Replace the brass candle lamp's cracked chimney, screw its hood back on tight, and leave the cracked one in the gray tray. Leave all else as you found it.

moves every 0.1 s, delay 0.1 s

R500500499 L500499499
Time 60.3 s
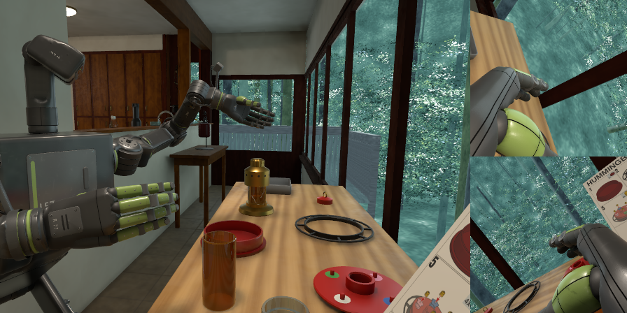C507 R461534373551508586583469453096t515488623i521606624m504606625r487607622l472604602e356581324 L523495499583519447454470416096t515512623i521394624m504394625r487393622l472396602e437517557

R500498499 L500498499
R500494499e500495500 L500494499e500495500
R500489499e500489500 L500489499e500488500
R500484499e499483500 L500484499e499483500
R500480499e500480500 L500480499e501480500
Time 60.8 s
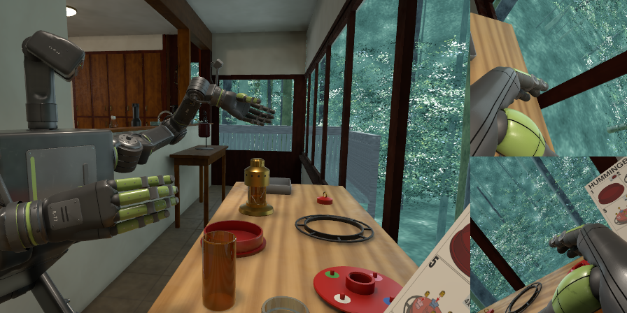C507 R461531373551508586583468454096t515488623i521606624m504606625r487607622l472604602e356578324 L523492499583519447454470416096t515512623i521394624m504394625r487393622l472396602e437514557

R500476499e501478500 L500475498e503479499
R500474499e503478499 L500472498e504478499
R500476499e502479499 L500476499e503480499
R500479499e500480500 L500479499e501481500
R500480499e500480500 L500479499e500479500
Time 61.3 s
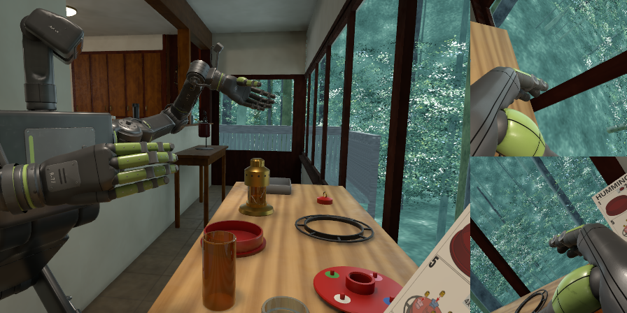C507 R461517373551508585583468454096t515488623i521606624m504606625r487607622l472604602e357564324 L523478499583520447454470416096t515512623i521394624m504394625r487393622l472396602e438501556

R500479499e500480500 L500478499e500479500
R500478499e500479500 L499477499e501479500
R499478499e500479500 L499477499e500478500
R499480499e499480500 L500479499e499479500
R500481499e499481500 L500481499e499480500
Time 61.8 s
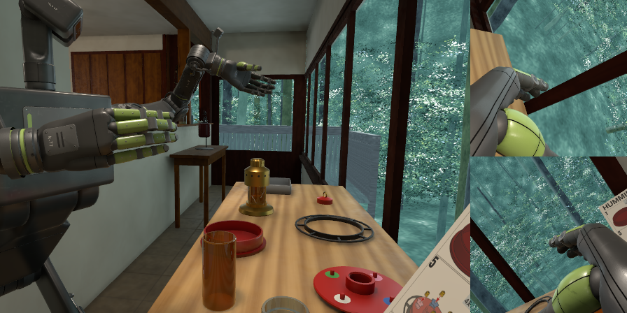C507 R461505373551508585583468453096t515488623i521606624m504606625r487607622l472604602e357553324 L523466499583520447454470416096t515512623i521394624m504394625r487393622l472396602e438490556

R500480499e500480500 L500480499e500480500
R500479499e500480500 L499479499e500480500
R499479499e500480500 L499479499e500480500
R499480500e500480500 L499479499e500480500
R499481500e499480500 L499480499e500480500
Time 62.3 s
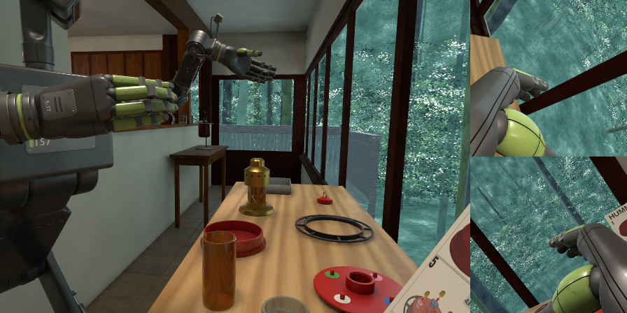C507 R461495373551508586583469453096t515488623i521606624m504606625r487607622l472604602e357544324 L523456499583520447454470416096t515512623i521394624m504394625r487393622l472396602e438481556

R500481499e499480501 L500480499e499479500
R500479499e500479500 L500478499e499478500
R499478499e500479500 L499478499e500479500
R499480499e498480500 L499480499e499479500
R499485499e496481501 L499485499e495479502
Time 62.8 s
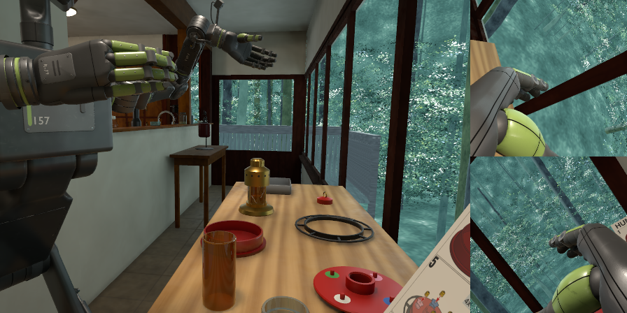C507 R461484373551508585583468453096t515488623i521606624m504606625r487607622l472604602e357533324 L523445499583520447454470416096t515512623i521394624m504394625r487393622l472396602e438470556

R499491499e497487501 L499490499e495485501
Re499495501
R499499500
hold
hold
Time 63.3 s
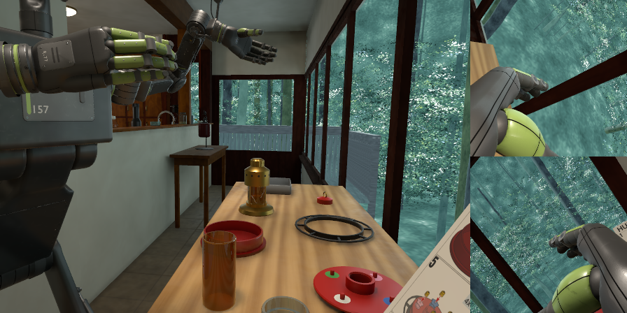C507 R461482373551508586583469453096t515488623i521606624m504606625r487607622l472604602e356528325 L523442499583520447454470416096t515512623i521394624m504394625r487393622l472396602e436463557

hold
hold
B500504504
B500512510
B500521517
B501529523
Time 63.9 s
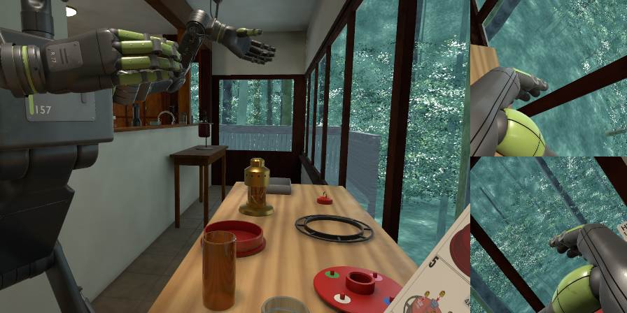C507 R463482376550508587584469455096t515488623i521606624m504606625r487607622l472604602e359528326 L523442503584520449456470415096t515512623i521394624m504394625r487393622l472396602e436463559

B501536529
L501500504 B500542535
B499548540
B499553543
B500556546
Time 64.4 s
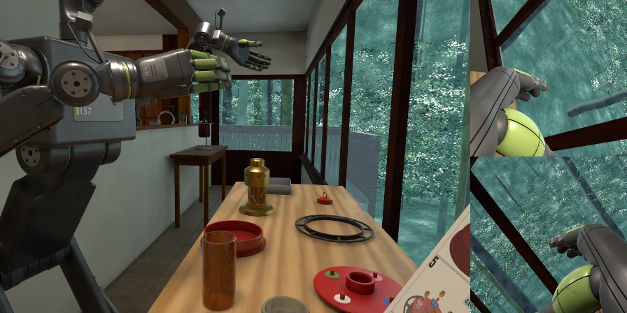C507 R482482408538508592589469466096t515488623i521606624m504606625r487607622l472604602e382528343 L525442542590520460467470411096t515512623i521394624m504394625r487393622l472396602e431463584

B500558548
B499559550
B499559549
B499558548
B499556546
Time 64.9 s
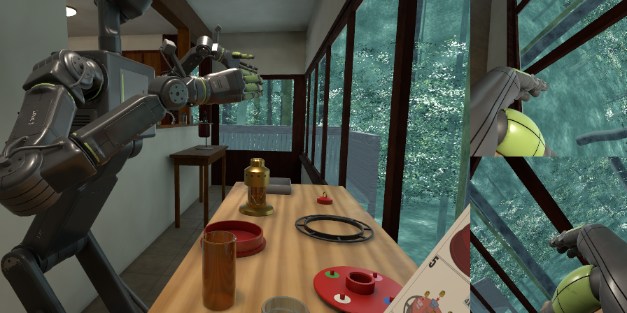C507 R500481458520508598593469483096t515488623i521606624m504606625r487607622l472604602e413528374 L517442597595520477484470406096t515512623i521394624m504394625r487393622l472396602e417463619

B499552543
B500548540
B500542535
B500535529
B500528523
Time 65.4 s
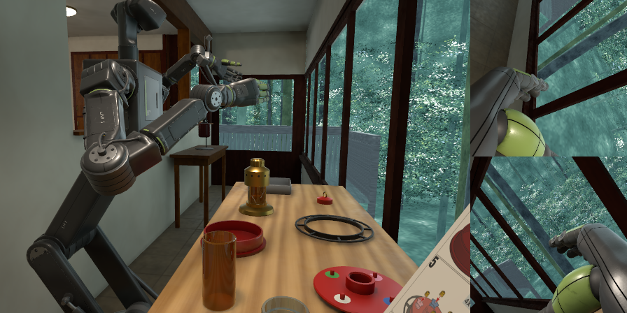C507 R507481500505508600595469498096t515488623i521606624m504606625r487607622l472604602e435527405 L503443640598520492498470405096t515512623i521394624m504394625r487393622l472396602e401463648

B501520517
B501512510
hold
hold
hold
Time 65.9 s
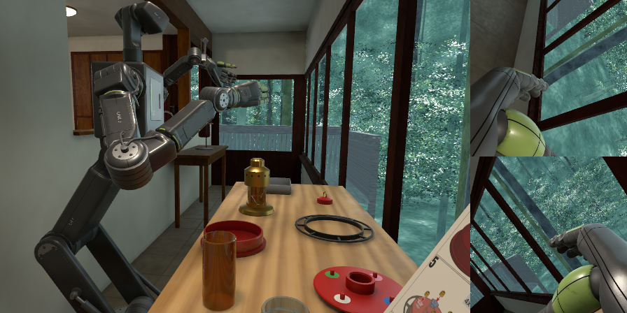C507 R508481512501508600595469502096t515488623i521606624m504606625r487607622l472604602e441527416 L498442651598520496502470405096t515512623i521394624m504394625r487393622l472396602e394463658

hold
hold
hold
hold
hold
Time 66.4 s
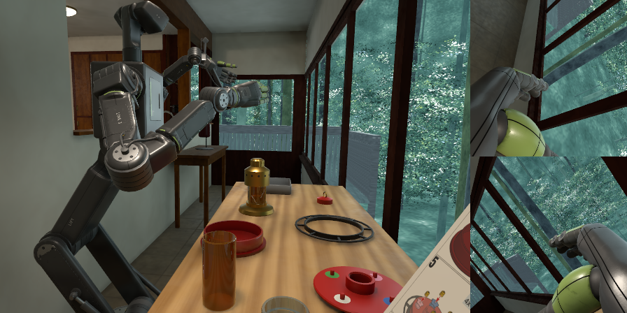C507 R508481511501508600595469502096t515488623i521606624m504606625r487607622l472604602e442528416 L498442651598520496503470405096t515512623i521394624m504394625r487393622l472396602e394463657

hold
hold
Lr500504501
Li501500500m501500500r500524499l501512505
Li502500500m502500500r501558481l505543504
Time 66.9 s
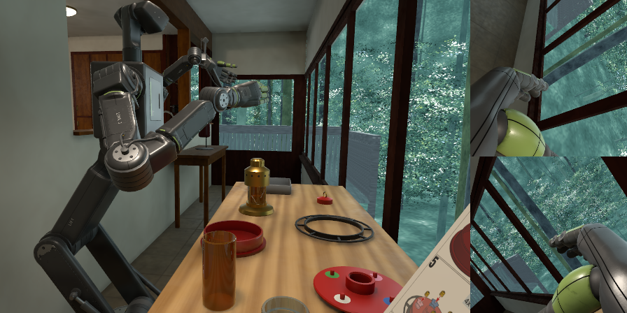C507 R508481511501508600595469502096t515488623i521606624m504606625r487607622l472604602e442528416 L498442651598520496503470405096t515512623i521394624m504394625r487395622l472396602e394463657

Lr502560455l507563481
Li502500500r502540450l505551457
Lr502512466l503524457
hold
Ll501499491
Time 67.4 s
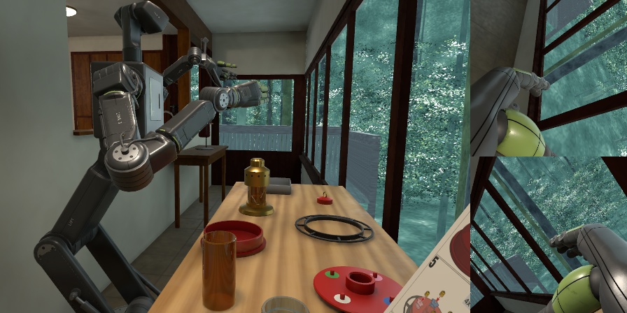C507 R508481511501508600595469502096t515488623i521606624m504606625r487607622l472604602e442528416 L498442651598520496503470405096t515512623i524395624m506394625r490460571l478462566e394463657

R499500500498501501500 L501501497498501500500t500499500i500504501m500501500r500499496l500499495
R500502500492505505500 L506507490493504500500t500488503i499509503m500506501l500499497
R503504500485511509500e517494504 L512514482487507499500t500496501i500503501m500505500
R508506501478516513500e533479501 L517519474480510499500t500486503i500507501m500509500r500500497l500500499
R511507501475520516500e548470507 L519522468476512500500t500502499i500498499m500500499r500500499l501500500
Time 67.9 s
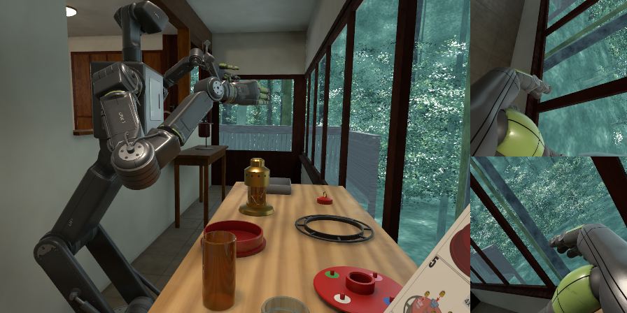C507 R510484512513530595598480493096t515488623i521606624m504606625r487607622l472604602e449524417 L503448643597517483493452412089t515505625i524401626m506400626r490459566l479461560e397466658

R509507501475522518500 L518522465473513501500
R504508502476523518500 L516521464472512501500
R499507502479522517500 L512517466473510502500
R496506501483519515500e543461532 L508513469475508503500
R495505500486518513500e533458525 L506510471477507503500
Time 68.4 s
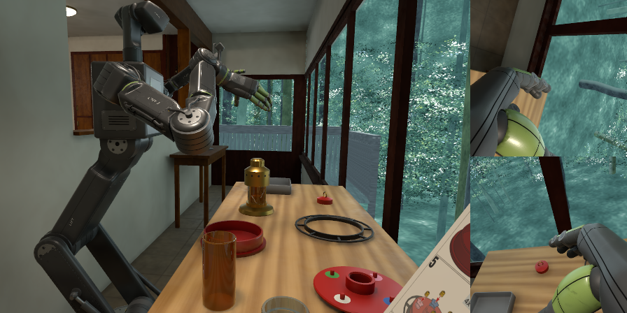C507 R513490512529567568592500461096t515488623i521606624m504606625r487607622l472604602e474509429 L511458626592505461481418445093t515507624i523399625m506398625r490460566l479461559e402469660

R495505500487518513500e526443516 L505509470477506503500
R497505500488519513500e518425509 L504508470475506504500
R501505500490521513500e510420509 L504506470474506505500
R502504500491522513500e505427518 L504505471473505505500
R502505501491527515500e502432528 L504505468468505508500
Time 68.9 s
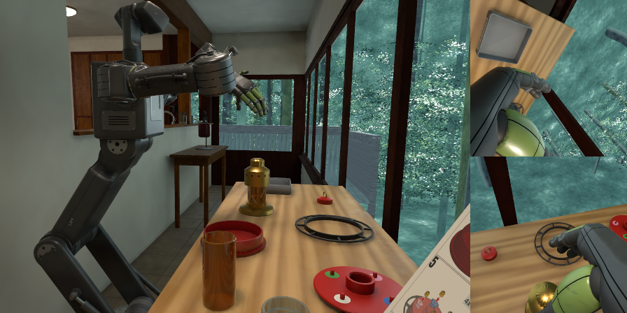C507 R512494512529587540571508430096t515488623i521606624m504606625r487607622l472604602e486475438 L514462610587490452484402491094t515507624i523399625m506398625r490460566l479461560e407472660

R503506501491534517500e500438540 L504504463461505511500
R503505501493540517500e498450544 L504501462457505514500
R503505500496542515500e497465542 L504499465457504517500
R502506499498543513500e496474538 L505497469457503519500
R502507499499543512500e495479536 L506496472458502521500
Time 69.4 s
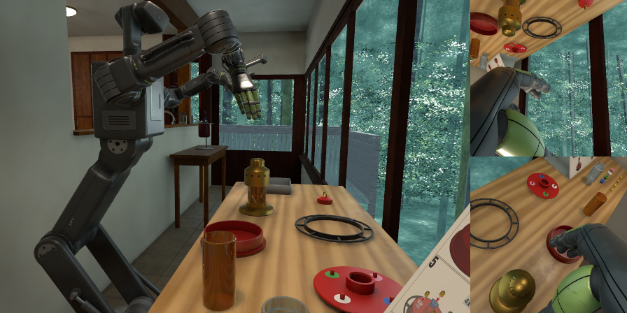C507 R514498512518598511505510401096t515488623i521606624m504606625r487607622l472604602e486446458 L518463592588478459509423563094t515507624i523399625m506398625r490460566l479461560e414475661

R502507499500543510500e496487532 L507497476459501522500
R502509500501544509500e503504524 L508498480460500524500
R502511499501544508500e508516514 L510500484461499526500
R502512498502544506500e509518506 L513502486462499527500
R502513498502545505500 L514506487463498528500
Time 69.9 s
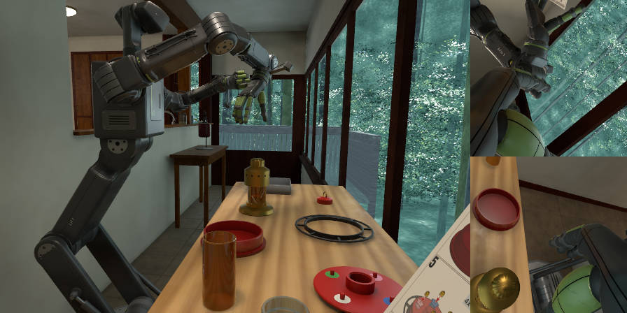C507 R515503512505600500428504430096t515488623i521606624m504606625r487607622l472604602e486443472 L523464582596494472528498596094t515507624i523399625m506398625r490460566l479461560e423481660

R501515498501545504500 L514508488464498529500
R501516497501544502500 L515512490465497530500
R501517497501545500500 L516517491466497532500
R500518497501545500500 L515521490467496533500
R500519498501545500500 L514525490469496534500
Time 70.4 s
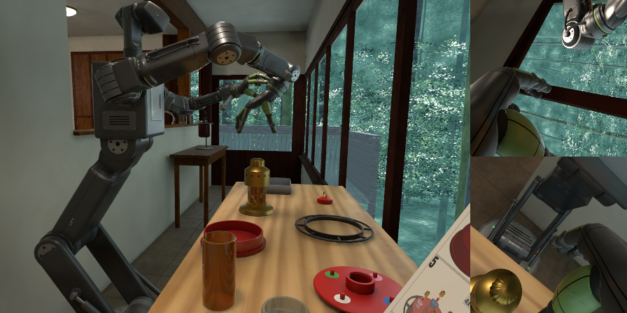C507 R517513511500600500400500509096t515488623i521606624m504606625r487607622l472604602e489452464 L532473577590531469501569572094t515507624i523399625m506398625r490460566l479461560e432486658

R500521498501543500500e494502468 L510531488471494535500
R500523498501540500500 L504538486473492537500
R500522498501532499500 L498543483476491539500
R499519499501522499500 L495545482478490539500
R499513499500512499500 L493547482478490540500
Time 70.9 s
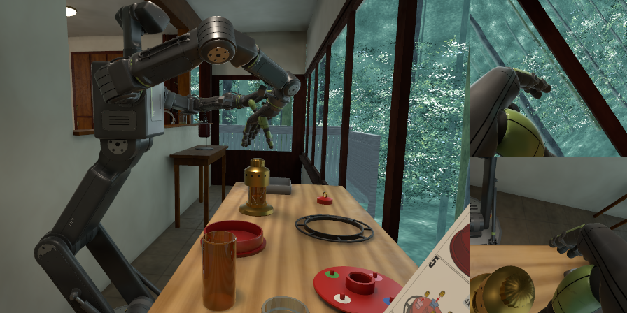C507 R517525511500600500431500572096t515488623i521606624m504606625r487607622l472604602e486454447 L535495569561565454440575527094t515507624i523399625m506398625r490460566l479461560e440485655

R499505499500505500500 L492550482478490541500
L492549481480490539500
L491548479481490536500e520510488
L488543475484492529500
L485538470489495521500
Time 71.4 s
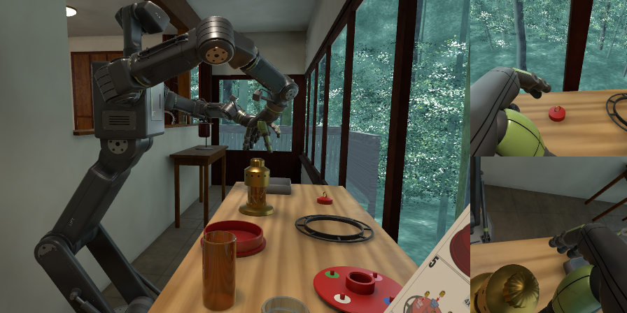C507 R517527511499600500437500577096t515488623i521606624m504606625r487607622l472604602e485454445 L529523558520572434402518491094t515507624i523399625m506398625r490460566l479461560e449490650

L483534467494497514500
L482528464497498506500
L481524462499499502500
L481522463e514527478
L483518469e511522480
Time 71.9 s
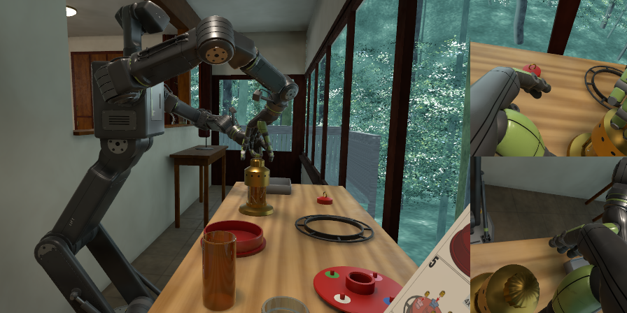C507 R517527511500600500436500577096t515488623i521606624m504606625r487607622l472604602e485454445 L520540539510568428401499485094t515507624i523399625m506398625r490460566l479461560e457504641

L487514477e507518484
L493507487
L497502495
hold
hold
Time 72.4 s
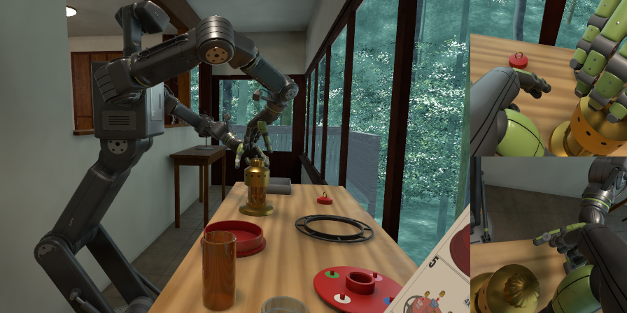C507 R517527510500600500436500577096t515488623i521606624m504606625r487607622l472604602e485454445 L515545530510568428401500485094t515507624i523399625m506398625r490460566l479461560e461512634

hold
L499499500
R498499499
L498498500
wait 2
L500500498499500499500t500499500i500501500m500502500
L501506491497500498500t500493500i500505500m500506500
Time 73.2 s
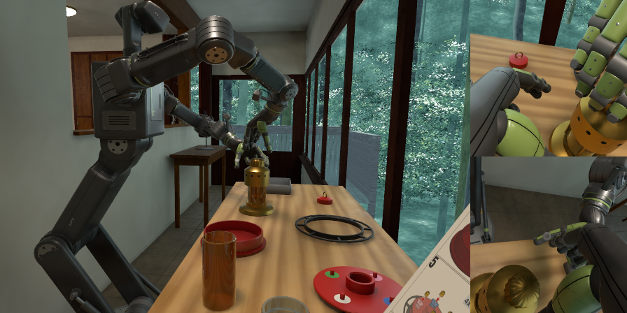C507 R517527510500600500436500577096t515488623i521606624m504606625r487607622l472604602e485454445 L515545531510568428401500485094t515507624i523399625m506398625r490460566l479461560e460512634

L501514484494500497500
L502522477491500495500i500505500m500505501
L503530475490500494500t500495500i500502500m500503500
L502536481493500496500t500500501e486533480
L500538489497500498500t500501500e487525483
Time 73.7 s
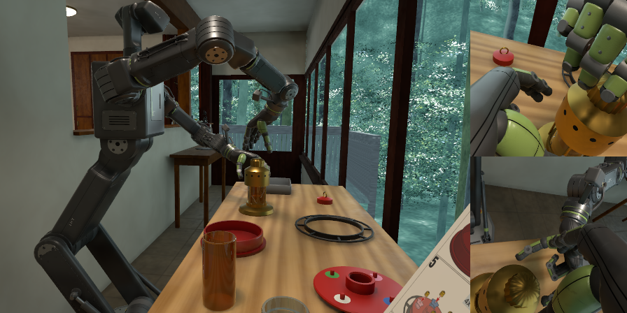C507 R517527510500600500436500577096t515488623i521606624m504606625r487607622l472604602e485454445 L517554521514558420401505486080t515500624i523405625m506405625r490460566l479461560e457525627

L500533491t500502500e490520484
L500526489e494517484
L501516485e499512483
L502508482e503509482
L502504482e505506483
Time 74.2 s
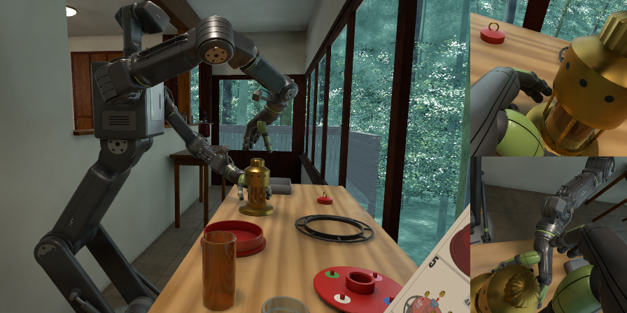C507 R517527510500600500436500577096t515488623i521606624m504606625r487607622l472604602e485454445 L517571514515556418401506486080t515501624i523405625m506406625r490460566l479461560e452536618

L501503485e505505486
L500500491e503502491
Le502501497
hold
hold
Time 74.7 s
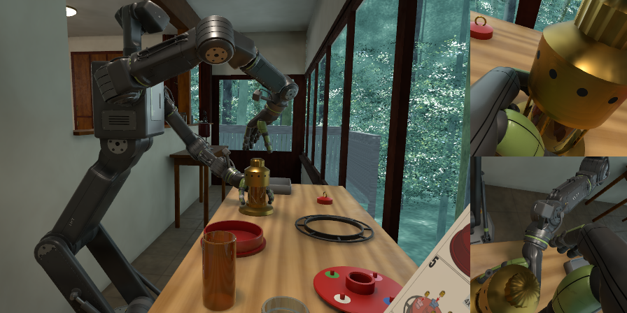C507 R517527510500600500436500577096t515488623i521606624m504606625r487607622l472604602e485454445 L518572508515556419401506486080t515501624i523405625m506406625r490460566l479461560e454538612

hold
L500499500
R499503498 Lt500487500i500511500m501512500
R499512495500500499500
R498520494 Lt500488500i500511500m500512500
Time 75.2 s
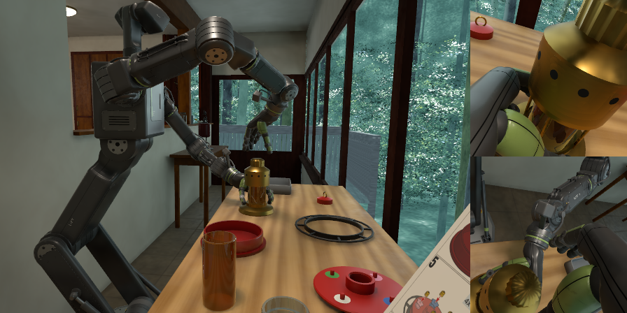C507 R517528510500600500436500577096t515488623i521606624m504606625r487607622l472604602e485455445 L518572508515556419401506486069t515496624i523411626m506412625r490460566l479461560e454538612

R498526494 L499499500t500502500i500511500m500499500
R499527495500499500500 Lt500485500i500504500m500507499r500500499l500500499
R500524498 Lt502469496i499509499m500515497r500500497l500500497
R499519501 Lt503457491i499513498m499521496
R499515501 Li499513498m499522496r500500497
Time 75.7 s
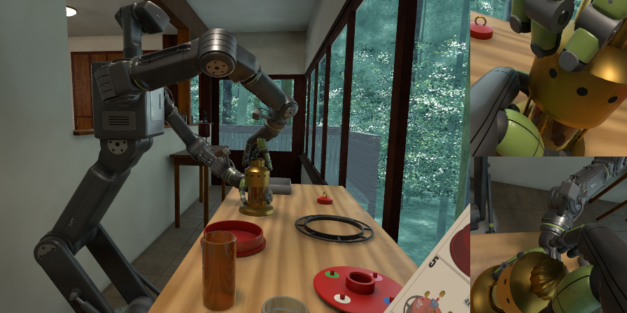C507 R517542507500600500436500577096t515488623i521606624m504606625r487607622l472604602e487462444 L518572508515556419401506486060t515492625i523422625m506413625r490460564l479461558e454538612

R499509500 Lt503458490i499516497m499526495r500500497l501500498
R499503500 Lm500526494l501499498
R499500500 Lt502458490r500500497l501499498
Lr500500497l500500498
hold
Lr500499497l500500498
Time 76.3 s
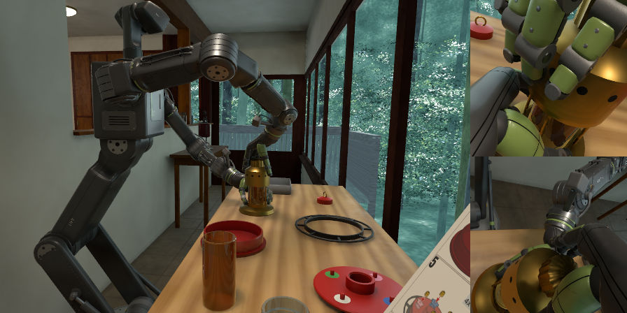C507 R517546507500600500436500576096t515488623i521606624m504606625r487607622l472604602e488465444 L518572508515556419401506486059t516491625i523422625m506413625r490460559l479460554e454538612

hold
R499498501
Lr499499499l500499499
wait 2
R499499500t500511501i500489501m500488500r500488500l500491504 Lr500499499l500499499
R500500500
Rt500513501i500487501m500488500r500489500l500493504
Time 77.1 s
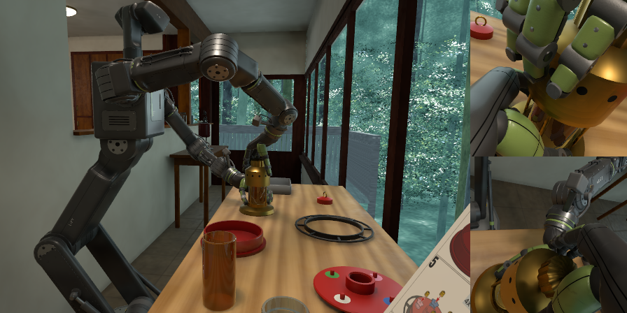C507 R517546508500600500436500577091t515493624i521599626m504600625r488600622l472600605e488464444 L518572508515556419401506486059t516491625i523422625m506413625r490458556l478459551e454538612

Rt500503500i500501500m500500499r500495500l500496502
Rt500515502i500494501m500498500
R499498500500499500500t501531500i499485501m500494500
R499498500500491500500t502543496i499478500m500489500
R498498501500481500500t502540496i499478501
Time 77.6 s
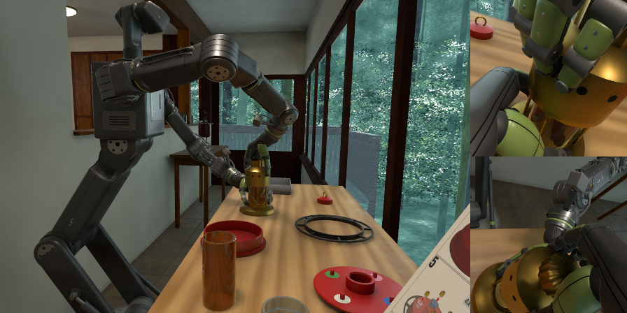C507 R518546507500600500434500575079t516501625i521595626m504596625r488593622l472594607e488465445 L518572508515556419401506486059t516491625i523422625m506413625r490458556l478458551e454538612

R498498502500470501500t500540495i500476500m501487500r500498500l501498501
R498497501500460501500t495540494
R498497501500451501500t493539494i502475500r500498500
R499498501500444501500t492539494 L499498500499501500500t500457489m500525495r500499500
R499498501499441500500
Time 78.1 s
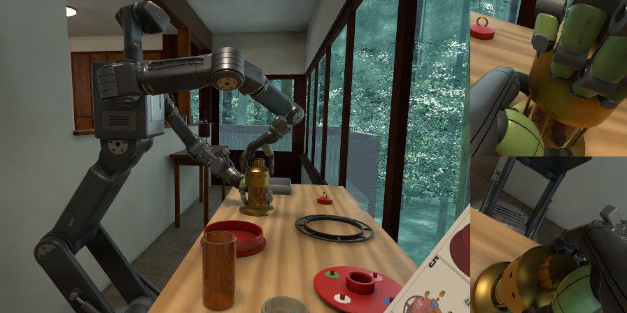C507 R518546507499600501401499517078t517502625i521595626m503595626r488591622l473592608e492469459 L518572508516556419401506485059t516492625i523423625m506413625r490458556l478458551e454538612

R500498502499440500500r500495500
R500498502499441500500
R499498503500441499500
R498498503500441499500t501540495m501486499r500495500
R497498503500440500500
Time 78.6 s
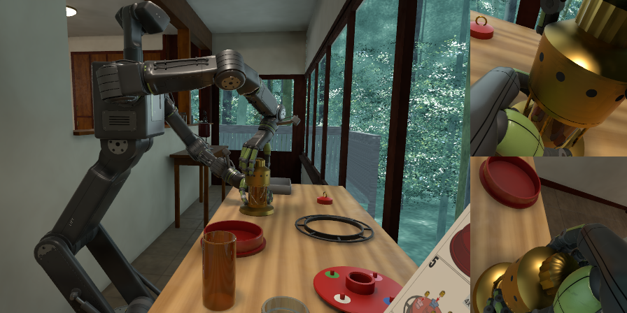C507 R519546508499600500440500420078t514502625i522595626m504596626r487590622l473592608e493467475 L518572508516555418401506485059t515491625i523422625m506413625r490457556l478458551e454538612

R497498503500440500500
R496498503500441500500e498488485
R495498503500441500500e499496473
R495498503500441500500e499503464
R494498503500440499500e496501460 Lt500458489
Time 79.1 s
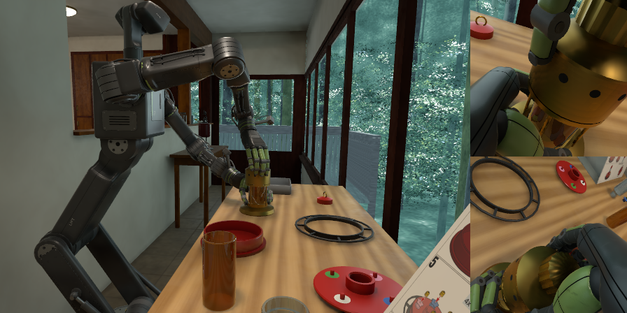C507 R518546509499600500545500411078t515503625i522595626m505596625r487590622l473592608e492460469 L519572508515556418401506485059t515491625i523422625m506413625r490457556l478458551e454538612

R494498502500440499500
R495498501500441499500
R496498501499441499500
R496498501499443500500e481498449
R497498500500446500500t503539495i498475500r501494500e480505452 L498499501
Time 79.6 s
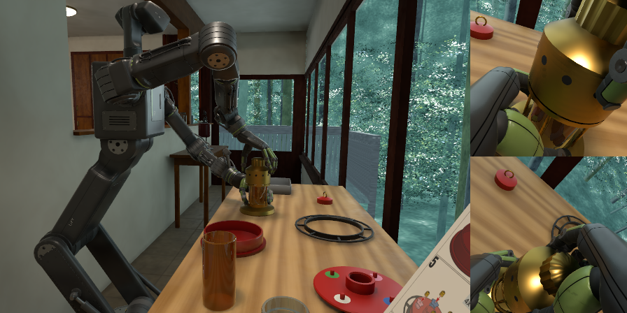C507 R517545508500600499600500499078t513503625i522595626m504596625r487590622l473592608e487457446 L519572508516556418401506485059t515491624i523422625m507412625r490457556l478458551e454538612

R498498500501456500500e483509463
R499498501501468499500e488511475
R499498502501482499500m500486499r501496500
hold
hold
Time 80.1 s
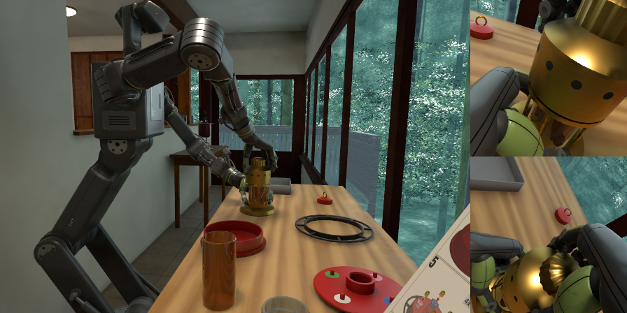C507 R517545508500600500583500556078t514502625i521595626m504595625r487590622l473592608e479460429 L519572508515556418401506485059t515491624i523422625m507412625r490457556l478458551e454538612

Rt502533498i499481501m501489500r501498500
R499497501500500500500t501512501i499493501m500496500r500499500
Rt500499500i500501500m500501500r500501500l500501500
R499498501500502499500t500497500i500503500m500503500r500503500l500503499
R499497501501513498500t500496500i500505500m500505500r500505500l500505498
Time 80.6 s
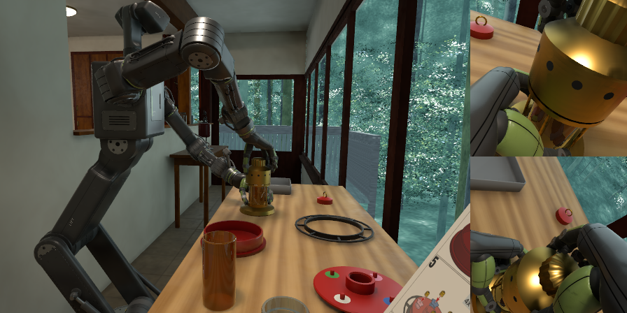C507 R518545508499600500583501556081t515500625i521596626m504596625r487590622l473592608e479460429 L519572508515556418401506485059t515491624i523422625m507412625r490457556l478458551e454538612

R499496501502526498500t500489499i500509499m500510500r500515500l499513494
R498497501501539499500t501488498
R498499501500550500500t501492498r501510500 Lt502459490
R498500502500555501500
R498500502500556501500e521509549
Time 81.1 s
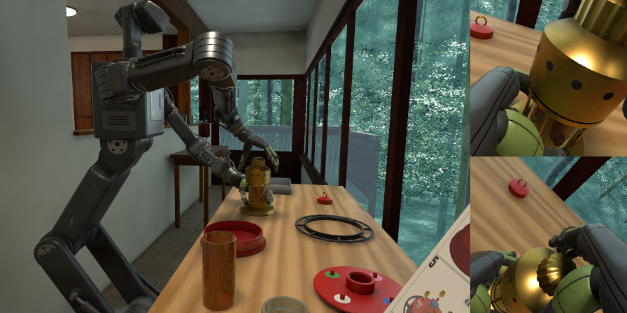C507 R517544508501600501600499492096t515487623i521605624m504607625r487606622l472604603e485465437 L519572508515556418401506485059t515491624i523422625m507412625r490457556l478458551e454538612

R499500501499556501500
R499500500499556501500t500501500e512510542
R499501499500556501500e508506540
R500500499500556501500e505503534
R500499498500556501500e503501530
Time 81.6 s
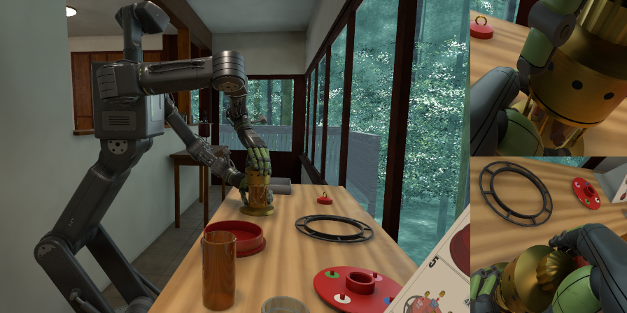C507 R518545509500600500542500409096t516488623i521605624m504607625r488606622l472604603e493470460 L519572508515556418401506486059t515491624i523422625m507412625r490457556l478458551e454538612

R500499498500555500500e501499524
R501498498500555499500
R500498498500556500500
R499499498501556500500
R499499498501555500500e500512493
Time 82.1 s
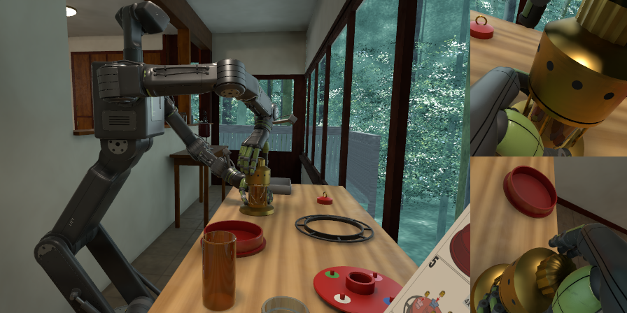C507 R518545508499600500441499419096t515488623i521605624m504607625r488606622l472604603e494473471 L518572508515555418401506486059t515491624i523422625m507412625r490457556l478458551e454538612

R498499498500555500500
R498498499500556500500
R497499499500555500500
R497498499501555500500
R497499499501555500500
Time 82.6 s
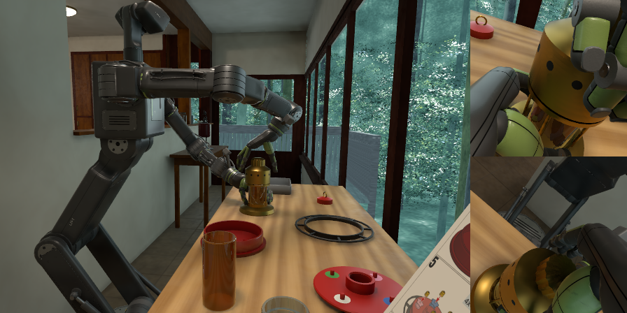C507 R518545508499600500401499511096t515488623i521605624m504607625r488606622l472604603e493478461 L518572508515555418401506486059t515491624i523422625m507412625r490457556l478458551e454538612

R497500499501551499500
R498500499500540499500
R498500500500527499500
R498500501500514499500
hold
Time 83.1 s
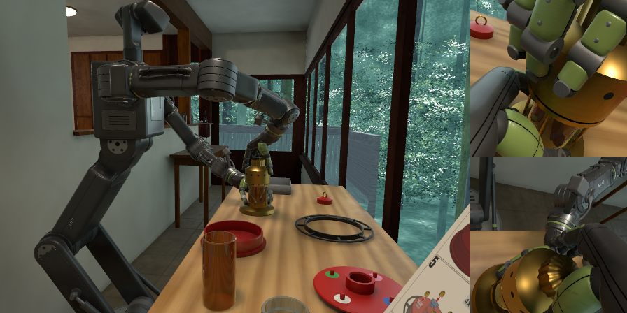C507 R517545507500600500435500576096t515488623i521605624m504607625r488606622l472604603e487478440 L518572508515556418401506486059t515491624i523422625m507412625r490457556l478458551e454538612

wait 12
Lt503459490m499526494
hold
hold
hold
hold
R499499500
hold
hold
hold
hold
hold
hold
hold
Rt500504501i500497501m500497500r500498500l500498501
R499500500t500518502i500486501m500488500r500488500l500491505
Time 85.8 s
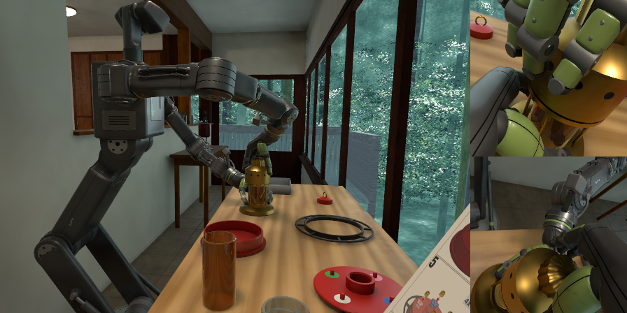C507 R517545508500600500436500577096t515488623i521605624m504607625r488606622l472604603e487478439 L518572508515556418401506486059t515491624i523422625m506412625r490457556l478458551e454538612

Rl500490505
Ri500489500m500488500r500489499l500490504
R499499501t500505501i499499501m501500500r500496500l500498501
R499498501500498500500t500522501i499490502m501497500
R499498501500488500500t501538497i499482501m500493500
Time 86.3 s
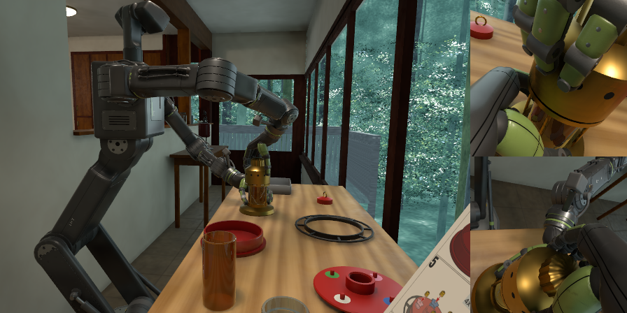C507 R517545507500600500436500577081t516499624i521595625m504595625r488593621l472592608e487479439 L518572508515556418401506486059t515491624i523422625m506412625r490457556l478458551e454538612

R499498501501475501500t501542495i499478501m500490500
R499497502500460501500t501541494i500477500m500489499r500499500l500499500
R498497502500449501500i500476500
R498497502499444501500m501488499
R499497502499443500500
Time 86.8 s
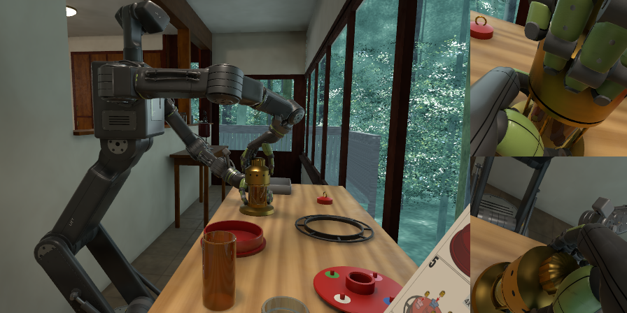C507 R518545507499600501405499531078t516502625i521596626m504596625r488592622l472593608e492480453 L518572508515556418401506486059t515491624i523422625m506413625r490457556l478458551e454538612

R499497501499443500500
R498498501499443500500
R498498501499443500500e501482524
R498498501499443500500e499474516
R498498500499443500500
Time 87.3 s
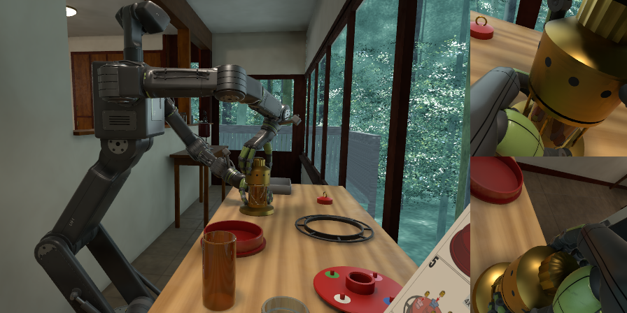C507 R519545508500600500426500433078t516503625i522596626m504596625r488592622l472593607e494475470 L518572508516555418401506485059t515491624i523422625m506413625r490457556l478458551e454538612

R497497500499443500500
R497497500499443500500
R497498500499443500500
R497497500499444500500e496485478
R497497500499444500500 Lt501459490m500526494
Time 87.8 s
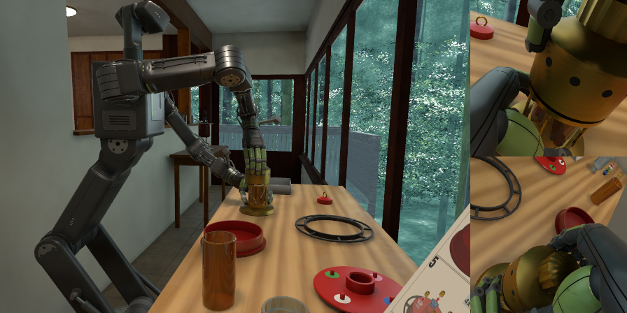C507 R518545509500600500523500403078t516503625i522596625m504596625r488592622l472593607e493464468 L518572508516555418401506485059t516491624i523422625m506412625r490457556l478458551e454538612

R497497500499443499500
R497497500499443498500
R498496500499443498500
R498496500499444498500
R499496500499445498500i498474501m500487500r500495500
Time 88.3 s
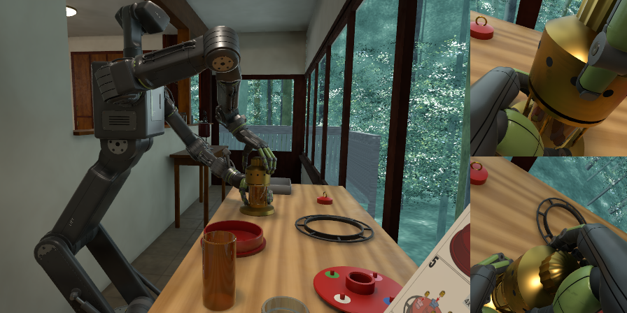C507 R517545509500600500596500472078t515504625i522596625m504597625r488592622l472593607e488457449 L519572508516556418401506485059t515491624i523422625m506412625r490457556l478458551e454538612

R500497500499448498500
R500497501500459499500e485504470
R500498501500472499500e491511479
R500498501500485499500
Rr501499500
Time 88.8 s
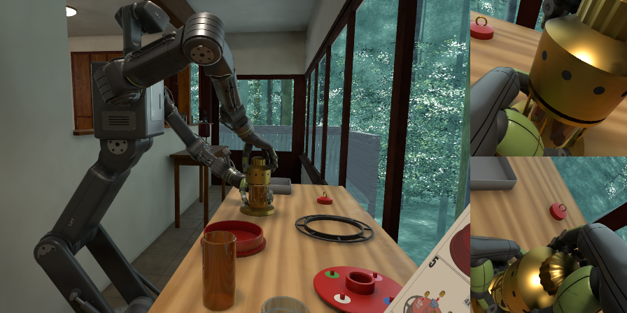C507 R517545508500600500585500552078t515502625i521595626m503596625r487590622l472593607e479457431 L519572508516556418401506485059t515491624i523422625m506412625r490457556l478458551e454538612

hold
hold
R499498501t500521500i500488501m501494500e500506497
Rt500499500i499500500m500499500r499500500e500508497
R499497501t500498500i500502500m500502500r500502500l500502499
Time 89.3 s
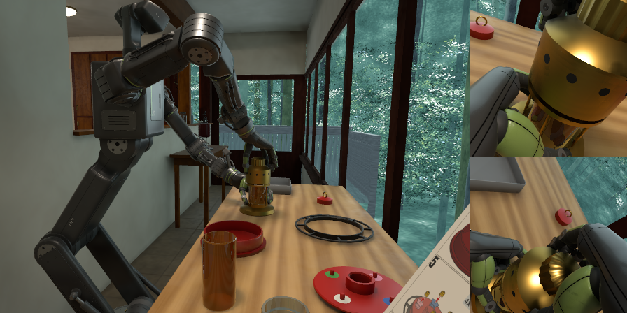C507 R517545508500600500583500556078t516502625i521596626m503596626r487590622l472593607e479458430 L519572508516556418401506485059t515491624i523422625m506412625r490457556l478458551e454538612

R498497501500502500500t500497500i500502501m500504500r500504500l500503499
R498497500501513499500t500490499i500506500m500511500r500513500l500511495e502513498
R499497501501526498500t500487498i500507499m501509500l500511494
R498499501501540499500i500506498r500509500l500508496
R497500502500551500500t500496499r500505499
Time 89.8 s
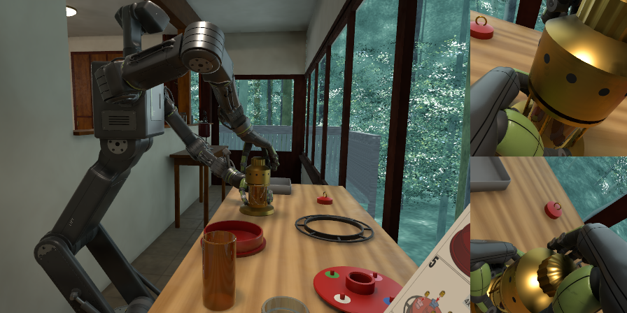C507 R517544508501600501592498539096t515491624i521602626m503605626r487601622l472603603e480463430 L518572508515556418401506485059t515491624i523422625m506412625r490457556l478458551e454538612

R497500502500555501500t500501500l500501499e524509548
R498500502500556501500e521506552
R499500501500557501500e516505549
R499500500500557501500l500499501
R499500499500557501500l500498501e509511540
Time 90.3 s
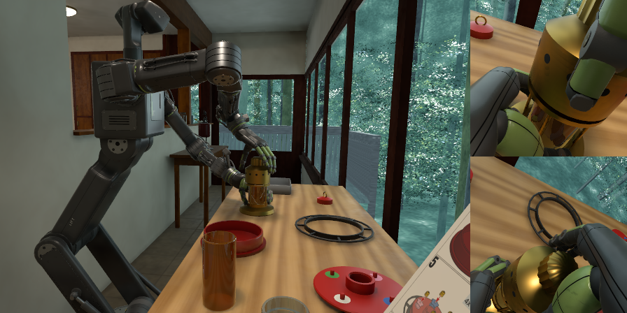C507 R517544509501600500582499442096t515488623i521606624m504606626r487606621l472604602e491467452 L518572508515555418401506486059t515491624i523422625m506412625r490457556l478458551e454538612

R500500499500556501500l500499501e506505537
R501500499500556501500l500501500e503500532
R500500499500556500500e501499526
R500498499500556499500
R500498498500556500500
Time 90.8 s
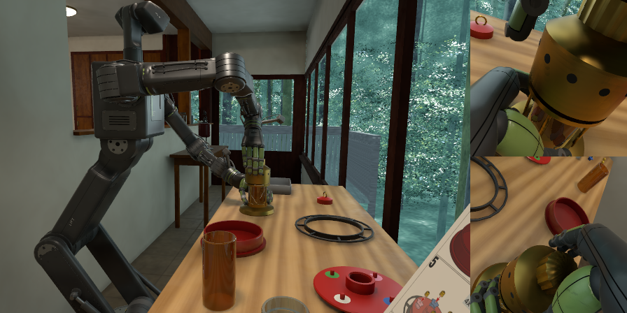C507 R518545509500600500488499401096t515488623i521606624m504606626r487606621l472603603e493470470 L518572508515555418401506486059t515491624i523422625m507412625r490457556l478458551e454538612

R500499497501556500500
R499499497501556500500
R498499498500556500500
R498498498500556500500
R498499498501555499500
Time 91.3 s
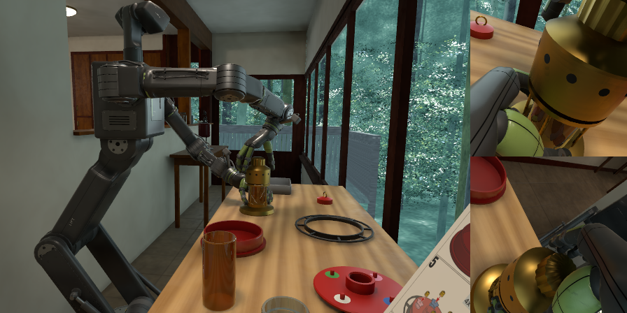C507 R518544508499600500407499463096t515488623i521606624m504606626r487606621l472603603e494477467 L518572508515555418401506486059t515491624i523422625m507412625r490457556l478458551e454538612

R498500498501551499500e494501461
R498500499501540499500
R498500500501528499500e494505475
R498499500500515499500
hold
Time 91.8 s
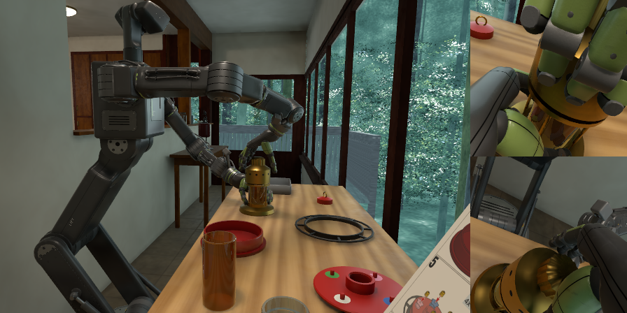C507 R518544508500600501410500544096t515488623i521606624m504606626r487606621l472603603e491479450 L518572508515556418401506486059t515491624i523422625m507412625r490457556l478458551e454538612

hold
hold
hold
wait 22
Rt500502501i500499501m500499500r501498500l500499501
R499500500t500518502i500484501m500488500r501487500l500490505
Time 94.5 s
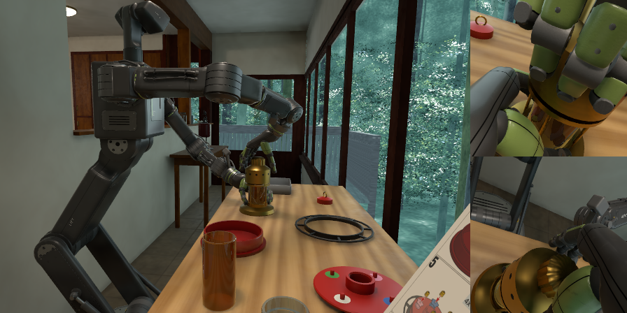C507 R518544507500600500412500547096t515488623i521606624m504606626r487606621l472603603e490479448 L518572508515556418401506486059t515491624i523422625m507412625r490457556l478458551e454538612

R499501501t500517501i500485501
Ri500488500m500489500r500487500l500491504
Rt499499500i500501500m500500499r500496500l500498501
Rt500514502i499493502m500499500
R498498500500498500500t500530500i499484502m500494500
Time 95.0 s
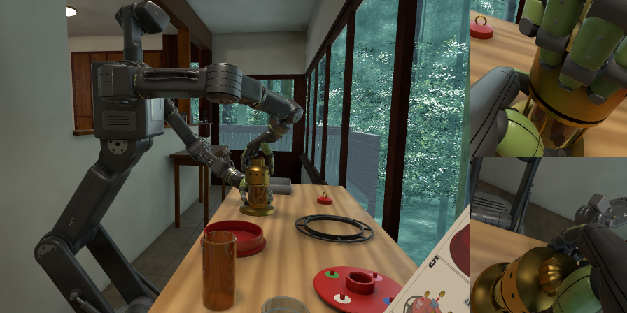C507 R518545508500600500412500547082t516498624i521596625m504596625r488591621l472593608e490480448 L518572508515556418401506486059t515491624i523422625m506412625r490457556l478458551e454538612

R498498500500487500500t502543496i499478501m500490500
R498498501500474501500i499478500
R498498502500459501500t502541495i500476500m501489500r500499500l500499500
R498498502499449501500 Li498515498
R498498502499444500500
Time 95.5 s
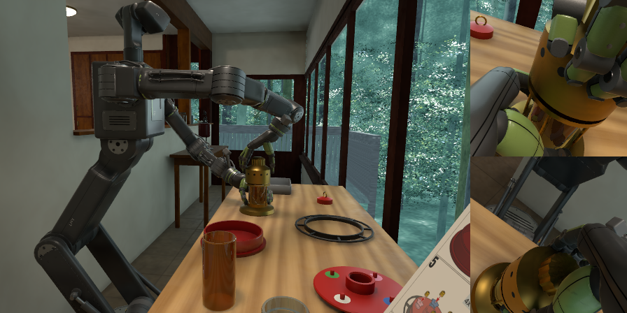C507 R518545507500600501400500503078t516502625i521595626m504595625r488591621l472593608e492480457 L519572508515556418401506485059t515491624i523422625m507412625r490457556l478458551e454538612

R498498502499443500500t501540495
R497498502499442500500e501481526
R497498501499442500500
R497498501499442500500
R497498501499443501500e498481500
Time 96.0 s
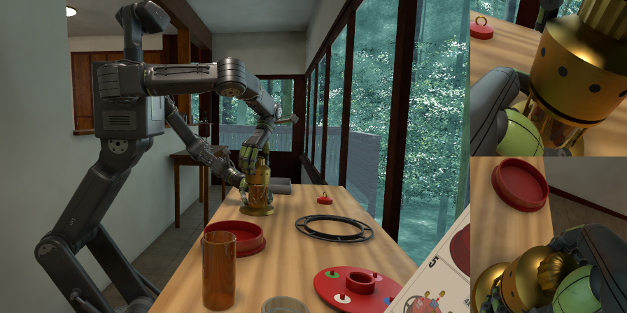C507 R518545508500600500449500414078t517502625i522595626m505596626r488591621l472593608e494473471 L518572508515555418401506485059t515491624i523422626m506412625r490457556l478458551e454538612

R496498501500443501500
R496498501500443500500
R496498501499442500500t498539495i498474500m500487499e497488480
R495498501499442499500e495487474
R496498501499443499500r500494500
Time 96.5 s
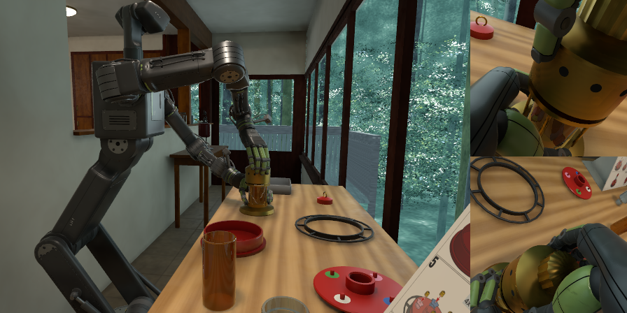C507 R518544509499600500551500414078t517503625i522596626m504596626r488591621l472593608e492463465 L519572508515555418401506485059t515491624i523422626m506412625r490457556l478458551e454538612

R495498501499443499500
R496497500499442499500
R497497500499442498500r501497500
R498497500500444498500
R499498500500447499500
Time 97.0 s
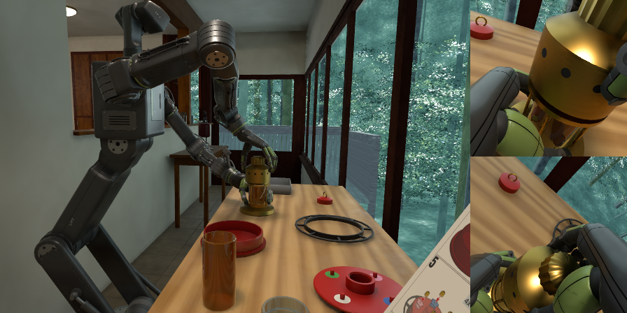C507 R517544509500600500600499502078t515503625i522595626m504596625r487591621l472593608e486457444 L519572508516555418401506485059t515491624i523422626m506412625r490457556l478458551e454538612

R500497500499458500500e484504468
R500496500499471500500e489509477
R500495500500485500500e494508487
R500493500t502539495i498475500r501495500e497503494
Re499501498
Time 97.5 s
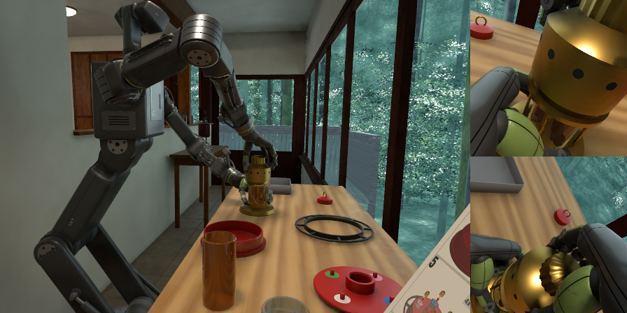C507 R517543508500600500583500556077t515503625i522595626m504596625r488591621l472593608e479458429 L518572508515556418401506486059t515491624i523422626m506412625r490457556l478458551e454538612

R498498500500500500500
hold
R499498501
R499496501 Lt500468494i499511498m500520496
R499488500 Lt500489499i500504499m500507499
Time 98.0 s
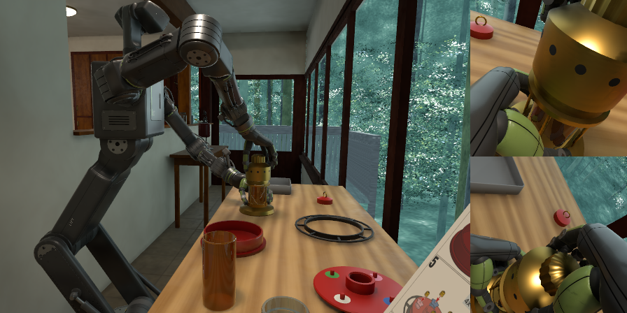C507 R517542508499600500583500556077t515503625i522595626m504596625r488591621l472593608e478459429 L518572508515555418401506486059t515491624i523422626m506412625r490457556l478458551e454538612

R499479500 Lt500501500i500499500m500499500
R499472500 Lt500503500i500497500m500497500
R500470497500501500500 Lt500504500i500495500m500495500
R504477486500504500500 Lt500515499i500481500m500484500r500502503l500502504
R509486474500507500500e486501482 L499498502t500511500i500483500m500487500r500501503l500501503
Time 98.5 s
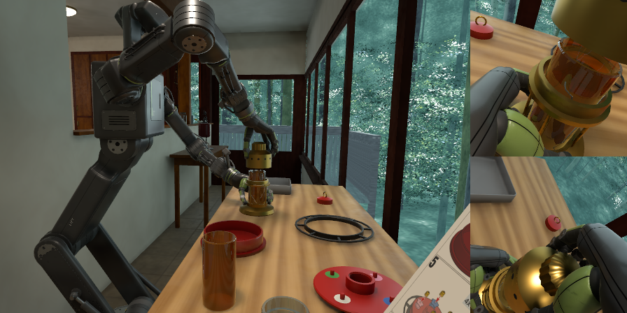C507 R518531507500600500584500555077t515503625i522595626m504596625r488591621l472593608e475452427 L518572508515555418401506486068t515496624i523417625m506408625r490457556l478458551e454538612

R514493462500510500500e483510475 L498497510t500506500i500489500m500495500r500502507l501502506
R517497455500512500500e482512475 L497495519m500505500r500500504
R518499454500512500500e482515476 L496489522503500501500t500497500i501501500m500506500r500501503l500500503
R517499456500512500500e483517479 L496480519505500502500m500504500r500500502l500500502
R516499458500512500500 L498469511509499503500r500500502l500500502
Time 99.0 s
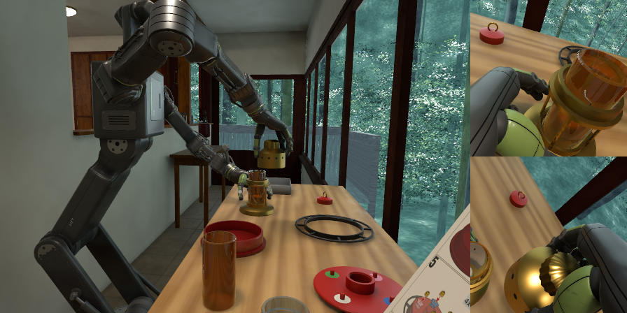C507 R528529483499600501594500535077t515503625i522595626m504596625r488591621l472593608e463458412 L517567516515559421401505485085t515503624i524404626m506403625r490459563l478460557e455532620

R514499463499510500500 L499460503513499505500r500500502
R510499471499508500500 L499457498515499505500r500500502e538463494
R507498481500505500500 L499461495515499505500
R503498492 L500471490512499504500r500501501
R500498499500501499500t503539495i497475500r501496501 L501484484508500503500
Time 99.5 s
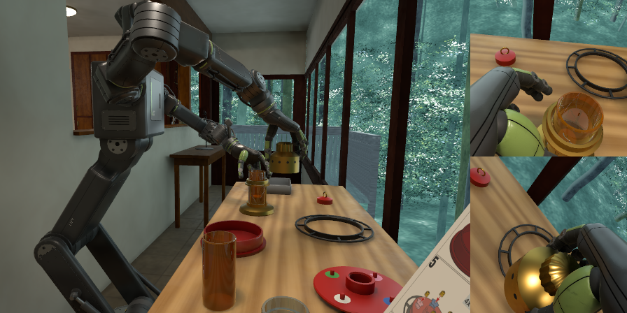C507 R533529469499600501597501523077t515503625i522595626m504596625r488591621l472593608e459460408 L517549516511577438401501483084t515503624i524404626m506403625r490459566l478461559e471517617

L502494482
L502499484
Rr501494500 L501501491
hold
hold
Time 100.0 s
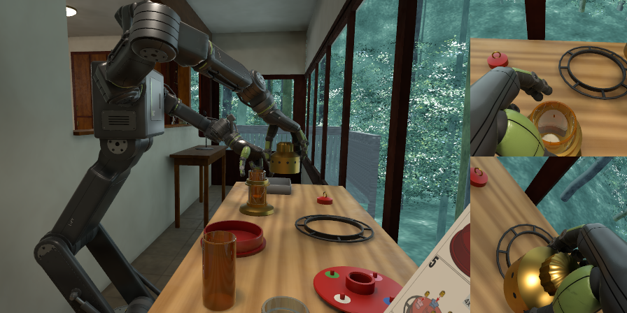C507 R533529469500600501598500522077t517503625i521595626m503596625r488590622l472593608e459460408 L519548509510580440401500483084t515503624i524404626m506403625r490460566l478461559e475517609

Rt500539495r501496500
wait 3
L499499502
Rt499539495
hold
hold
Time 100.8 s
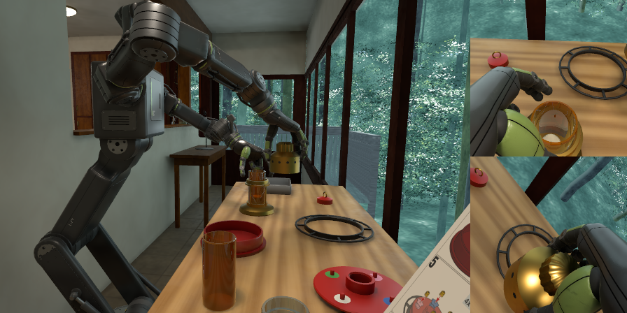C507 R533529469500600501598500522077t516503625i521595626m503596625r487590622l472593608e459460408 L519548509510579440401500483084t515503624i524404626m506403625r490460566l478461559e475517610

Lt500487500i500511500m500512500
hold
Lt500488500i500510500m500512500
Rt499539495i499474500 Lt500489500i500510500m500512500
Lt500490500i500511500m500511500
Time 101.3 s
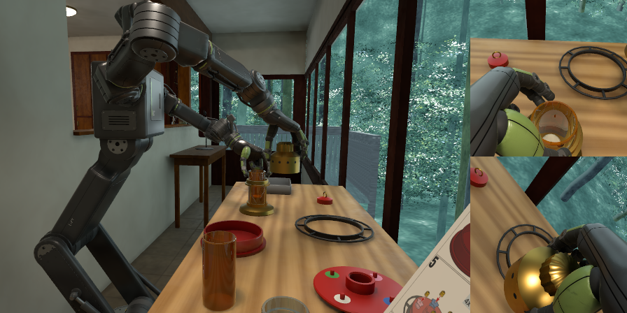C507 R533529469500600501598500522077t516503625i521595626m503596625r487591622l472593608e459460408 L519548509510579440401500483059t515490624i524415626m506416625r490460566l478461559e475517610

Lt500502500m500505500
Rr502494500 Lt500495500i499499500m500502499
Lt501487498i499500499m500504498r500500497l501500498
Lt501480497i499503499m500506498
L498498501t501483498i500506499m500508498r500500497l501500497
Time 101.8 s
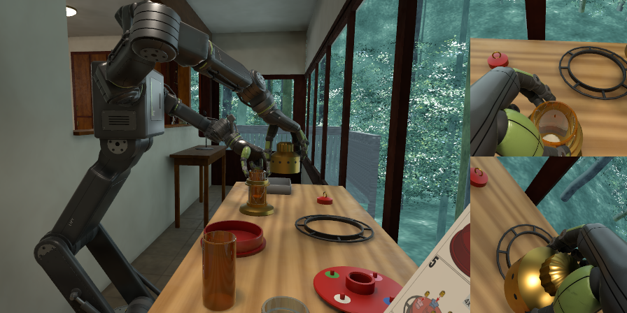C507 R533529469500600501598500522077t515503625i522595626m504596625r488591622l472593608e459460408 L519548509510579440401500483053t515487624i523419625m506419625r490460564l479461558e475517610

L499493501t501483498i499510499m500512498r500500497
L499484501r500500497l500500498e506490500
L499472501500500500500i499509499r500500497l500500498e509485499
L499462501r500500497l500499498e511481499
L499456501e512478498
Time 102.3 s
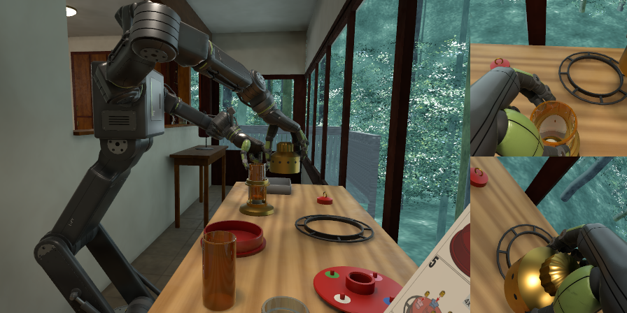C507 R533529469500600501598500522077t515503625i522595626m504596625r488591622l472593608e459460408 L519540509510580440401500483051t515487624i523420625m507420625r490460560l479461555e477513610

L498454501t501481497r500499497l500499498e512476497
L499453502e511475497
L500453505501499500500e510474498
L502463518501496500500r499499499l500499498e504479507
L504480537500491500500e494488522
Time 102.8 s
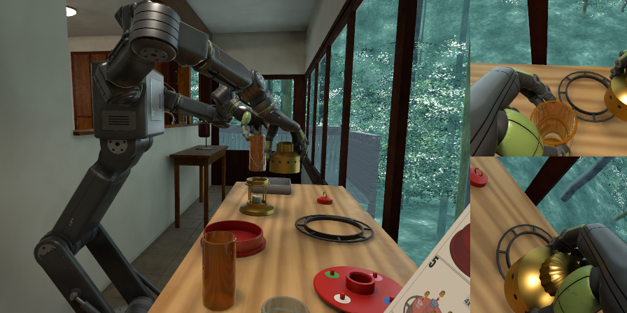C507 R533529469500600501598500522077t515503625i522595626m504596625r488591622l472593608e459460408 L519515511511580441402500482051t515487624i524420625m507420625r491459557l479459552e483500608

L507494552500487500500e485497534
L507499556500486500500r500498499e481500536
L507501556500485500500e479501535
L508501554500485500500e478500533
Rt501539495i497474499m502487499r501494500 L508501553500485500500e477497531
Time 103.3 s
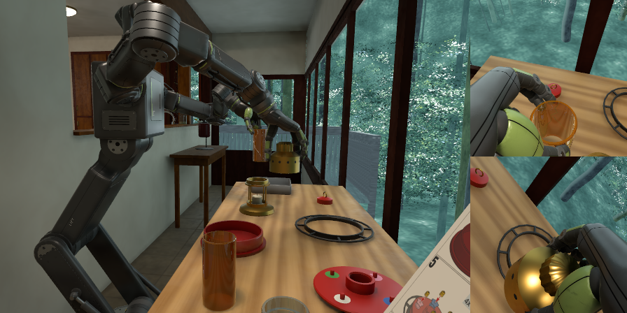C507 R533529469500600501598500522077t515503625i522595626m504596625r488591622l472593608e459460408 L524513539525580445409500458051t515487624i524420625m507420625r490457556l478458551e475497625

L508502554500484500500e476496529
L507502554501485500500e476496526
Rt502539495i498475500r501496500 L507501554501485500500e476497523
L508501553500484500500e477494521
L508501553500484500500
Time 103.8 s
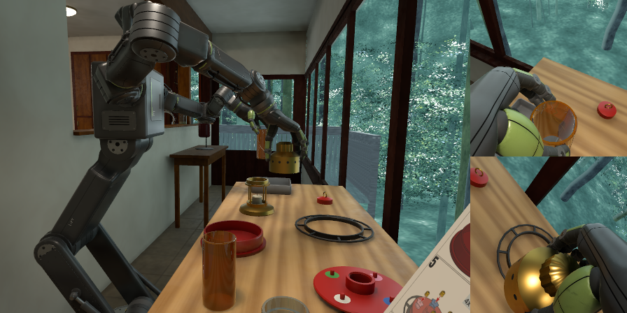C507 R533529469500600501598500522077t515502625i521594626m504596625r488590622l472593608e459460408 L529515569540580455425500434051t515487624i524420625m507420625r490457556l478458551e462496640

L507507550500486500500
L506517544500488500500
L505527533500490500500
L502535519500494500500
R499499499 L500535508
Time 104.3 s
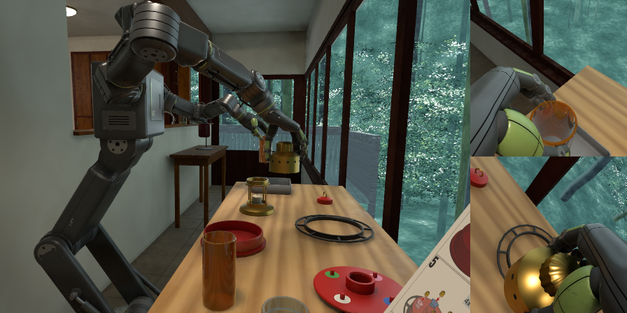C507 R533529469500600501598500522077t515502625i521594626m504596625r488590622l472593608e459460408 L533524592549580465442499418051t515487624i524420625m507420625r490457556l478458551e450495649

L499528502
L499517499e500504499
hold
L498499500
L498498500
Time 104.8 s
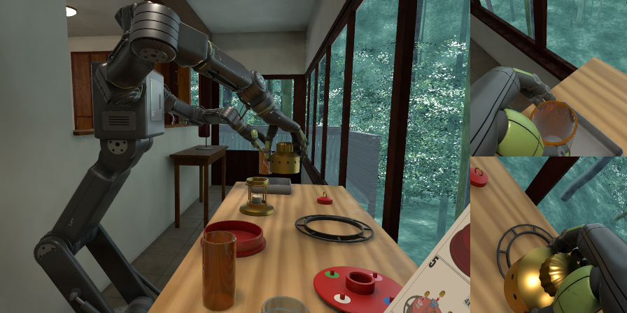C507 R533529469500600501598500522077t515502625i521594626m504596625r488591622l472593608e459460408 L533535593549580465443500418051t515487624i524420625m507420625r490457556l478458551e447499649

hold
hold
hold
L499498499
hold
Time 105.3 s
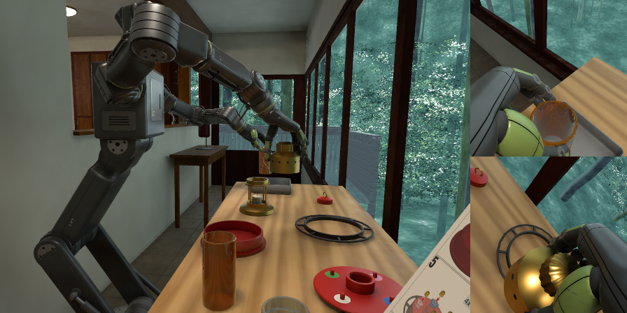C507 R533529469500600501598500522077t515502625i521594626m504596625r488591622l472593608e459460408 L533535593549580465443500418051t515487624i524420625m507420625r490457556l478458551e447499649

hold
hold
L504505496
L510512492t500482498i500507500m499510498
L514519489
L514522488
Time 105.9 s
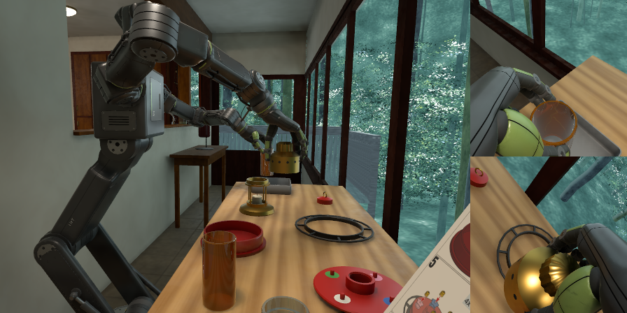C507 R533529469500600501598500522077t515502625i521594626m504596625r488590622l472593608e459460408 L536539590549580465443500418051t515487624i524420625m506420625r490457556l478458551e451503646

L508524492
L503522497500499499500
L499516499
L498510500
L499508501
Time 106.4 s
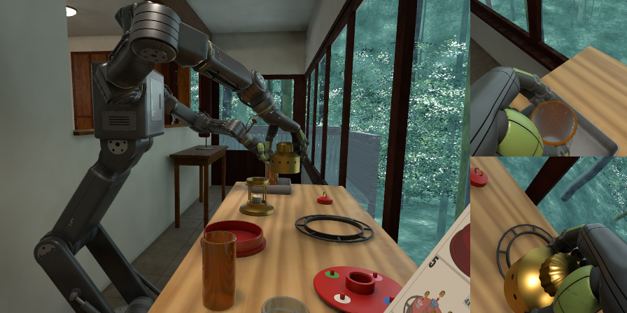C507 R533529469500600501598500522077t515502625i521594626m504596625r488591622l472593608e459460408 L540550587550580466443500418051t514487624i524420626m506420626r490457556l478458551e453508642

L500506500e502500498
L499503500
hold
hold
hold
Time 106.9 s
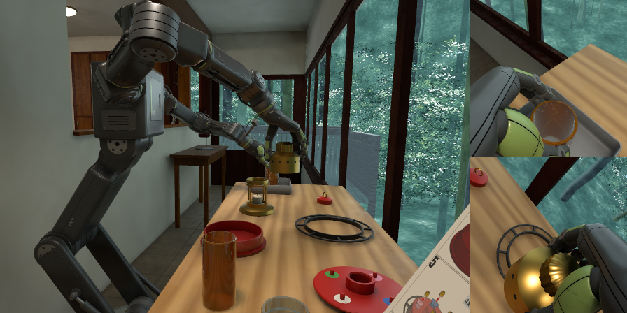C507 R533529469500600501598500522077t515502625i521594626m504596625r488590622l472593608e459460408 L540553588550579466443500418051t515487625i524420626m506420625r490457556l478458551e453509642

Lt500486498i499505499m500508498
Lt500495500i500502500m500503500
Lt500501500i500499500m500499500
L497500501t500503500i500497500m500497500
L494491503t499505500i500495500m500495500
L489480503501501501500t499516499i500483499m500483499r500502504l500501504
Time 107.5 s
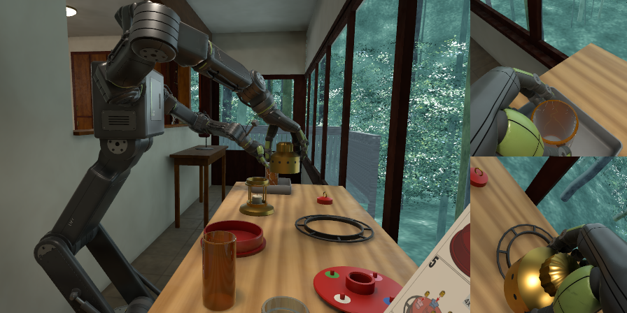C507 R533529469500600501598500522077t515502625i521594626m504596625r488591622l472593608e459460408 L539553588550580466443500418056t516489625i524418626m506418625r490457556l478458551e453509642

L483471495501504500500t500514500i500486500m500486500r500501504l500501503
Rt503539495 L478470482500507500500t500509500r500502507l501502506
L478480468500509500500l500501503
L481492457500511500500r500500504e514503490
L483498451500513500500r500500502l500500502
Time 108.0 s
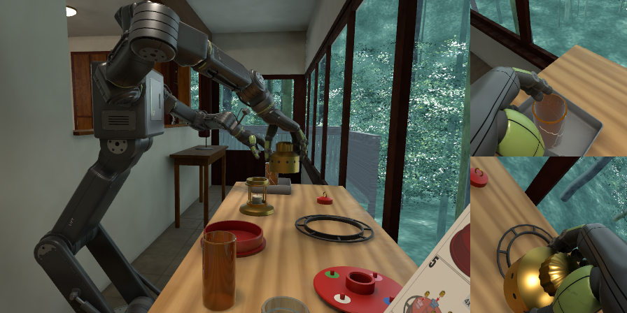C507 R533529469500600501598500522077t517502625i521595626m504596625r488590621l472593608e459460408 L530541578545580461434500425085t515503625i524403626m506403625r490459563l478460556e452505644

L483498450500514500500r500500502
L482499451500514500500
L483499452500513500500r500500502l501500502e518510480
L483499452499513500500e519507477
L483499452500514500500e519508475
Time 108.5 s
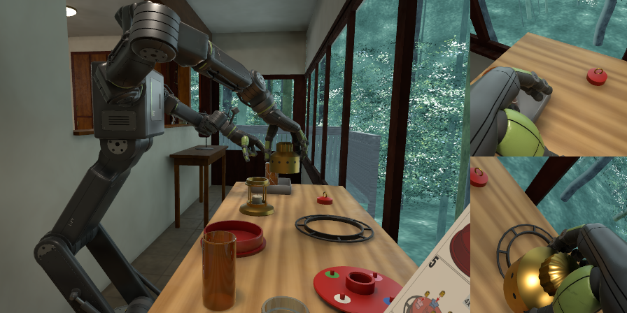C507 R533529469500600501598500522077t517502625i521595626m504596625r488590621l472593608e459460408 L521541551534580451418501443085t515503625i524403626m506403625r490459566l479461559e461510634

Rt500539495i498474500r501497500 L483500452500514500500e518509473
L483499452500513500500r500501500e518508471
L484498455499513500500e516505472
L485498460499512500500e513505474
L488499470500509500500e510504479
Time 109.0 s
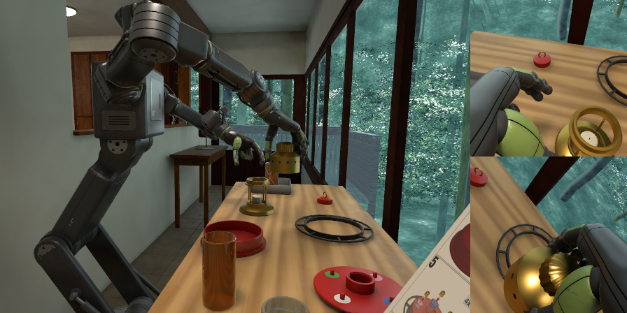C507 R533529469500600501598500522077t516503625i521595626m504596625r488591621l472593608e459460408 L512541524521580444406500466085t515503625i524403626m506403625r490460566l479461559e471514620

L492499480500506500500e507502485
L496499490
L498499498
hold
hold
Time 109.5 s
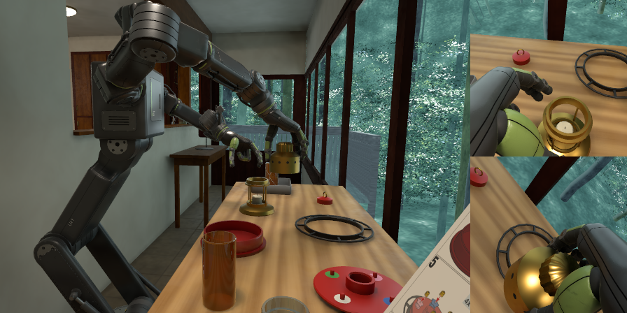C507 R533529469500600501598500522077t516503625i521595626m504596625r488591621l472593608e459460408 L509541516516580443404500473085t515503625i524403626m506403625r490460566l479461559e475516613

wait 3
L499499502
Rt499539495
hold
hold
B500499500
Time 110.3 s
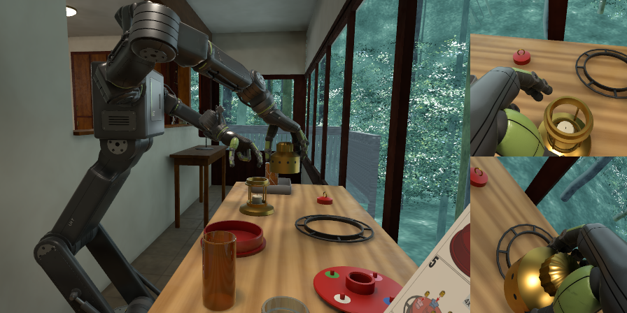C507 R533529469500600501598500522077t515503625i521595626m504596625r488591621l472593608e459460408 L509541517516580443404500473085t515503625i524403626m506403625r490460566l479461559e474516613

Rt501539495m501488499r501495500 B499494500
B498487500
B497481500
R498499497500500500500 L498499497 B496475500
B495469500
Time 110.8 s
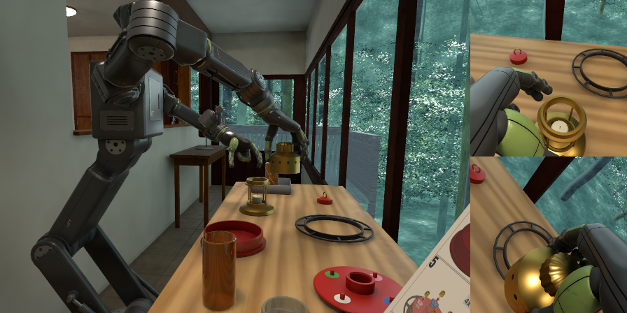C507 R533529465500600500598500522077t515503625i521595626m504596625r488591621l472593608e458460403 L509541513516580442404500473085t515503625i524403626m506403625r490460566l479461559e474516608

B494463500
B493458500
B492453501
B492450501
B492447500
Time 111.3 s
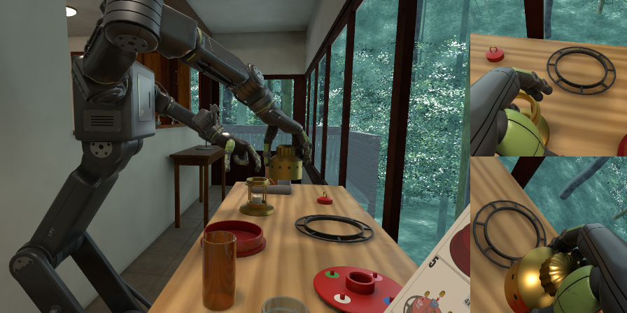C507 R530529443500600500598500522077t515503625i521595626m504596625r488591621l472593608e455460382 L505541491517580443404500472085t515503625i524403626m506403625r490460566l479461559e471516587

B491443500
Rt502539495r501496500 B490441500
B490439500
B490438500
B490438501
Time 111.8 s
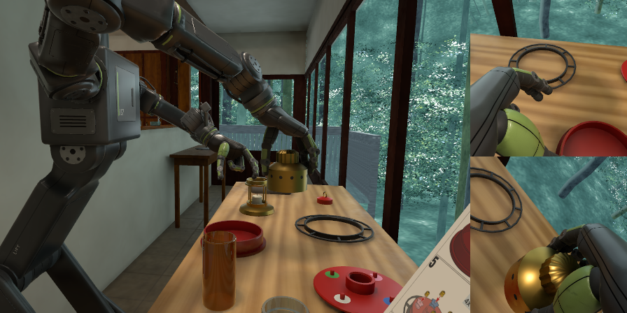C507 R525529408500600500597500522077t515503625i521595626m504596625r488591621l472593608e450460344 L501541456517580443404500472085t515503625i524403626m506403625r490460566l479461559e465516549

B490439501
B491440500
B491441500
B491443500
R499498501 B491447500
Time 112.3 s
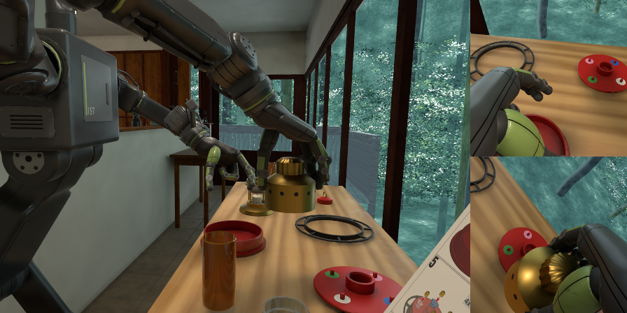C507 R521529378500600500597500522077t515503625i521595626m504596625r488591621l472593608e447460317 L497541426517580443404500472085t515503625i524403626m506403625r490460566l479461559e462516522

B492451500
B493455500
B494460501
B494465501
Rt503539495 B495470500
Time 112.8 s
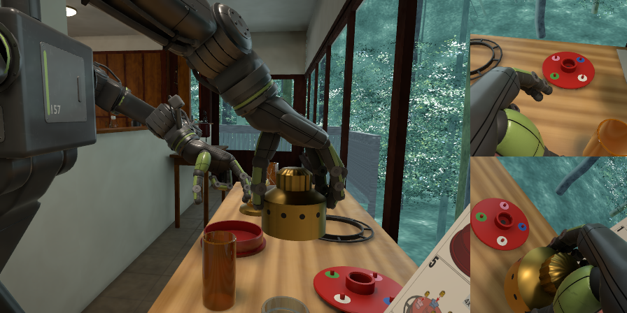C507 R517529352500600500597500523077t515503625i521595626m504596625r488591621l472593608e443460291 L493541399517580443404500472085t515503625i524403626m506403625r490460566l479461559e458516496

B496476500
B497483500
B498489500
hold
hold
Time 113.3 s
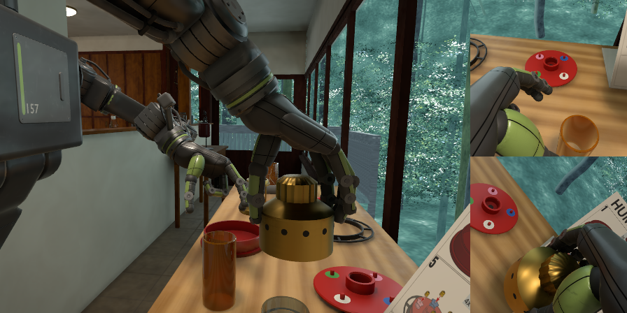C507 R516529340500600501597500523077t516503625i521595626m504596625r488591621l472593608e442460279 L491541387517580443404500472085t515503625i524403626m506403625r490460566l479461559e456516484

hold
hold
hold
hold
hold
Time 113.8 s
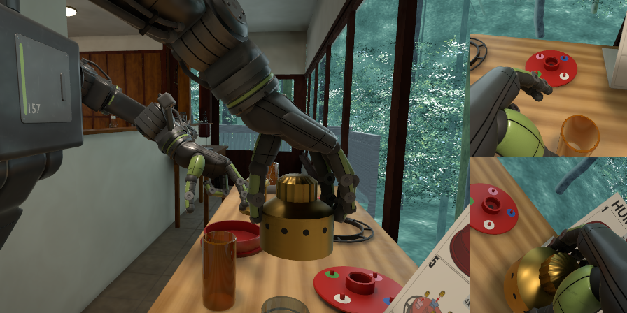C507 R516529340500600500597500522077t516503625i521595626m504596625r488591621l472593608e441460279 L491541388517580443404500472085t515503625i524403626m506403625r490460566l479461559e456516484

hold
hold
Rt500539495r501497500 L499504495
L500510488
L500514485
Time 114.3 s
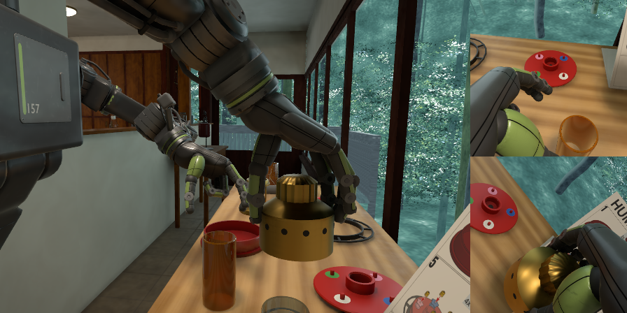C507 R516529340500600500597500523077t516503625i521595626m504596625r488591621l472593608e442460279 L491542387517580443404500472085t515503625i524403626m506403625r490460566l479461559e456516483

L501516485499501500500
L501515488
L500514492
L500512494e500504493
L500511496
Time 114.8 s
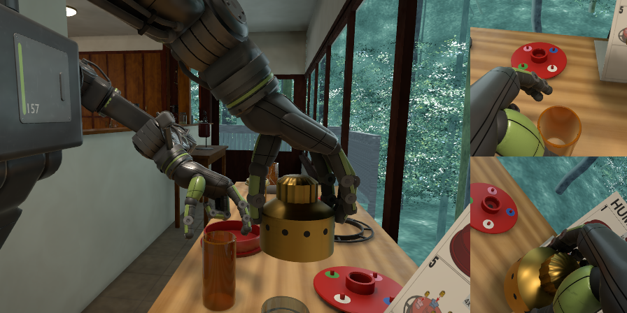C507 R516529340500600500597500522077t515503625i521595626m504596625r488591621l472593608e441460279 L492550379516580442404500473085t515503625i524403626m506403625r490460566l479461559e456522477

L500505498
L499501500
hold
L499499501
Lt500495500i499505500m500506500
Lt500489500i499511500m500512500
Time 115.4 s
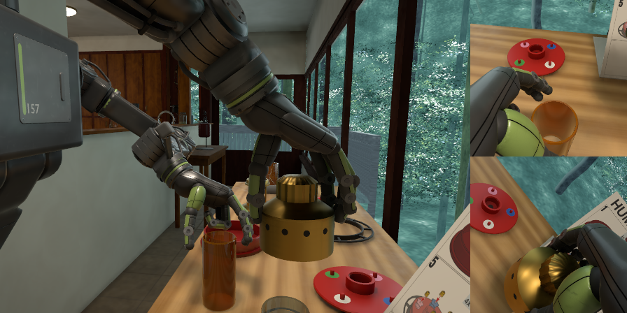C507 R516529340500600500597500523077t515503625i521595626m504596625r488591621l472593608e442460279 L493553378516580442404500473083t515502625i524404626m506404625r490460566l479461559e455522475

Li500511500m500512500
Lt500490500i500511500m500512500
Lt500490500i500511500m500512500
Lt500490500i500511500m500505500
Lt500502500i500505500m500499500
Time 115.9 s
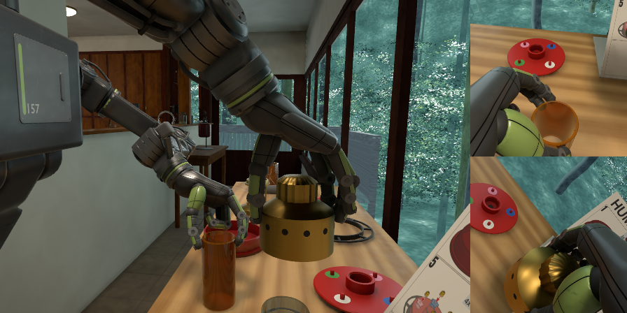C507 R516529340500600500597500523077t515503625i521595626m504596625r488591621l472593608e442460279 L493553378516580442404500473054t515489625i524420626m506420626r490460566l479461559e455522475

Lt500498499i500500499m500502499
Lt501490499i499503499m500506498r500500497l500500498
Lt501482498i499506499m500509498
L499497501i499507499r500500497l501500497
L499490501t501482498i499510499m500511498r500500497
L499480501r500500497l501500498
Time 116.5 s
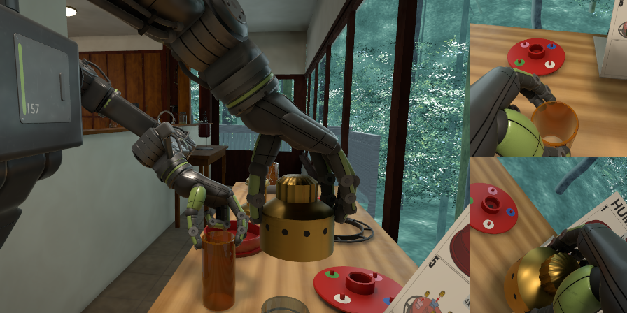C507 R516529340500600500597500523077t515503625i521595626m504596625r488591621l472593608e441460279 L493553378516580442404500473052t515488624i523421625m506421625r490460563l479461557e456522475

L499469501r500500497l500500498e510486497
L499460501r500500497l500500498e513481496
L499453501e515478494
L499450502i500508499r500499497l500499498e515476494
L500449507e513474498
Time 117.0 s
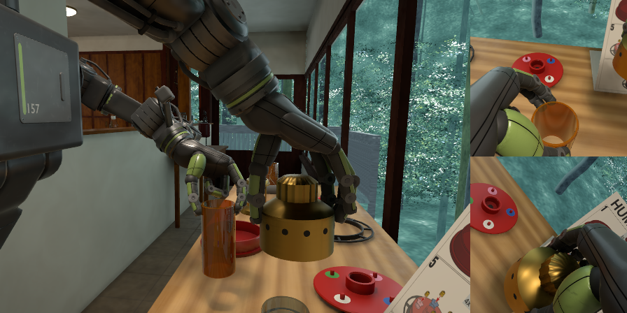C507 R516529340500600500597500523077t515503625i521595626m504596625r488591621l472593608e441460279 L493536378516580442404500473051t515488624i523422625m506422625r490460560l479460554e461515474

L503452515501501500500
L506464529501503500500i499508499r499499499l500499498
L508477541500504500500
L510487546499504500500
L509494543499503500500t502481498r500499499e478492544
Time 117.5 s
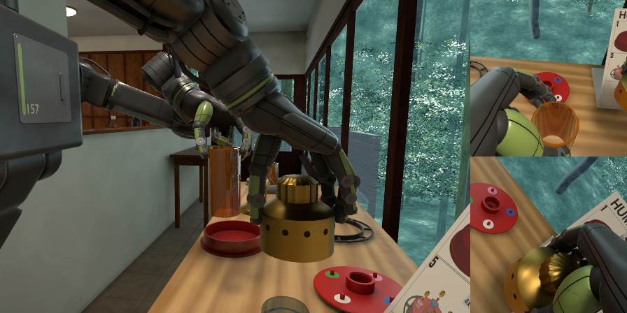C507 R516529340500600500597500523077t515503625i521595626m504596625r488591621l472593608e442460279 L495515389514581442403500476051t515488624i524422625m507422625r490459557l478459552e462504483

L506499531500502499500
L503502519500502499500
L501502509500501500500r500498499
hold
L499499500
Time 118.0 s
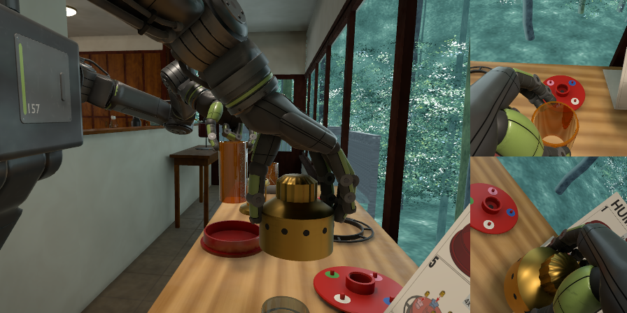C507 R516529340500600500597500522077t515503625i521595626m504596625r488591621l472593608e441460279 L499515404512580441402500480051t515488625i524422625m507422625r490457556l478459551e454502499

hold
hold
B501504500
B502510500
R499498502 B502518500
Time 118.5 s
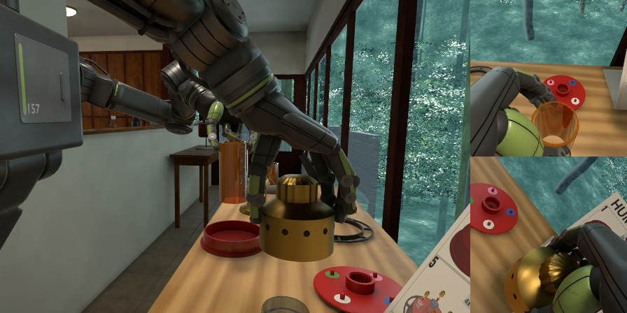C507 R516529340500600501597500523077t515503625i521595626m504596625r488591621l472593608e442460280 L499515404512580442402500480051t515488625i524422625m507422625r490457556l478459551e454502499

B503526500
B505533500
B506539501
B507545501
B507550500
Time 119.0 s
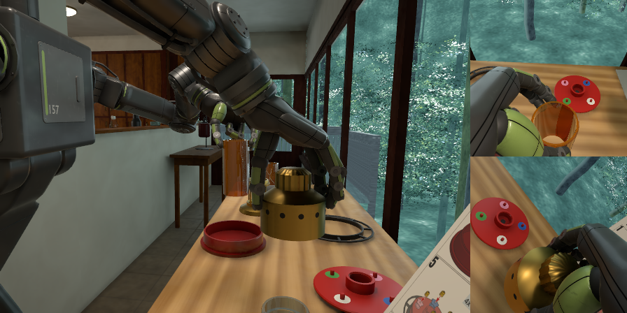C507 R518529358500600500597500523077t515503625i521595626m504596625r488591621l472593608e445460300 L501515422512580441402500480051t515488625i524422625m507422625r490457556l478459551e456502520

B508554500
B508558501
B509562501
B509564501
B510565501
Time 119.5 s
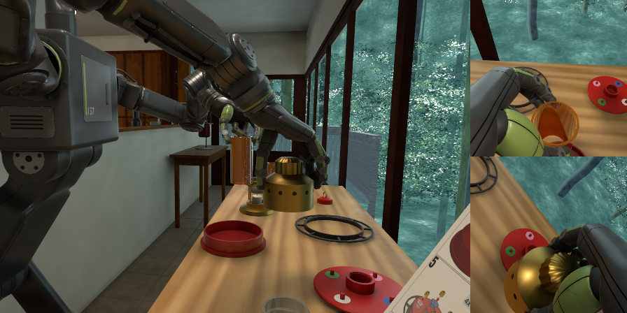C507 R521529386500600500597500523077t515503625i521595626m504596625r488591621l472593608e447460325 L504515450512580442402500480051t515488625i524422625m507422625r490457556l478459551e459502545

B510566501
B510566500
B509566500
B509564501
B509561501
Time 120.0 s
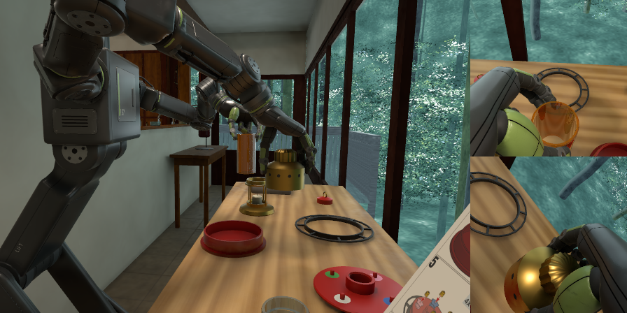C507 R526529423499600500597500523077t515503625i521595626m504596625r488591621l472593608e452460362 L509515487512580441402500480051t515488625i524422625m507422625r490457556l478459551e463502581

B509557500
B508553500
B507548501
B506542501
B505536500
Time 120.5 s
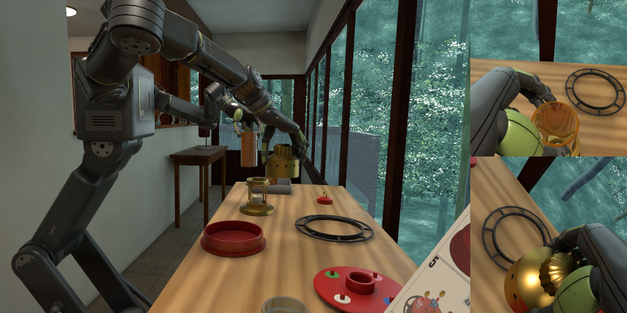C507 R529529455499600500597500523077t515503625i521595626m504596625r488591621l472593608e456460393 L512515518512580441402500479051t515488625i524422625m507422625r490457556l478459551e466502612

B504530500
B503523500
B503515500
Rt501538495i499473499 B502508500
hold
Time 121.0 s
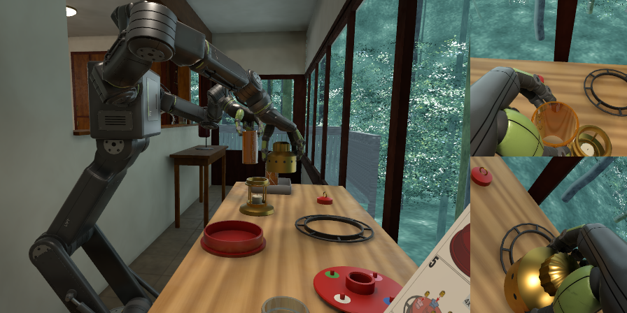C507 R531529470500600500597500523077t515503625i521595626m504596625r488591621l472593608e457460408 L513515534512580441402500479051t515488625i524422625m507422625r490457556l478459551e468502627

hold
hold
hold
hold
hold
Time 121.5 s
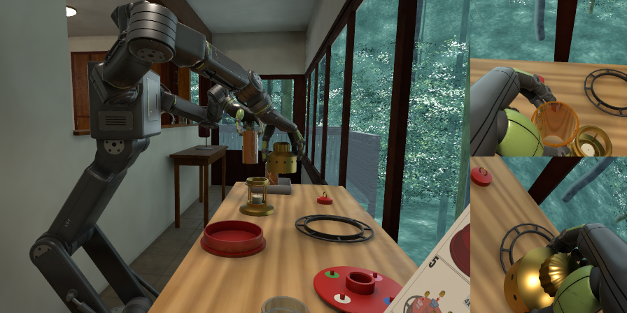C507 R531529469500600500597500523077t515502625i522594626m504595625r488591621l472593608e457460408 L514515533512580442402500479051t515488625i524422625m507422625r490457556l478459551e468502628

hold
hold
hold
L501501490
L503504479
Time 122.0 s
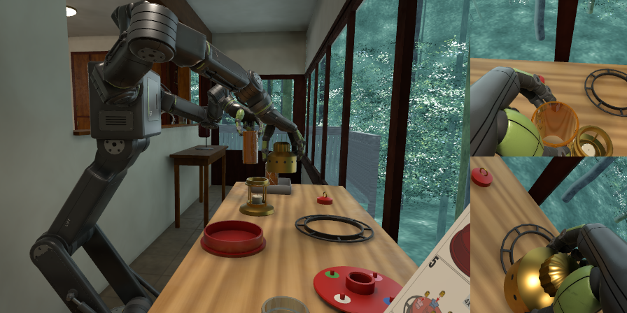C507 R531529470500600500597500523077t515502625i522594626m504595625r488591621l472593608e457460408 L514515533512580442402500479051t515488625i524422625m507422625r490457556l478459551e468502628

L505506471
L506507467501500500500
L506507465
L506507467e514502469
L504508476500500500500
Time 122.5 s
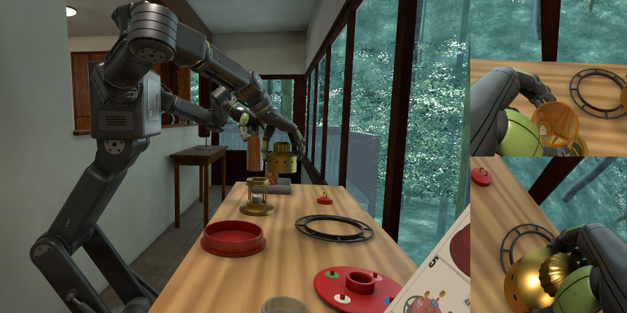C507 R531529470500600500597500523077t515502625i522594626m504595625r488591621l472593608e457460408 L518519516512581442402500480051t515488625i524422625m507422625r490457556l478459551e476505613

Rt503539496i497474500 L502508485
L500510493
L499511499
L499509501
L499507501
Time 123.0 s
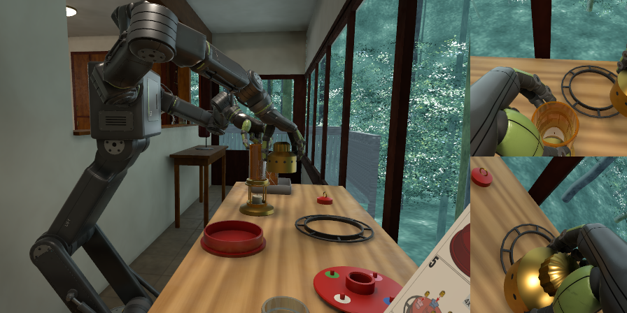C507 R531529470500600500597500523078t516502625i521594626m504595625r488591621l472593608e457460408 L519525509512581443402500480051t515488625i524422625m507422625r490457556l478459551e478508605

L499504501
hold
hold
L498508502
L498518501
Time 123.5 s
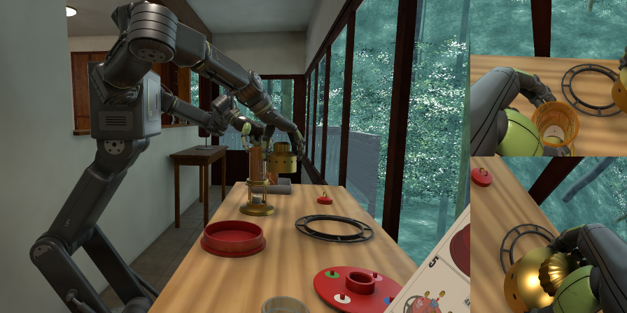C507 R531529470500600500597500523077t516502625i521594626m504595625r488591621l472593608e457460408 L519528509512581442402500480051t515488625i524422625m507422625r490457556l478459551e477509606

L499525501e494511502
L499528501e493512502
L499526501e492512501
L499520501e494510500
L499515502e496507500
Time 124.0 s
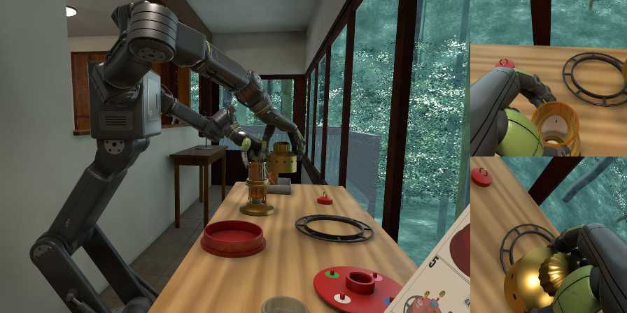C507 R531529470500600500597500523077t516502625i521594626m504595625r488591621l472593608e457460408 L519542509512581443402500480051t515488625i524422625m507422625r490457556l478459551e474516607

L499512502
Rt501539495r500498500 L499509501
L499508501
L499504501500499500500
hold
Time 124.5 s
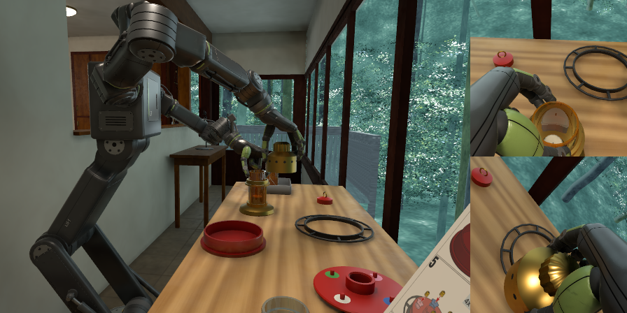C507 R531529470500600500597500523077t516502625i521594626m504595625r488591621l472593608e457460408 L519548509512581442402500480051t516488625i524422625m507422625r490457556l478459551e472519607

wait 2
Lt500490499i500504500m500505499
Lt500501500i499500500m500501500
Lt500502500i500498500m500498500
L498499503t500504500i500496500m500496500
L497497510t500509500i500489500m500488500r500501502l500501501
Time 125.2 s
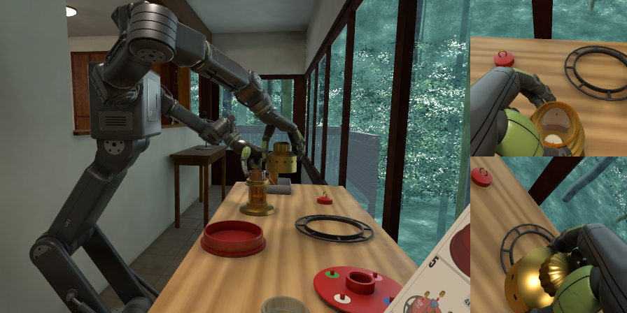C507 R531529470500600500597500523077t516502625i521594626m504596625r488591621l472593608e457460408 L519548510512581443402500479055t516491625i524420625m507421625r490457556l478459551e472519607

L496496517499500500500t500517500i500481500m500479500r500504504l501503503
L495500520497501499500t499513500m500483500r500501505l500502505
R498498503 L495506519495501498500r500501503
R495498511500497500500 L497518514491502497500r500499505l500500503e479510521
R491498522500494500500t500538495r501497500 L499529507488502495500e474518516
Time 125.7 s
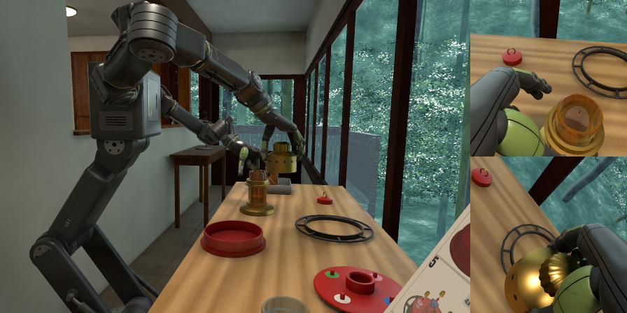C507 R530529471500600500597500525077t516502625i521594626m504596625r488591621l472593608e458460409 L517552518513576436402500481090t515506625i524401625m507400625r490459561l478461556e464522618

R487499533500492500500 L499536504486502494500l501500502e470525510
R483499542500490500500 L499537502485503494500r500500502e468528504
R481498547500488500500 L499532498487502495500l501500502e473526497
R481498548501487500500 L500525494491501496500r500501501l500500502
R482499546501488500500 L501516488494501497500r500501501
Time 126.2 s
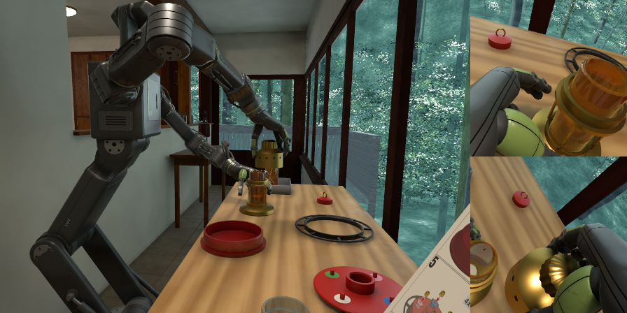C507 R523529491499600501591500542077t515502625i521594626m504596625r488591621l472593608e464458415 L517568517516559421401505484091t515506625i524401625m507400625r490459565l479461558e451532620

R483500543501489500500 L502508483
R486506533501491500500 L502504482
R491512522500494500500 L502502484
R495516511e509506508 L500500491
R498516503e506508505 L499499497
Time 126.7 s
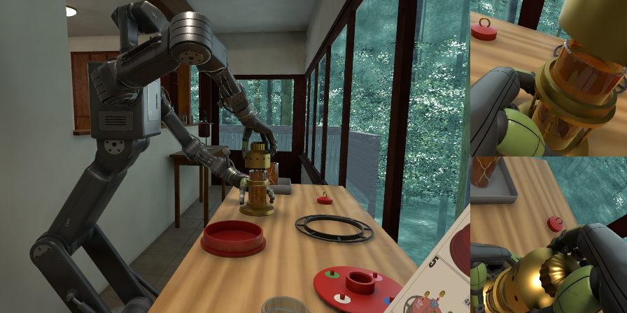C507 R516533509499600501583500556077t515502625i521594626m504596625r488591621l472593608e474459425 L518572509516556419401506485091t515506625i524401625m507400625r490460566l479461559e449539611

R499515500e504509502
R499513500
R499507500
R499501500
hold
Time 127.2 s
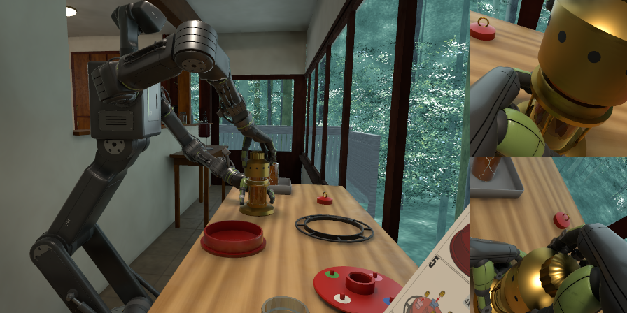C507 R516540509499600501583500556077t515502625i521594626m504596625r488591621l472593608e476462426 L518572508516556419401506485091t515506625i524401625m507400625r490460566l479461559e449539610

hold
R499502500 Lt500489500i500512500m500512500
R499506500
R499507501 Li500511500m500512500
R499506501 Lt500492499i500511500m500512500
R499506501 Lt500490500i500512500m499500500
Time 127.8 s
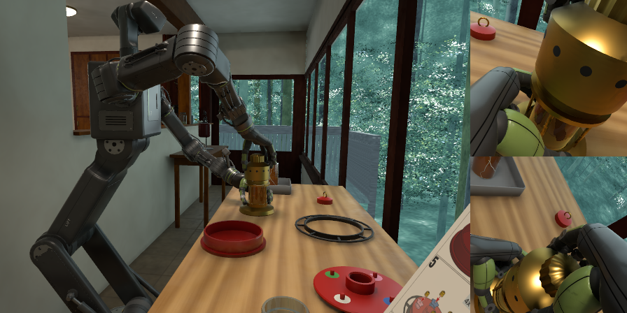C507 R516543509499600501583500556077t515502625i521594626m504596625r488591621l472593608e476464426 L518572509516556419401506485068t515495625i524413626m507412625r490460566l479461559e449539610

R499506500 Lt500495500i500501500m499503499
Lt501479499i499504500m499510498r500500498l500499498
R498501501m501488500r501495501 Lt502465494i498511498m500520496r500500497l501500497
Rr501493500 Lt503461493i498516498m500522496l501499497
Lt503460491i499519497m500526495r500500497l501499498
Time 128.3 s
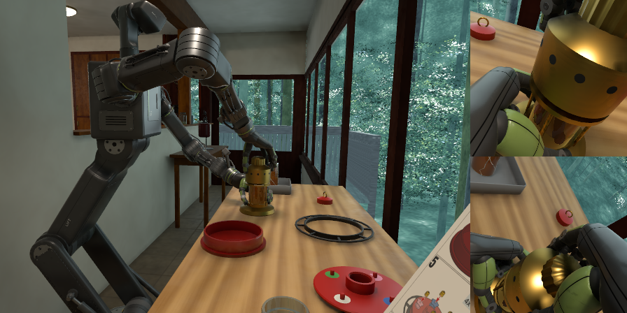C507 R517545509499600501583500556077t513502625i521594626m504596625r488592621l472593608e477466426 L518572508516556419401507485061t515491625i523419625m506412625r490460564l479461557e449539610

Lt503460490m500527494r500500497l501500498
R498500500 Ll500500498
R498500500500501500500 Lm499526494r500500497l500500498
R499499500501512499500t504538495i499474499r501494500
R499498500502526498500 Lt502460491r500499497l500499498
R498498500501540498500
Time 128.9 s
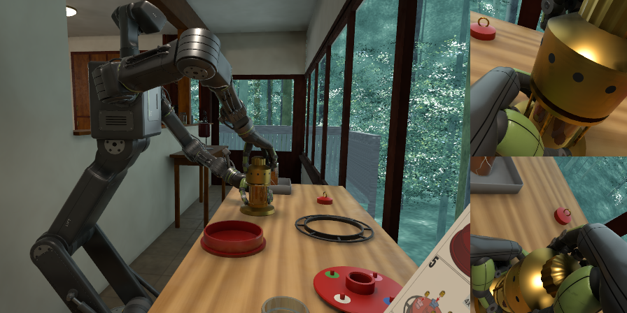C507 R517544509499600502587500550077t514502625i521594626m504596625r488591621l472593608e477467427 L519572509516556419401506485060t515491624i524420626m506412625r490460559l479460554e449539610

R496499501500550499500e522509537
R496499501500555499500e524508547 Lr499499498l500499498
R496500501500557500500e521511548
R495500501500557501500 Le502500501
R494501500500556501500e513503548
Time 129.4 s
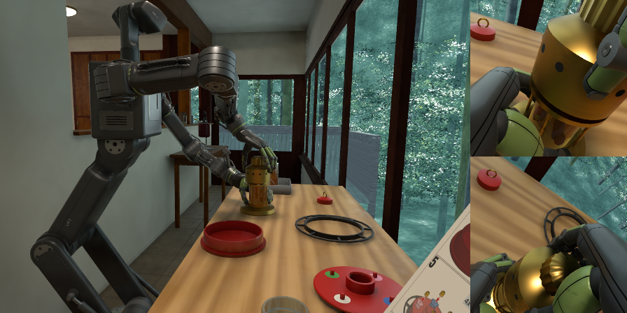C507 R518544509502600502593499462077t517503625i521595626m504596625r488591621l472593608e487472445 L519572509516556419401507485060t515491624i524421626m506412625r490458556l478458551e450540611

R495501500500557501500t499536495i498471499m500486499e509493547 Lm500526494r500498499
R496501499500557501500e506494544
R495501499500557501500e503495536
R496501499500556501500t496537496i498472500r500496500e502503529
R496502499500556501500m501488500r500498500e501505524
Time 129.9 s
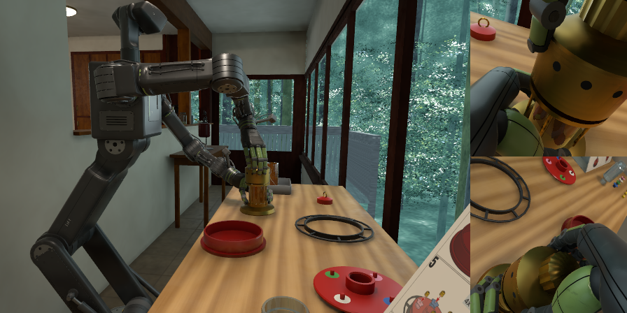C507 R518545509503600500512499401077t520503625i522595625m504596625r488590621l472593608e491470467 L519572509516556419401507485060t515491624i524421626m507412625r490457555l478458551e450539611

R495501499501557501500t495538496r500499500e501510514
R495501500501557501500e501515506
R495501501501556501500t494539495i498474499
R495500501501556501500
R495500502501556501500
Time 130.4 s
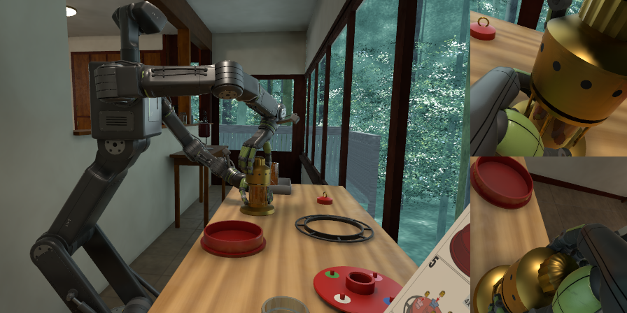C507 R519545508501600497420499440077t518501625i522593626m505594625r488590621l472593608e492475472 L519572509516556419401506485060t515491624i524421626m507412625r490457555l478458551e450539611

R495500502501557501500i498476499m500490499
R495499503502557500500
R495500503502555500500
R495500504502552499500
R496500504501541499500
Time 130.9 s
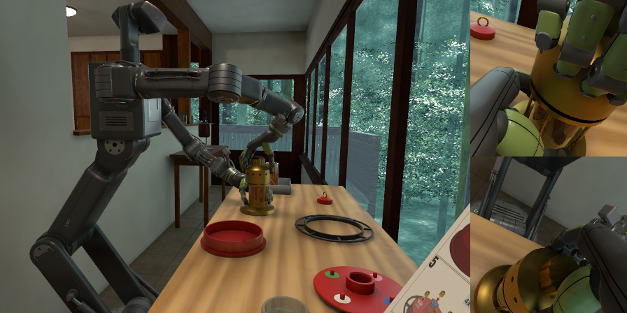C507 R518545507499600498408500540077t515501624i522592626m505594625r488590621l472593608e490479453 L519572508516556419401506485060t515491624i524421626m507412625r490457555l478458551e450539611

R497501504501528499500t500541496i497478500m500491500r501499500
R498501505501515500500
hold
R498500505500501499500t502541496
hold
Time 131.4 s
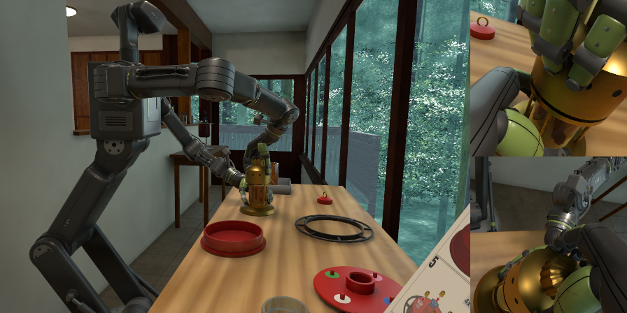C507 R517545507498600499435499576078t514500624i522592626m505594625r489590621l472593608e486478441 L518572508516556419401506485060t515491625i524421626m507412625r490457555l478458551e450539611

hold
R499501503t501531498i498484500m500493500l500499501
R499500502t500511501i499494501m500498500l500500501
R499500502t499499500i500501500m500501500r500501500l500501500
R499500502500498500500t499497500i500503500m500503500r500504500l500503499
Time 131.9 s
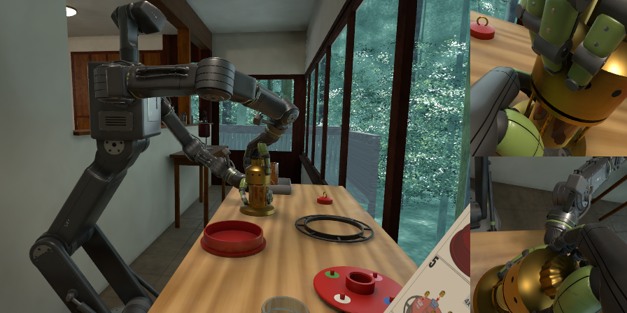C507 R517545507499600499435500576079t515499624i522593626m504594625r489590621l472592608e486478441 L518572508516556419401506485060t515491625i524421626m507412625r490457555l478458551e450539611

R499499502500488500500t499496500i500505500m500505500r500506500l500506497
R499498502500475500500t499490498i500512498m500512500r500513500l501510495
R499497502500460501500t500489497m500510500r499510500
R499498501499450501500t500493499
R500499501499445500500t501498500r499505500l499505497
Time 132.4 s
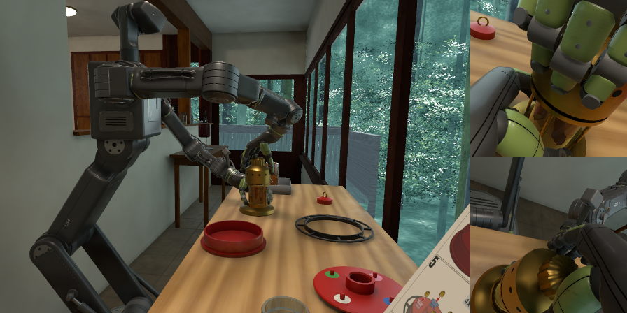C507 R517545508498600500412499548096t514489623i522604625m504605625r489602621l473600605e489479451 L518572508516556419401506485060t515491625i524421626m507412625r490457555l478458551e450539611

R500499501499444499500i499500500
R499499500499444499500
R499499500499444499500l499502499
R499499500499444499500t500501500
R499499501499444499500e499482509
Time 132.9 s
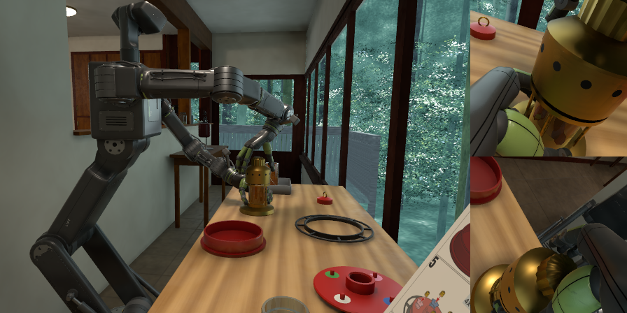C507 R518545508500600499414500448096t515487623i521605624m504607625r488607621l473602603e492478470 L518572509516556419401506485060t515491625i524421626m507412625r490457555l478458551e450539611

R498499501499444500500
R497498501499444500500
R497499501500445500500
R497499501500445500500
R497499500499445500500
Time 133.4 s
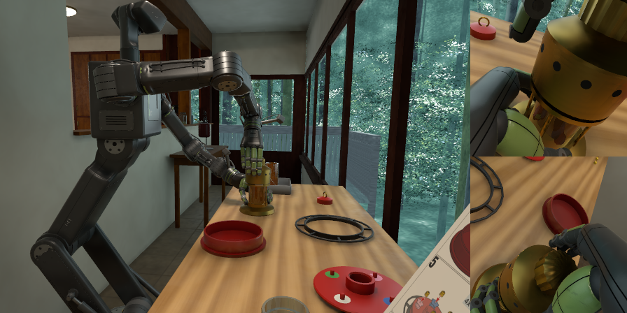C507 R517545509502600500514500401096t515488623i521605624m504607625r488607621l472604602e491466467 L518572509516556419401506485060t515491625i524421626m507412625r490457555l478458551e450539610

R497498500499445500500
R497498500499445500500
R498498499499444499500
R499498498500444499500
R500498498500445499500e482490454
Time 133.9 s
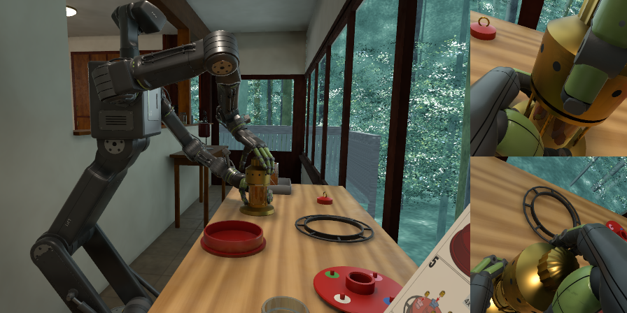C507 R517545509501600501589499454096t515488623i521605624m504607625r488607621l472604602e487459453 L518572509516556419401506485060t515491625i524421626m507412625r490457555l478458551e450539610

R500499499500446499500e480501452
R501499499500449500500
R501500499500461501500e486507470
R501500499500473501500e492510482
R500500500500486501500
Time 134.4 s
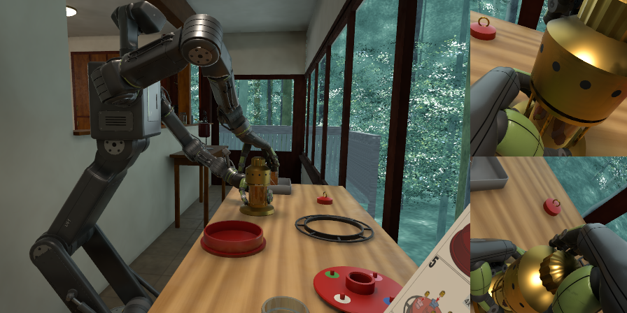C507 R517545508500600502589499546096t515488623i521605624m504607625r488607621l472604602e478458431 L518572509516556419401506485060t515491625i524421626m507412625r490457555l478458551e450539611

hold
hold
hold
hold
hold
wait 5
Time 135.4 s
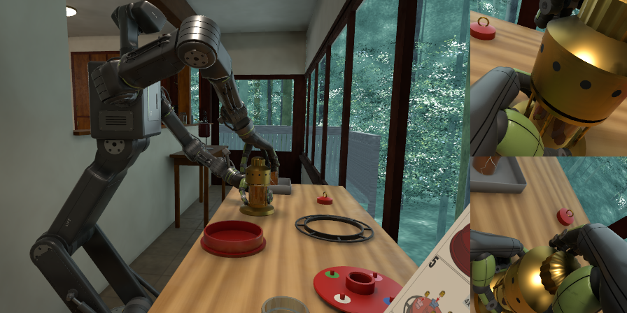C507 R517545508499600502583500556096t515488623i521605624m504607625r488607621l472604602e477459429 L518572509516556419401506485060t515491625i524421626m507412625r490457555l478458551e450539611

hold
Lt501459491
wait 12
Rt500502501i500499501m500498500r500498500l500499500
R501499501t500518501i500484501m500488500r500487500l500491505e500504497
R503498501t500517501i500484501m500488500l500490505e501507499
Rm500488500r500488500l500490504e500503498
Rt500505501i500499500m500499500r500496500l500498501
Rt500521501i499491502m500497500
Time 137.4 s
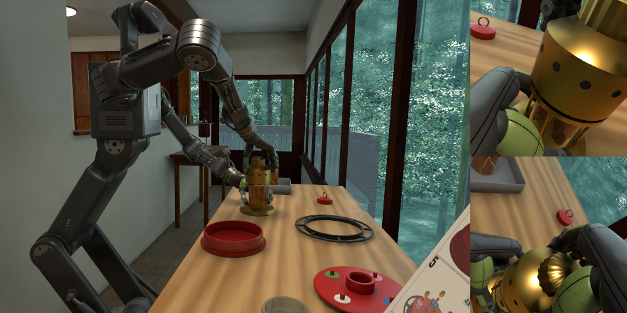C507 R518545508498600502583500556081t516499624i521595625m505595625r488594621l472593608e477461429 L518572509516556419401506485060t515491625i524421626m507412625r490457555l478458551e450539611

R499498500500502499500t501537498i499482502m500493500
R500497500501512498500t501543496i499479501m500490500e502512499
R501496501501525498500t502542494i499476500m500488499r500498500l500499500
R501497501501540498500m500487499
R500497502501551498500
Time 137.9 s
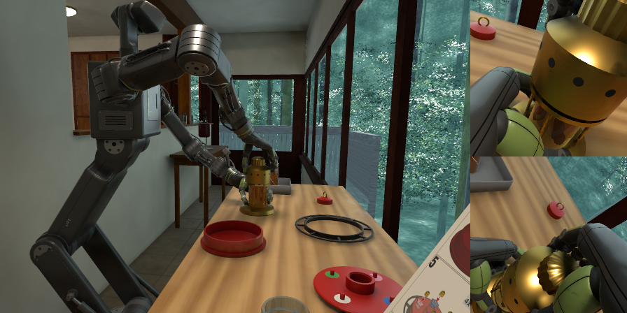C507 R517545508500600502592499540078t515502625i522595626m505596625r488592621l472593608e478465429 L518572509516556419401506485060t515491625i524421626m507412625r490457555l478458551e450539611

R499497502500556499500e523509543
R498498502500557500500e521504549
R498498501500557499500
R498498500500556499500i499475500r500494500e513510546
R499498500500556500500e509507541
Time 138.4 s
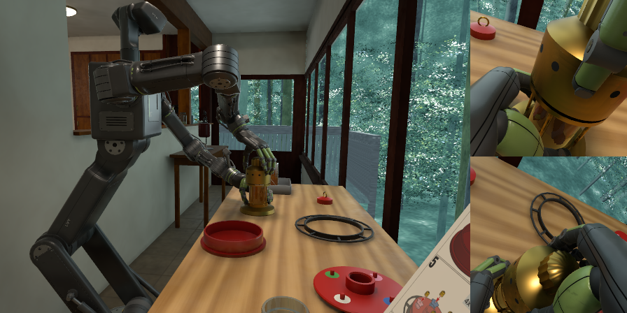C507 R518545509502600502583499444078t515503625i521596625m504596625r488591621l472592608e489470451 L519572509516556419401506485060t515491625i524421626m507412625r490457555l478458551e450539611

R499499499500556500500e506504539
R499499498500556500500r500499500e503497535
R499499498500556500500e501499528
R499499498500556499500r500501500e500503521
R499498497500556499500
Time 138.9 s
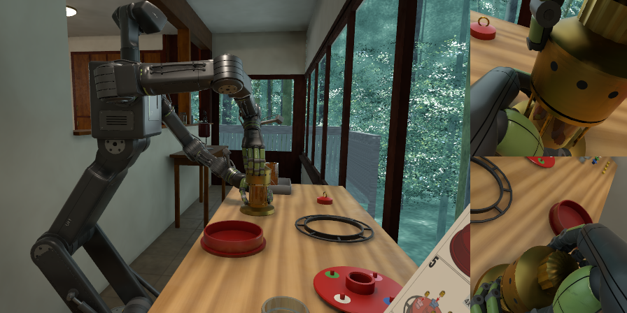C507 R518545509502600499491499400078t516502625i522595625m505596625r487589621l472592608e492471470 L519572509516556419401506485060t515491625i524421626m507412625r490457555l478458551e450539611

R499498497501556500500i498475500r500499500
R499498497501556500500r501497500e500514497
R498498497500556499500
R498498497500556499500r501499500
R497497497501556499500
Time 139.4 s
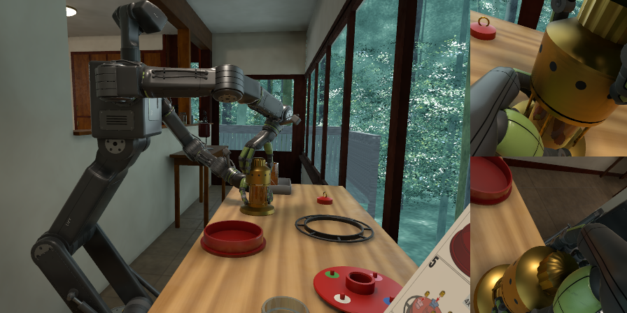C507 R519545508500600496409499459078t515502625i521595625m504595625r488589621l472592608e492477472 L519572509516556419401506485060t515491625i524421626m507412625r490457555l478458551e450539611

R497497498502556499500
R497498498502555499500
R497498499501552498500
R497499499501541498500
R497499500501528498500
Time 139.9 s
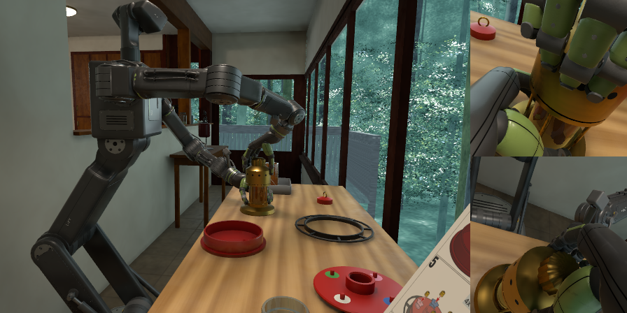C507 R519545508498600497418500557078t514502625i521595625m504596625r488590621l472592608e489479449 L519572509516556419401506485060t515491625i524421626m507412625r490457555l478458551e450539611

R497499501500514498500
hold
R498499501 Lt503460490i497518496
Rt505541494r500498500
Rt504532498i499481501m500490500l500499501
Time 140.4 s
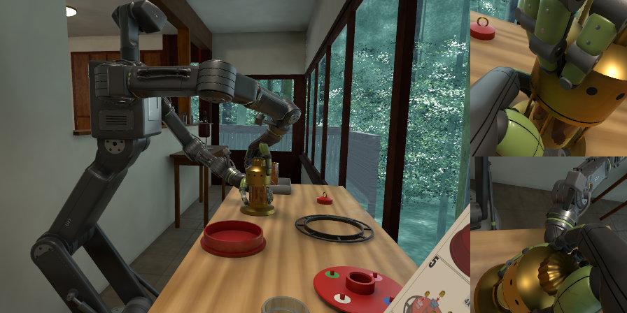C507 R518546507498600498436500576078t514502625i521595625m504596625r488590621l472592608e486479442 L519572508516556419401506485060t515491625i524421626m507412625r490457555l478458551e450539610

R498498501t501511501i500494501m500497500r500499500l500500501
Rt499499500i500501500m500501500r500501500l500501500
R499498500t499497500i500503500m500503500r500504500l500503499
R499498500500498499500t499496500m500505500r500506500l500506498
R499498501500487500500t500487498i500507500m500511500r500513500l500514493
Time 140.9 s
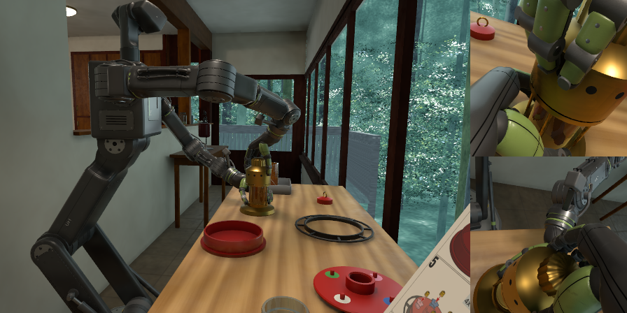C507 R518545507498600498435500576083t514499625i521597625m504597625r487591621l472593608e486479442 L519572508516556419401506485060t515491624i523420625m507412625r490457555l478458551e450539610

R499498501500473501500t501489498i500507499m500509500r500510500l500511494
R500498501500459501500i500506498m500505500r500507500l500507496
R501498501499448500500r500505500l500502499
R500499502499443499500
R500499501499442499500i500502499
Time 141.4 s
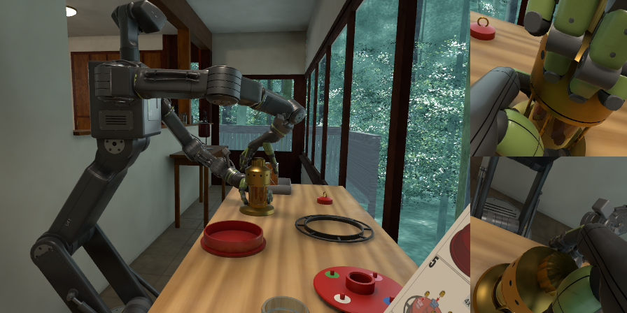C507 R519545507498600498404499528096t515488623i521604625m504607625r487604622l472605602e491480458 L518572508516556419401506485060t515491624i523421625m506413625r490457555l478458551e450539610

R500499500498442500500
R499500500498441500500
R498500501499441499500i500505498
R498499502500442499500i500505498e500482506
R498499501500442500500
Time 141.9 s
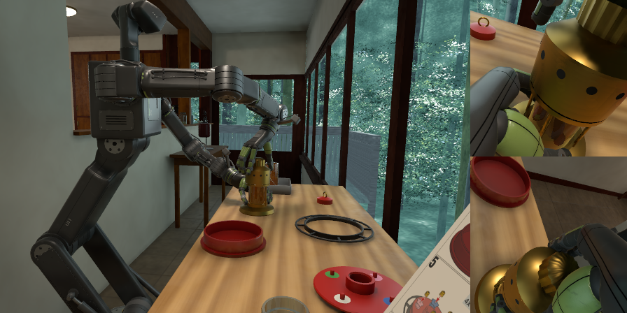C507 R519545508501600498432499427096t515487623i521602625m504607625r487607621l472605602e492476473 L518572509516556419401506485060t515491624i523421625m506413625r490457555l478458551e450539610

R497499501499442501500i500504499 Lt501459491i499517497m500525495
R497498501499443500500
R497499501499443500500
R496499500499442500500
R496498500499442500500
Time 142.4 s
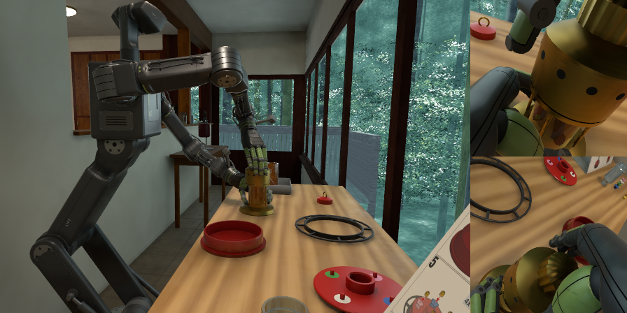C507 R518545509503600500534499406096t515487623i521606624m504607625r487607621l472605602e491465467 L518572509516556419401506485060t515492624i523421625m507413625r490457555l478458551e450539611

R498498499500444500500
R500499499500447500500e488486461
R500500499500458500500
R500500499500471501500
R500499499500485500500
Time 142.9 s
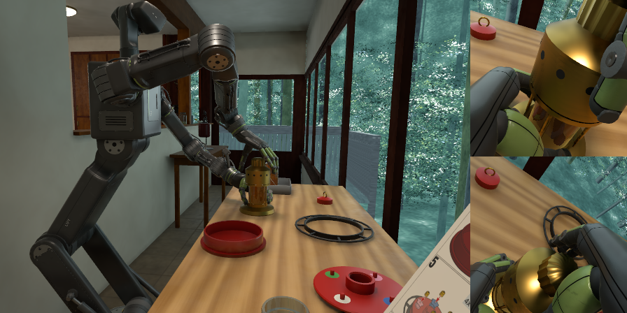C507 R518545509501600502597499478096t515487623i521606624m504607625r487607621l472605602e485457448 L518572509516556419401506485060t515491624i523421625m507413625r490457555l478458551e450539611

hold
hold
hold
hold
hold
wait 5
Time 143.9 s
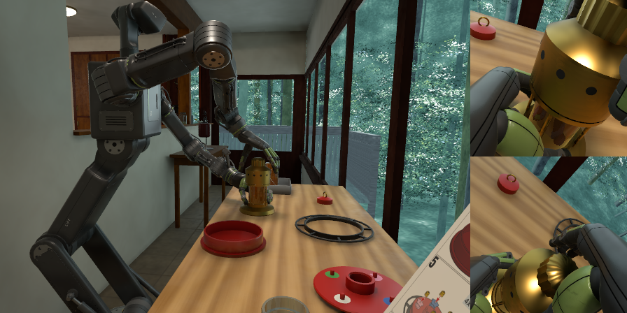C507 R518545509501600502600499490096t515487623i521606624m504607625r487607621l472605602e484457444 L518572509516556419401506485060t515491624i523421625m507413625r490457555l478458551e450539611

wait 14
R500500500t500517501i500486501m500489500r500489500l500492504
R500501499t500518501i500484501m500487500r500488500l500491505
Rt500515501i500486500m500488500r500488500
R499499500500500500500t500503501i500501500m500500501r500494500l500494503
Rt500516501i500493501m500499500
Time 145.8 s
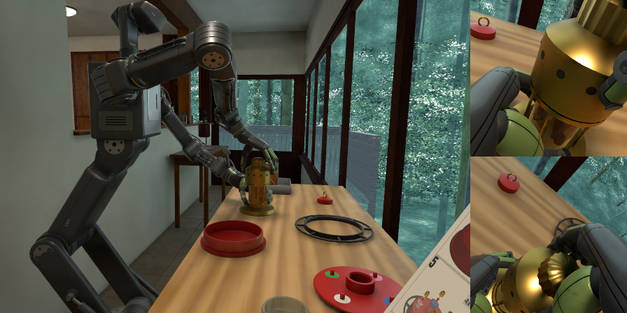C507 R518546509501600502600500491080t515499624i521594625m504595625r487594622l472597606e484457444 L518572509516556419401506485060t515491624i523421625m507413625r490457555l478458551e450539611

R500499500500502500500t501533499i500485502m500495500
R499498500500513500500t502545495i500478501m500490500
R499498500499526499500i499478501
R499499501499540499500t503543494i498475500m500488500r500498500l500499500
R500499500500551500500m500487499
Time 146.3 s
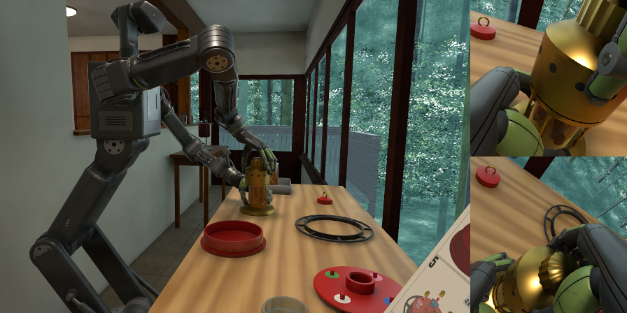C507 R518546509501600501590499456078t514503625i522595626m504596626r487592622l472593608e487459453 L518572509516556419401506485060t514491624i523421625m507413625r490457555l478458551e450539611

R500499500500556500500i499474499
R500499499499557500500r500494500e508516537
R501499499499557500500
R501499498500556500500
R500499498500556499500
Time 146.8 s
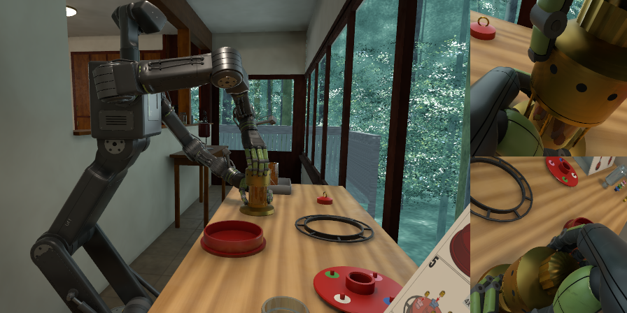C507 R519546509501600499515499401078t515503625i522595625m504596625r487590622l472592608e491467468 L519572509516556419401506485060t514491624i523421625m507413625r490457555l478458551e450539611

R500499498499556499500
R500499497499556500500e501511515
R501499497499556500500
R500498498499556499500
R500498498499556499500
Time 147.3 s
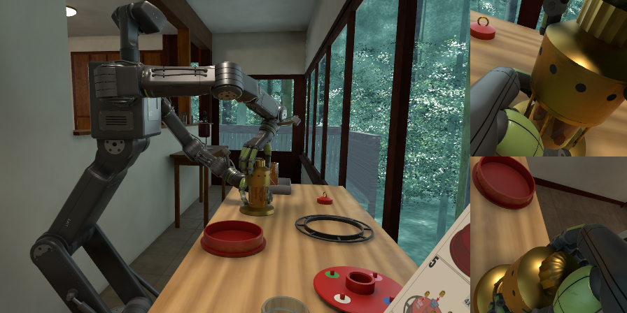C507 R519546508499600497421498439078t514503625i522595625m504596625r487591622l472592608e492475475 L518572509516556419401506485060t514491624i523421625m507413626r490457555l478458551e450539611

R500499498500556500500
R500499499500553500500t504541494i498473500r501495500 Li500516498m499526494
R500499499500543499500e498500470
R500499499500531499500
R501499500501519499500
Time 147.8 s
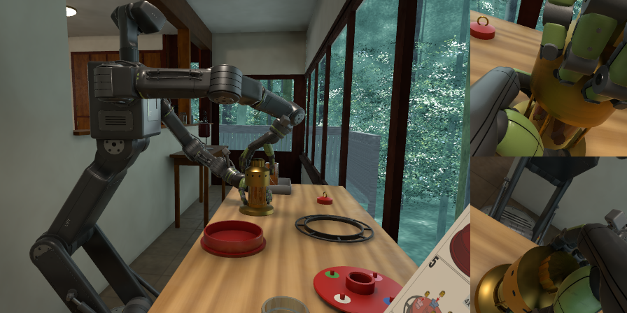C507 R518546507498600497403498525078t513503625i522596625m504597625r487591621l472592608e491479461 L518572508515556419401506485060t514492624i524421625m507413626r490457555l478458551e450539611

R501499500501512499500
R501499500500507499500t507540494m500485500 Lt504459491i498516497
R501499501500505499500
R501499501501504499500t509540494i496473500
R500499500501504499500
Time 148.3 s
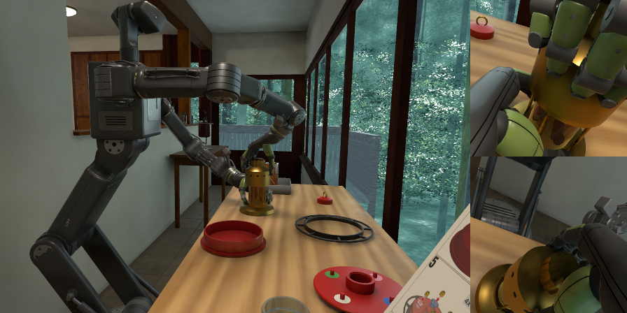C507 R518546507497600498408498540078t512503625i523595625m505597625r487591621l472592608e490478456 L518572509515556419401506486060t513492624i524421625m507413626r490457555l478458551e451538611

R500499500500504499500t510540493i496472499m499485499r501494500
R500499500500504499500
R500499500500504499500
R499499500500499500500 L499499500500500500500
Lt505459490m498526493
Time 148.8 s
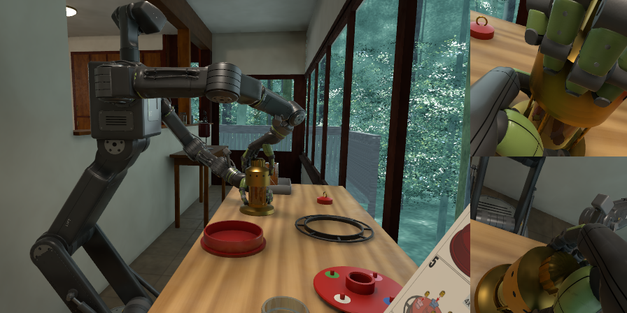C507 R518546507497600498410498544078t514503624i522595625m505596625r487590621l472592608e490478454 L519572509514556418401506486060t513491624i524421625m507413626r490457555l478458551e451538611

Rt509541494m499486500r502497500
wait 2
R499498498t504526499i498484501m500492500r501499500 Lt504474497i499510499m499516497
Rt501504500i500497500m500499500r500499500 Lt501496500i500502500m500503500
Rt500498500i500502500m500502500r500501500l500501500 Lt500502500i500498500m500498500
R499496499t501497500i500504500m500504500r500503500l500503499 Lt500503500i500496500m500496500
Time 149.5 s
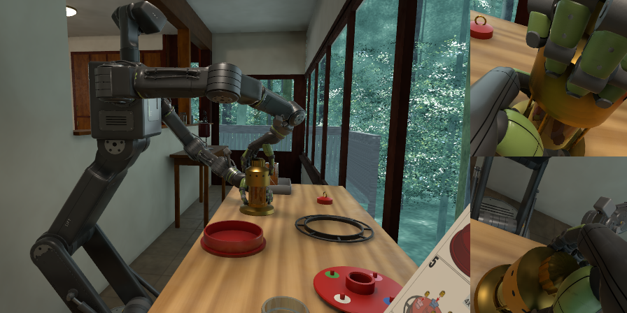C507 R518546508497600498409498542080t515501624i521596625m503597625r487591621l472592608e490479455 L519572509514556418401505487062t514493624i524420626m507412626r490457555l478458551e451538611

R499486499t501491500i500506500m500507500r500507500l500509496 L499498500t500508500i500490500m500492500r500501501l500501501
R499475499t500485498i500509499m501509500r500518500l500513493 L499498500t501519498i500477499m500481499r500501502
R499464499t500489498i500506499m501506500r500514500l500510495 Lt501515499i500480499m500485499r500502506l501502505
R497459497500497500500r501508500 L499499502t501508499i500488499m499493499r500501504l501501504
R494461488500488500500 L497497510t501500501i500498500m499503500r500502507l501502504
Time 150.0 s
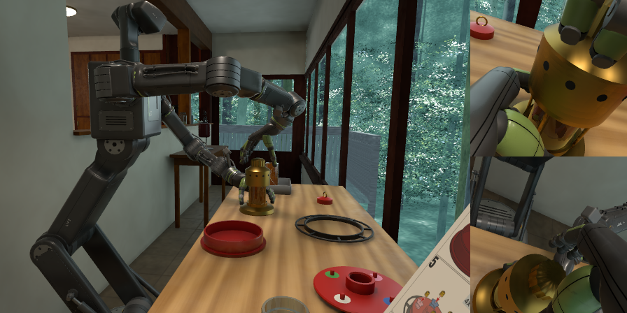C507 R518534507497600498409498542096t516487623i521606624m504606626r487608622l472605602e489471453 L518572509514556418401506486096t514511623i524398625m507394625r490458559l478460554e451538611

R492468477501478499500t499501500l500499501 L496494519r500501505l501502503
R490479470501471499500r500499500 L496488523r500501505
R488487467500468499500e495485491 L497481521r500500502l500500502
R489492466500469500500e493477492 L498469517r500500501
R490493468501471500500e492475492 L499459515501500500500
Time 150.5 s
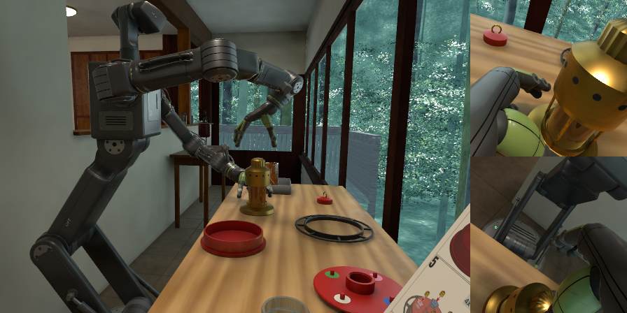C507 R515522495500600499400500502096t515488623i521606624m504606626r488607622l472604602e487464448 L517567518515556418401506486096t515509624i524397625m506398625r490460566l479462558e449534620

R492494476501477500500e492480493 L501458524504500501500l500499501
R494496484500485500500e495486497 L503464535506501503500
R497498492499493500500e498492501 L505469542507501504500
L505473545508500504500
L504477543508500504500
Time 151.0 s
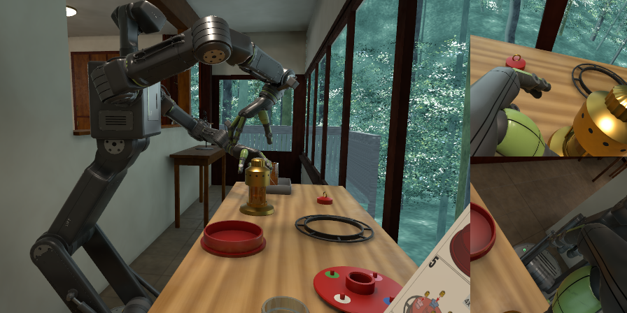C507 R511519483500600500406500466096t515488623i521606624m504606626r488607622l472604602e483454445 L519548534513563423401503486096t515509624i524397625m506398625r490460566l478461559e453514636

R498499500500500500500 L504479539507501503500e493460523
R498499499 L503484529505501502500e494469516
L502488519503500502500
L500494509502500501500
hold
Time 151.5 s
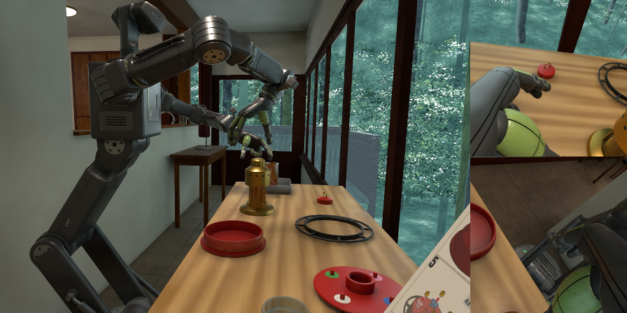C507 R511519484500600500406500466096t515488623i521606624m504606626r488607622l472604602e483454445 L521539553509571430401499486096t515509624i524397625m506398625r490460566l478461559e449497647

L499499499
hold
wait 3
L499499498
hold
hold
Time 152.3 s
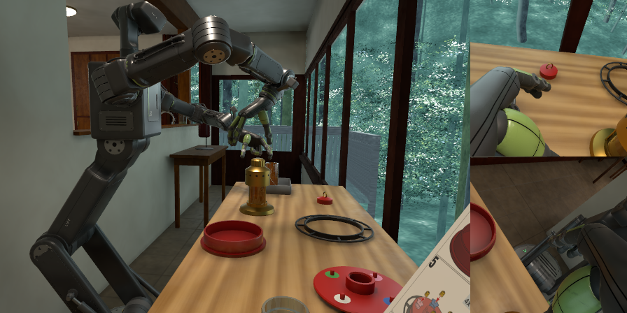C507 R511519484500600500406500466096t515488623i521606624m504606626r488607622l472604602e483454445 L521538554509572431401499486096t515509624i524397625m506398625r490460566l478461559e449496647

hold
hold
hold
hold
hold
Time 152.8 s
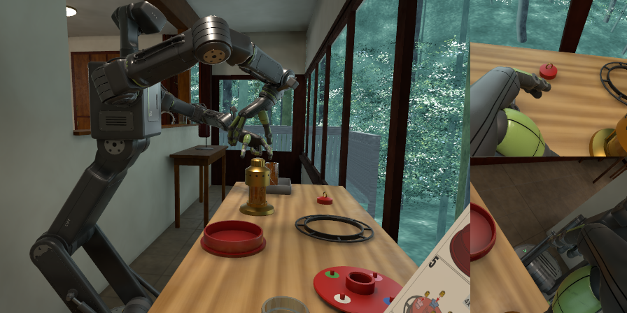C507 R511519483500600500406500466096t515488623i521606624m504606626r488607622l472604602e483454445 L521538554509572431401499486096t515509624i524397625m506398625r490460566l478461559e449496647

hold
hold
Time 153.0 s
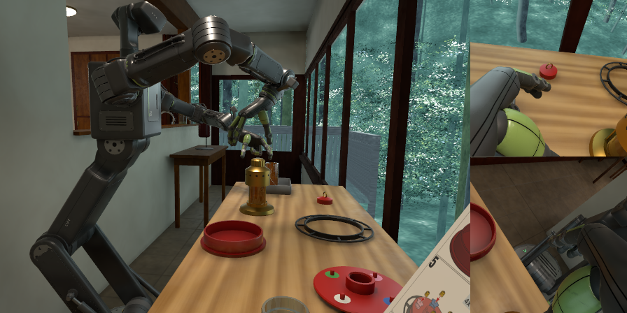C507 R511519483500600500406500466096t515488623i521606624m504606626r488607622l472604602e483454445 L521538554509572431401499486096t515509624i524397625m506398625r490460566l478461559e449496647

hold
hold
hold
hold
hold
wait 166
done
